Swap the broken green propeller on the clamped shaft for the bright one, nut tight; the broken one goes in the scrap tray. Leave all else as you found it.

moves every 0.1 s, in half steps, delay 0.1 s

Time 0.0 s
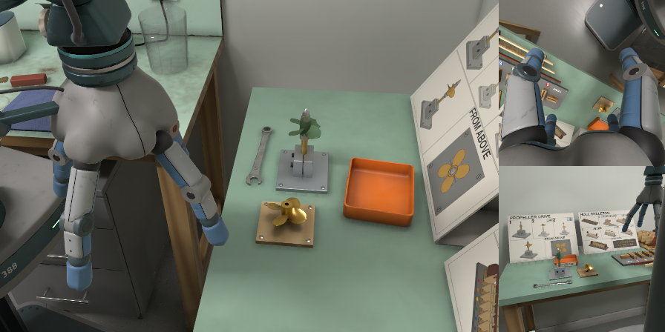C540 R467593344500600500539500592160t500407658i593500658m500593658r407500658e396538351

hold
R500494500
R500480500e500482500
R500466500e500464500
R500462500e500456500
R500470500e500466500
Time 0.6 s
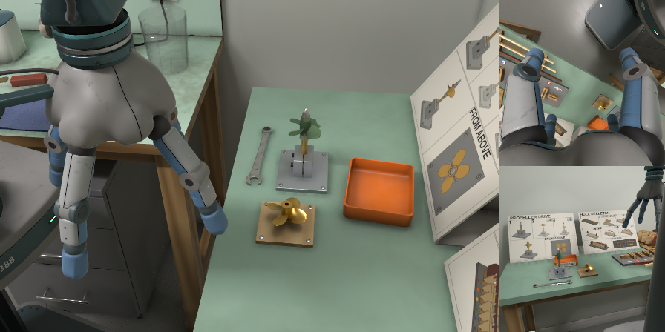C540 R467589344500600500539500592160t500407658i593500658m500593658r407500658e396534351

R500484500e500482500
hold
hold
hold
B508500500
B523500500
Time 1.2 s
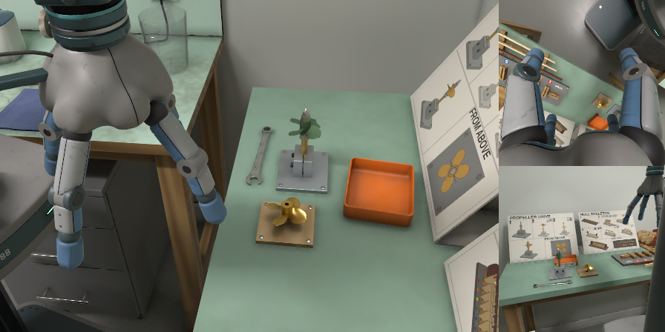C540 R467585344500600500539500592160t500407658i593500658m500593658r407500658e396530351

B537500500
B547500499
B550500499
B546500499
B536500500
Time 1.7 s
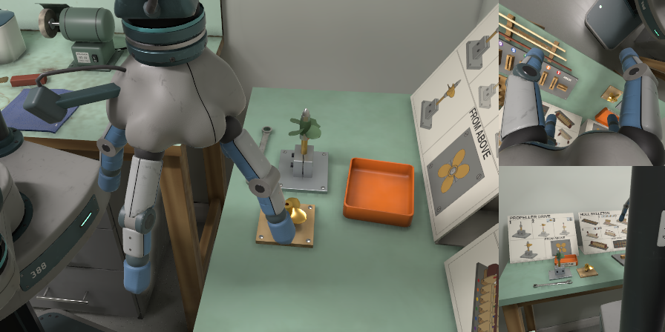C540 R486585336500600500539500592160t500407658i593500658m500593658r407500658e414530343

B521500500
hold
hold
hold
hold
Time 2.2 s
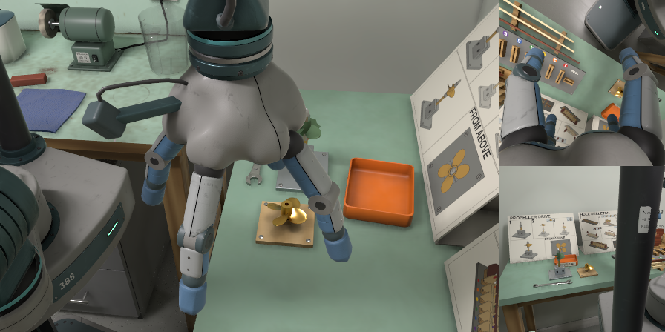C540 R495585332500600500539500592160t500407658i593500658m500593658r407500658e424530339

R502500501
R513502519500494500500
R543510563500478500500
R576520630500458500500
R591534704500440500500e604506544
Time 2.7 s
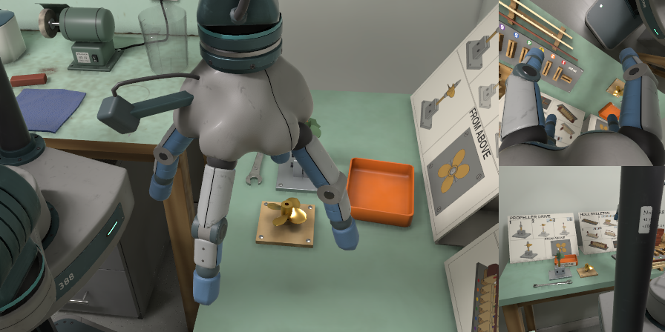C540 R498586337500600500533500594160t500407658i593500658m500593658r407500658e427530340

R578546769500428500500e619514573
R540556810501420498500e615520609
R488560819501420498500e589522633
R443560788501426498500e558524636
R423550726503442497500e527526613
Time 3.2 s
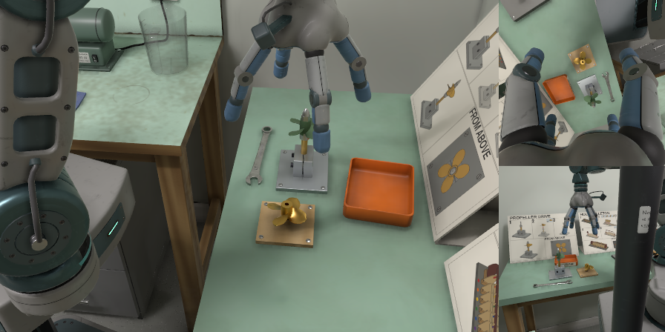C540 R513596397499600499477500597160t500407658i593500658m500593658r407500658e455534363

R433534643504462498500
R464516564504482498500
R491504516
hold
hold
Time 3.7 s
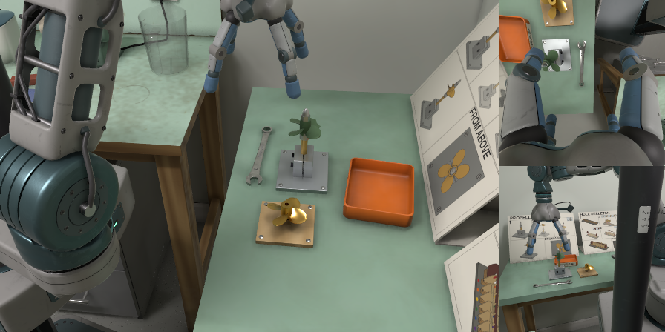C540 R500606440500600499443501582160t500407658i593500658m500593658r407500658e458537381

hold
hold
R498516499t500502500i498500500m500498500r502500500
R500532500t500512500i488500500m500488500r512500500
R500540500t500512500
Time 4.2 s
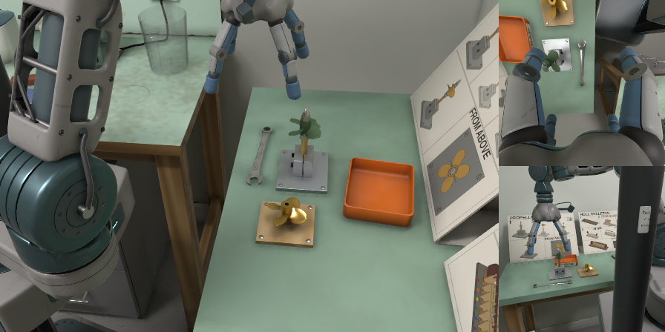C540 R500606439500600500443500582160t500407658i593500658m500593658r407500658e458537380

R500538500t500511499i489500499m500489499r511500499
R498538499t500511499i490500499m500490499r510500499
R498538499t500512500i489500500m500489500r511500500
R500540500t500513500i488500500m500488500r512500500
R500538500t500513500i488500500m500488500r512500500
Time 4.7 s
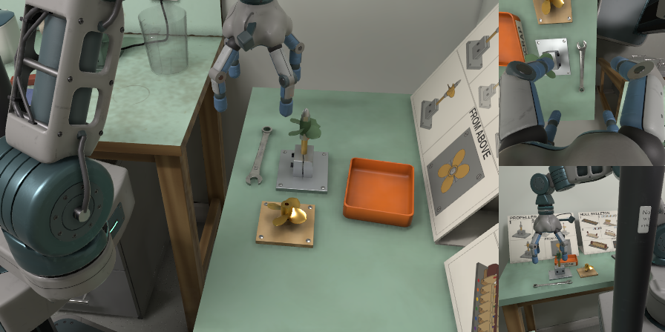C540 R500617439500600500443500582128t500427657i575500657m500575657r425500657e459539381

R500538500t500512500i488500500m500488500r512500500
R500538497t500512500i488500500m500488500r512500500
R500538497t500512500i488500500m500488500r512500500
R500536500t500512500i488500500m500488500r512500500
R500530500t500512500i488500500m500488500r512500500
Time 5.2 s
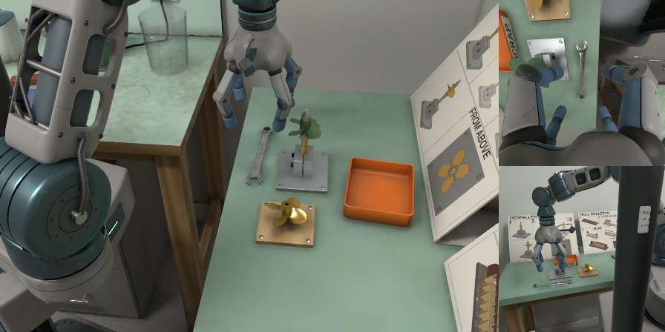C540 R500627439500600500443500582091t500447657i557500658m500557658r443500658e460541382

R500522500t500512500i488500500m500488500r512500500
R500510500t500512500i488500500m500488500r512500500
R500504500t500512500i488500500m500488500r512500500
Rt500511500i488500500m500488500r512500500
Rt500505500i488500500m500488500r512500500
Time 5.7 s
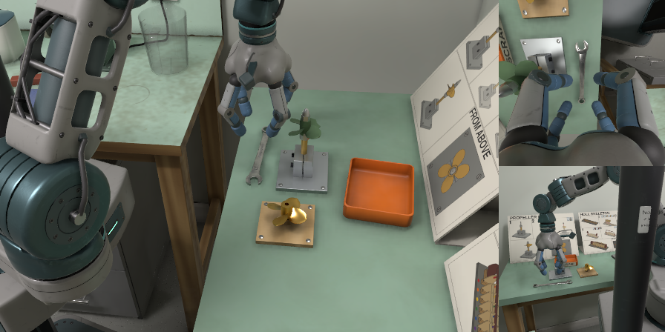C540 R500632439500600500443500582054t500467657i539500658m500539658r461500658e461542383

Rt500503499i495500499m500495499r505500499
Rt500513495i482500493m500482493r518500493
Rt500503499i494500498m500494498r506500498
Rt500508497i485500494m500485494r515500494
Rt500497502i502500502m500502502r498500502
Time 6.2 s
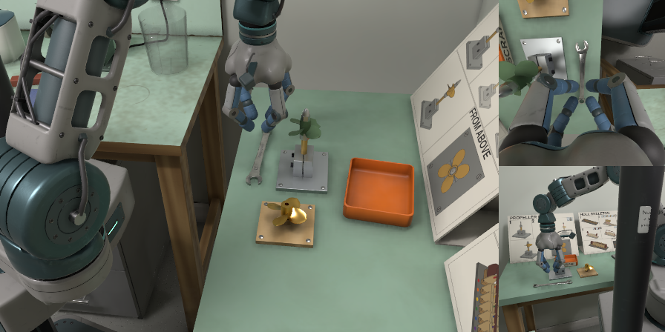C540 R500632439500600500443500582025t500479655i523500655m500523655r477500655e461542383

Rt500494503i507500504m500507504r493500504
Rt500493503
R498508499m500505502
R498524499
R498538499
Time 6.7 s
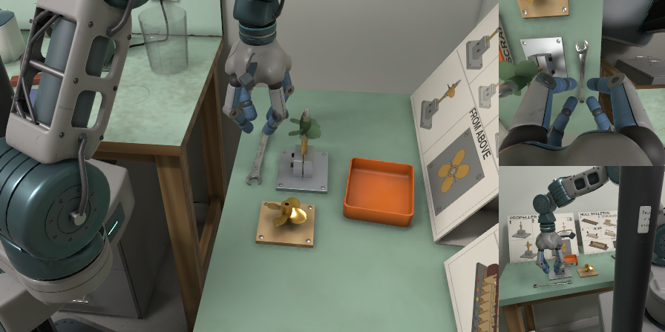C540 R500633439500600500443500582033t500474657i526500657m500526657r474500657e461542384

R498542499
R497540497
R497540497
R498536499
R498530499
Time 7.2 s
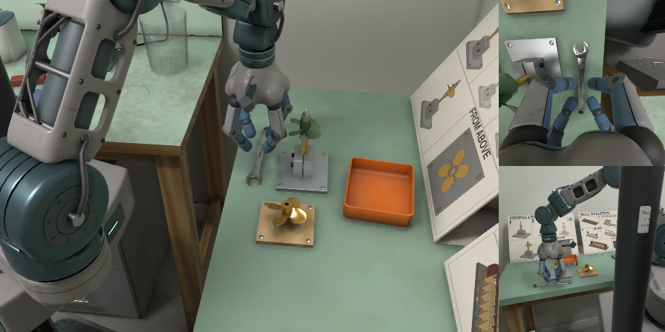C540 R499642439500600500443500582034t500474658i527500658m500526657r473500658e463545386

R498518499
R498508499
hold
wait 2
R500502500
R500504500e498508499
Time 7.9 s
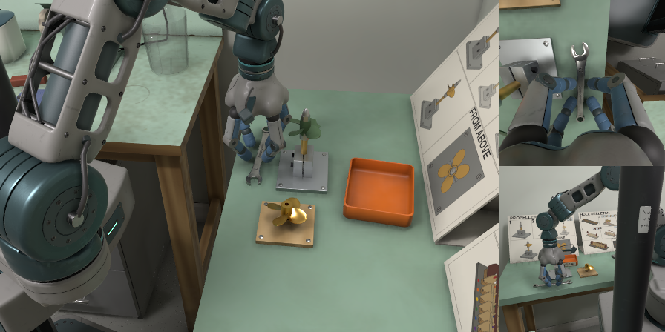C540 R499648439500600500443500582034t500474658i527500658m500526657r473500658e463546387

R500506500
R500506500
R500506500
R500506500
R500500500
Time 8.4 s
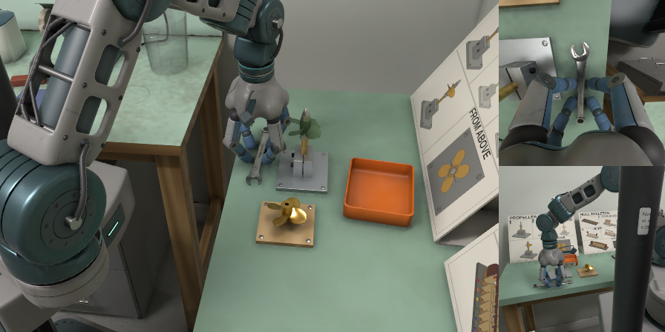C540 R499649439500600500443500582034t500474658i527500658m500526657r473500658e463547387

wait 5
Rt500501500i499500500m500499500r502500500
Rt500505500i495500500m500496500r506500500
R501498498
Rt500505500i495500500m500496500r506500500
Rt500505500i495500500m500496500r506500500
Rt500505500i495500500m500496500r506500500
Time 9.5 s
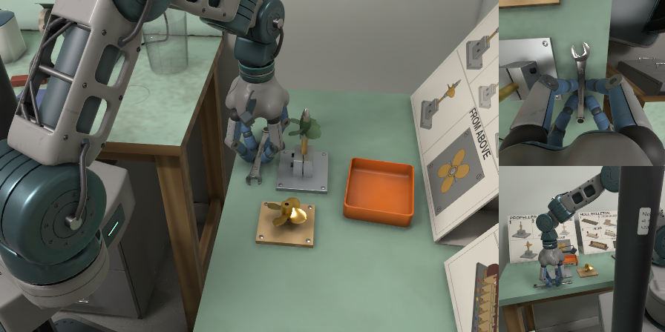C540 R499649438500600500443500582026t500478658i523500658m500523657r478500658e463547387

Rt500505500i495500500m500496500r506500500
Rt500505500i494500500m500496501r506500500
Rt500505500i494500500m500496501r506500500
Rt500506500i494500500m500495500r507500499
Rt500501499i498500499m500494499r507500499
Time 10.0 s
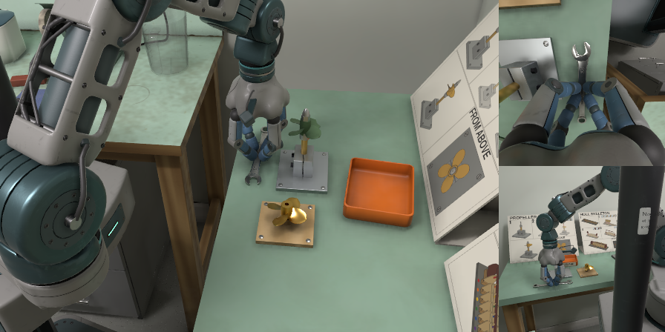C540 R499649438500600500443500582013t500485658i516500658m500517658r485500658e463547387

Rm500494500r503500499
Rt500507497i489500495m500492496r510500495
Rt500515493i479500489m500482489r520500488
Rt500521489i469500481m500473481r529500480
Rt500521487i468500479m500471480r530500479
Rr530500479
hold
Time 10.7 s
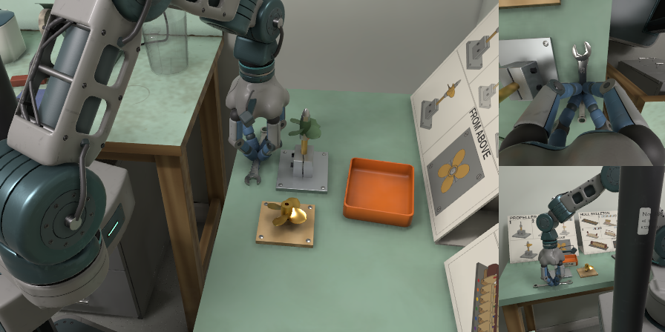C540 R499649438500600500443500582007t500488658i514500659m500514658r488500658e463547387

hold
R498492499
R498480499
R500460500500506500500
R502442501500512500500
R502422501499518502500
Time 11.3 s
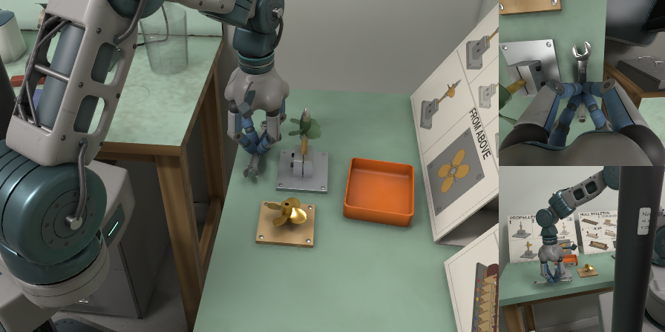C540 R499643438500600500445500584007t500488658i515500659m500514658r488500658e462546386

R502410501499522502500
R516404506500524500500
R538410514500526500500
R566440527499526502500
R591472538499526502500
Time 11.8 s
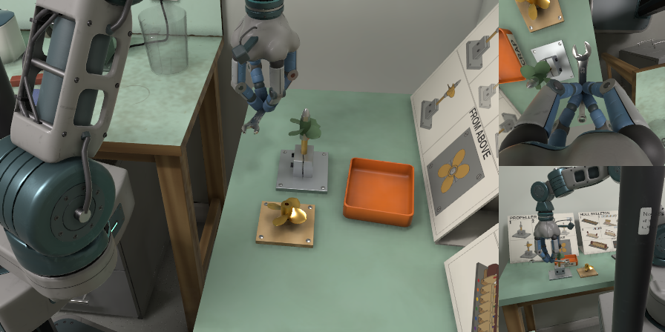C540 R504620440500600500464500593007t500488658i514500659m500514658r488500658e461540383

R604492541500526500500
R604500541500526500500
R604502541501526498500
R604504541500526497500
R599504532500526497500
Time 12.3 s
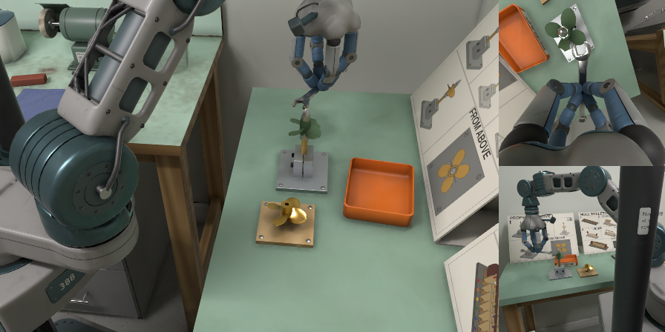C540 R531618451499600500487500599007t500488658i514500659m500514658r488500658e478550398

R582502515501526498500
R532502480501524498500e514500499
R482502450501522498500
R459498444500518497500
R465498452501514498500
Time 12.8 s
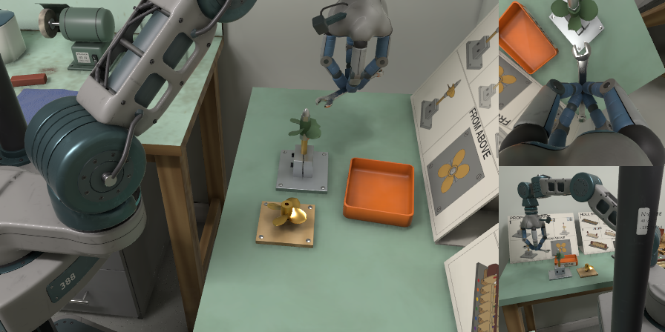C540 R540619447500600500509500600007t500488658i514500659m500514658r488500658e486554403

R478502473500506500500
R487500484
R494498492
hold
hold
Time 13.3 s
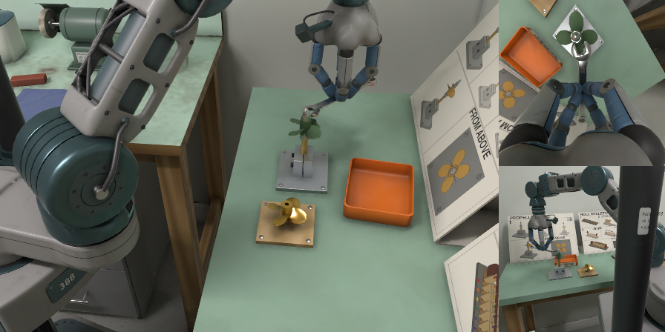C540 R536619442500600500513500599007t500488658i514500659m500514658r488500658e481549395

hold
hold
R500500500
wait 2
R501500498500502500500
R504498495
R504498493500504500500
R499498492
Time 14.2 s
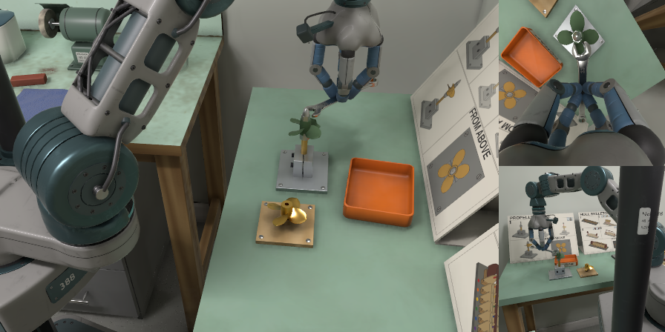C540 R536619441500600500514500599007t500488658i514500659m500514658r488500658e481549395

R495500490
R494500492
R494500492
R492498491
R492498491
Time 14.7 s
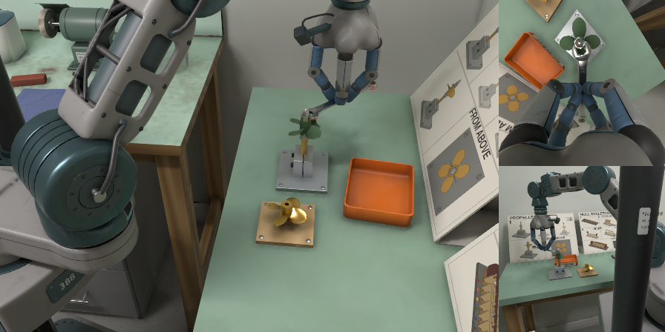C540 R535619439500600500515500599007t500488658i514500659m500514658r488500658e480548393

R492500491
R494500492
hold
hold
hold
R496500505500492500500
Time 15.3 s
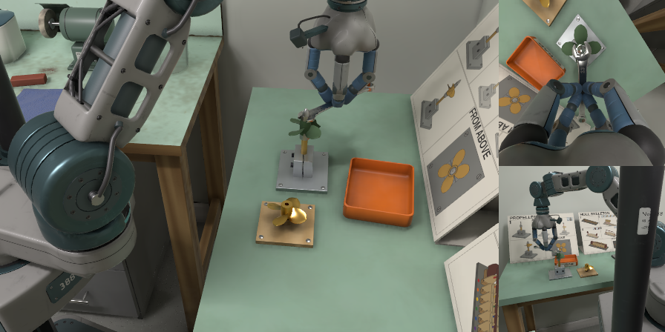C540 R534619438500600500515500599007t500488658i514500659m500514658r488500658e478547391

R492500509500482500500
R490498512500476500500
R487498512500472500500
R484498515500466500500
R481498516499462502500
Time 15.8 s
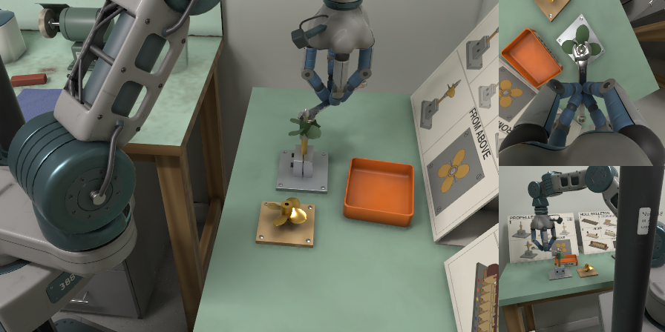C540 R532619439500600500503500600007t500488658i514500659m500514658r488500658e478547392

R479498516499460502500
R477498515500458500500
R477498515500458500500
R477498512500460500500
R481498510500466500500
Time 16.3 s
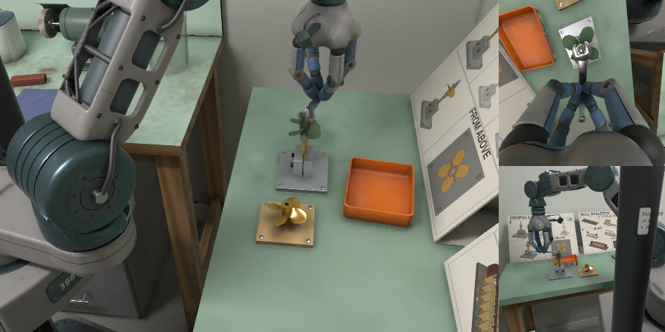C540 R527619443500600500465500594007t500488658i514500659m500514658r488500658e475546393

R485498505500474500500
R492500503500486500500
hold
hold
R500498506
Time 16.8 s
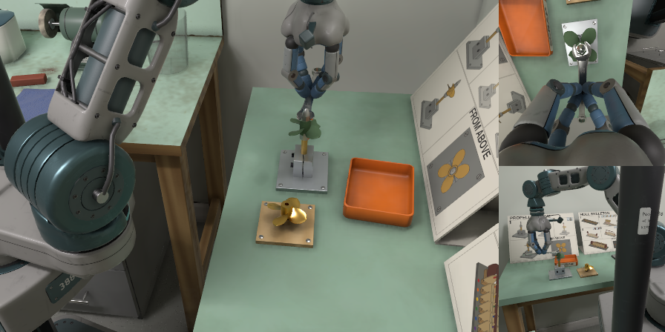C540 R523619445500600500448500585007t500488658i514500659m500514658r488500658e474545393

R501498514
R499500523
R497500529500498500500
R483500523
R468500512
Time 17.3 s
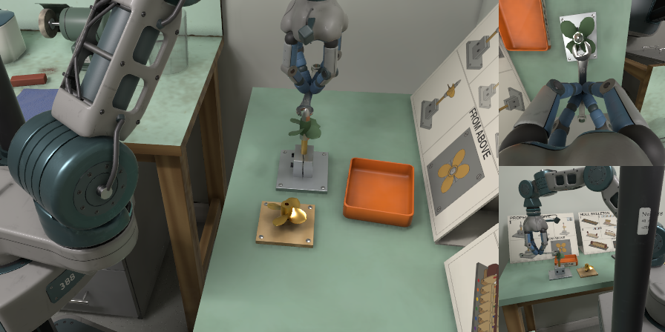C540 R523619449500600500448500585007t500488658i514500658m500514658r488500658e474546396

R450498491500498500500
R437498470
R429500457500498500500
R430506456
R437524462502496501500
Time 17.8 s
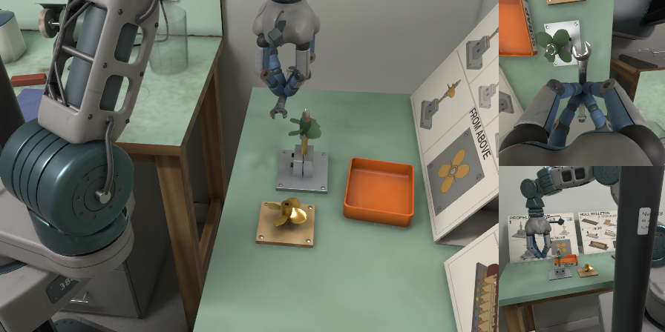C540 R512619447500600500447500585007t500488658i514500658m500514658r488500658e466541390

R448544469
R467562480499498502500
R484572491499498502500
R496580499
R500580497500498500500e516524521
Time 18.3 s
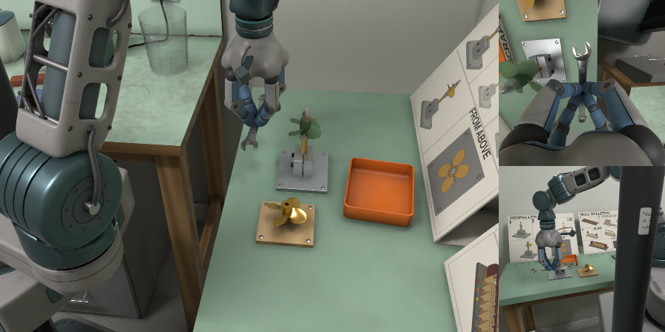C540 R499630439500600500445500583007t500488658i514500658m500514658r488500658e461539384

R500568497500498500500e513526516
R500550500
R500530500
R500518500t500520488i469500480m500472481r529500480
Rt500512492i478500486m500481487r520500486
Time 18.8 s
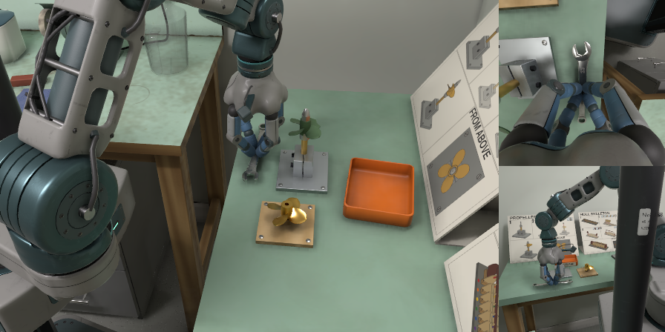C540 R498647439500600500443500582007t500488658i514500658m500514658r488500658e464545388

Rt500498497i497500495m500498495r501500495
Rt500488500i510500499m500510500r487500499
Rt500486501i512500500m500513501r485500501
Rt500487501i513500501m500513501r485500501
Rt500495500i506500500m500506500r494500500
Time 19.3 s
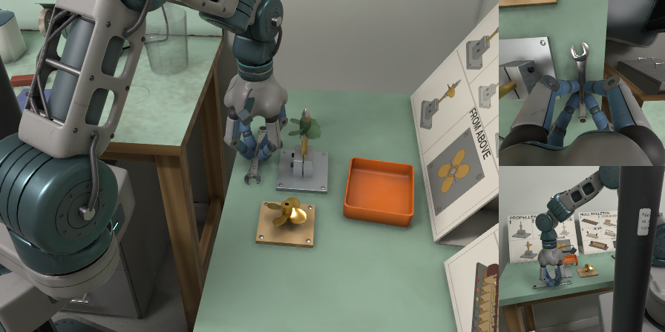C540 R498649439500600500443500582018t500481657i518500656m500518656r483500656e464545389

Rt500499500i501500500m500501500r499500500
Rt500502500
hold
Rt500501500
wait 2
R500482500t500502499i497500499m500497499r503500499
R500460500500502500500t500505498i492500497m500492497r508500497
R500436500500516500500t500502499i498500499m500497499r503500499
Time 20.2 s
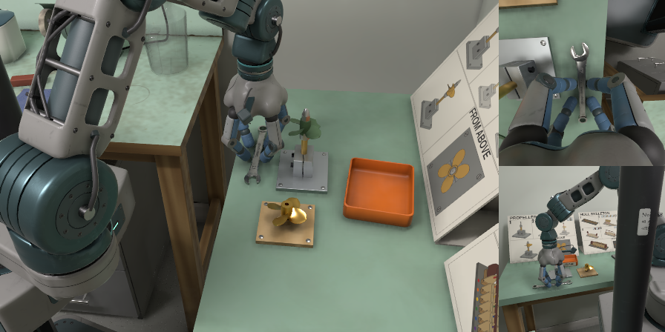C540 R498647439500600500443500582032t500474657i526500657m500526657r474500657e464544388

R500422500500530500500t500503499i494500498m500494498r506500498
R500408500500538500500t500498502i504500502m500504502r496500502
R501400498500540500500m500504502
R511398493499540502500
R523406485499540502500t500499500i502500501
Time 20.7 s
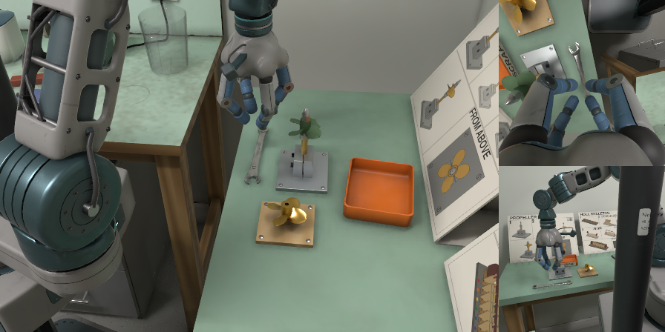C540 R498626439501600501466500594028t500476657i523500657m500523657r477500657e459538382

R550434469499540502500
R573466457500540500500
R581494451499540502500
R572512456500540500500
R547528472500540500500
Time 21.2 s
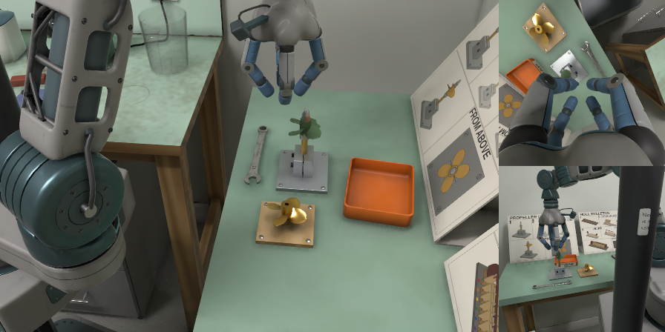C540 R512612431500600500502500600030t500475657i525500658m500525657r475500658e463537379

R523538485498540499500
R508534497498540499500
R500520500500544500500
R500508500501566498500
R500502500500590500500e500504497
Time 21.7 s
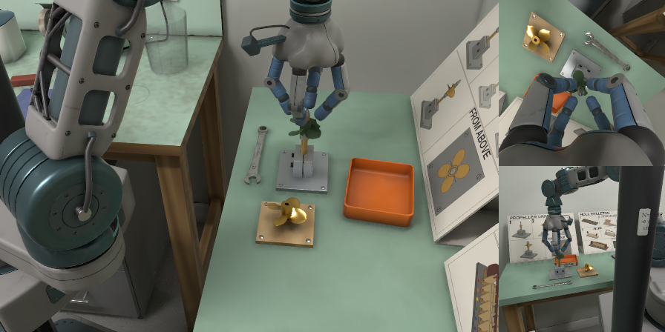C540 R519619427500600500539500592030t500475657i525500658m500525657r475500658e467539379

R500500500500602500500
R498500499500604500500
R500500500500604500500
R500500500500604500500
R500500500500606500500
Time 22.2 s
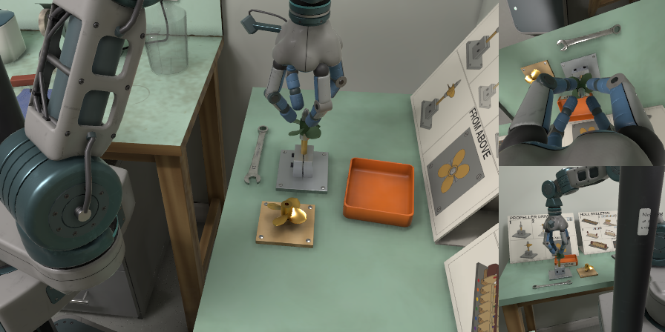C540 R519619427500600500596500528030t500475657i525500658m500525657r475500658e466539379

R500500500500598500500
R500498500500562500500
R500500500500524500500
hold
hold
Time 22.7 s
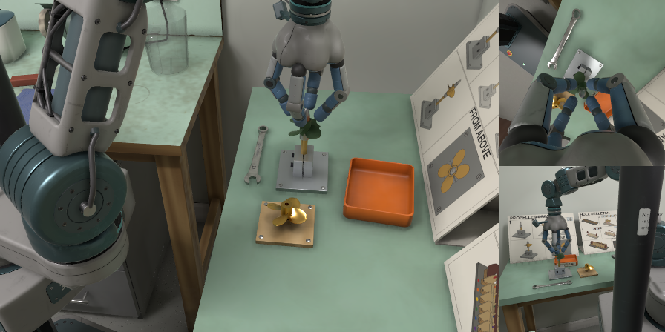C540 R519619427500600500593500463030t500475657i525500658m500525657r475500658e466538380

hold
R501498496
R502498494t500506500i494500500m500494500r506500500
Rt500512500i488500500m500488500r512500500
Rt500508500i493500500m500493500r507500500
Rt500504498i493500497m500493497r507500497
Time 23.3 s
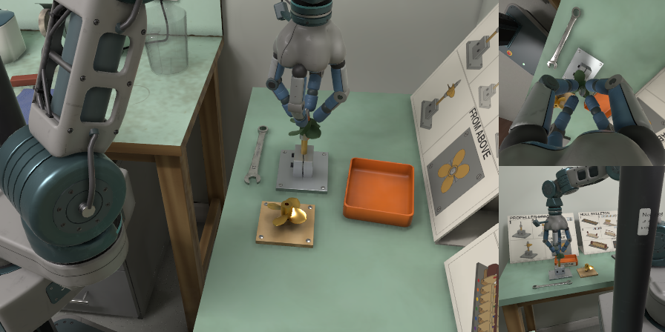C540 R519619426500600500593500463025t500478658i522500658m500522658r478500658e466538379

Rt500503500i495500500m500496500r505500500
Rt500504499i495500498m500495498r505500498
Rt500506497i491500495m500492496r508500496
Rt500507496i489500494m500490494r510500494
R500500500500492500500r509500495
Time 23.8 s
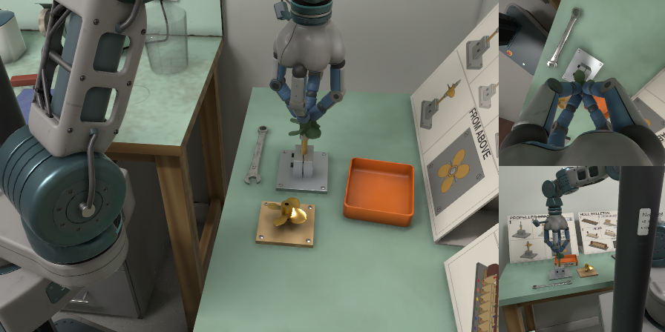C540 R519619426500600500593500463008t500487657i514500657m500513657r487500657e466538379

R500498500500456500500t500505498i491500496m500492496r507500496
R500498500500416500500
R500498500500394500500t500506497i490500495m500491496r508500496
R500498500500390500500t500507497i489500494m500489495r510500495
R500498500500390500500t500508496i487500493m500488494r511500494
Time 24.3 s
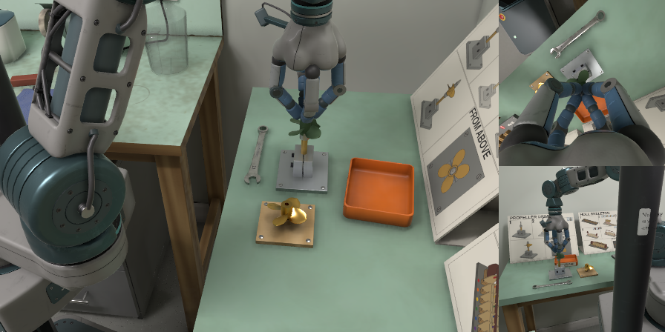C540 R519619426500600500599500513007t500487657i514500657m500513656r487500656e466539379

R500498500500390500500m500487493r512500494
R498498499500390500500e501506496
R498498499500390500500
R498498499500390500500
R498498499500390500500
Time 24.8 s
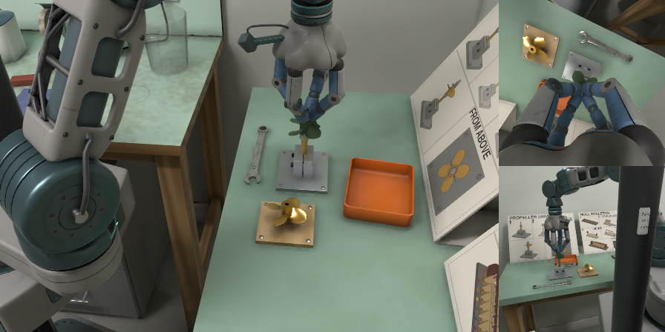C540 R519619426500600500543500590007t500487657i513500657m500513657r488500656e467540379

R498498499500390500500
R498498499500390500500
R498498499500390500500
R498498499498390499500
R498498499498390499500
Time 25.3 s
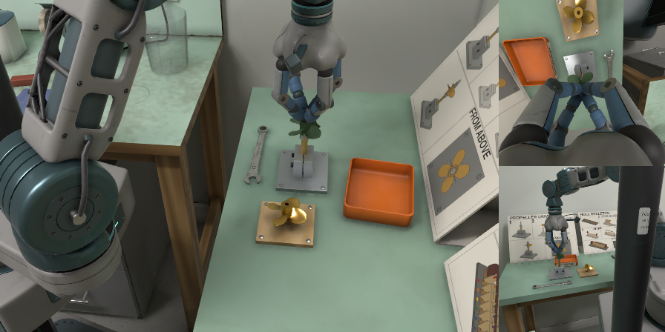C540 R519619426500600500456500590007t500487657i513500657m500513656r488500656e467540378

R498498499500390500500e501506498
R500498497500390500500
R500498497500396500500t500506497i490500495m500490495r509500495
R500498497500430500500t500502499i497500498m500497498r503500498
R500498497501476498500t500499500i501500500m500501500r499500500
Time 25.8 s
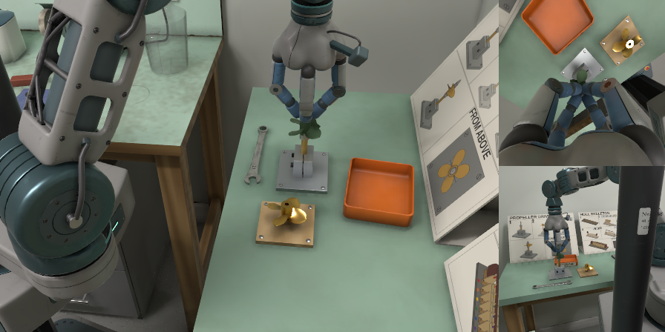C540 R519619426500600500401500511007t500487657i513500657m500513656r488500656e467541378

R500498497501534498500t500497500i503500500m500503500r497500500
R498500499500582500500t500495500i505500500m500505500r495500500
R500500500500604500500t500493500i506500500m500506500r494500500
R500500500500608500500t500495500r495500500
R500500500500608500500i503500501m500503501e502504501
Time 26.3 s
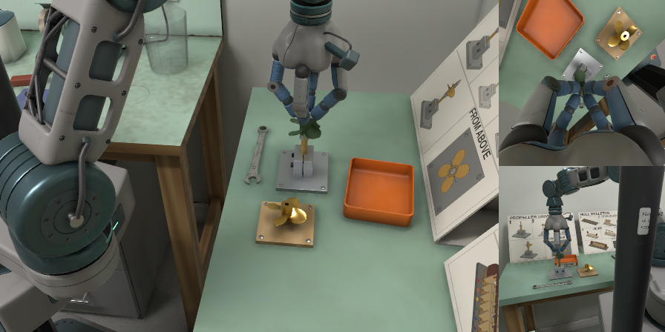C540 R519619426500600500407500537017t500481657i518500657m500518657r482500657e466540378

R500500500499608502500t500499501
R500500500500608500500r499500501
R500500500500606500500
R500500500502606501500
R500500500502608501500
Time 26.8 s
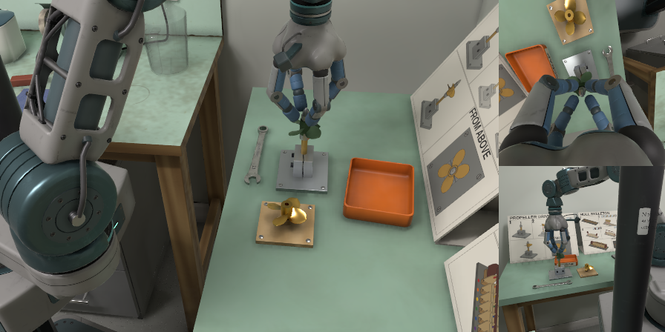C540 R519619426501600500469500595024t500478658i521500658m500521658r479500657e466540378

R500500500500608500500
R500500500500608500500
R500500500500608500500
R500500500500608500500
R500500500500606500500
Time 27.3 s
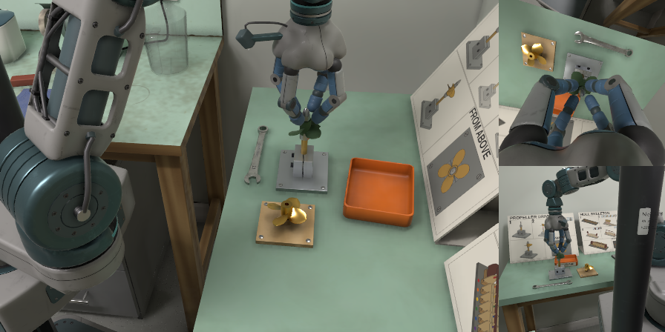C540 R519619426500600500569500572024t500478658i521500658m500521658r478500658e466539379

R500498500502606501500e503502497
R500498500502608501500
R501500498500608500500
R500502500500608500500
R500500500500608500500
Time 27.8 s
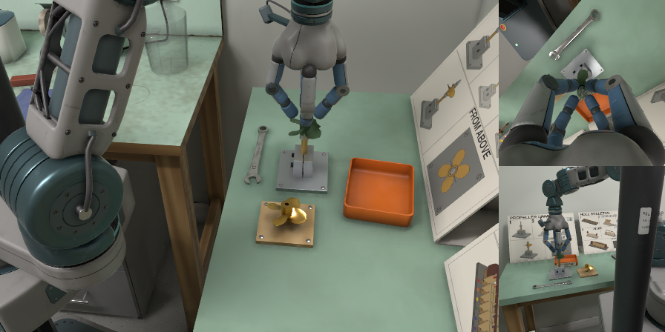C540 R519619426500600500599500483024t500478658i521500658m500521658r478500658e467539379

R498498499500606500500
R500500500500606500500
R500500500500608500500e500502497
R500500500500608500500
R498500499500608500500
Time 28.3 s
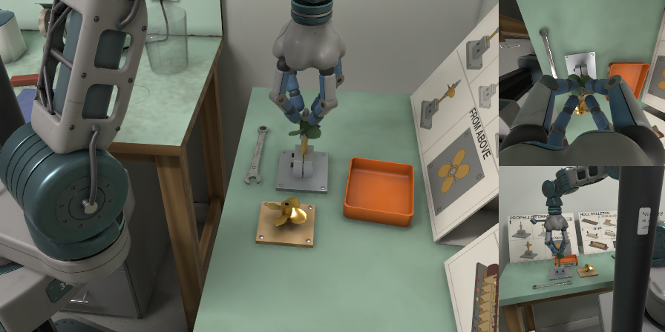C540 R519619426500600500541500409024t500478658i521500658m500521658r478500658e466538380

R500500500500608500500t500506500i495500500m500495500r506500500
R500500500500608500500
R501498498500600500500t500506500i494500500m500494500r506500500
R500498500500564500500t500505500i494500500m500494500r506500500
Rt500504498i496500498m500496498r505500498
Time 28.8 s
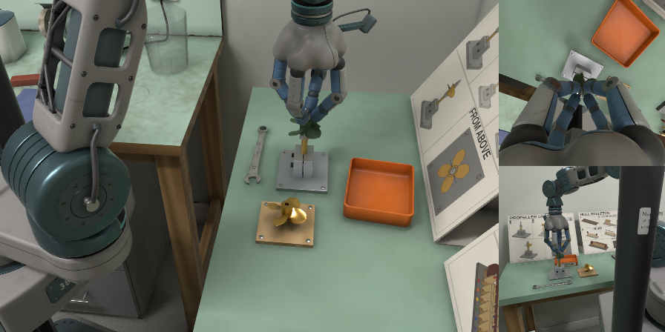C540 R519619426500600500456500410015t500483658i517500658m500517658r483500658e466537380

Rt500507496i491500495m500491495r510500495
Rt500510494i487500492m500486492r514500491
Rr514500492
R498500499500476500500t500506497i492500496m500491495r510500495
R498498499500430500500
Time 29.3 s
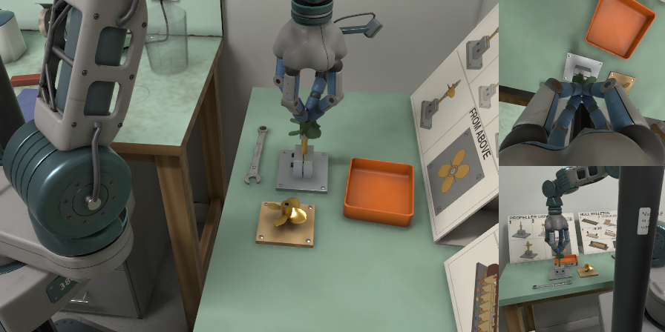C540 R519619426500600500440500420007t500487657i513500656m500513657r487500657e466537380

R500498500500398500500m500491495r510500495
R500498500500386500500t500508497i490500495m500489495r512500494
R498498499501384498500t500509496i488500494m500488494r513500493
R498498499501384498500t500509495i488500493m500487493r514500492
R498500499500386500500
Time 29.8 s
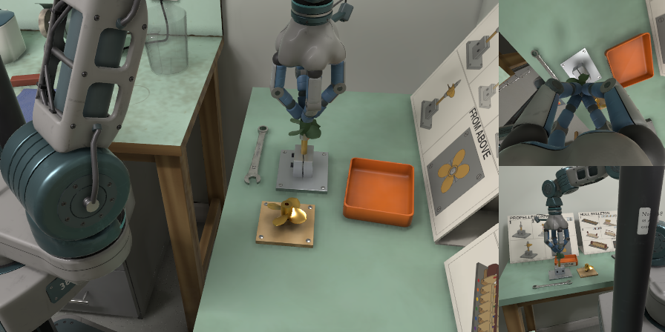C540 R519619426500600500520500402007t500487657i513500656m500513657r487500657e466537380

R498500499500386500500e505510497
R498498499500384500500
R498498499500384500500
R500498500500386500500
R498498499500386500500
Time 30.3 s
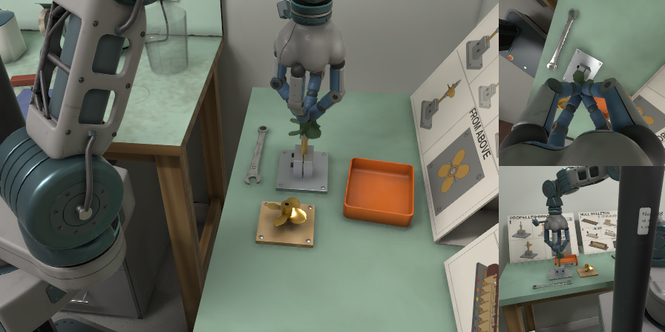C540 R519619426500600500595500468006t500487657i513500656m500513657r487500657e466539379

R498498499500384500500
R498498499500384500500
R498498499500384500500
R498498499498386499500
R500498497498386499500
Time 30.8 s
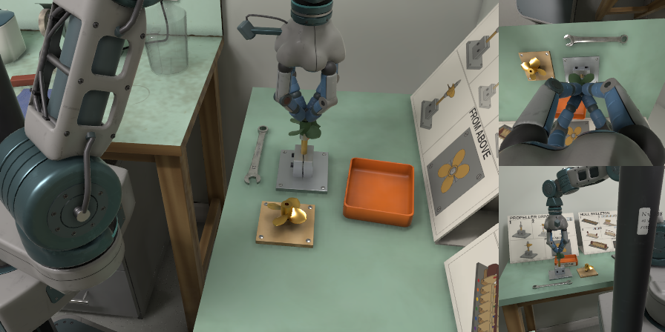C540 R519619426500600500582500558006t500487657i513500656m500513657r487500657e467539379

R501498498500386500500
R501498498500384500500
R501498498500384500500
R500498500500386500500e501506498
R500498500500386500500
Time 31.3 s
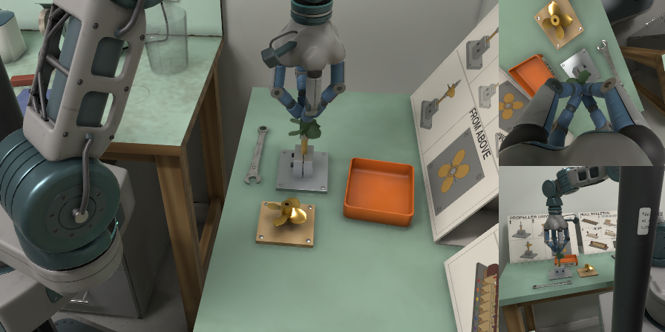C540 R519619426500600500481500598006t500487656i513500656m500513657r487500657e467540379

R498498499501384498500
R500498500501384498500
R500498500498386499500
R500498500498386499500
R500498500500408500500t500504498i494500497m500493496r507500496
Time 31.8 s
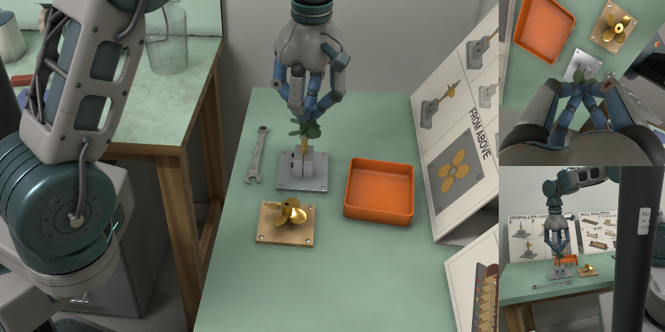C540 R519619426500600500406500533006t500487656i513500656m500513657r487500657e467540378

R498498499501448498500t500501500i499500500m500501500r499500500
R500498500501504498500t500498500i502500500m500502500r498500500
R500498500500560500500t500496500i504500500m500504500r496500500e500506497
R500500500500596500500t500494500i507500500m500506500r494500500
R498500499500608500500t500494500m500506500
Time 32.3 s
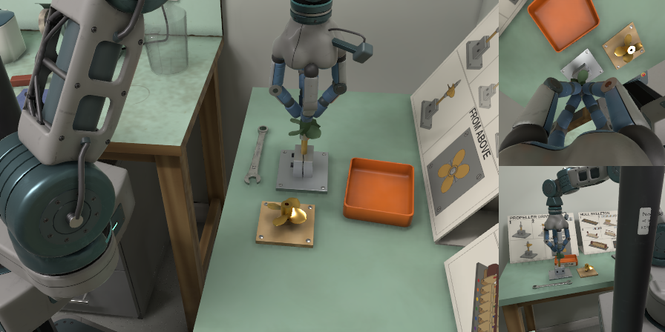C540 R519618426500600500400500509011t500485657i515500656m500515657r484500657e467541378

R498502499500608500500
R500500500500608500500t500498500
R500500500502608501500
R500500500502606501500
R500500500499606502500
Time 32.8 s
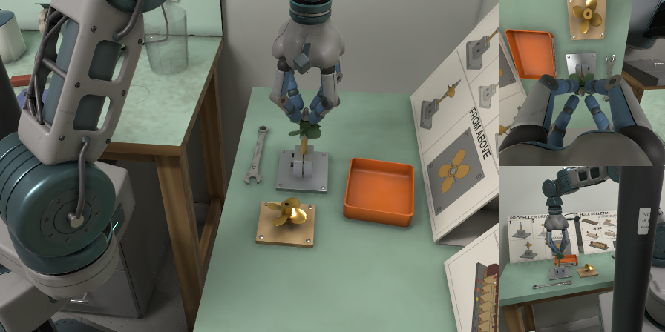C540 R519619426501600500444500583023t500479657i521500657m500521657r479500657e466540378

R500500500499608502500
R500500500500608500500
R501500498500608500500
R500500500500608500500
R500500500500608500500e500504497
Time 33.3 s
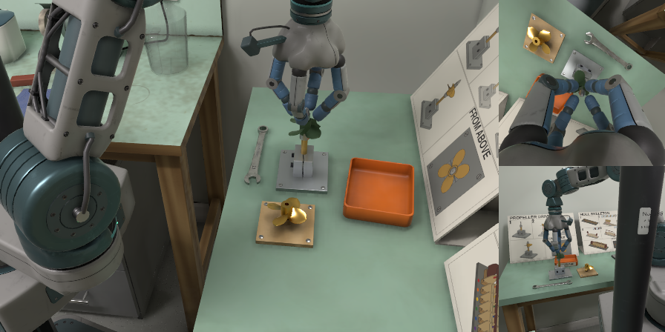C540 R519619426500600500537500593023t500479657i521500657m500521657r479500657e466539379

R500500500500608500500
R500500497502608501500
R500500500503606500500
R500500500500606500500
R500500500500608500500
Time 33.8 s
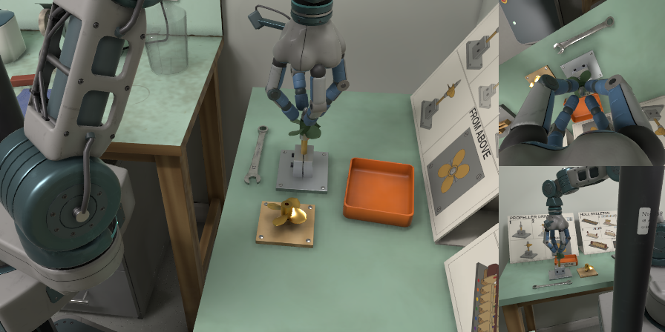C540 R519619426500600500598500521023t500479657i521500657m500521657r479500657e466539379

R500500500500608500500
R500500500500608500500
R500500500500608500500
R500500500500608500500
R500500500500608500500
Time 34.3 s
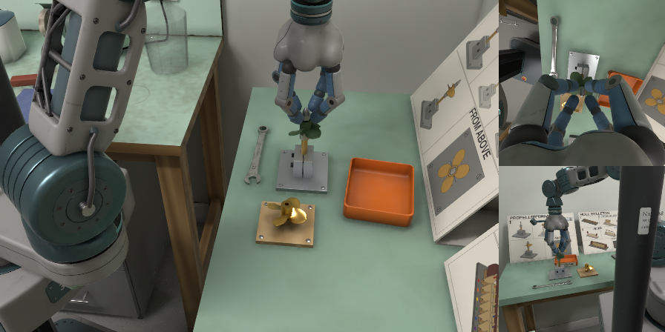C540 R519619426500600500565500424023t500479657i521500657m500521657r479500657e466538380

R498500499500606500500e500502497
R500500500500608500500
R500500497500608500500t500509500i491500500m500491500r505500500
R500500500500608500500
R499500502500584500500t500504500i496500500m500496500
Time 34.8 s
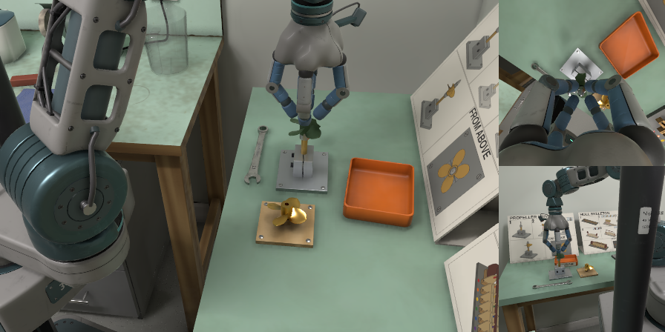C540 R519619426500600500472500404020t500481657i519500657m500520657r480500657e466538380

R500498500500542500500t500499500i497500500m500497500r505500500
Rt500501500i499500500m500499500r501500500
R500500500t500506498i493500497m500493497r506500497
Rt500508496i489500494m500489494r509500494
R500500500500492500500t500506497i490500495m500490495r508500495
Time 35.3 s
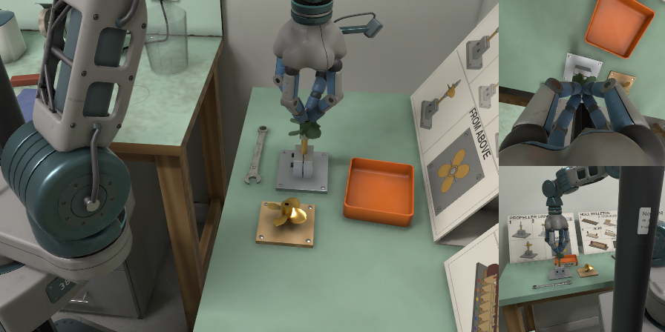C540 R519619426500600500439500421008t500486657i513500657m500513657r486500657e466537380

R500500500500458500500t500506497
R498500499500418500500m500491495
R498500499500396500500i490500495m500490495r508500496
R498498499500392500500t500508496i489500494m500489494r509500495
R498498499500394500500i487500493m500487493r511500495
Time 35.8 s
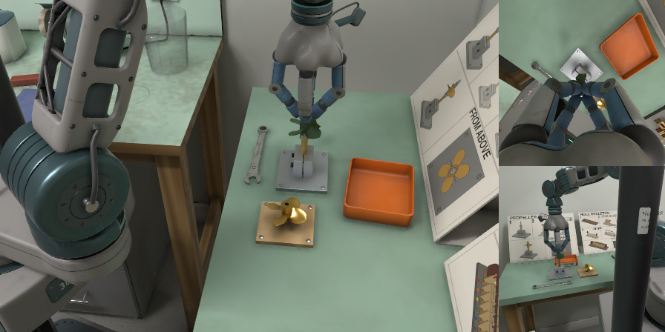C540 R519619426500600500493500400007t500487657i513500657m500513657r486500656e466537380

R498500499500394500500t500509495r511500494
R498500499500392500500
R498498499500392500500i486500492
R498498499500394500500
R498498499500394500500e502510494
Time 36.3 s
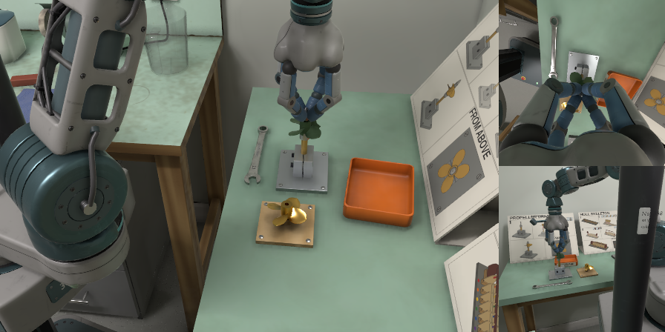C540 R519619426500600500572500431007t500487657i513500657m500513657r487500656e466538379

R498498499500392500500
R498498499500392500500
R498498499500394500500
R500498497500394500500
R500498497500392500500
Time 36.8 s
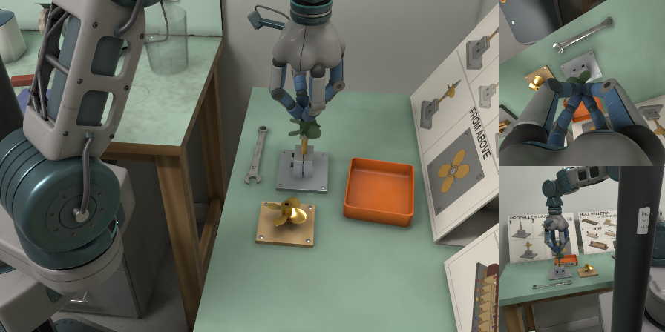C540 R519619426500600500595500530007t500487656i512500657m500513657r487500656e466539379

R500498497500392500500
R500498497498394499500
R498498499498394499500m500486492r510500495
R501498498500394500500
R501498498500392500500
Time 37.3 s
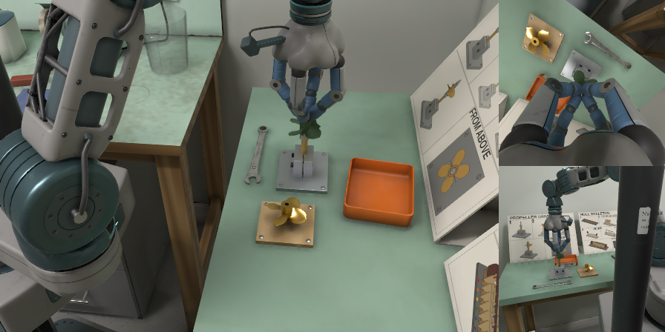C540 R519619426500600500538500593006t500487656i512500656m500513657r487500656e466539378

R501498498498392499500
R501498498498394499500
R501498498500394500500
R501498498500394500500e501506498
R500498500500392500500
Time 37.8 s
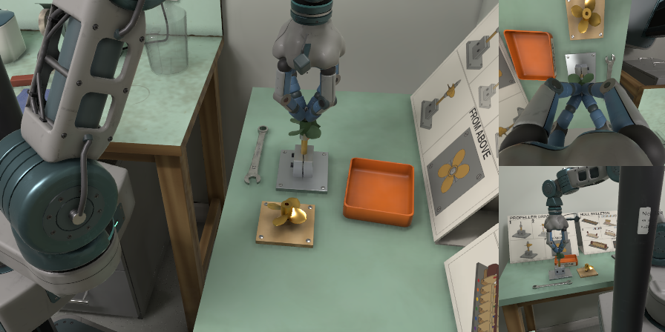C540 R519619426500600500437500578006t500487656i512500656m500513657r487500656e467540378

R500498500501392498500
R500498500501392498500
R500498500501400498500t500506497i490501494m500489494r508501496
R500498500498432499500t500502499i497500498m500496498r503500499
R500498500498476499500t500499500i501500500m500501500r499500500
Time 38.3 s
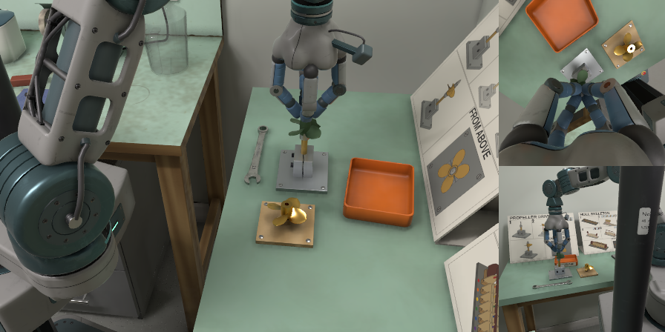C540 R519619426500600500400500496007t500487657i512500656m500513657r486500656e467541378

R500498500500534500500t500497500i503500500m500503500r497500500
R500500500500582500500t500495500i505500500m500505500r495500500
R500500500500604500500t500494500i507500500m500507500r493500500
R500500500500608500500r496500501e500506497
R498500499500608500500i503500501
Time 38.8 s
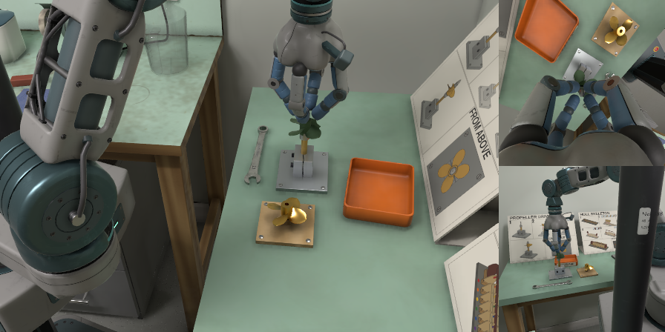C540 R519618426500600500411500546020t500480657i519500657m500519657r480500657e467540378

R500500497500608500500t500499501
R500500500502608501500
R502500501502608501500
R500500500500608500500r499500500
R500500500500608500500
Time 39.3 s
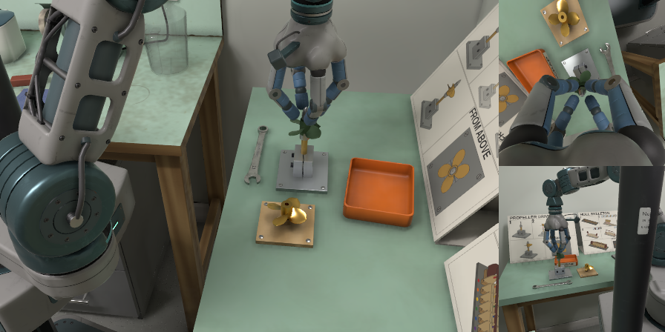C540 R519618426500600500489500599024t500479658i521500658m500521657r479500657e467540378

R499500502500608500500
R498500499502608501500
R498500499502608501500
R500500500500608500500
R500500500500608500500
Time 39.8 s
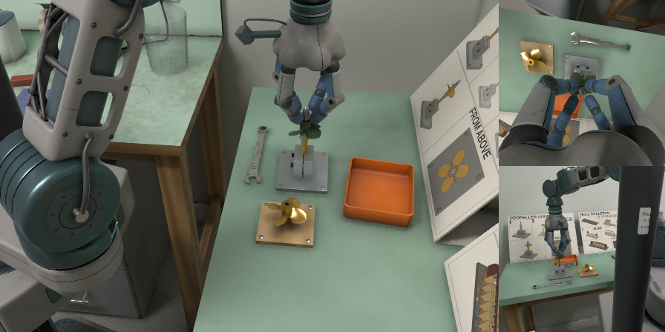C540 R519619426500600500577500564024t500479658i521500658m500521657r478500657e466539378

R501500498500608500500
R501500498502606501500
R500498500502606501500e503504497
R500500500500608500500
R500500500500608500500
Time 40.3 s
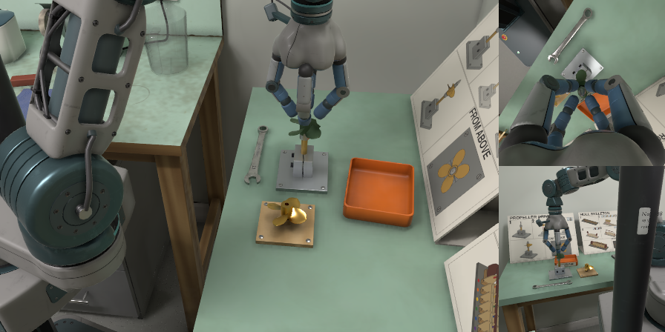C540 R519618426500600500596500472024t500479658i521500658m500522657r478500657e466539379

R499500502500608500500
R500500500500608500500i501500500
R501498498500608500500
R500500500500608500500
R500500500500608500500
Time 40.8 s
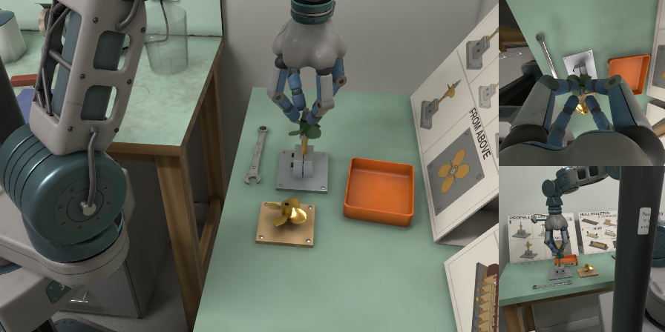C540 R519618426500600500530500405024t500479658i522500658m500522657r478500657e466538380

R500500500500608500500t500506500i495500500m500495500r505500500
R498500499500608500500m500491500
R498500499500600500500t500506500i495500500m500496501r505500500
R500500500500564500500t500505500i495500500m500496500r505500500
R500500500t500501500i495500500m500497500r505500500
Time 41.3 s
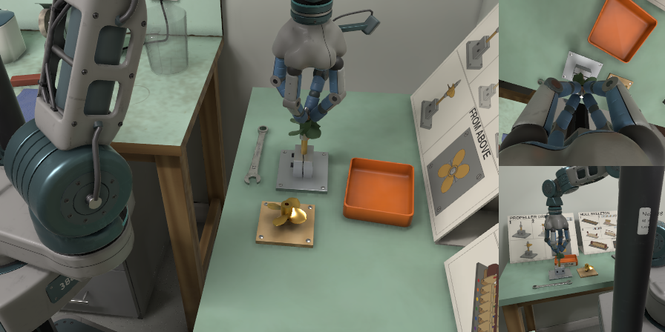C540 R519619426500600500447500415012t500484658i517500658m500515657r483500657e466537380

Rt500503498i497500498m500496498r503500498
Rt500506496i492500495m500491495r507500495
R500500500500500500500t500510494i488500492m500487492r512500492
Ri488500493m500487493r512500493
hold
R500498500500476500500e501506493
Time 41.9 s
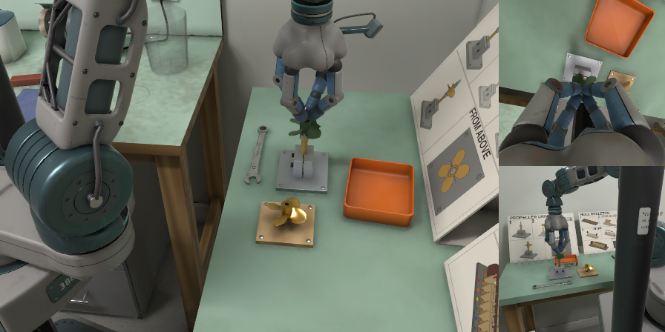C540 R519619426500600500438500422007t500487657i513500656m500513656r487500656e466537380

R500498500500434500500
R498498499501404498500
R498498499500394500500
R498498499500394500500
R500498500500394500500
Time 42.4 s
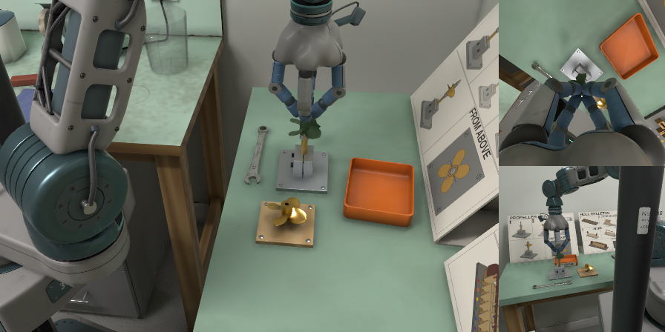C540 R519619426500600500493500400007t500487657i513500656m500513656r487500656e466538379

R498498499500392500500
R498498499500392500500
R498498499500392500500
R498498499500394500500
R498498499500394500500
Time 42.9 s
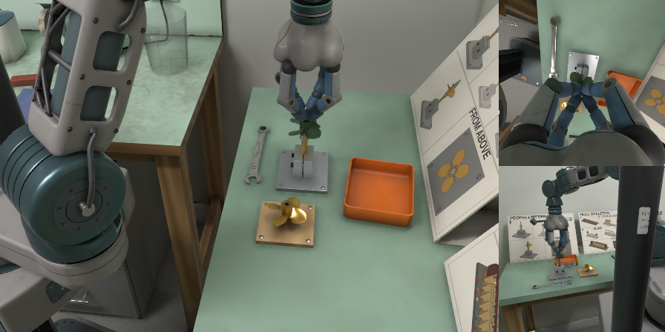C540 R519619426500600500578500438007t500487657i513500656m500513656r487500656e466538379

R498498499500392500500
R498498499500392500500i489499495m500487493r510499495e503508497
R498498499500392500500
R498498499500394500500i489499494r510499495
R498498499498394499500
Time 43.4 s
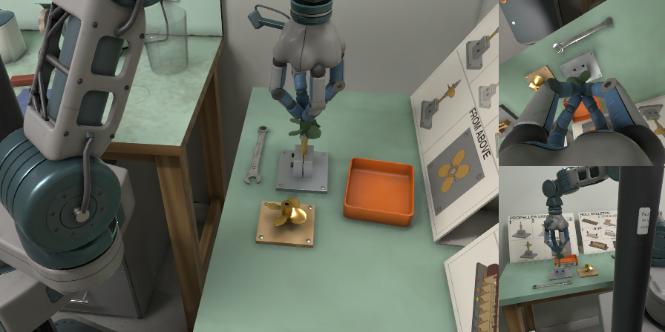C540 R519619426500600500598500521007t500487656i513500656m500513656r487500656e466539378

R498498499498392499500
R498498499500392500500i489499494r510499494
R501498498500394500500i489499494r511499494
R501498498500394500500i490499494m500486492r511499494
R498498499498392499500i489499494r510499495
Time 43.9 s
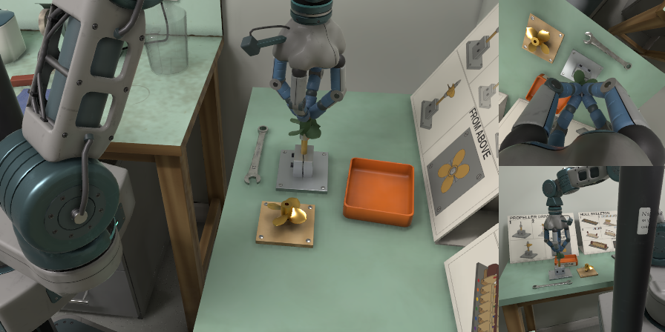C540 R519619426500600500529500596006t500487656i513500656m500513656r487500656e467539378

R498498499498392499500i489499494r510499495
R498498499500394500500t500508496i489499494r510499495
R500498500500394500500i489499494r510499494e503506500
R501498498500392500500i490498494r510498494
R498498499500392500500i489498494r510498494
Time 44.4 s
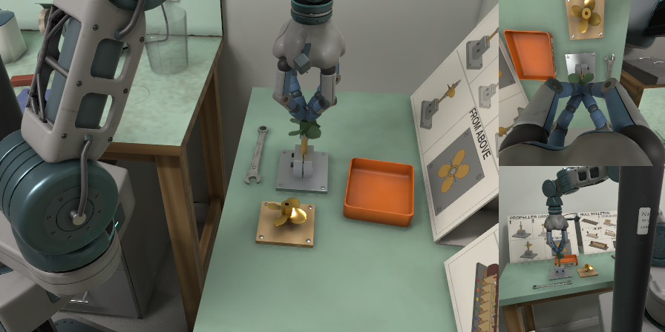C540 R519619426500600500437500578006t500487656i513500656m500513656r487500656e467540378

R500496500501392498500i490498494r510498495
R500496500501392498500i490498495r510498495
R500496500501414498500t500504498i495499497m500493496r505499497
R500498500498452499500t500501500i499500500m500501500r500500499
R500498500498506499500t500498500i502500500m500502500r498500500
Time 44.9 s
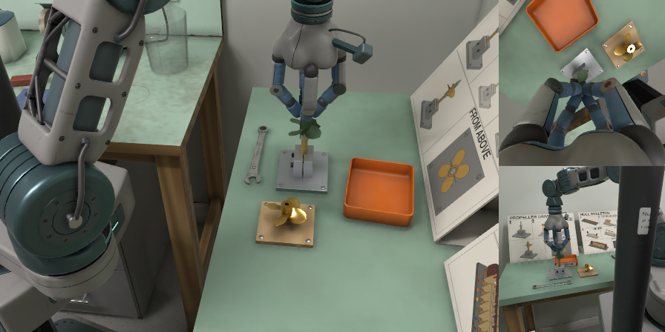C540 R519618426500600500400500502006t500487656i513500656m500513656r487500656e467541378

R498498499500562500500t500496500i504500500m500504500r496500500
R498498499500596500500t500495500i504500500m500504500r496500500
R500500500500608500500t500496500i503500500m500504500e500502500
R500502500500608500500t500497500i503500501m500504500r498500501
R500500500500608500500t500498500i503500500r498500501
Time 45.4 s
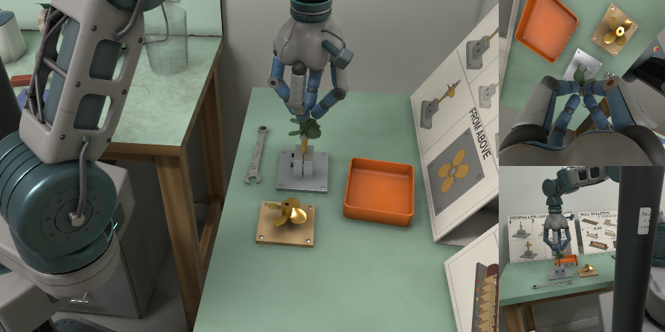C540 R519618426500600500411500546017t500482657i517500656m500518657r482500656e466540378

R500498500500608500500i503500501m500502501r498500502
R500500500502608501500t500499501r498500501
R500500500502608501500
R501500498500608500500
R500500500500608500500i501500500e502502501
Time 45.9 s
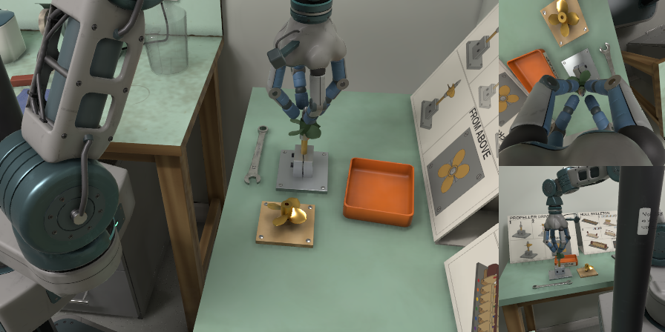C540 R519618426500600500490500599023t500479658i520500657m500521658r479500657e466539378

R500500500500608500500
R498498499502608501500
R500498500502608501500
R500500500500608500500
R501500498500608500500
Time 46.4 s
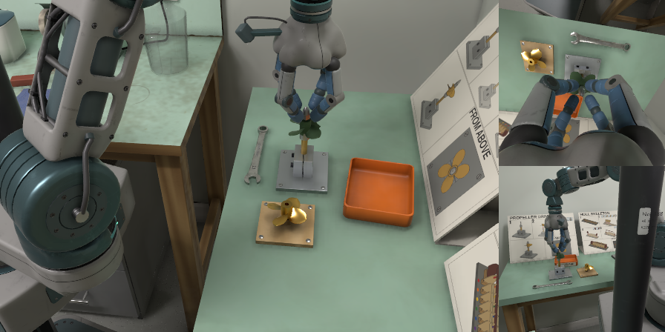C540 R519618426500600500577500564023t500479658i521500657m500521658r479500657e466539379

R500500500500608500500
R500500500502608501500
R500500500502608501500e503500500
R500498500500608500500
R498498499500608500500
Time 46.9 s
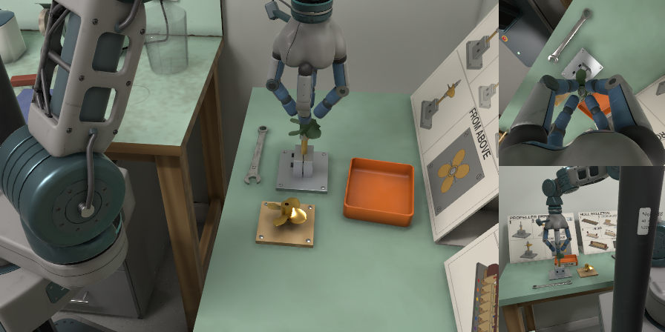C540 R519618426500600500596500471023t500479658i521500657m500521658r479500657e466538379

R500500500500608500500
R501500498500608500500
R500500500500608500500e500502497
R500500500500608500500
R498500499500608500500
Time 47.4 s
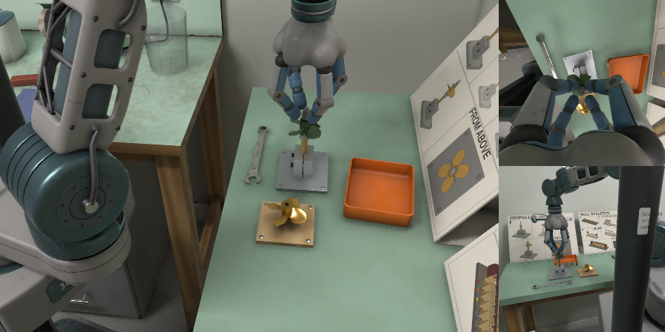C540 R519618426500600500529500404023t500479658i521500657m500521658r479500657e466538379

R500500500500608500500t500506500i496500500m500495500r505500500
R499500502500608500500
R500498500500586500500t500506500i496500500m500494500r505500500
R500498500500544500500t500504500i495500500m500494500r505500500
Rr504500500
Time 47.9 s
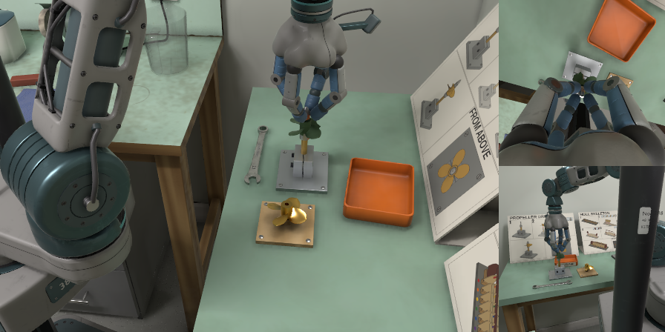C540 R519618426500600500441500420013t500485658i518500657m500516658r484500657e466537380

Ri495500500r503500500
Rt500505497i496500497m500494496r505500497
R500502500500492500500t500508495i492500495m500489494r509500494
R498500499500456500500t500506497i495500497m500492496r507500496
R498498499500416500500m500492496
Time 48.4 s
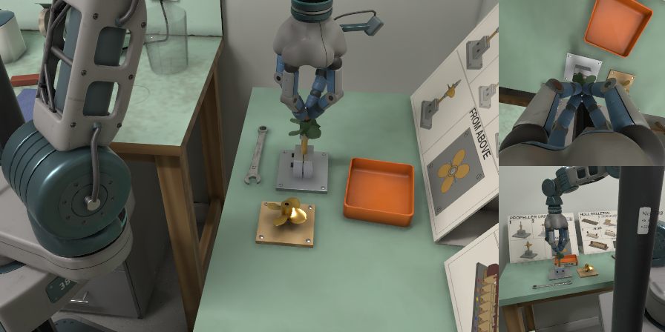C540 R519618426500600500437500422007t500487658i513500657m500513658r487500657e466537380

R500500500500396500500t500507496i493500496m500490494r509500495
R500500500500392500500t500509495i491500495m500488493r510500494
R500500500500392500500t500510495i490500494m500486492r512500494
R498498499500392500500t500510495i490500494
R500498497500392500500r512500494
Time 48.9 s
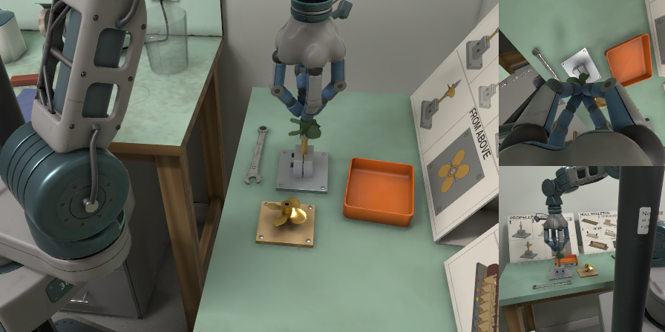C540 R519618426500600500520500402006t500488657i513500656m500513657r488500656e466537380

R501500498500392500500e501510493
R500500500500394500500
R500500500500394500500
R500500500500392500500
R500500500500392500500
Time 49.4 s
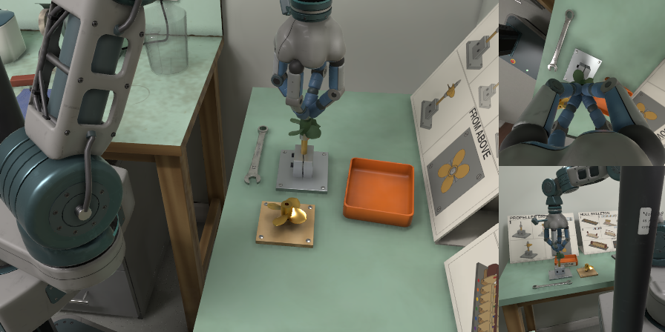C540 R519618426500600500588500453005t500488657i512500655m500512657r488500656e466539379

R500500500500392500500
R500500500500392500500
R500500500500392500500
R500500500500392500500
R500500500500392500500
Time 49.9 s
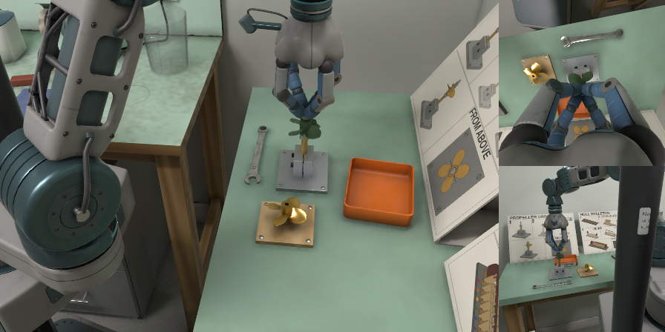C540 R519617426500600500583500556005t500488657i512500655m500512657r488500656e466539378

R500500500500392500500i491500496m500485492
R500502500498392499500
R498502499498392499500
R498502499500394500500
R498502499500394500500e503510497
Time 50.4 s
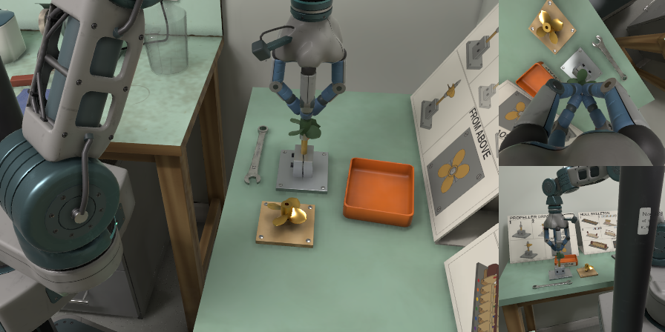C540 R519617426500600500500500600005t500488657i512500655m500512657r489500656e466539378

R498502499498392499500
R498502499498392499500
R498502499500392500500
R498502499500392500500
R500502497500392500500
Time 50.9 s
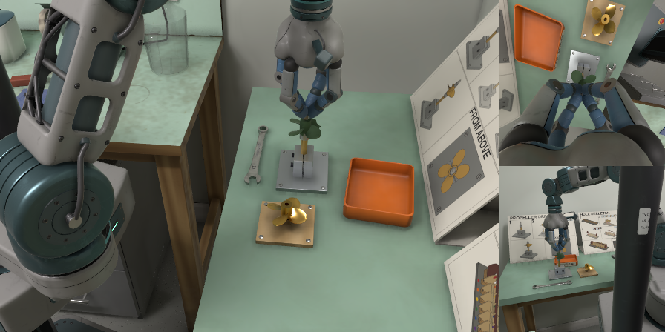C540 R519617426500600500423500564005t500488657i512500655m500512657r489500656e466541378

R500500500498400499500
R500498500500436500500
R498496499500476500500
hold
hold
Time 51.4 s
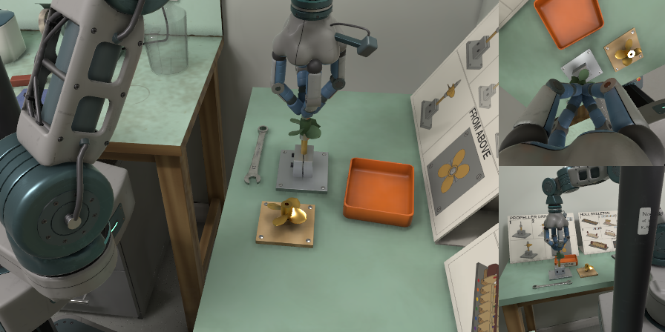C540 R519617426500600500400500492003t500489656i512500655m500511656r490500656e466541378

hold
R501494498
R502488501i493499497
R502482510t500506497i497499498m501490494r506499497
R506478524t500502499i499500499m500497498r502500499
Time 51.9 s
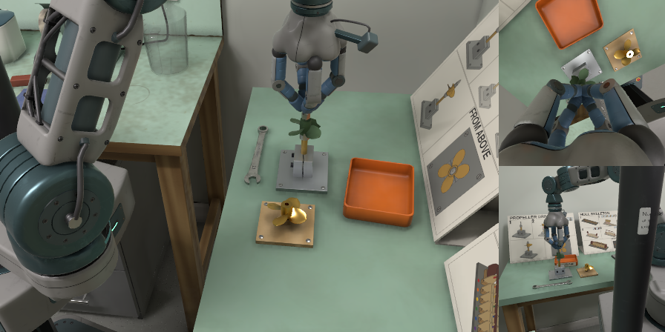C540 R519615426500600500400500491000t500491655i509500655m500508655r492500655e466540378

R512482544t500497502i502500503m500503502r497500503
R517492560t500501500i499500500m500497499r501500500
R514500546t500506497i492500496m500490495r508500496
Rt500501500i500500501m500500501r500500501
Rt500499501m500501501r499500501
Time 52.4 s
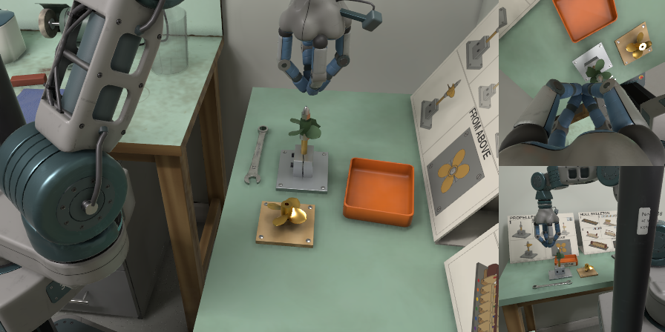C540 R522612437500600500400500492003t500489657i511500656m500511657r489500657e471543386

Rt500499500
hold
R500500497500504500500t500493500i507500500m500507500r493500500
R496500486500520500500t500488500i512500500m500512500r488500500
R494500476500532500500r489500500
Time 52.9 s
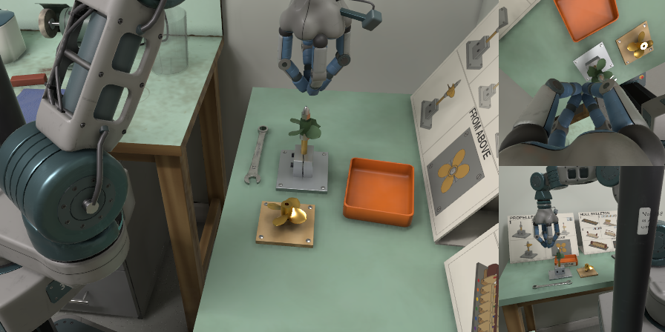C540 R522612437500600500400500493009t500486658i514500658m500514658r486500658e471543386

R492498472500538500500
R492498472500540500500
R492500475500540500500
R492504475500538500500
R493510478500538500500
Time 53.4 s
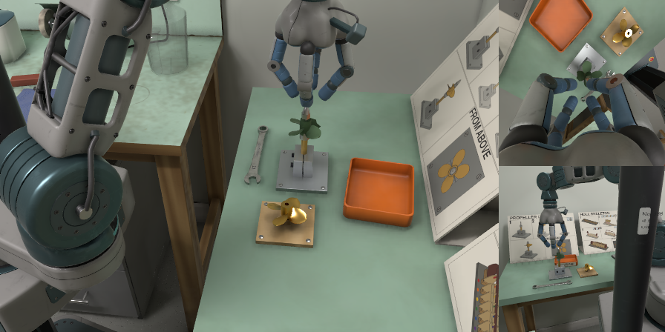C540 R520612430500600500403500526030t500475658i525500658m500524658r476500658e467540381

R494518482500538500500
R498522490500538500500
R498524496500536503500
R498520499502530501500
R500514497500522500500
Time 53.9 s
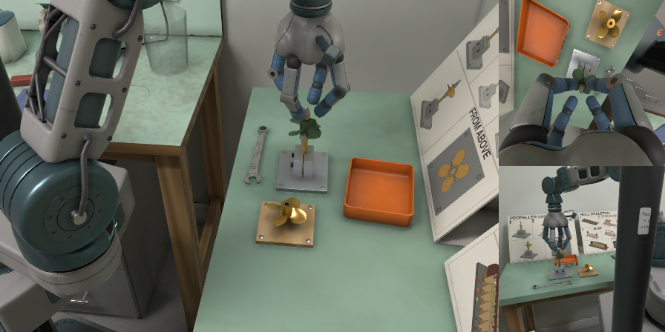C540 R519617427500600500418500557030t500475658i525500658m500524658r475500658e466540378

R500506500
hold
hold
hold
hold
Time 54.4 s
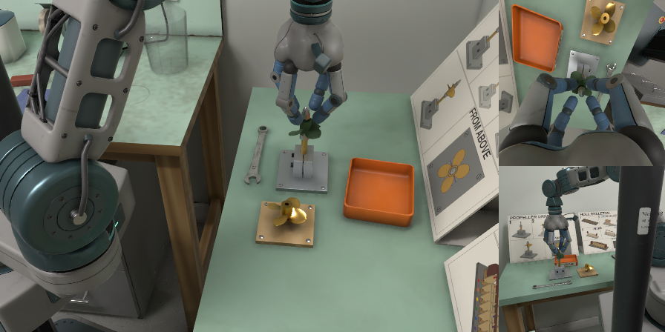C540 R519619426500600500424500565030t500475658i525500658m500524658r475500658e467540378

Rt500503500i496500500m500496500r503500500
Rt500512500i487500500m500488500r512500500
Rt500506500i495500499m500495499r505500499
Rt500505498i492500497m500491497r508500497
Rt500505499i495500499m500495499r505500499
Rt500504499i493500498m500494498r506500498
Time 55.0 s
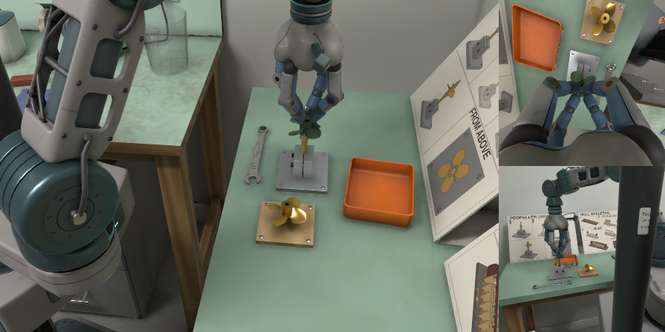C540 R519619426500600500424500565014t500483657i516500657m500516657r483500657e467540378

Rt500507497i490500495m500490495r510500495
Rt500509495i486500492m500486492r514500492
Rr513500493
R498500499500474500500
R500500500500440500500
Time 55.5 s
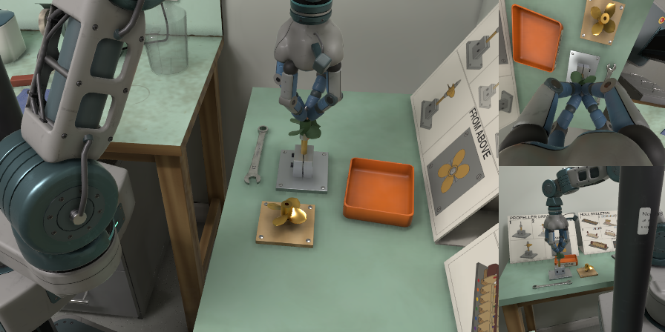C540 R519619426500600500424500565007t500487656i513500656m500513656r487500656e467540378

R501500498500418500500
R501500498500412500500
R500500500500412500500
R500500500500412500500t500507496i489500494m500489494r511500494
R500500500500434500500t500503499i495500498m500495498r505500498
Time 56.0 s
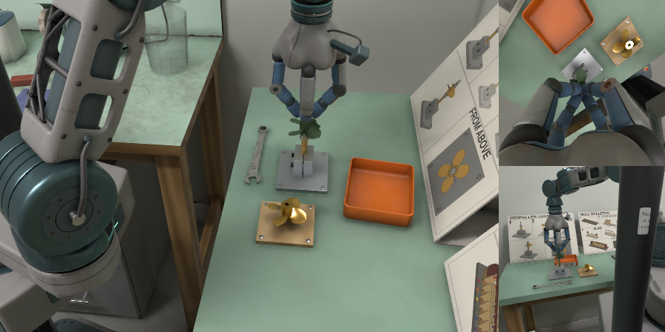C540 R519619426500600500400500502007t500487656i513500656m500513656r487500656e467540378

R500500500500466500500t500499500i501500500m500501500r499500500
R500500500501520498500t500497500i503500500m500503500r497500500
R500500500500570500500t500496500i504500500m500504500r496500500
R498500499500600500500t500496500i504500500m500504500r496500500
R500500500500608500500i504500500m500504500e500506497
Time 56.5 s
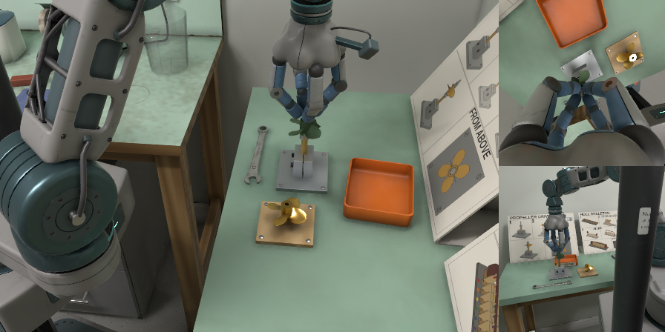C540 R519618426500600500400500494013t500484657i515500656m500515656r484500656e467540378

R500500500500608500500t500498500i503500500m500503500r498500500
R498500499500608500500t500498501i503500501m500503501r498500501
R500500500500608500500r498500501
R500500500500608500500
R500500500500608500500t500499500m500501500
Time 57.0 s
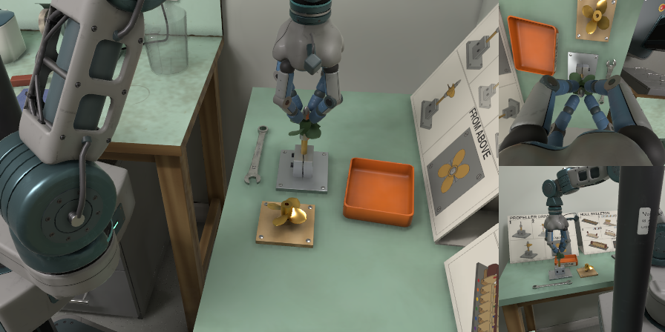C540 R519619426500600500440500580021t500480657i520500657m500520657r480500657e466540378

R500500500502606501500i501500500m500501500
R500500500502606501500r499500500
R500498500500608500500
R500500500500608500500
R500500500500608500500
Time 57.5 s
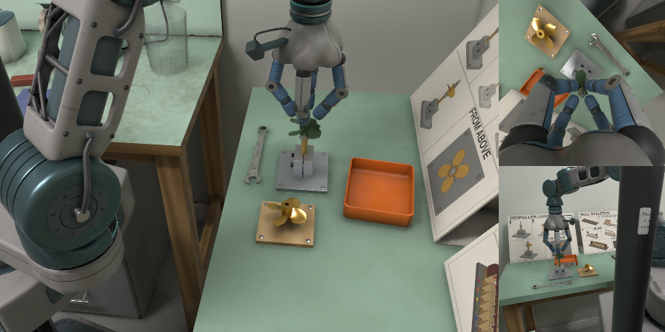C540 R519618426500600500532500595023t500479657i521500657m500521657r479500657e466539379

R500500500502606501500
R500498500502606501500
R500500500500608500500
R500500500500608500500
R500500500500608500500e501504498
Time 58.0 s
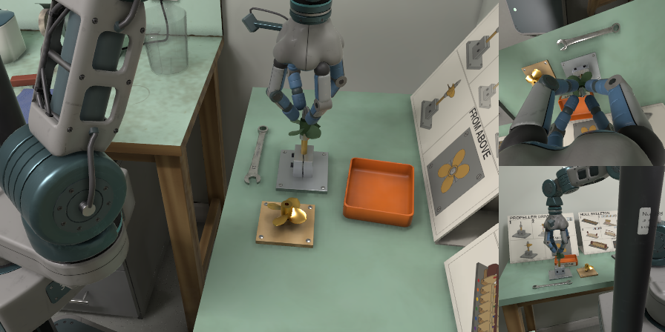C540 R519618426500600500593500536023t500479657i521500657m500521657r479500657e466538379

R500500500500608500500
R500500497500608500500
R500500500502606501500
R500500500502606501500
R500500500500608500500
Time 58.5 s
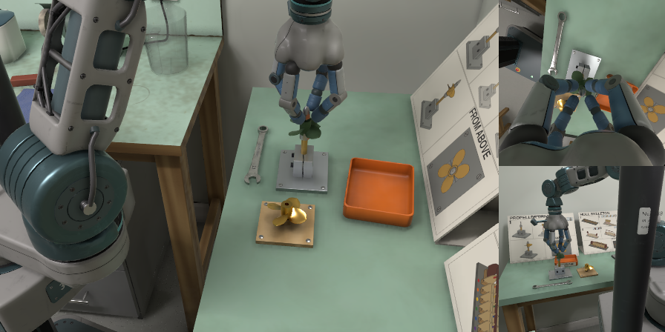C540 R519619426500600499581500442023t500479657i521500657m500521657r479500657e466538380

R500500500500608500500
R500498500500608500500t500502500i498500500m500498500r502500500
R500498497500608500500t500505500i495500500m500495500r504500500
R498500499500606500500r504500500
R499500502500576500500t500505500i495500500m500495500r504500500
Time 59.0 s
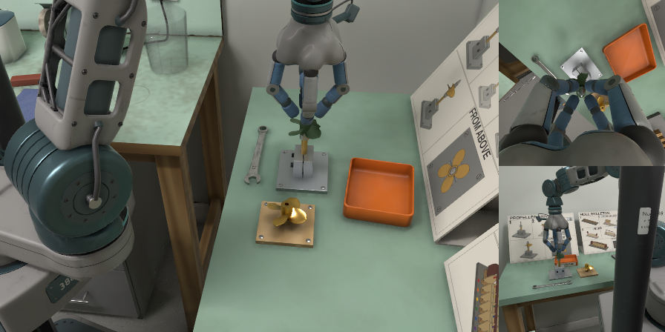C540 R519618426500600500497500400022t500480657i520500657m500520657r480500657e466537380

R500500500500534500500t500505500i495500500m500495500r504500500
R500500500r504500500
Rt500501499i499500499m500499499r501500499
Rt500504497i494500496m500494496r505500497
R500502500500486500500t500507496i489500494m500489494r509500495
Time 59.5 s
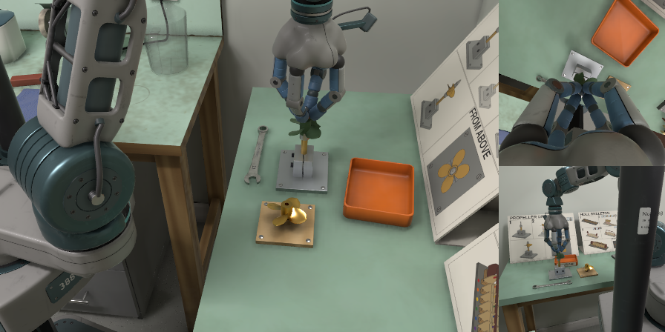C540 R519618426500600500454500411010t500486658i515500658m500514658r485500658e466536381

R500500500500448500500t500508496i488500494m500489494r510500495
R500500500500412500500t500506497i491500496m500491496r508500496
R500500500500396500500t500507497i490500495m500490495r509500496
R498500499500394500500t500508496i488500494m500488494r511500495
R498500499500392500500i487500493m500487493r512500494
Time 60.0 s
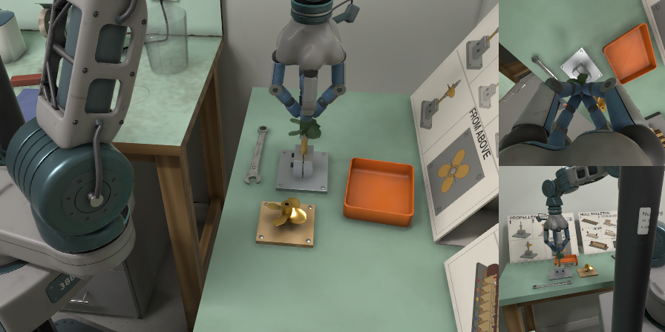C540 R519619426500600500506500400007t500487657i513500656m500513657r486500656e466536381

R500500500500392500500e501508493
R500500500500394500500r511500494
R498500499500394500500
R500500500500394500500
R500500500500392500500
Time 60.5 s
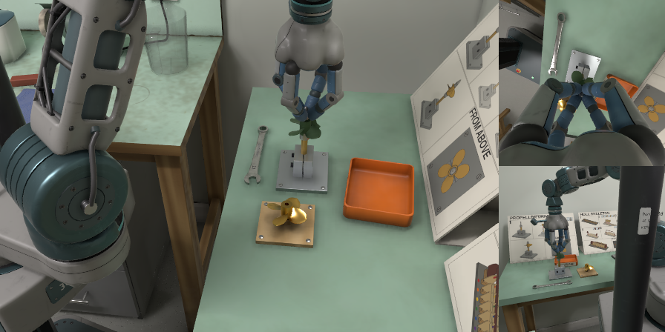C540 R519619426500600500586500449007t500487657i513500656m500513656r487500656e466538380

R498500499500392500500
R498500499500394500500
R500500500500394500500
R500500500500394500500
R500500500500392500500
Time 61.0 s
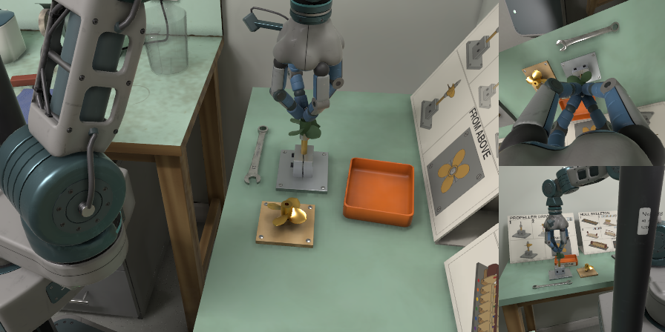C540 R519618426500600500591500542007t500487657i513500656m500513656r487500656e466538379

R500500500500392500500
R500500500500394500500
R500500500500394500500
R500500500498394499500
R500500500498392499500
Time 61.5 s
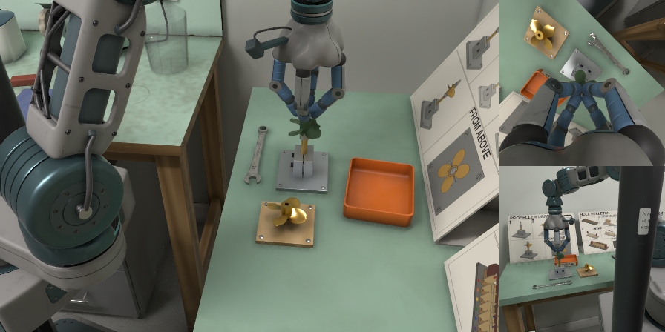C540 R519618426500600500526500597007t500487657i513500656m500513656r487500656e467539379

R498500499500392500500e500508494
R498500499500394500500
R500500497500394500500
R500500500500394500500
R500500500500392500500
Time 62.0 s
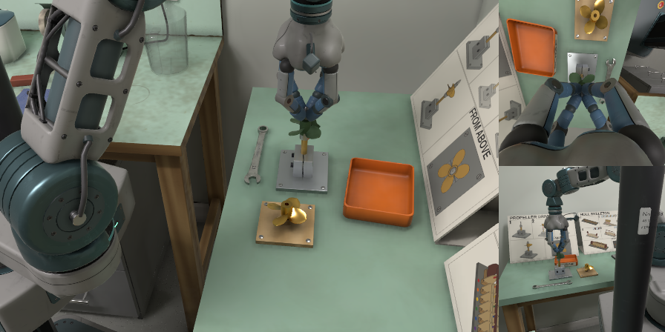C540 R519618426500600500434500575007t500487657i513500656m500513656r487500656e467540378

R500500500501392498500
R500500500501394498500
R500500500500406500500
R500496500500444500500
R500494500
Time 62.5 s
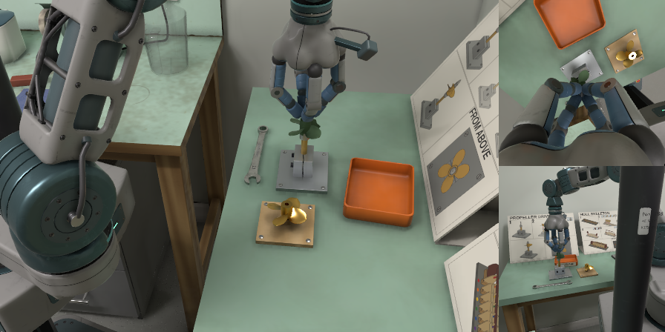C540 R519618426500600500402500482007t500487657i513500656m500513656r487500656e467540378

Ri489499494m500488493r510499494
Rt500506497i493499496m500492495r507499496
hold
hold
R500494500
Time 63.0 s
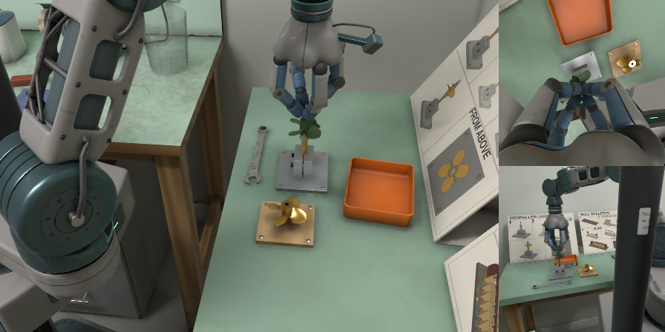C540 R519618426500600500404500474007t500487657i513500656m500513656r486500656e467540378

R500486503
R502478510
R505476522
R512484544
R518494562500502500500
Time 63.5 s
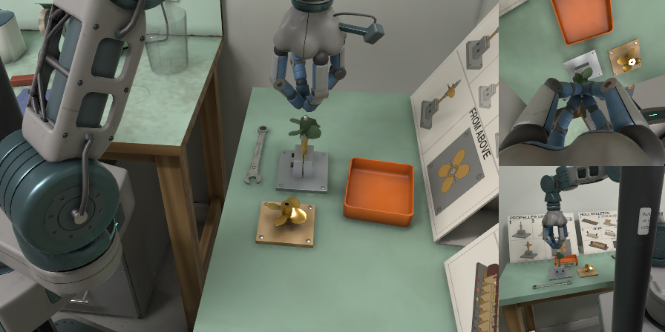C540 R519614428500600500403500474007t500487657i513500656m500513656r486500656e467540379

R522500576
R524502583500502500500
R524512583498502499500t500507497i491499496m501490496r508499496
R522528576t500506497i492499497m501491496r507499497e529542567
R514552557500502500500t500507496i491499495m501490495r508499496e524538546
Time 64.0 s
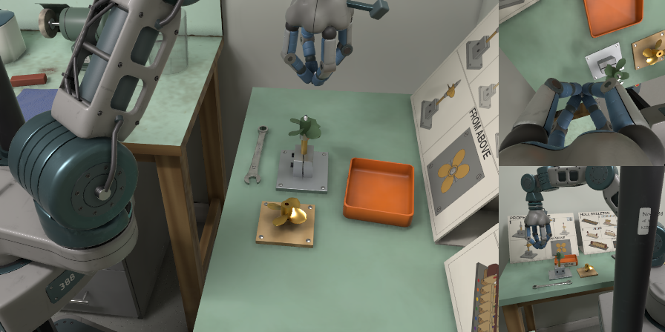C540 R525613446499600500403499475007t500487657i513500656m500513656r486500656e475546396

R510574535501504498500t500508496i489499495m501488494r510499495e515532529
R504586517t500509495i488499493m501487493r512499494
R500588506501502498500
R500584497
R500580497
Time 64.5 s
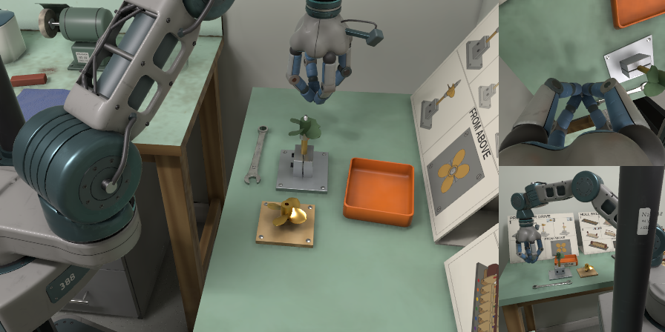C540 R527632457500600499403500477007t500487656i513500656m500513656r487500656e480555404

R498568499501502498500
R500552500
R500530500
R498516499t500506497i491500496m500490495r508500496
R498506499t500502499i497500499m500497499r503500499
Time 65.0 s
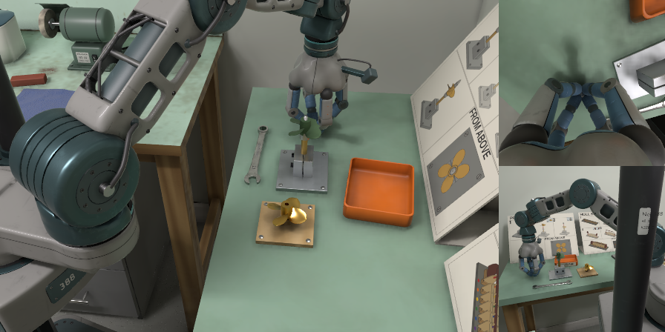C540 R528648457500600500402500478007t500487656i513500656m500513656r487500656e482560406

Rt500499500i501500500m500501500r499500500
Rt500497500i503500500m500503500r497500500
Rt500495500i505500500m500505500r495500500
Rt500489500i511500500m500512500r488500500
Ri510500500m500510500
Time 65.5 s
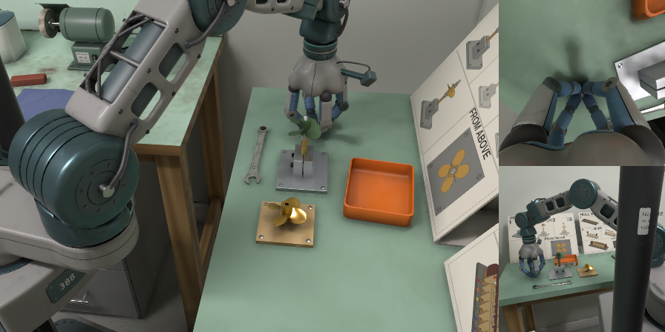C540 R527649457500600500402500478013t500484657i516500657m500516657r484500656e482560406

Ri507500501r494500501
Rt500498501
Rm500501501
hold
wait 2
R500480500t500501500i499500500m500498500r501500500
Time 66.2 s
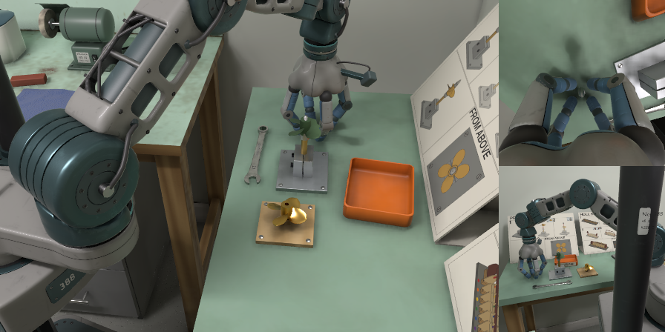C540 R527649457500600500402500478033t500474658i526500658m500526658r474500657e482560406

R500458500
R500436500500502500500m500499500
R500424500499506502500
R500414500499506502500
R500410497500506500500
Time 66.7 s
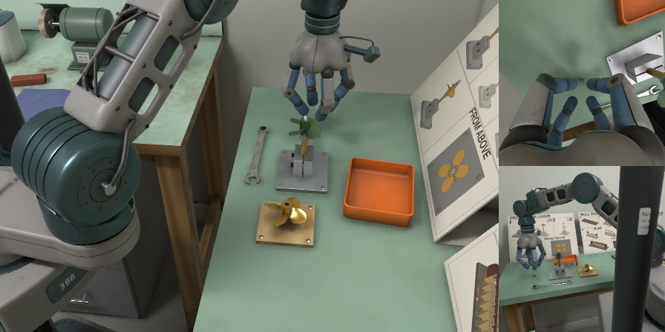C540 R528635457500600500402500481030t500475658i525500658m500525658r475500657e480555404

R496412486500506500500
R492420469500506500500
R486442446499506502500
R480466425499506502500
R476486414499506502500
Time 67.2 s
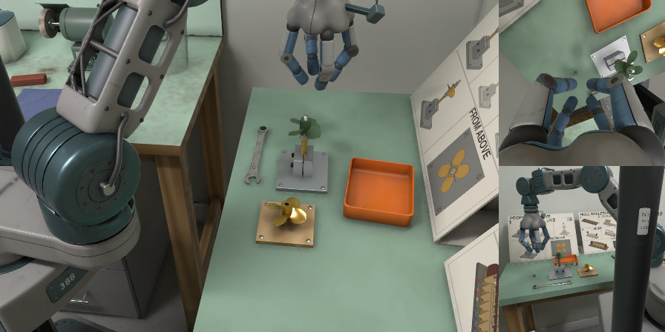C540 R525616448500600500401500486030t500475658i525500658m500525658r475500657e476547398

R476498411500506500500
R476510417500506500500
R480518428
R486530454499502502500e486498467
R494538479e499512486
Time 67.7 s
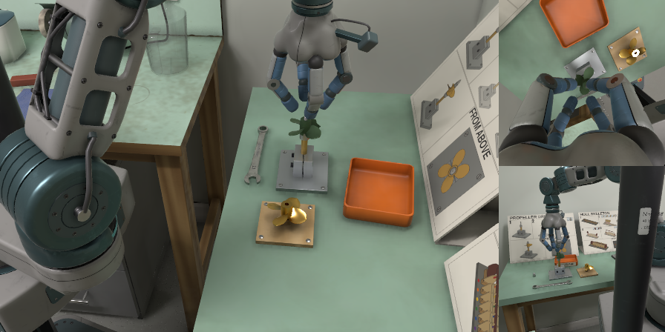C540 R520617428501600500400501491030t500475658i525500658m500525658r475500657e467540380

R498534496e503512497
R500518500e503502503
R500506500
R500502500
hold
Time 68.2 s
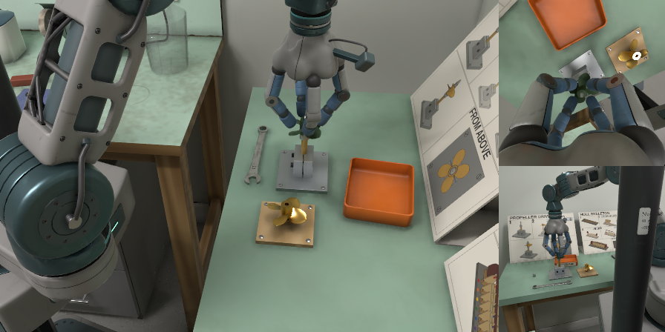C540 R519623426500600500400500491030t500475658i525500658m500525658r475500657e467541379

Rt500511500i489500500m500489500r511500500
Rt500504498i495500498m500495498r505500498
Rt500504500i496500500m500496500r504500500
Rt500505500i495500500m500495500r505500500
Rt500503501i497500501m500496501r503500501
Rt500501500i495500500m500498500r502500500
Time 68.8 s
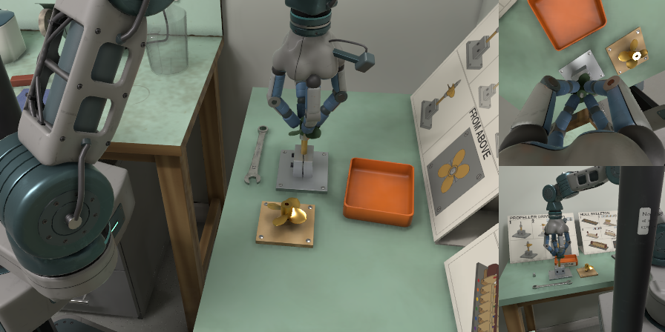C540 R519623426500600500400500491017t500482658i518500657m500518658r482500657e467541379

Rt500505497i493500496m500493496r506500496
Rt500510495i487500492m500486492r513500492
Rt500512493i482500489m500482489r518500489
Ri483500490r517500491
hold
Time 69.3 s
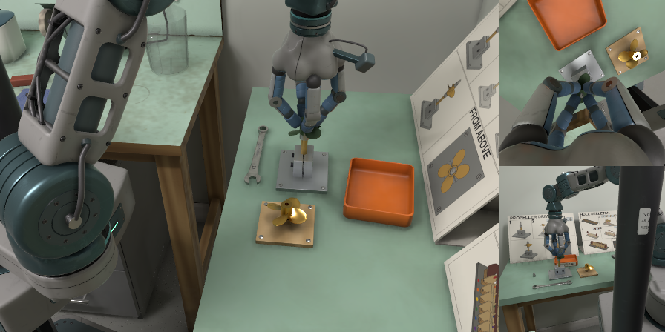C540 R519623426500600500400500491013t500484657i516500657m500516657r484500656e467541379

hold
R500490500m500483491
R500482500
R500474500
R500468500
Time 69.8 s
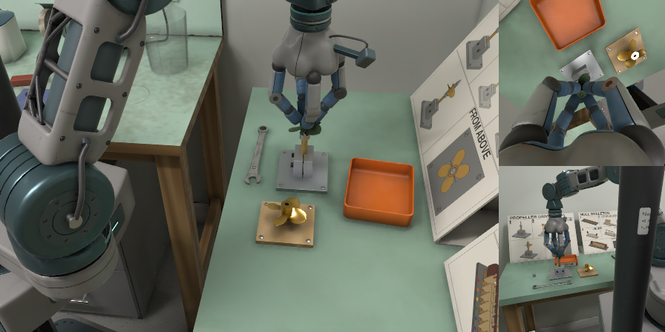C540 R519621426500600500400500491013t500484657i516500657m500516657r484500657e467541379

R500464500
R504462498500504500500
R516468490500516500500
R532476480500530500500
R553492469500538500500
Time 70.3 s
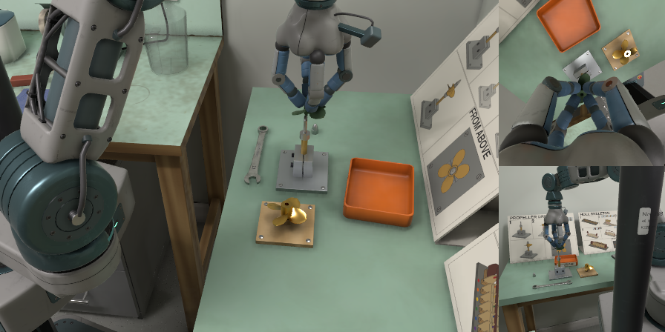C540 R520613426500600500400500496013t500484656i516500657m500516657r484500657e467540378

R569508462500540500500
R581528454500540500500
R586542452500540500500
R579554454500540500500
R567558462500540500500
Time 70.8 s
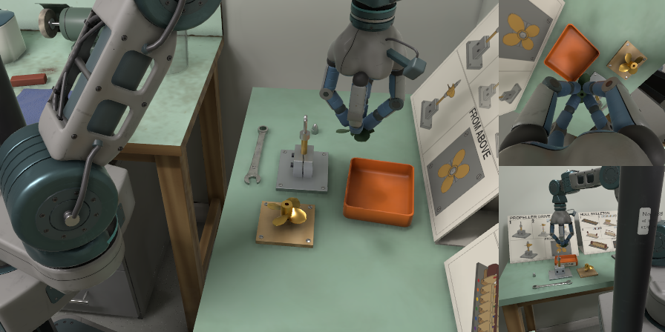C540 R541618414499600500406500535013t500484656i516500657m500516657r484500657e477545378

R546556474501540498500
R529552485500540497500
R512540492498540499500
R504528498500536500500
R501514498501522498500
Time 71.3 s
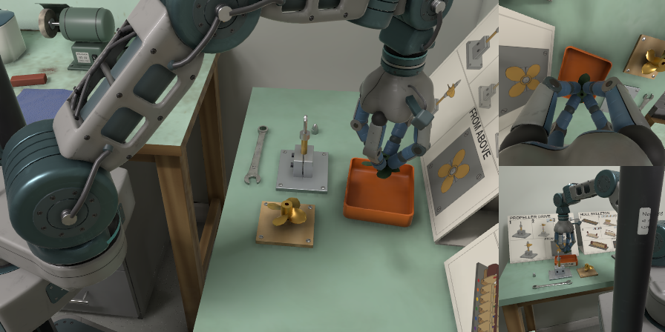C540 R550630409499600500423500563013t500484656i516500657m500516657r484500657e486551378

hold
hold
R499498502500500500500
hold
hold
R500514500
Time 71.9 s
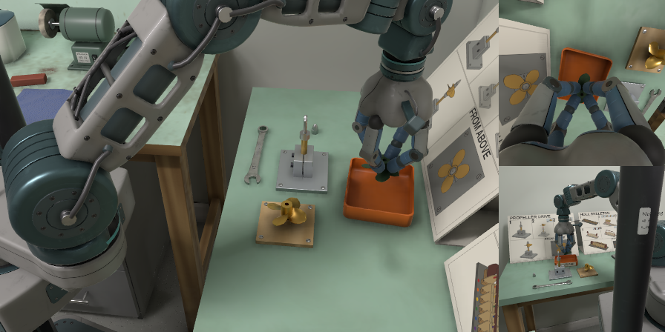C540 R550632409500600500430500571013t500484656i516500657m500516657r484500657e486551378

R501530498
R501538498e507518498
R501536498t500510495m499483490
R500534500
R500534500
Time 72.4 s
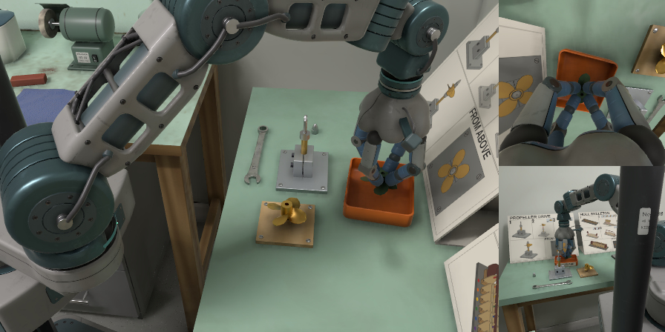C540 R550639409500600500429500571013t500484657i516500657m500516657r484500657e488554378

R500526500
R500516497t500507497i487500493m499487493r513500494
Rt500503499i496500498m500495498r504500498
Rt500499500i501500500m500501500r499500500
R500500500t500497500i503500500m500503500r497500500
Rt500495500i505500500m500505500r495500500
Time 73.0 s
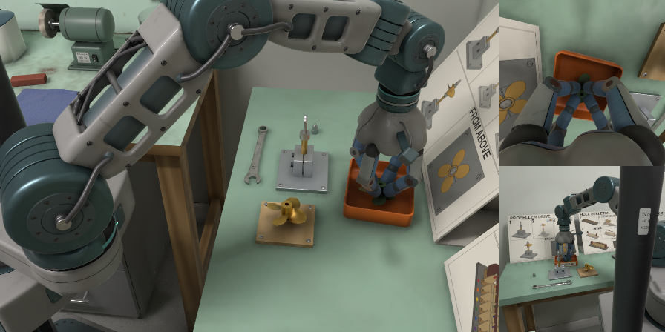C540 R550645409500600500429500571015t500483657i517500657m500517657r483500657e489556379

Rt500492500i509500500m500508500r492500500
Ri507500500
hold
hold
hold
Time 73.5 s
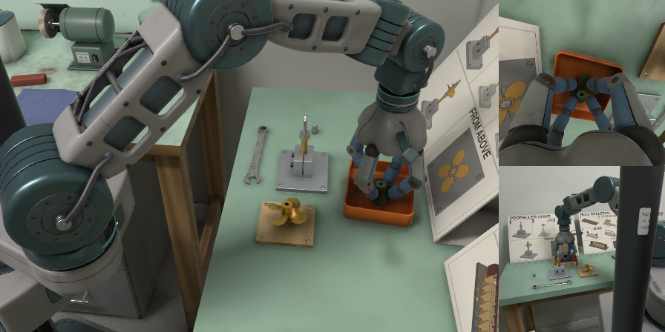C540 R550645409500600500429500571033t500474657i526500657m500526657r474500657e489556379

hold
R497480500
R494460498500502500500
R480444493500508500500
R462440486500514500500
R434448475499518502500
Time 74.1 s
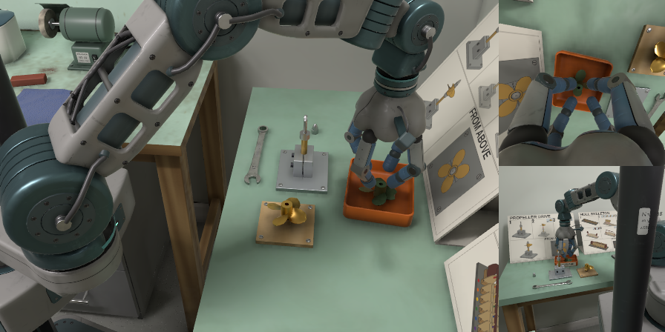C540 R548638408500600500431500573033t500474657i526500657m500526657r474500657e486552377

R412464467499520502500
R401482462500522500500
R398494463502522501500
R404500465500522503500
R415502470500520503500
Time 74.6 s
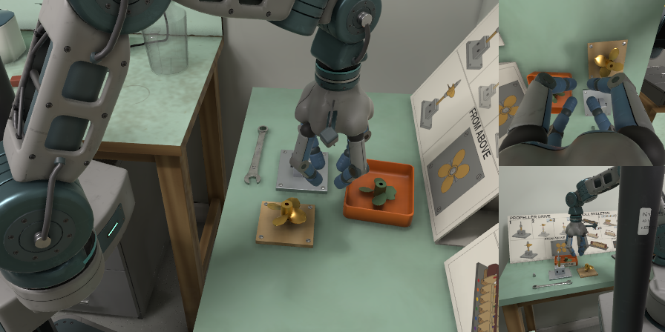C540 R524630399501600501447500585033t500474657i526500657m500526657r474500657e467540366

R430506474500516503500
R447510479500512503500
R466510487
R481510494499504502500
hold
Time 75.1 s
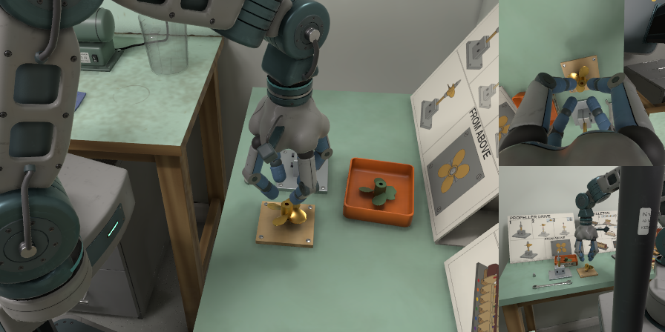C540 R510632394500600501457500590033t500474657i526500657m500526657r474500657e455535359

R498502499
hold
hold
hold
R501514498
R504528498t500503499i495500498m500495498r505500498
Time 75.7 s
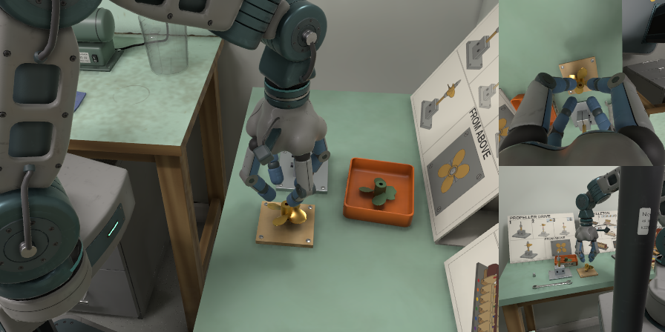C540 R509632394500600500458500591033t500474657i526500657m500526657r474500657e454535359

R504536498t500502500i498500500m500498500r502500500
R501534498500498500500t500503499i495500498m500494498r505500498
R501524498t500507497i489500495m500489495r511500495
R501514498t500501500i499500500m500499500r501500500
R501506498t500503499i496500498m500496498r504500498
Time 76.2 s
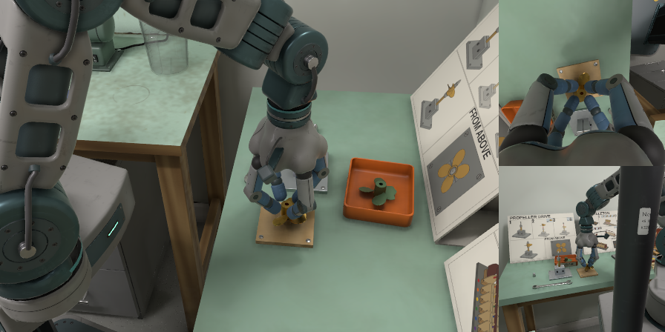C540 R510640393500600500457500590018t500480655i518500654m500517654r482500654e458537361

Rt500497501i504500502m500503502r496500502
Rt500503499i496500499m500495498r504500499
Rt500503499i495500498m500494498r505500498
Rt500507497i489500495m500489495r511500495
R500500500t500506497i489500495m500489495r511500495
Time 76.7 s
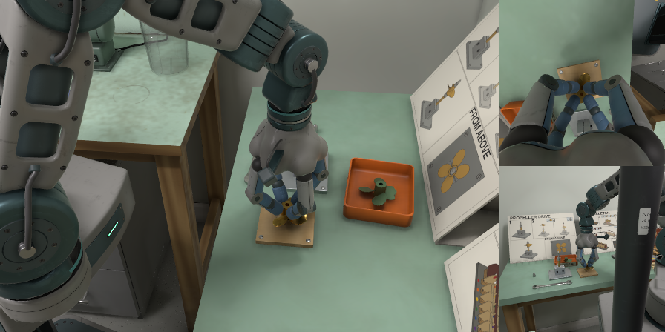C540 R510641393500600500457500590016t500481655i517500654m500517654r482500654e458537361

hold
hold
hold
R500492500
R500484500
R500474500
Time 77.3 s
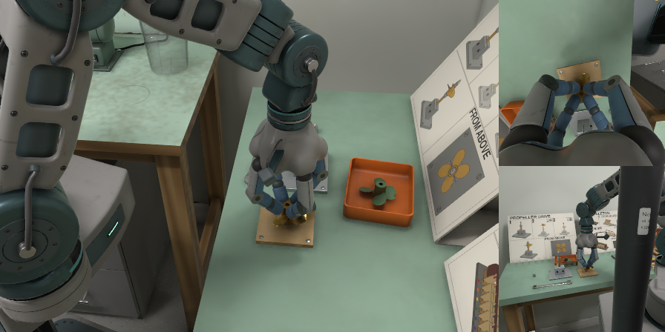C540 R510640393500600500457500590014t500482654i516500654m500515654r484500654e458537361

R500464500
R500450500500504500500
R500438500500510500500
R502422504500514500500
R504410514499516502500
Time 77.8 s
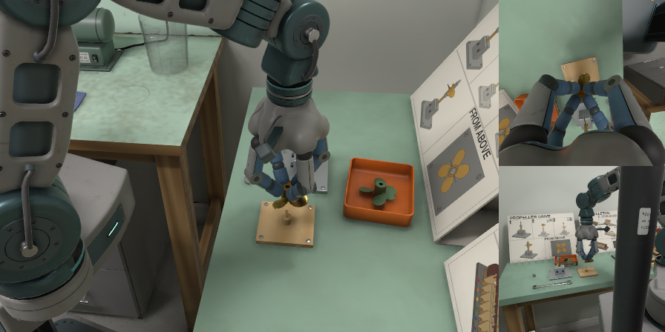C540 R510629393500600500460500592014t500482654i516500654m500515654r484500654e453534358

R510418538499518502500
R518438565499518502500t500504498
R524466586500518500500
R527488594500518500500
R526498590500516500500
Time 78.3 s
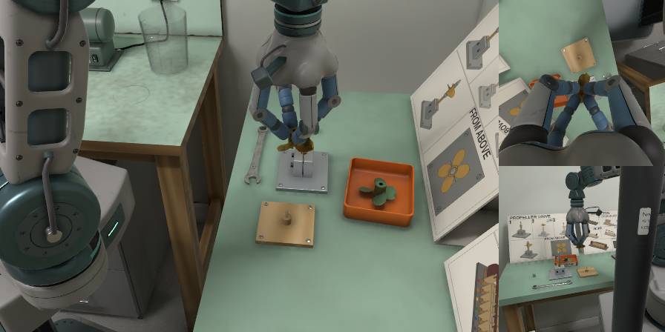C540 R513611405500600500475500597014t500482654i516500654m500515654r484500654e455534364

R522500582500514500500e541524553
R518502565500512500500e532520543
R512506547501510498500
R508508531
R502508513
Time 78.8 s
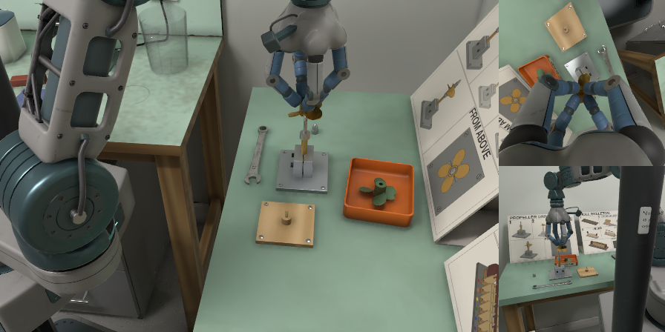C540 R519612425500600499487500599014t500482654i516500654m500515654r484500654e465538377

hold
hold
hold
R500500500
R499502502
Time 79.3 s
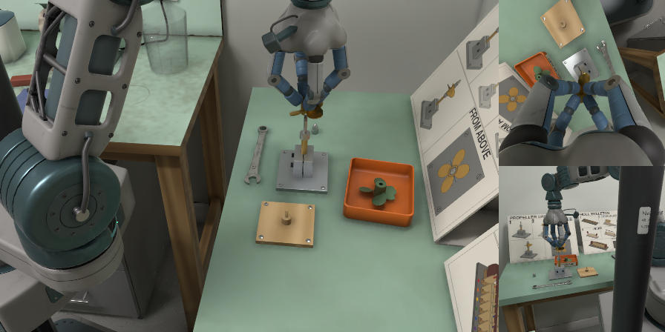C540 R519613426501600500488500599014t500482654i516500654m500515654r484500654e466538378

R500504503
R499506502
R500508500
R500510500
R500510500
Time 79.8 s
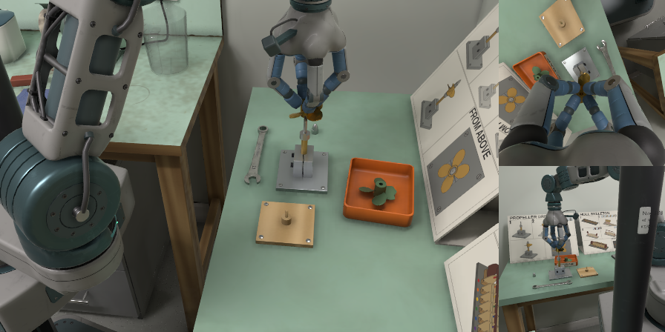C540 R519614427500600500488500599014t500482654i516500654m500515654r484500654e466539378

R500510500
R500510500
R500510500
R500510500
R500510500i490500494m500490494
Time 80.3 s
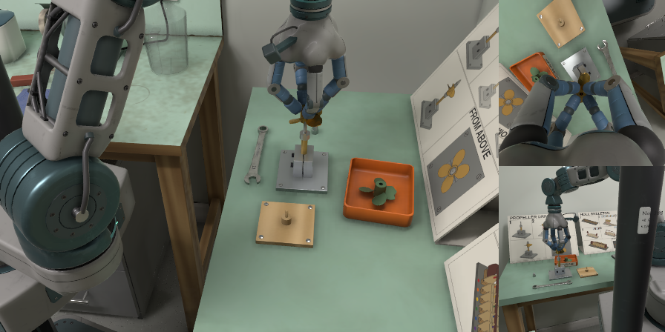C540 R519617427500600500488500599014t500482654i516500654m500515654r484500654e466539379

R500510500
R498512499t500503499
R498514499i490500495m500490495
R500518500
R500512500t500504498m500491495
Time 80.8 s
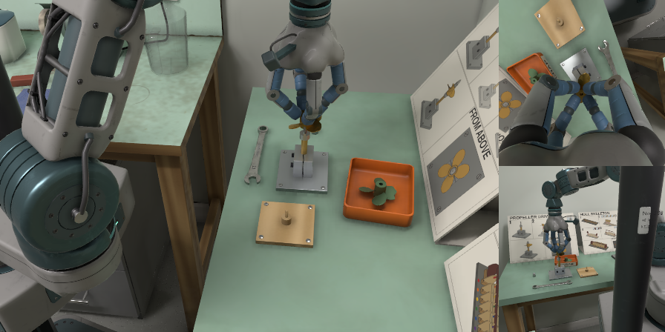C540 R519620427500600500488500599014t500482655i516500654m500515654r483500654e466539379

R500510500
R500510500
R500510500r511500494
R500508500
R500504500
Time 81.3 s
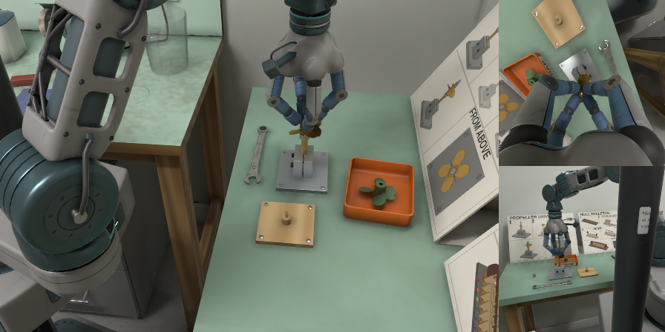C540 R519623427501600500488500599014t500482655i516500654m500515654r484500654e467540379

hold
hold
Rt500502500i495500498m500495498r505500498
Rt500499500i501500500m500499500r501500500
Rm500501500r499500500
R498502499
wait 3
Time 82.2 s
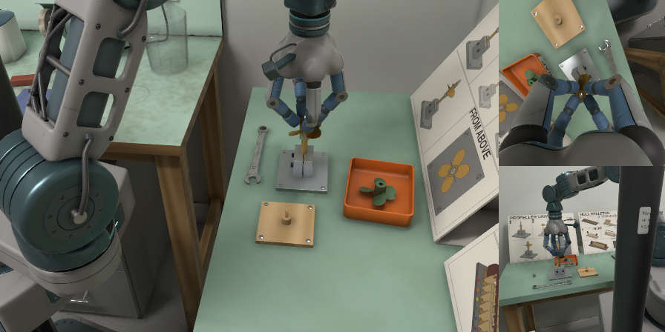C540 R519624427501600500488500599017t500481655i518500654m500517654r482500655e467540379

R500482500t500499500i501500500m500500499r500500499
R502466501500498500500
R502458504500484500500t500499500i501500500m500502500r499500500
R502462510499470502500t500497501i504500502m500505502r496500502
R506472521499462502500t500496502i505500503m500507503r494500503
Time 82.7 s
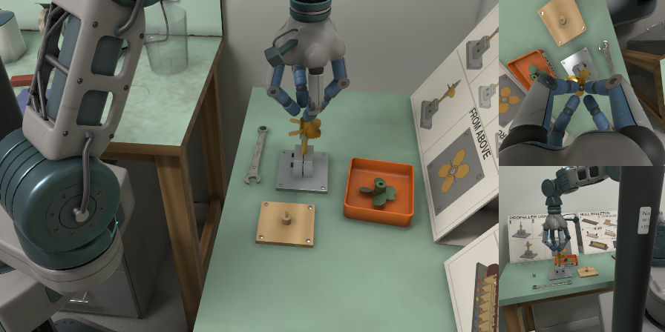C540 R519617427500600500480500598019t500480655i519500654m500518654r481500654e466539379

R510484532500460500500t500496502i506500503m500506503r494500503
R512494539500462500500t500497502m500505502
R512500542500462500500t500498501i503500501
R512502542500462500500
R512500542500460500500r499500500
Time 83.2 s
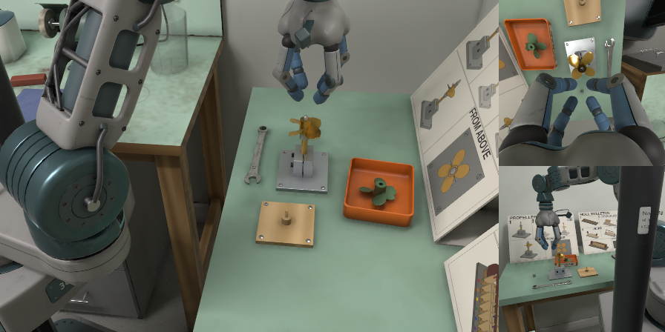C540 R522614435500600500451500587031t500475657i525500657m500525657r475500657e470541385

R510500540500462500500
R510500540500462500500
R510502540501462498500
R512504542501462498500
R512510539500462500500
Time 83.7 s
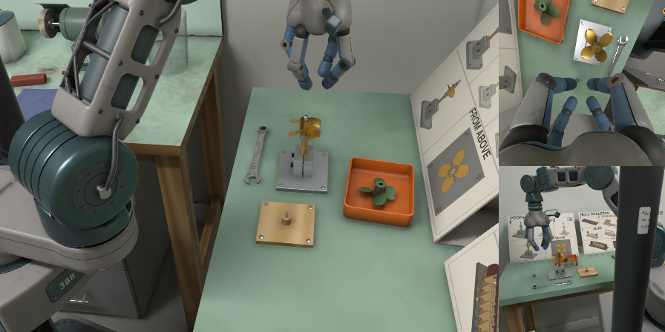C540 R525614447500600500421500562032t500474657i525500657m500525657r474500657e474545394

R511516536500460500500
R508524531501460498500
R506530526501462498500
R504536520500462500500
R504540514500462500500e508524509
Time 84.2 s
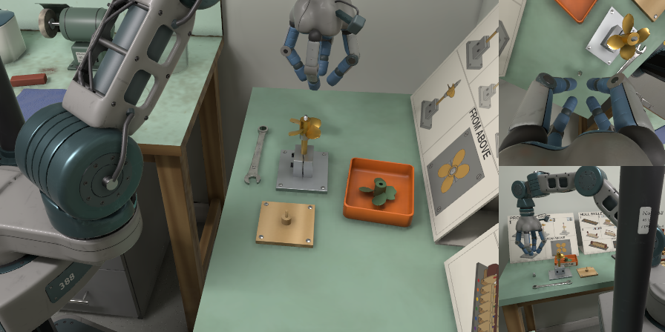C540 R527620455499600500405500530032t500474657i525500657m500525657r474500657e478550402

R502540507501462498500
R500540500501462498500
R500542500500462500500
R500544500500462500500
R500542500500462500500
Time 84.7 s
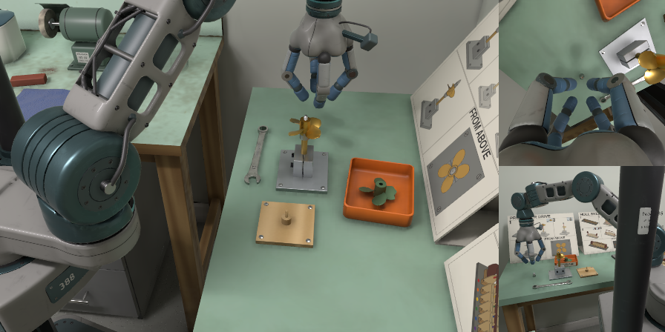C540 R528631457499600499400499495032t500474657i525500657m500525657r474500657e480555404

R498538499500464500500
R500530500500478500500
R500522500501492498500
hold
hold
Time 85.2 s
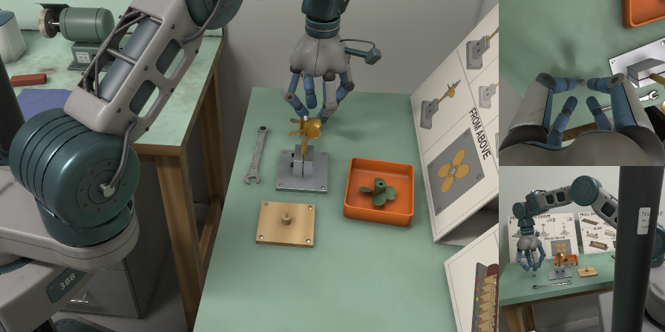C540 R528639457500600499403500474032t500474657i525500657m500525657r474500657e481557405

hold
R500500500
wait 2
R501516498t500502499i497500499m500498499r502500499
R500530497t500505498i492500497m500493497r507500497
R498540499t500501499i497500499m500499499r502500499
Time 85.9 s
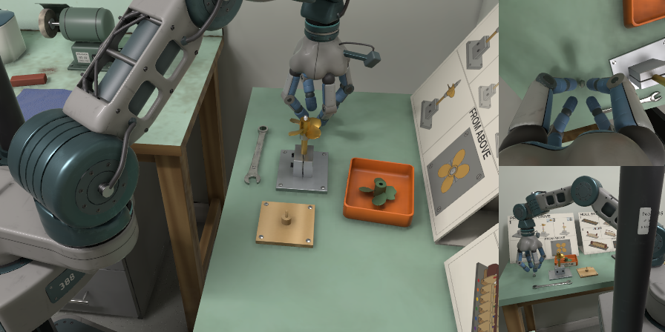C540 R528642457500600500403500474030t500475657i524500657m500524657r475500657e481558405

R498538499t500503499i494500498m500495498r506500498
R500528500t500506497i491500495m500491496r510500496
R500516500t500508497i489500495m500489495r511500495
Rt500497502i506500503m500504503r495500503
R500502500t500496502i504500503m500505503r495500503
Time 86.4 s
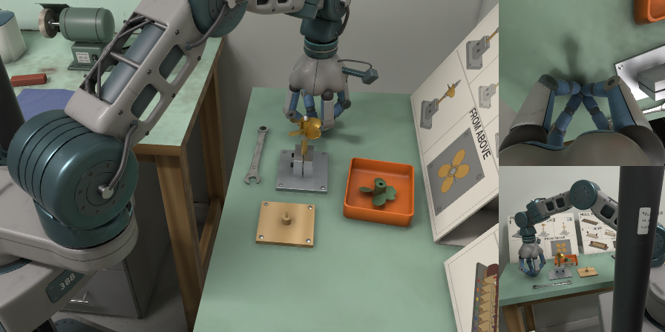C540 R528649457500600500403500474011t500483654i513500652m500514652r487500652e482560406

Rt500501500i498500500m500499500r502500500
R500500500i492500497m500494497r507500497
Rt500500502i501500503m500501503r499500503
Rt500504503i507500504m500499504r498500504
Rt500498500i501500500m500502501r499500500
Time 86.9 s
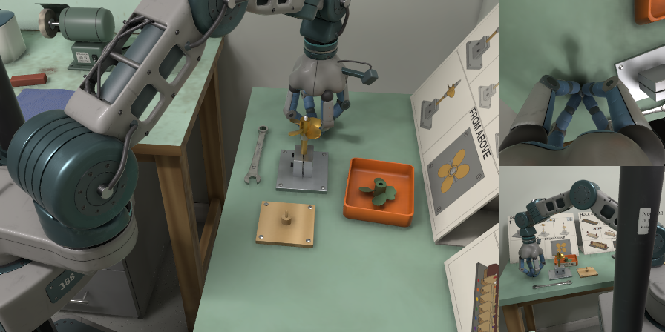C540 R528649457500600500403500474016t500481656i515500656m500516655r484500656e482561406

Rt500506497i489500495m500491496r511500495
Rt500504501i497500501m500497501r504500501
Rt500501502i503500502m500500502r497500502
Rt500497501i502500501m500502501r498500501
Rt500501497i495500497m500495496r506500496
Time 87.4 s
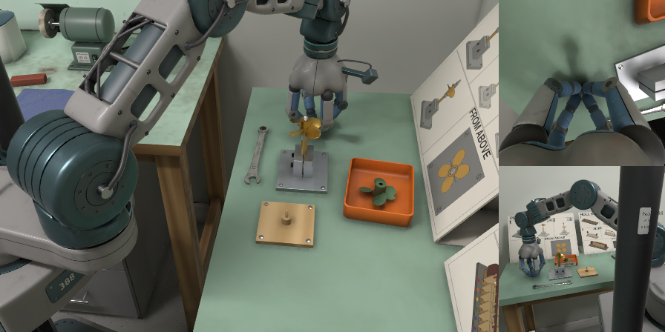C540 R527649457500600500403500474011t500485658i516500657m500514657r485500657e482560405

Rt500509495i485500493m500486493r515500493
Rt500510496i484500493m500486493r515500493
hold
Rm500488494
hold
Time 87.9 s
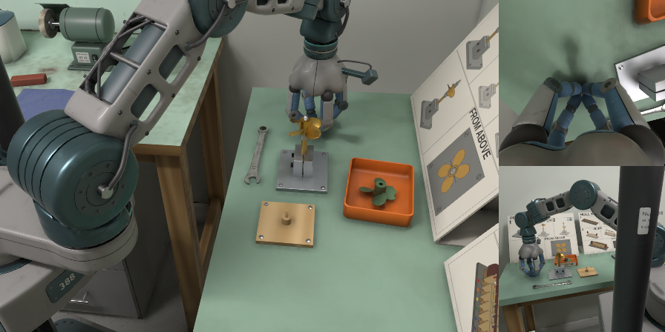C540 R528649457500600500403500474006t500486656i513500656m500512656r487500656e482561406

hold
R500490500
R500478500
R500460500
R500444500
R500426500
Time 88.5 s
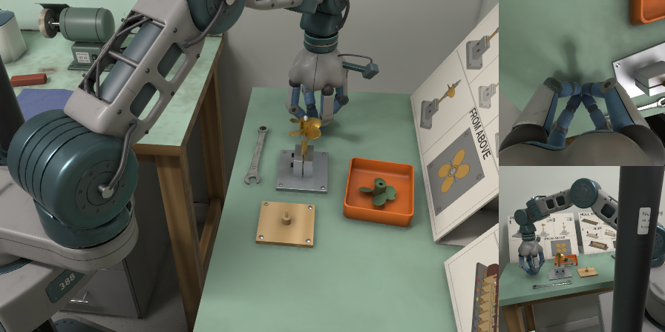C540 R527645457500600500403500474006t500486656i513500657m500512656r487500656e481559405

R500416497
R500410494
R496412489
R490424468499498502500
R484440445
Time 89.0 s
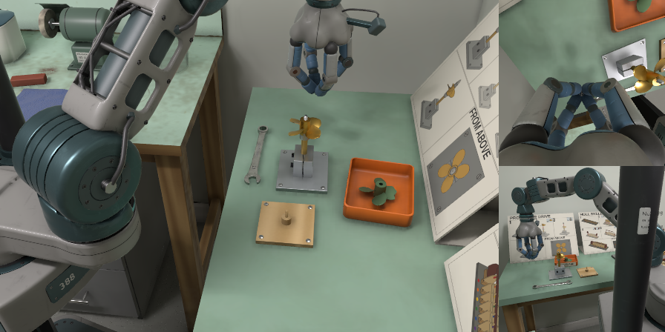C540 R527623456500600500403500474006t500486656i513500657m500512656r487500656e478551402

R480464425e474476435
R476484417e470476430
R476496417
R478500424
R482504435
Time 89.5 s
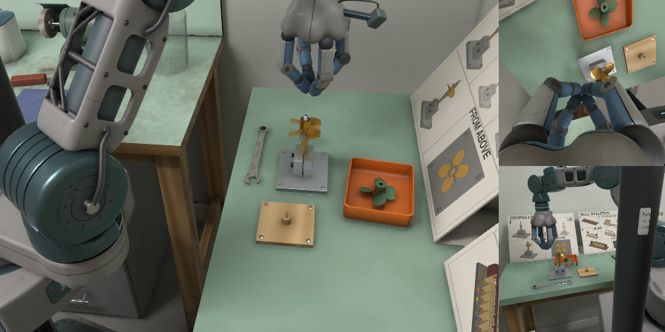C540 R522614437500600500404500474006t500486656i513500657m500512656r487500656e471544386

R488506450
R492508472
R498508490
R500506497
hold
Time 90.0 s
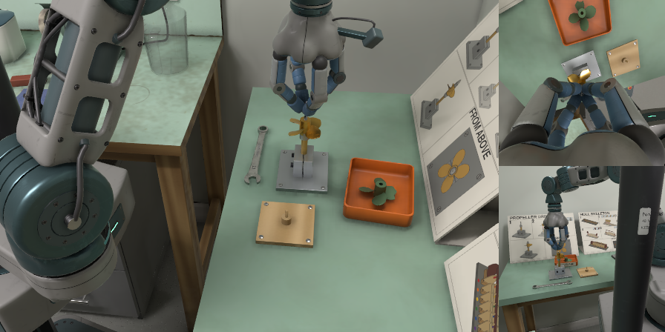C540 R519616426500600500404500473006t500486656i513500657m500512656r487500656e466541378

hold
hold
hold
R500502500
R499506502
R499508502
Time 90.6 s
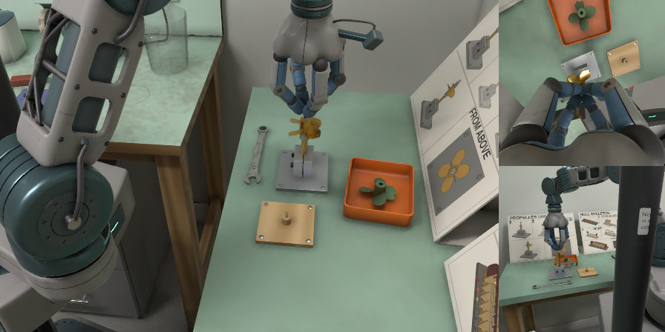C540 R519617426500600500404500474006t500486656i513500657m500512656r487500656e467541378

R500508500
R501510498
R500508500
hold
R502500501
Ri485500492
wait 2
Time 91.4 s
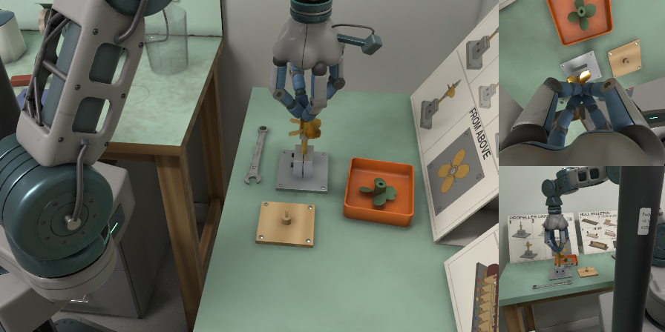C540 R519618426500600499404500474006t500486656i513500657m500512656r488500656e467541378

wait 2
R502500501500546500500
R502500501500592500500
R502500501500614500500
R500500500500616500500
R500500500500616500500
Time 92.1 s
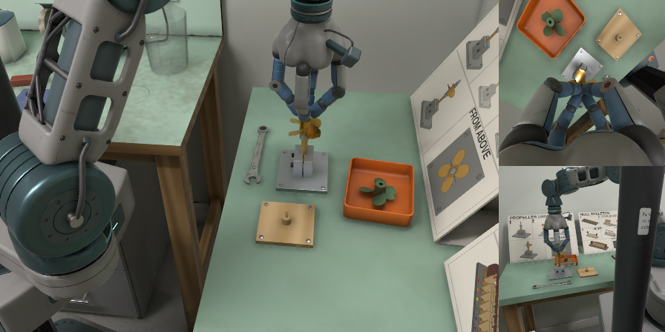C540 R519618426499600500406500535006t500486656i513500657m500512656r488500656e467541379

R500500500500614500500
R500500500500614500500
R500500500500614500500
R500502500500614500500
R500502500502614501500
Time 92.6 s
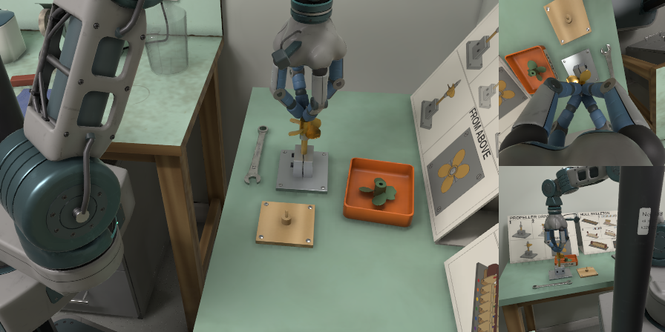C540 R519618427500600500483500599006t500486656i513500656m500512656r487500656e467539379

R500500500502614501500e500502494
R498500499500612500500
R498502499500614500500
R498502499500614500500
R498500499500614500500
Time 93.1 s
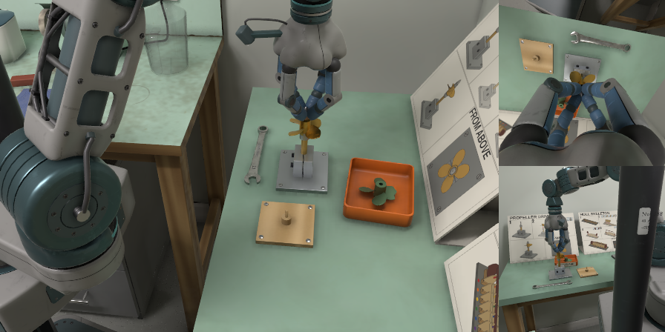C540 R519618426500600500576499565006t500486656i513500656m500512656r487500656e466539379

R499502502502614501500
R499502502502614501500
R499502502500614500500
R499502502499614502500
R499502502500614500500
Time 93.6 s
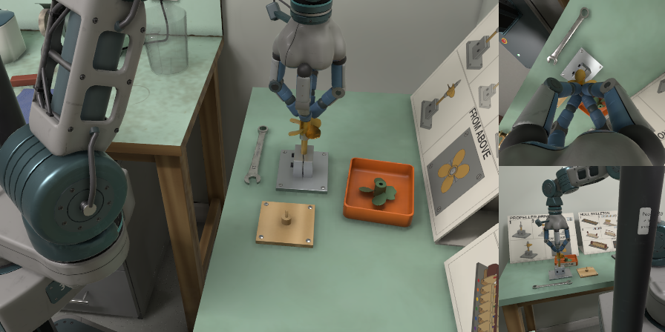C540 R519618426501600500595499467006t500486656i513500656m500512656r487500656e466538379

R499502502500614500500e498502499
R499502502500614500500
R499502502500612500500
R499502502500614500500
R499502502500614500500t500507497i485501491m499488493r513501493
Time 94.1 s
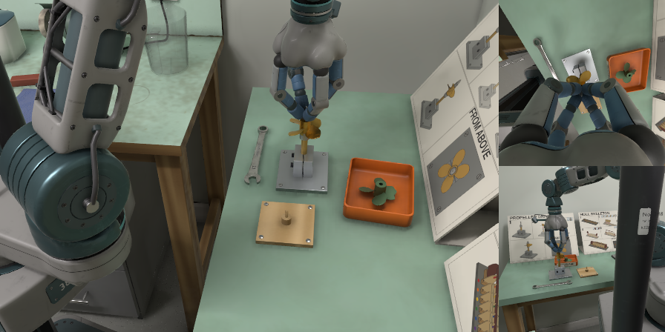C540 R519619426500600499520499402006t500487656i513500656m500512656r487500656e466538380

R500502503500608500500t500505498i489501494m499491495r510501495
R500502503500572500500t500502499i496500498m500497498r503500498
R500502503501526498500t500499500i501500500m500501500r499500500
R502502501501462498500t500497500i503500500m500503500r497500500
R502502501500412500500t500495500i505500500m500504500r495500500
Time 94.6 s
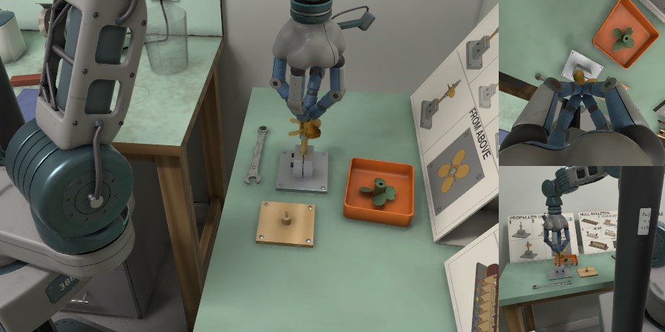C540 R519619426500600500461500408009t500486657i514500657m500514656r486500656e466537381

R500502500500388500500
R500500500500384500500t500498500m500502500
R498500499500386500500i501500500
R500500500500386500500t500499500i502500500m500503500r498500500
R501500498500386500500t500498501m500503501r498500501e502508494
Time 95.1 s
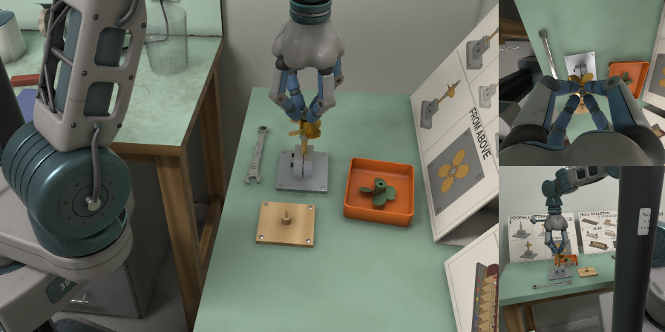C540 R519619427500600500556500417017t500481656i519500657m500517656r482500656e466537380

R501500498500386500500i502500501m500503501r498500501
R500500500500384500500r498500501
R500500500500384500500t500499500
R500500500500386500500i501500500
R501500498500386500500m500501500
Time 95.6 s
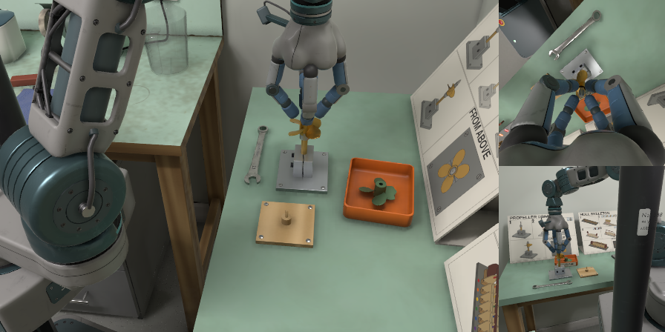C540 R519619426500600500600500508022t500479657i521500658m500520657r479500657e466538379

R500500500500386500500
R499500502500386500500
R500500500500386500500
R500500500500384500500
R500500500500384500500
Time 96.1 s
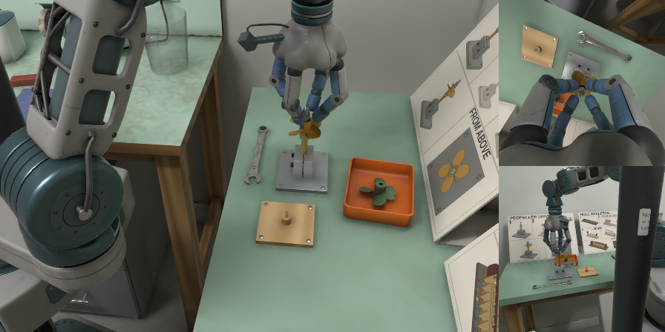C540 R519619426500600501544500590023t500479657i521500657m500521657r479500657e467539379

R500500500500386500500
R500500500501386498500
R500500500501386498500e503508497
R500500500498386499500
R500500497498386499500
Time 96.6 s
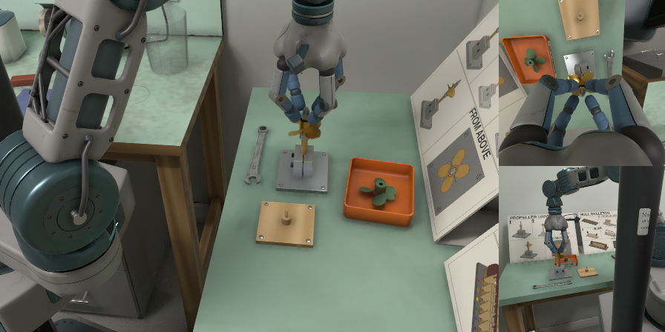C540 R519619426499600501444499583023t500479657i521500657m500521657r479500657e467540378

R500500500500386500500
R500500500500384500500t500504500i495500500m500496500r505500500
R500500500501384498500
R500500500501394498500t500505500i495500500m500495500r505500500
R500500500500432500500t500505500i495500500m500495500r505500500
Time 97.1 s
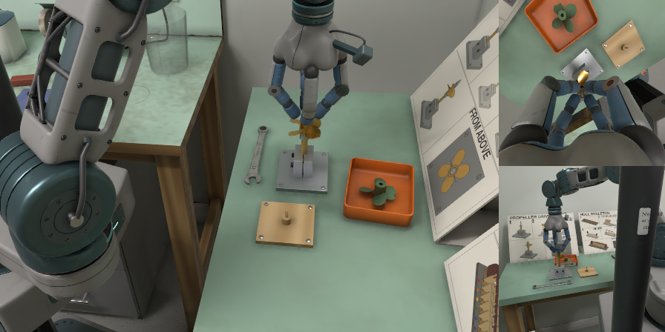C540 R519619426499600500400499494017t500482657i518500658m500518657r483500657e467541379

Rt500505500i495500500m500495500r505500500
R500500500500496500500t500500499i499500499m500499500r502500499
Rt500503498i493500496m500494496r507500496
Rt500506496i488500493m500488493r513500493
R500500500500526500500t500508496i485500492m500486492r515500491
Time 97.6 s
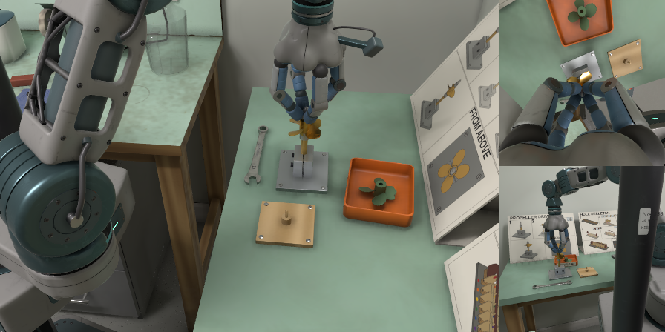C540 R519619426499600500404499474009t500486656i515500657m500515657r485500657e467541379

R500500500500570500500
R500500500500602500500r514500492e501504498
R500500500500612500500
R500500500500614500500r513500493
R500500500500614500500
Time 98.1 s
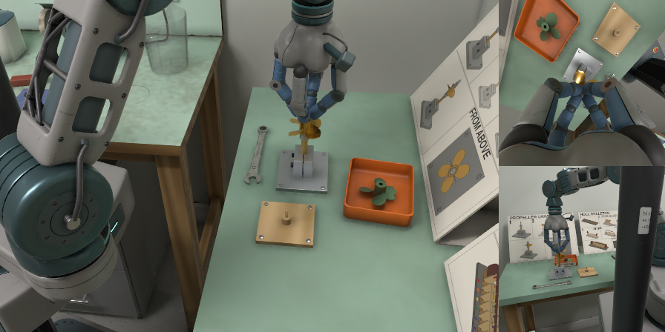C540 R519619426500600500411500545007t500487656i514500657m500514656r487500656e467541378

R500500500500614500500
R500500500500614500500
R502500501499614502500
R502500501502614501500
R502502501502614501500
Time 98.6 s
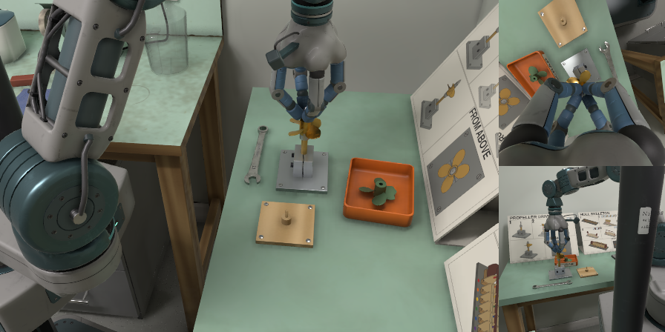C540 R519619426500600500483500599007t500487656i514500657m500514656r487500656e467540379

R502502501500614500500
R502502501500614500500
R502502501500614500500e498502499
R502500501500614500500m500489494
R502502501500616500500
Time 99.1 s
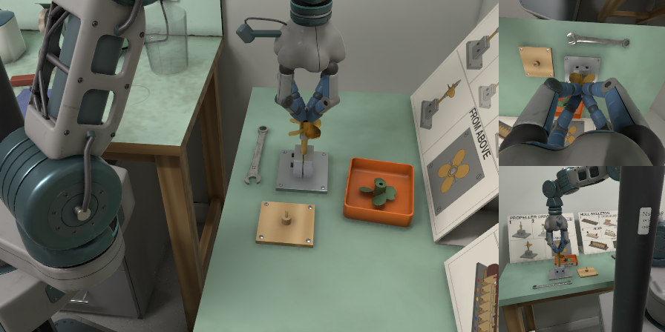C540 R519619426500600500576500565007t500487656i514500657m500513656r487500656e466539379

R503502500500616500500
R503502500501614498500
R503502500501614498500
R503502500500614500500
R503502500502614501500
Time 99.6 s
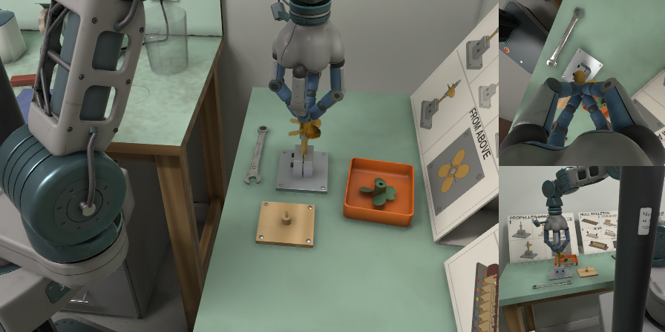C540 R519619426501600500590499457007t500487656i513500657m500513656r487500656e466538380

R503502500500614500500
R503502500500614500500e501502498
R503502500500616500500
R501502498501614498500
R503502500500614500500
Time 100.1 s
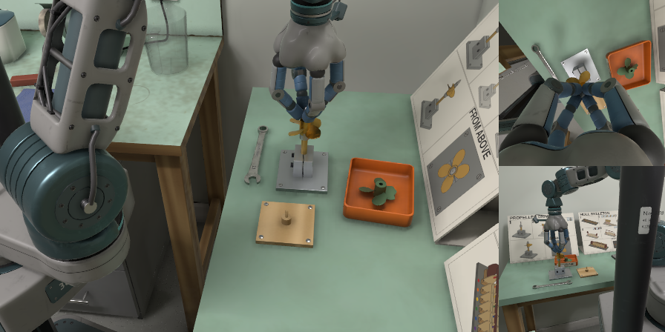C540 R519619426500600500509500400007t500487656i513500656m500513656r487500656e466538380

R501502498500592500500t500504498i493500496m500494497r506500497
R501502498500552500500t500499500i499500500m500499500r499500500
R501502498500494500500t500498500i502500500m500502500r498500500
R501502498500436500500t500496500i504500500m500504500r496500500
R500502500500398500500t500496500i504500500m500504500
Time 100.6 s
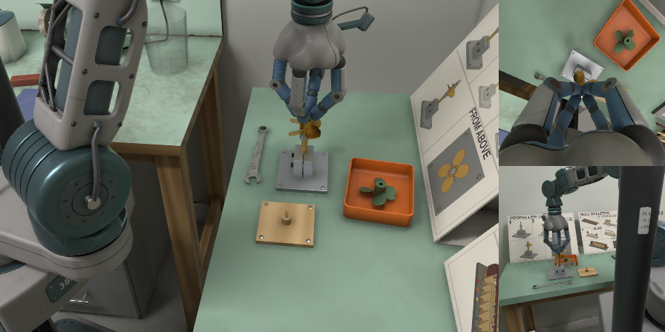C540 R519619426500600500468500405011t500486656i515500657m500515657r484500657e466537380

R500500500500386500500m500503500
R500498500500384500500t500498500i503500500m500502500r498500500
R500500500500384500500t500498501i503500500m500502500r497500500
R498500499500384500500t500497501
R498500499500386500500m500502501r498500501
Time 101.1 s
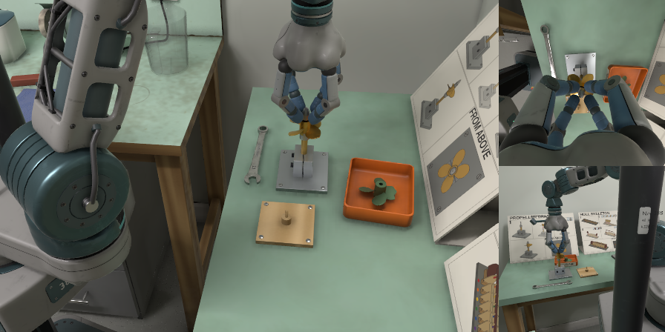C540 R519619426500600500564500423019t500481657i520500657m500519657r480500657e466537380

R500500500500386500500e499510492
R500500500500384500500
R500500497500384500500
R500498500500386500500i501500501
R499500502500386500500
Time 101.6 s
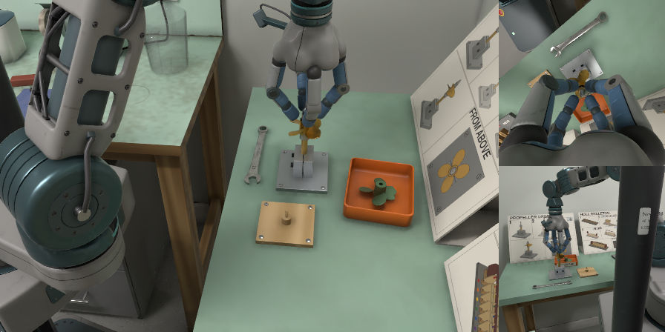C540 R519619426500600500598500517023t500479657i521500657m500521657r479500658e466539379

R500500500500386500500
R500500500500386500500
R500500500500384500500
R500500500500384500500
R498498499500386500500
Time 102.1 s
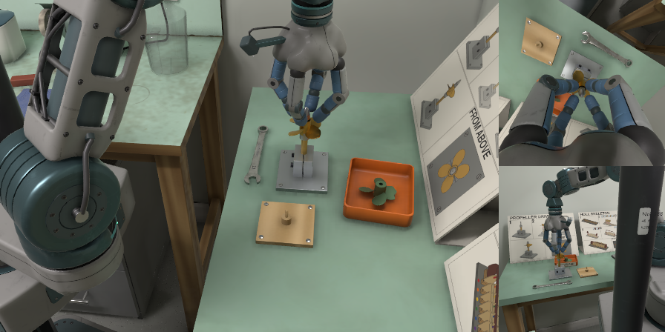C540 R519619426500600501544500590023t500479657i522500658m500521657r479500658e467539379

R498498499500386500500
R500500500500386497500
R500500500500386497500
R498500499500386500500
R500500500500384500500
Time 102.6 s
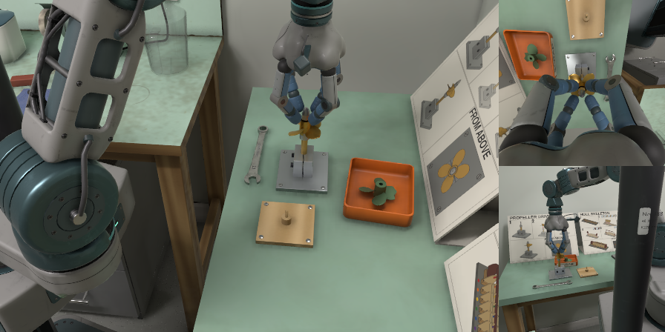C540 R519619426500600500436500577023t500479657i522500658m500521657r479500658e467540378

R500500500500384500500e501508498
R499500502498386499500t500504501i494500500m500495500r506500500
R498500499498386499500
R500500500500410500500t500505500i494500500m500495500r506500500
R500500500500454500500t500506500i494500500m500495500r505500500
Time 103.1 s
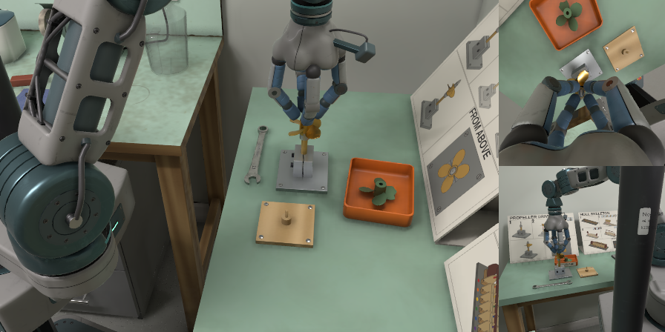C540 R519619426500600499401499485016t500482658i517500658m500517658r483500658e467541379

Rt500503498i496500498m500497498r504500498
Rt500505497i492500495m500493496r509500495
Rt500507496i489500494m500491495r512500494
R500498500500508500500r511500494
R500498500500546500500t500506497i490500495r511500494
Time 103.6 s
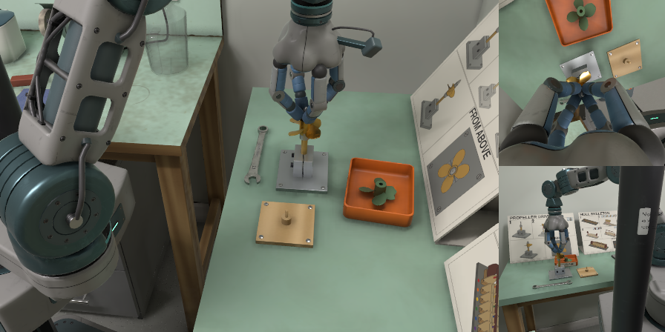C540 R519619426500600499403499475008t500486657i514500657m500513656r486500657e467541379

R500500500500588500500
R498500499500610500500t500506497i489500494m500491496r512500494
R498500499500614500500t500507496i488500493m500490495r513500493
R500500500500614500500t500508496i487500493m500489494r514500492
R501500498500614500500e500502497
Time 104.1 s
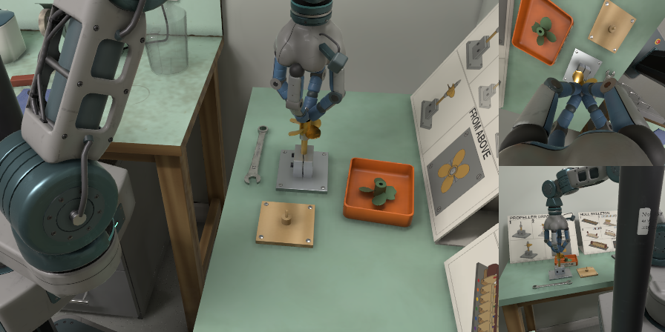C540 R519619426500600500416500554007t500486656i513500656m500513656r486500657e467540379

R500500497500616500500
R500500497500616500500
R498500499502614501500
R498500499502614501500
R498500499500614500500
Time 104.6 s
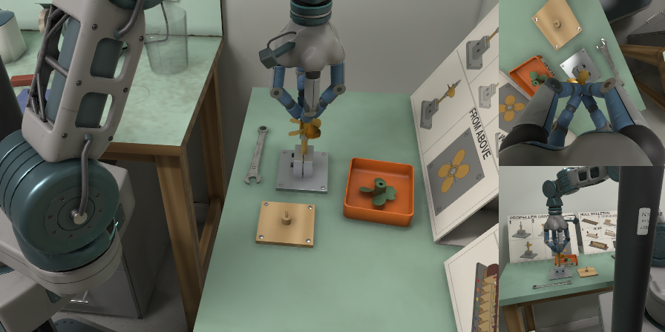C540 R519619426500600501504499600007t500487656i513500656m500513656r486500657e466540378

R498500499499614502500
R500500497500614500500
R498500499500614500500
R498500499502616501500e503502500
R498502499502616501500
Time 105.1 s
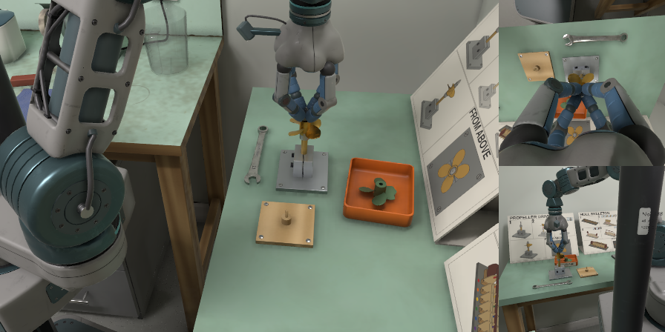C540 R519619426501600500583499556007t500487656i513500656m500513656r487500657e466538379

R498500499500614500500
R498500499500614500500
R498502499500614500500
R498502499502614501500
R498502499502614501500
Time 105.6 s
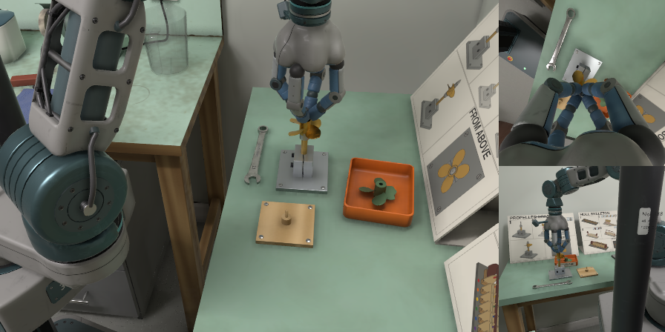C540 R519619426501600500585499447007t500487656i513500656m500513656r487500657e466538379

R498500499500614500500
R498500499500614500500e502502501
R498502499500614500500
R498502499500614500500
R498502499500608500500t500505497i491500495m499492496r510500495
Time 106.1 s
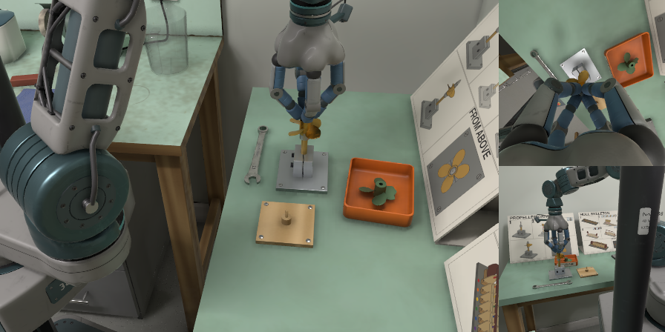C540 R519619426501600500498500400007t500487656i513500656m500513656r487500656e466538380

R498502499500572500500t500502499i497500498m500497498r504500498
R498502499500526500500t500499500i501500500m500501500r499500500
R500500500500464500500t500497500i503500500m500503500r497500500
R500500500500412500500t500495500i505500500m500505500r495500500
R500502500500388500500i504500500
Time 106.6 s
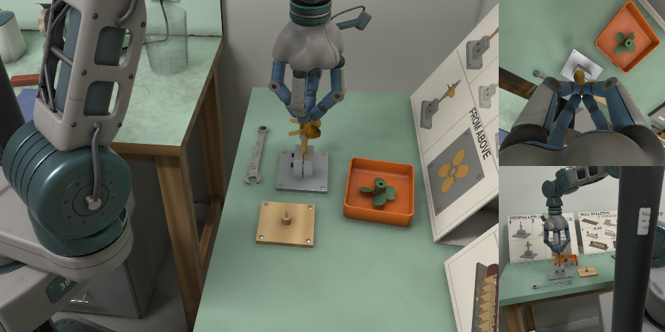C540 R519619426500600500475500403012t500484657i516500657m500515656r485500657e466537380

R500500500500384500500i503500500m500503500
R500500500500384500500t500498501i503500501m500503501r497500501
R500498500500384500500m500503501
R500498500500386500500
R500500500500386500500t500499500e502508494
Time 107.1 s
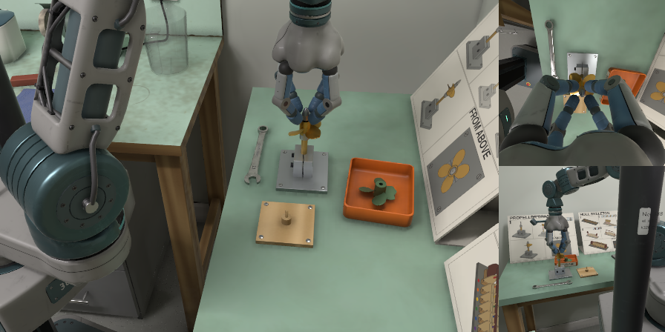C540 R519619426500600500572500430021t500480657i520500657m500520657r480500657e466537380

R500500500500386500500i501500500r499500500
R498500499500384500500
R500500500500384500500
R500500500500386500500
R500498500500386500500
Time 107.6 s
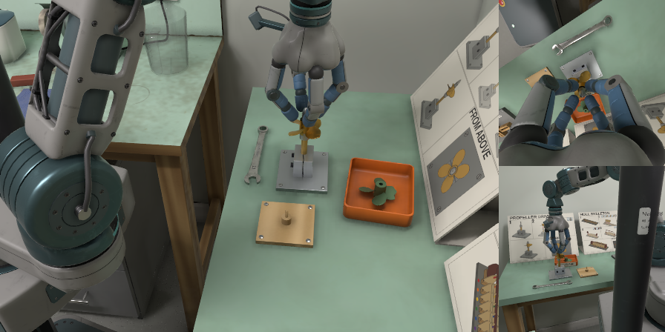C540 R519619426500600501596500527022t500479657i521500657m500520657r479500658e466539379

R500498500500384500500
R500500500498384499500
R500500500498386499500
R500500500500386500500
R500500500500386500500
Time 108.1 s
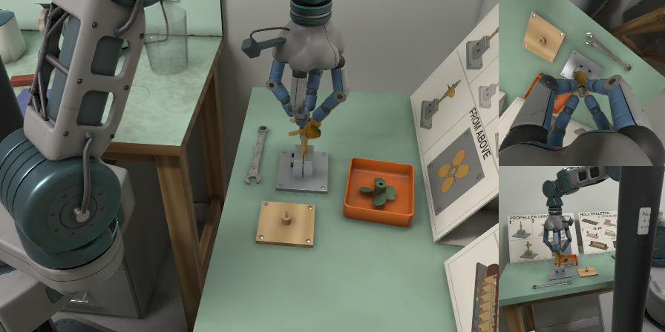C540 R519619426500600500525500597022t500479657i521500657m500520657r479500658e466539379

R500500500500384500500
R500500500500384500500e501512496
R500500500500386500500
R498500499500386500500
R500498500501386498500
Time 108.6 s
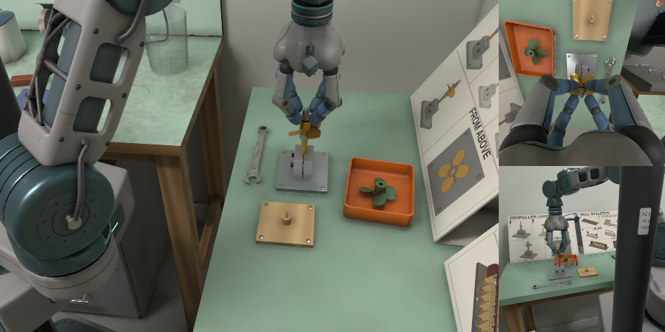C540 R519619426499600500436499577023t500479657i521500657m500520657r479500658e467541378

R500500500501384498500t500505500i495500500m500496501r505500500
R500500500500384500500
R499500502500392500500t500505500i495500500m500496500r505500500
R499500502500432500500t500505500i495500500m500494500r505500500
R500500497500474500500t500501500i498500499m500497499r503500499
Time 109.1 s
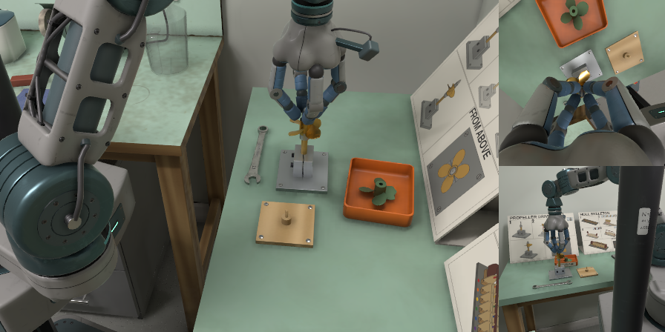C540 R519619426499600500402499479013t500484657i516500658m500517658r484500658e467541378

Rt500504497i493500496m500493496r507500496
R500500500t500508495i489500493m500489493r512500493
Rt500506497i492500496m500492496r509500495
R500500500500526500500
R500500500500570500500
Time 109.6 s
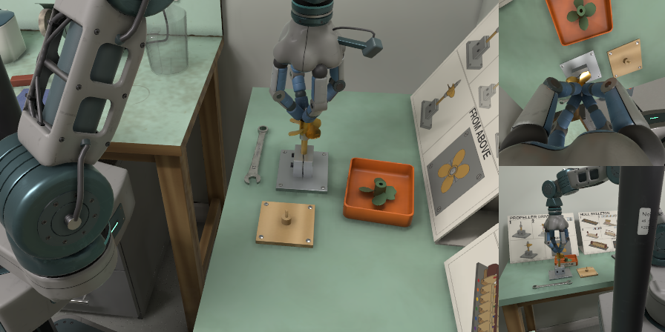C540 R519619426499600500403499476008t500486656i513500656m500513656r486500656e467541378

R500500500500602500500i492500496m500492496r509500495
R500500500500614500500t500506497i491500495m500491495r510500494
R500500500500616500500t500507496i489500494m500490494r512500493
R500500500500614500500m500489494
R498500499500614500500e498500499
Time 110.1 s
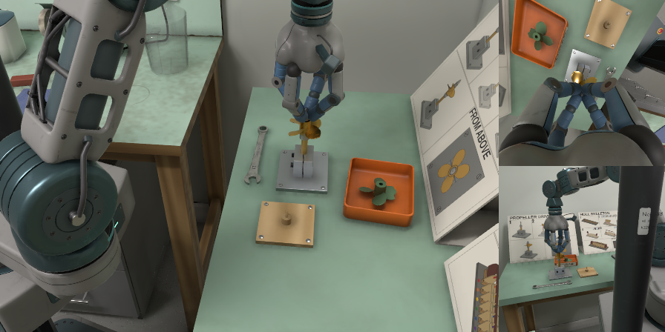C540 R519619426499600500423499563007t500486656i513500656m500512656r487500656e467540378

R500500497500614500500i489500494
R500498497499616502500
R500500497499616502500
R500500497500614500500
R500500497500614500500
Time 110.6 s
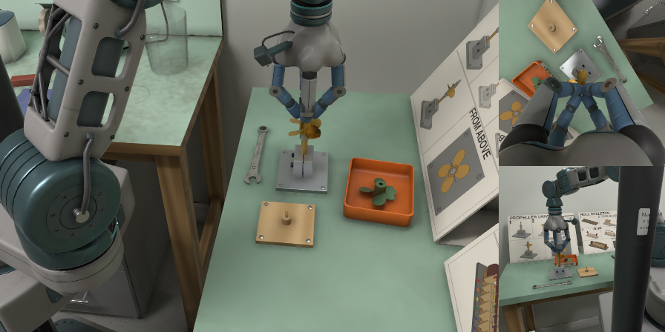C540 R519619426500600500516500599007t500487656i513500656m500512656r487500656e467539379

R498500499502616501500
R498500499502616501500e500500497
R498500499500614500500
R498500499499614502500
R498500499500614500500
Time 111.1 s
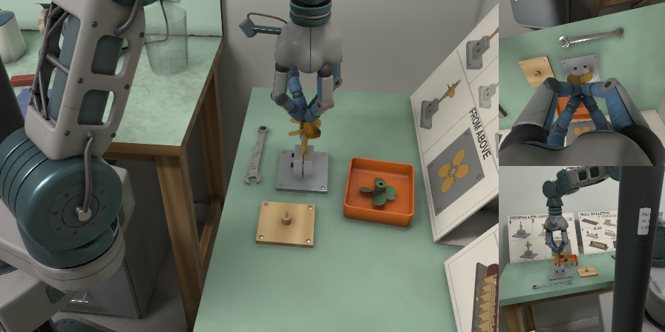C540 R519619426501600500593499536007t500487656i513500656m500512656r487500656e466539379

R498500499500614500500
R498500499502616501500
R498500499502616501500
R498500499500614500500e502502501
R498500499500614500500
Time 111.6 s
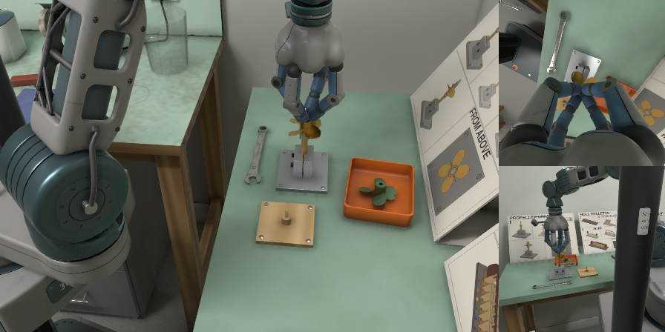C540 R519619426500600500584500446007t500487656i513500656m500512656r487500656e466538380

R498500499500614500500
R498500499500614500500
R498500499500616500500
R498500499500616500500
R498500499500592500500t500503498i494500497m500495497r506500497
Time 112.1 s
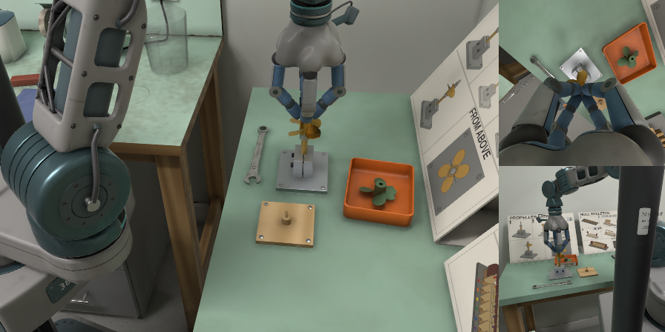C540 R519619426500600499485499401007t500486656i513500656m500512656r487500656e466537380

R498500499500550500500t500501500i501500500m500501500r501500500
R500500500500496500500t500498500i502500500m500502500r498500500
R500500500500440500500t500496500i504500500m500504500r496500500
R500500500500404500500
R500500500500392500500
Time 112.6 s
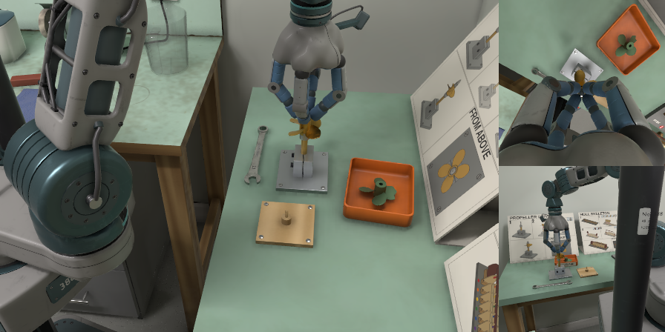C540 R519619426500600499481499402013t500483656i516500656m500515656r484500656e466537381

R500500500500392500500t500498501i503500501m500503501r497500501e501508493
R500500500500394500500t500498501i503500501m500504501r497500501
R498498499500394500500t500498501i503500501r497500501
R499500502500392500500t500498501m500503501
R500500500500392500500i502500501
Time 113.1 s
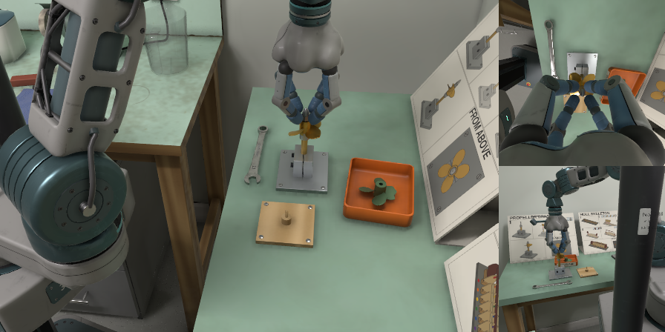C540 R519619426501600500571499429021t500480657i520500657m500520657r480500657e466538379

R501500498500394500500r499500500
R500500500500394500500
R499500502500392500500
R500500500500392500500
R501500498500394500500
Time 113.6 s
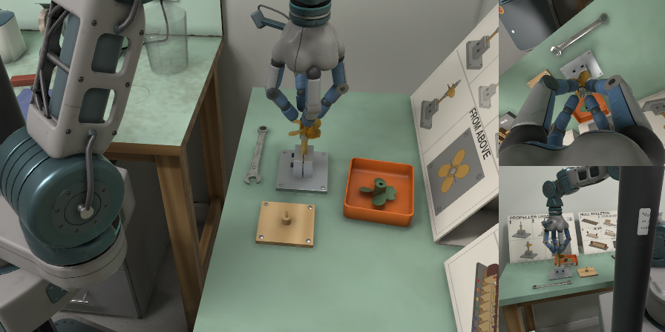C540 R519619426501600501598499519023t500479658i521500658m500521657r479500657e466538379

R500500500500394500500
R500500500500394500500
R500498500498394499500
R500500500498392499500
R500500500500392500500e504508498
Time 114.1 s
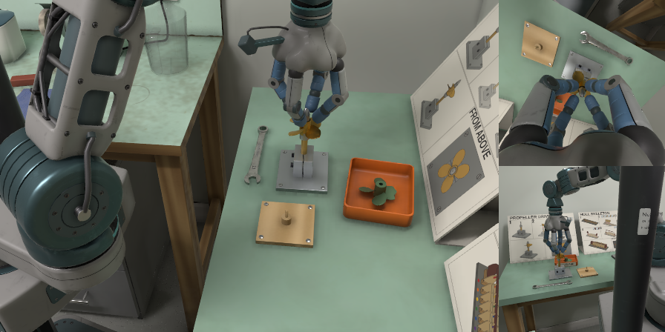C540 R519619426500600501540499592023t500479658i521500658m500521657r479500657e466539379

R500500500500394500500
R498500499500394500500
R499500502500392500500
R500500500500392500500
R501500498500394500500
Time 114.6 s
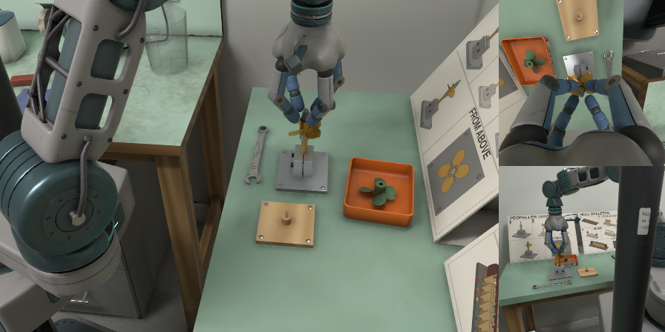C540 R519619426499600500446499584023t500479658i521500658m500521657r479500657e467540378

R500500500498394499500
R500500500500394497500
R500500500501392498500t500505500i495500500m500495500r504500500
R498498499500392500500
R500500500500416500500t500506500i494500500m500495500r504500500e501508498
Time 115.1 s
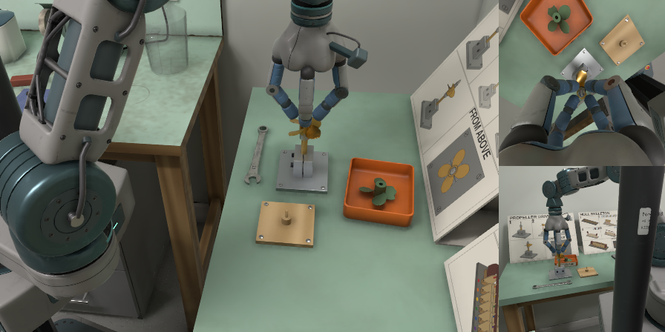C540 R519619426500600500400500502018t500482658i519500658m500519657r481500657e467540378

R499500502500458500500t500505500i494500500m500495500r504500500
Rt500501500m500496500r504500500
Rt500502499i499500499m500499500r502500500
Rt500506497i494500496m500495497r505500497
R500500500500508500500t500510495i488500493m500489493r510500494
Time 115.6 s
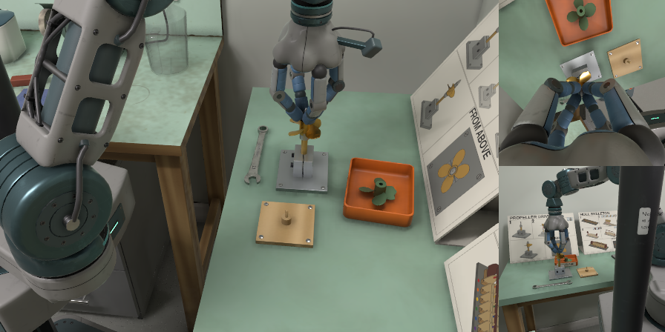C540 R519619426500600500403500474011t500485658i514500658m500515658r485500657e467541378

R500500500500544500500t500514493i482500490m500483490r515500491
R498500499500584500500i483500491
R498500499500606500500t500511494i486500492m500487493r512500493
R500500500500610500500t500512494i484500491m500485492r514500492
R500500500500612500500t500513493i482500490m500483491r516500491
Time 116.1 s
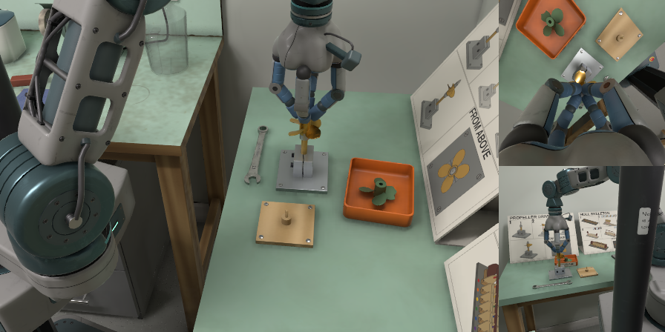C540 R519619426500600500406500534007t500487657i512500657m500513656r487500656e467541378

R500500500500612500500i481500489m500482490r517500490
R500500500502610501500
R500500500502610501500
R500500500500610500500
R500500500500610500500e500504500
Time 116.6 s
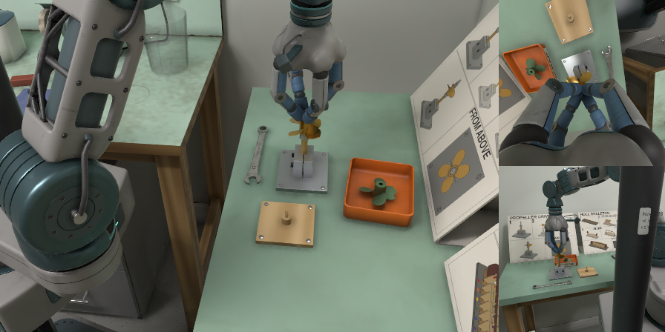C540 R519619426500600501478499598006t500487657i512500657m500512656r487500656e467540378

R501500498500610500500
R500500497502610501500
R500502497502612501500
R500500497500608500500
R500500497499590502500
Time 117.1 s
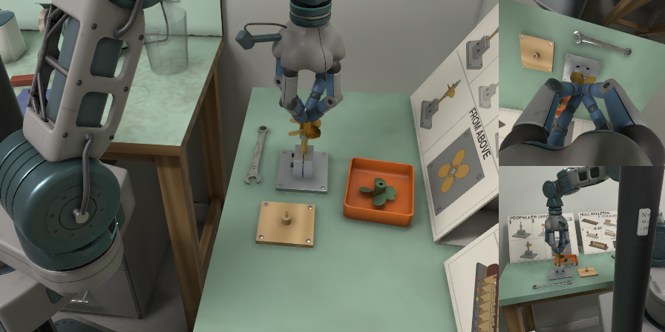C540 R519619426501600501571499571006t500487657i512500657m500512656r487500656e466539378

R500500497500570500500
R500500497500560500500
R498500499500556500500
R500500497502556501500
R500500497500558500500
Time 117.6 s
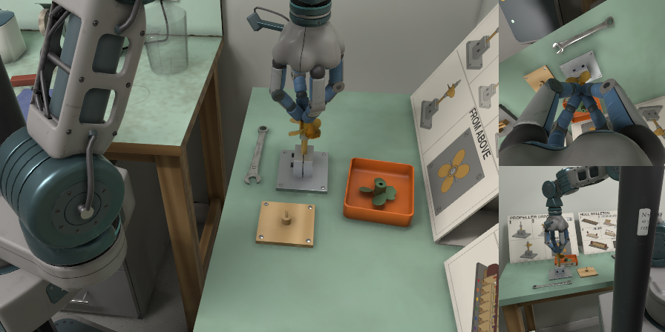C540 R519619427501600500599499517006t500487657i512500657m500512656r487500656e466539379

R500500497500558500500
R498502499500558500500
R500502497500558500500
R500502497499558502500
R500502497499558502500
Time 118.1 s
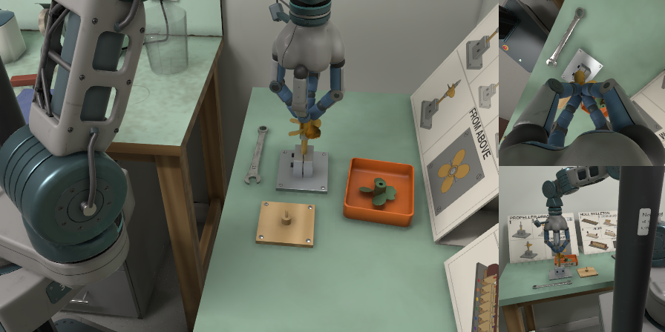C540 R519619427501600500594499465006t500488657i512500657m500513657r487500656e466538379

R500500500500478500500
hold
hold
hold
hold
Rt500506497i490500495m500490495r509500496
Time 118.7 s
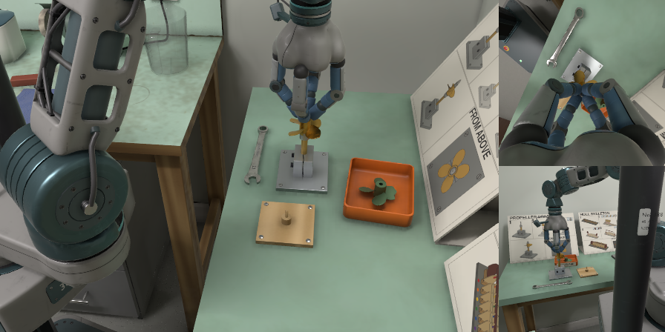C540 R519619427501600500595499469007t500487657i512500657m500513657r486500656e466538380

Rt500501500i499500500m500500499r499500500
Rt500498500i502500500m500502500r498500500
Rt500496500i504500500m500504500r496500500
Rt500489500i512500500m500510500r489500500
Rt500488500i514500500m500511501r488500501
Rt500492500i509500500r493500501
Rm500504500
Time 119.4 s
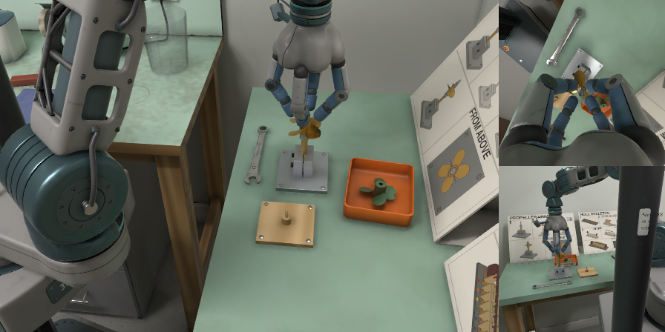C540 R519619426501600500595499469029t500475657i524500657m500524657r475500657e466538380

Rm500501500
hold
hold
R500500500500464500500
R500500500500426500500
R500500500500410500500
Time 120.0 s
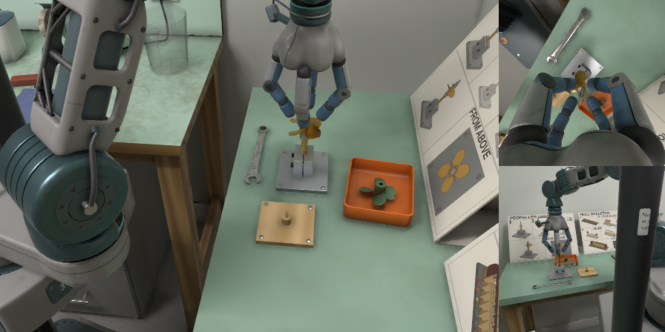C540 R519619427501600500599499486033t500474657i526500657m500526658r474500657e466538380

R500500500500410500500
R500500500500410500500
R498500499500410500500
R498500499500410500500
R500496500500414500500t500499500i501500500m500501500r499500500
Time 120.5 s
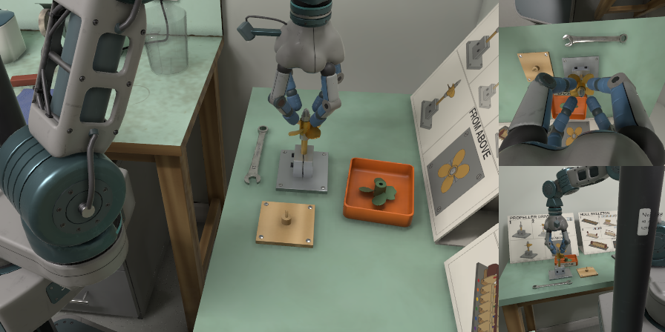C540 R519619426500600501578499563033t500474657i526500657m500526658r474500657e466538379

R500480500500432500500
R496464502500452500500
R484460510500462500500
R470468517500464500500
R459482523500462500500
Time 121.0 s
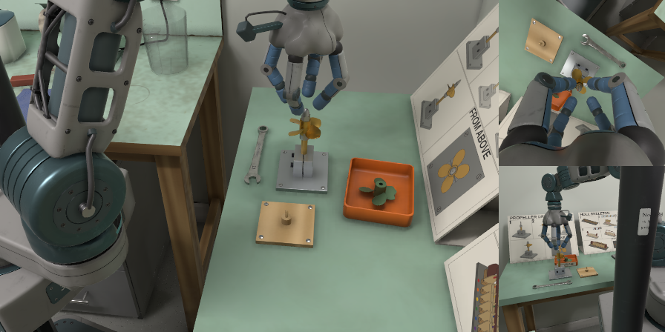C540 R517613428500600501536499593034t500473657i527500657m500527658r473500657e465538378

R454494526500462500500
R453500528500462500500
R453504528500462500500
R454510526499460502500
R455518525499460502500
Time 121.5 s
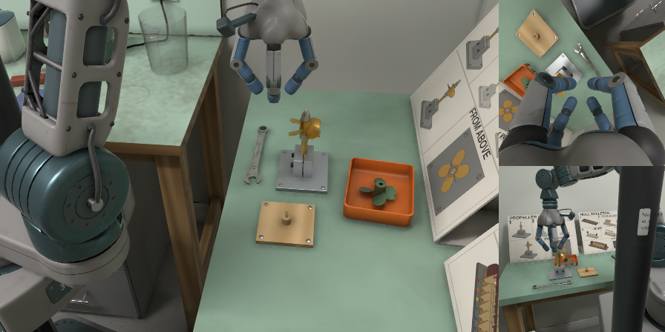C540 R505612435500600501501499600034t500473657i527500657m500527658r473500657e460536379

R463532521500462500500
R474542515502462501500
R486550507502462501500
R493552502500462500500
R497554500500462500500e508516509
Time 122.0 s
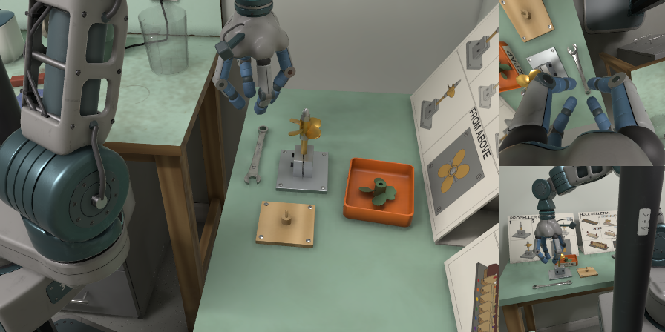C540 R498620439499600501469499595034t500473657i527500657m500527658r473500657e459536381

R500552500500464500500
R501540498500472500500
R500524500500482500500
R500510500
R498504499500498500500
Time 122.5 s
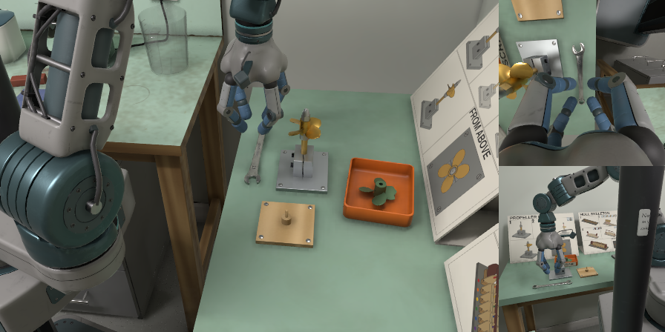C540 R498632439499600500444500583034t500473657i527500657m500527658r473500657e461539384

hold
hold
hold
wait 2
R503518500500498500500
R503538500501496498500
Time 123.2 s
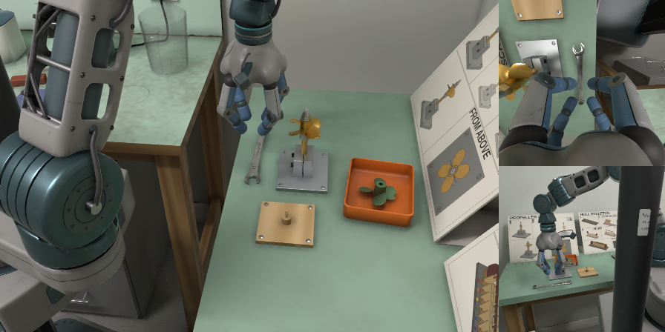C540 R498633439499600500443499582034t500473657i527500657m500527658r473500657e461539384

R503550500
R503550500501498498500
R503548500501496498500
R503544500t500504500i496500500m500495500r505500500
R501532498
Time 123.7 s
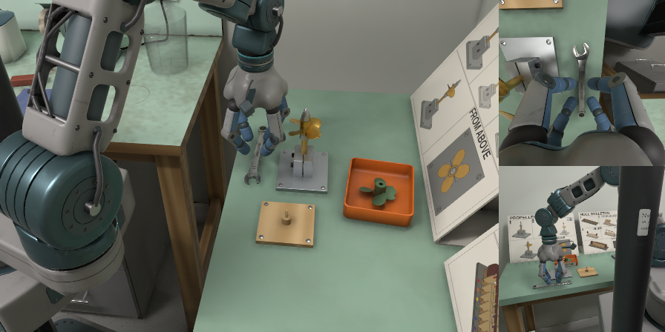C540 R498644439499600500441500581034t500473657i527500657m500527658r473500657e463542387

R501518498t500504500i496500500m500495500r505500500
R500506500t500504500i495500500m500495500r505500500
Rt500504500m500495500r505500500
Rt500504500i495500500m500495500r505500500
Rt500504500i495500500m500495500r505500500
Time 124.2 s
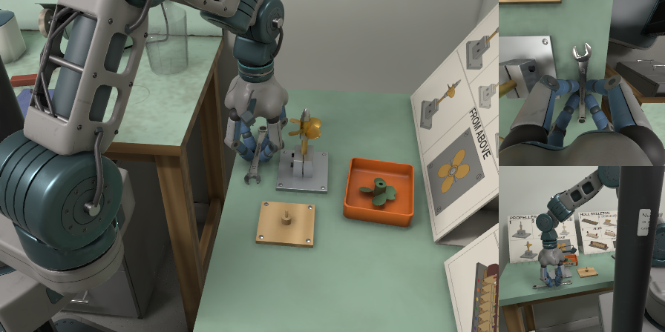C540 R499649439500600500440499580019t500480657i520500657m500519658r481500658e464544389

Rt500504500i495500500m500495500r505500500
Rt500504500i495500500m500494500r505500500
Rt500505500i495500500m500494500r505500500
Rt500505500i500500499m500494499r501500499
Rt500503498i494500496m500493496r507500496
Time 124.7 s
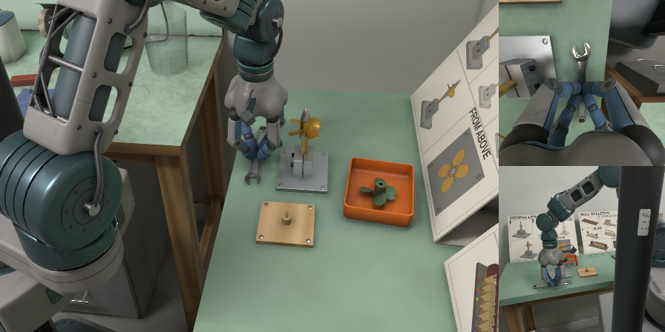C540 R499649439500600501440499580009t500485658i515500658m500514659r486500659e464544389

Rt500510494i483500490m500482489r517500490
Rt500516489i473500484m500473482r527500483
Rt500518489i471500482m500471480r529500481
hold
hold
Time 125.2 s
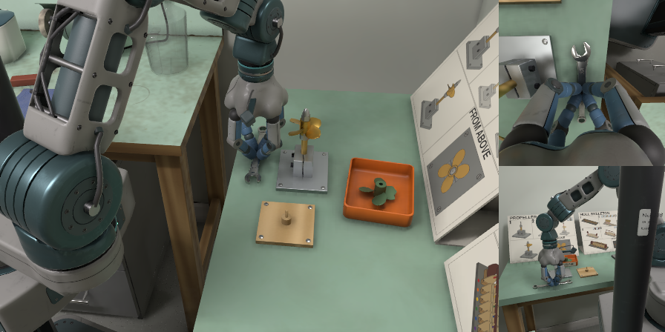C540 R499649439500600501440499580007t500487657i514500657m500512658r487500657e464544389

R500492500
R500478500498498499500
R500460500498490499500
R500442500500480500500
R500424500500472500500
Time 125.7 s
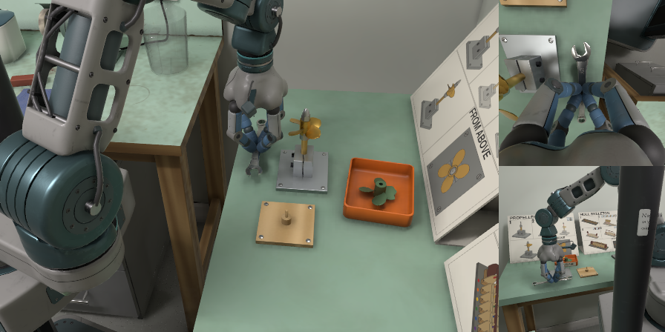C540 R499643439500600500437500577007t500487657i514500657m500513658r487500657e463542387

R502412501500468500500
R503408508500466500500
R510414519499464502500
R520440541497466500500
R531468556498468499500
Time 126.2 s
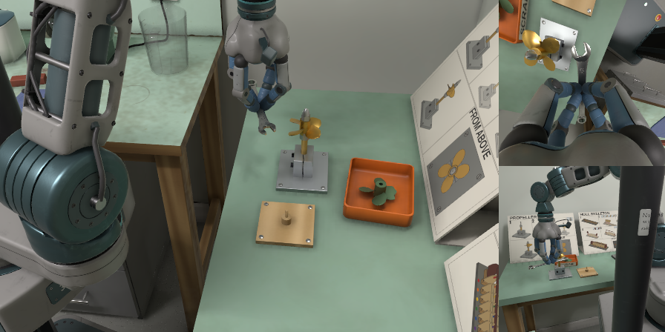C540 R500623440500600501418500558007t500487657i514500657m500513658r487500657e460538383

R539490544500472500500
R540500515500480500500
R529502496500490500500
R515502492
hold
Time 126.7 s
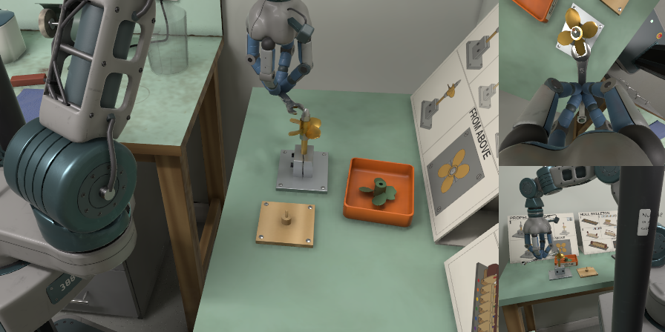C540 R509619448500600500408500539007t500487657i514500657m500513658r487500657e466541391

R503500497500500497500
hold
hold
hold
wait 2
R498500499500500503500
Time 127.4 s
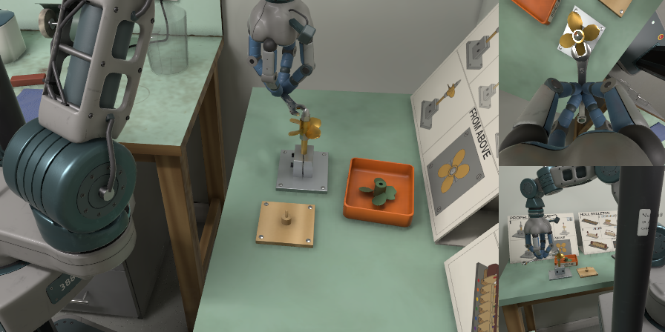C540 R509619447501600500408501539007t500487657i514500657m500513658r487500657e466541391

R501500496502500507500
R505500494502502507500
R506500492
R505500494
R505500491
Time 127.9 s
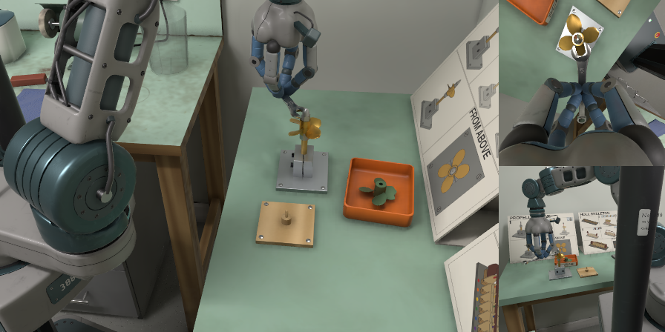C540 R510619446497600501408497539007t500487657i514500657m500513658r487500657e467541390

R506500490
R506500490
R505498491
R505498491
R505498491
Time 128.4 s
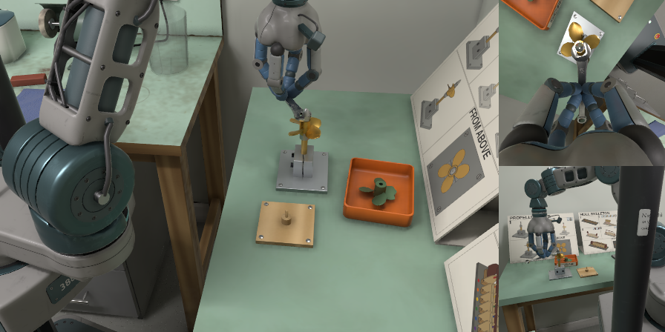C540 R511619444497600501408497539007t500487657i514500657m500513658r487500657e468541389

hold
hold
hold
R504500501500508500500
R509500502500516500500
R513500503500522500500
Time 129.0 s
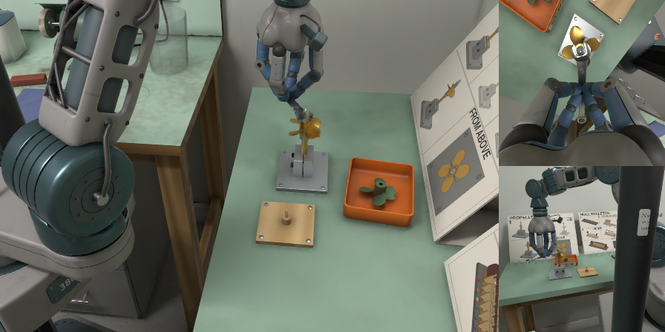C540 R512619443497600501409497541007t500487657i514500657m500513658r487500657e468541388

R513500503500524500500
R514500502500524500500
R514500502500524500500
R514498502500524500500
R513498500500522500500
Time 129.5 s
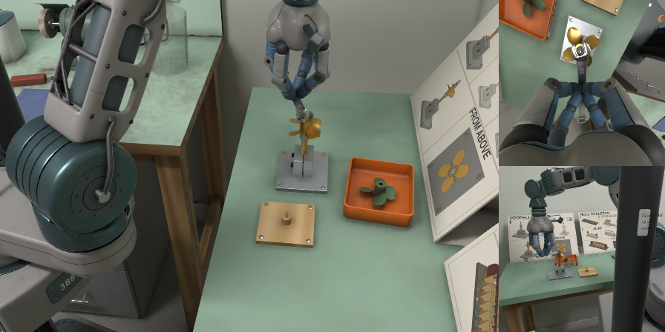C540 R516619444497600501419497558007t500487657i514500657m500513658r487500657e470542390

R511500499500518500500
R508500499500514500500e506506500
R508500499498512499500
R508500499500512500500
R507500498500512500500
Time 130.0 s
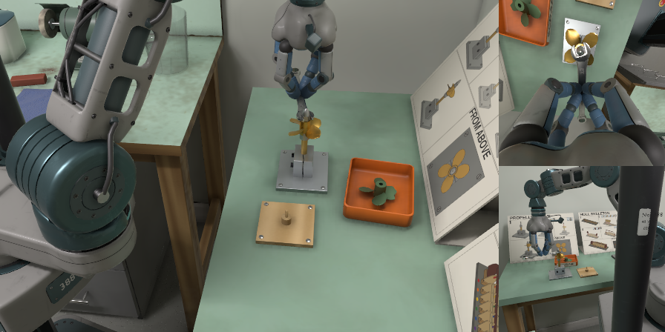C540 R518619445497600501427497569007t500487657i514500657m500513658r487500657e472543391

R507498498501512498500
R507498498501512498500
R507498498500512500500
R507498498500512500500
R507500498500512500500
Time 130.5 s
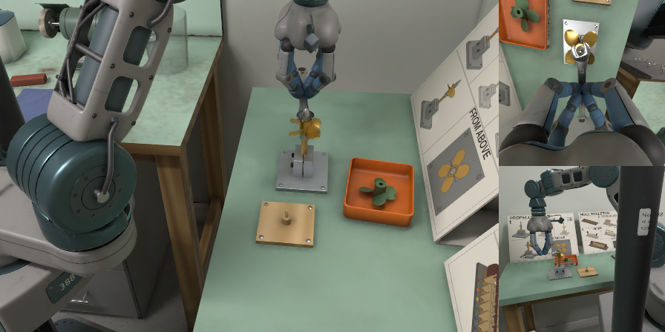C540 R520619445498600502433497574007t500487657i514500657m500513658r487500657e473543391

R510498498500512500500
R510500498498514499500
hold
R501500498500500500500
hold
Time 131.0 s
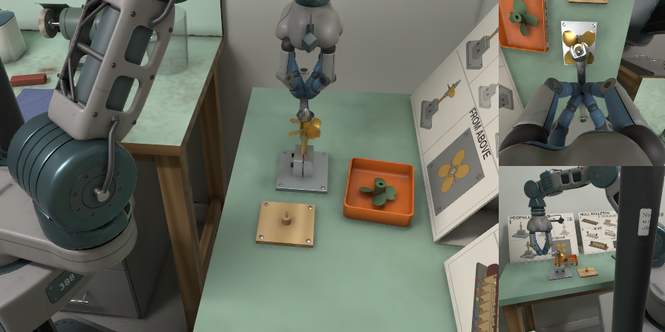C540 R520619445497600501437497578008t500486657i513500657m500513658r488500657e473544392

hold
hold
hold
R500500500500498500500
R497500500500494500500
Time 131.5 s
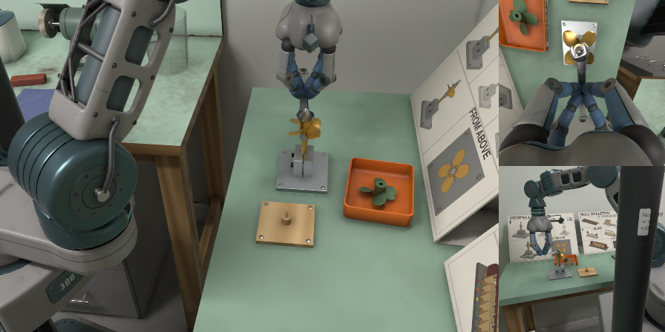C540 R520619445497600502436497577008t500487657i514500657m500513658r488500657e473544392

R496500505
R495500512500498500500
R493500523
R489500535
R476498532
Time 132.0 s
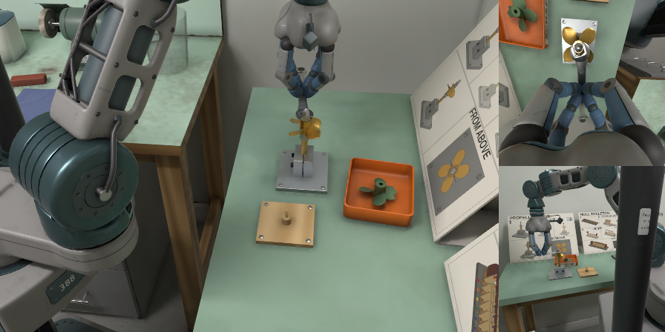C540 R519619447497600501434497575008t500487657i514500657m500513658r488500657e473544393

R463500516498502499500
R446498486500504497500
R435500463501506498500
R429514447500508500500
R432532450500508500500
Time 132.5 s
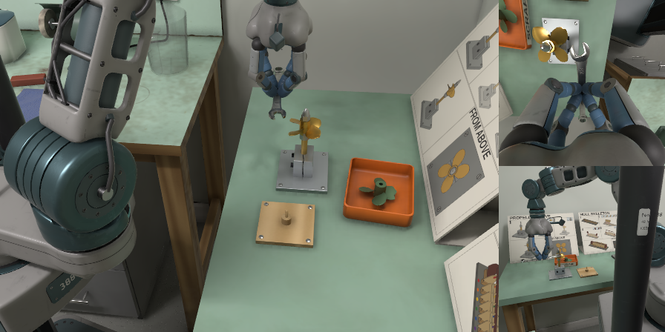C540 R506620445498600501437498577008t500487657i514500657m500513658r488500657e466540390

R452560467498508499500
R476580482498508499500
R492588494499508502500
R497584497499506502500
R498568499500504500500
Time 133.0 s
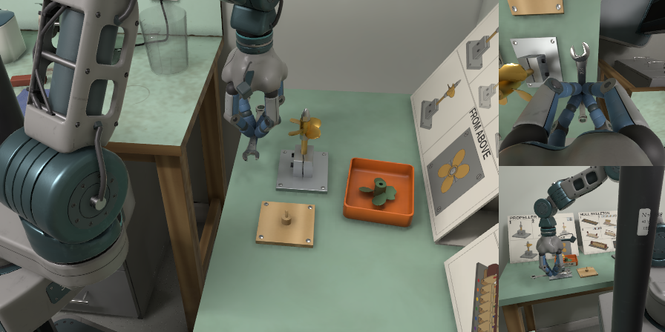C540 R498638439499600501442499582008t500487657i514500657m500513658r488500657e462539385

R500550500500504497500
R500530500
R499518502i473500483m500471481r527500482
Rt500510493i482500488m500480487r518500488
Rt500497498i499500496m500498495r501500496
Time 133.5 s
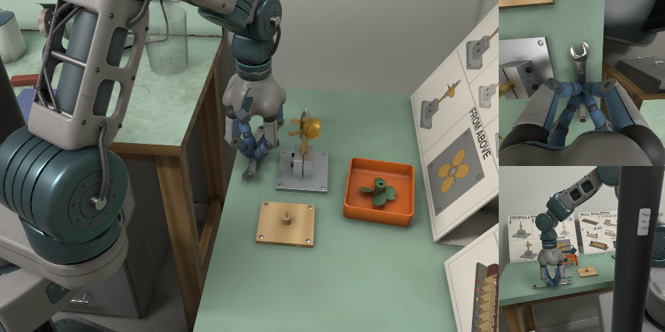C540 R498649439500600500444500583008t500487657i514500657m500513658r488500657e464542390

Rt500489501i511500500m500511499r488500500
Rt500487502i513500501m500513500r486500501
Rt500489502i513500502m500514502r485500502
Rt500496501i506500501m500506501r494500501
Ri501500500
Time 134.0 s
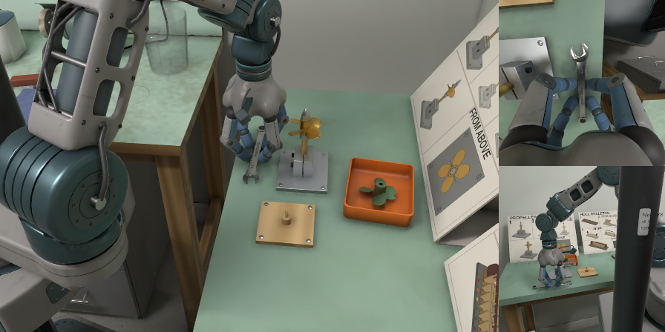C540 R498649439500600500444500583034t500473658i526500657m500526657r473500657e464542390

Rt500501500i499500500m500499500r501500500
Rr501500500
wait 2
R498480499
R498460499
R500438500
R497424500
R492416501
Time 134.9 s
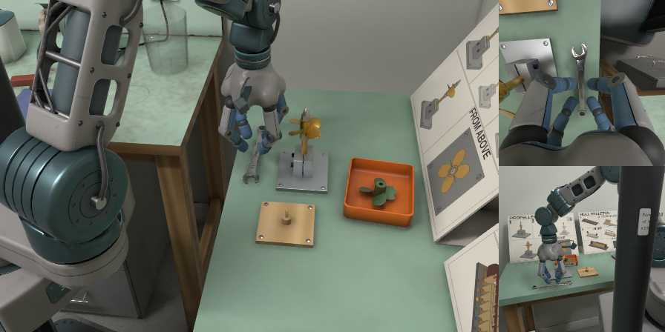C540 R498641439500600500444500583033t500474658i526500657m500526657r474500657e462540387

R482418503
R469422505
R458426506
R448432506
R441438508t500494500i506500500m500506500r494500500
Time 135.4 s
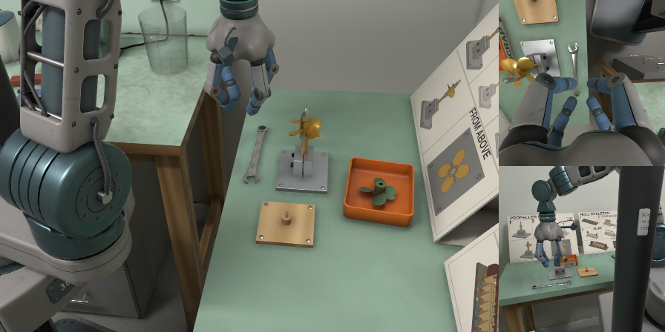C540 R492620440500600501444500583033t500474658i526500657m500526657r474500657e456535380

R440448509t500482500i518500500m500518500r482500500
R445454509t500472500i529500500m500529500r471500500
R456464505t500466500i536500500m500536500r465500500
R469474502t500464500i538500500m500538500r462500500
R485488503t500465499i539500499m500539499r461500499
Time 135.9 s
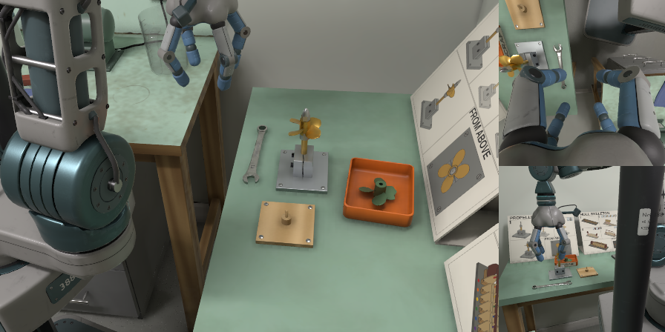C540 R478607442500600500444500583077t500451658i547500658m500547658r453500658e450532375

R496496502t500476500i529500499m500529499r471500499
Rt500486499
R500500500t500494499
hold
Rt500499500
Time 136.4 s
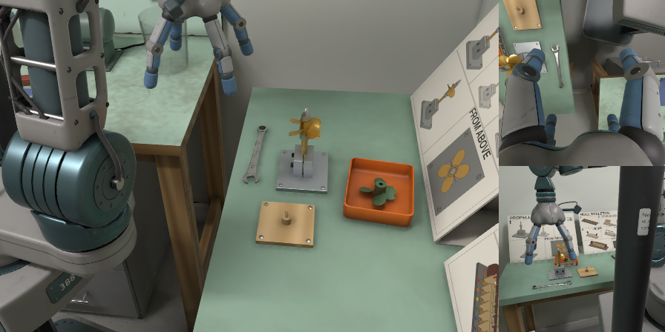C540 R476605442500600500444500583160t500408658i593500657m500593658r407500658e449532375

hold
hold
hold
hold
hold
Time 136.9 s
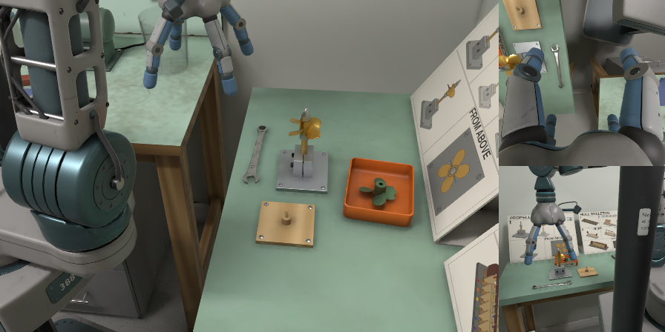C540 R475605442500600500444500583160t500406658i594500657m500594657r407500657e449532375

hold
hold
hold
hold
hold
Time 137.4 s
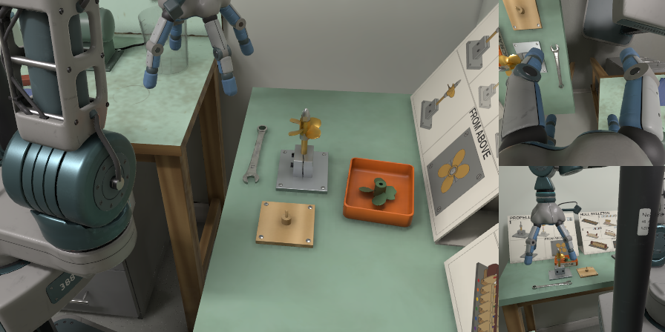C540 R475605442500600500444500583160t500406658i594500657m500594657r407500657e449532375

done
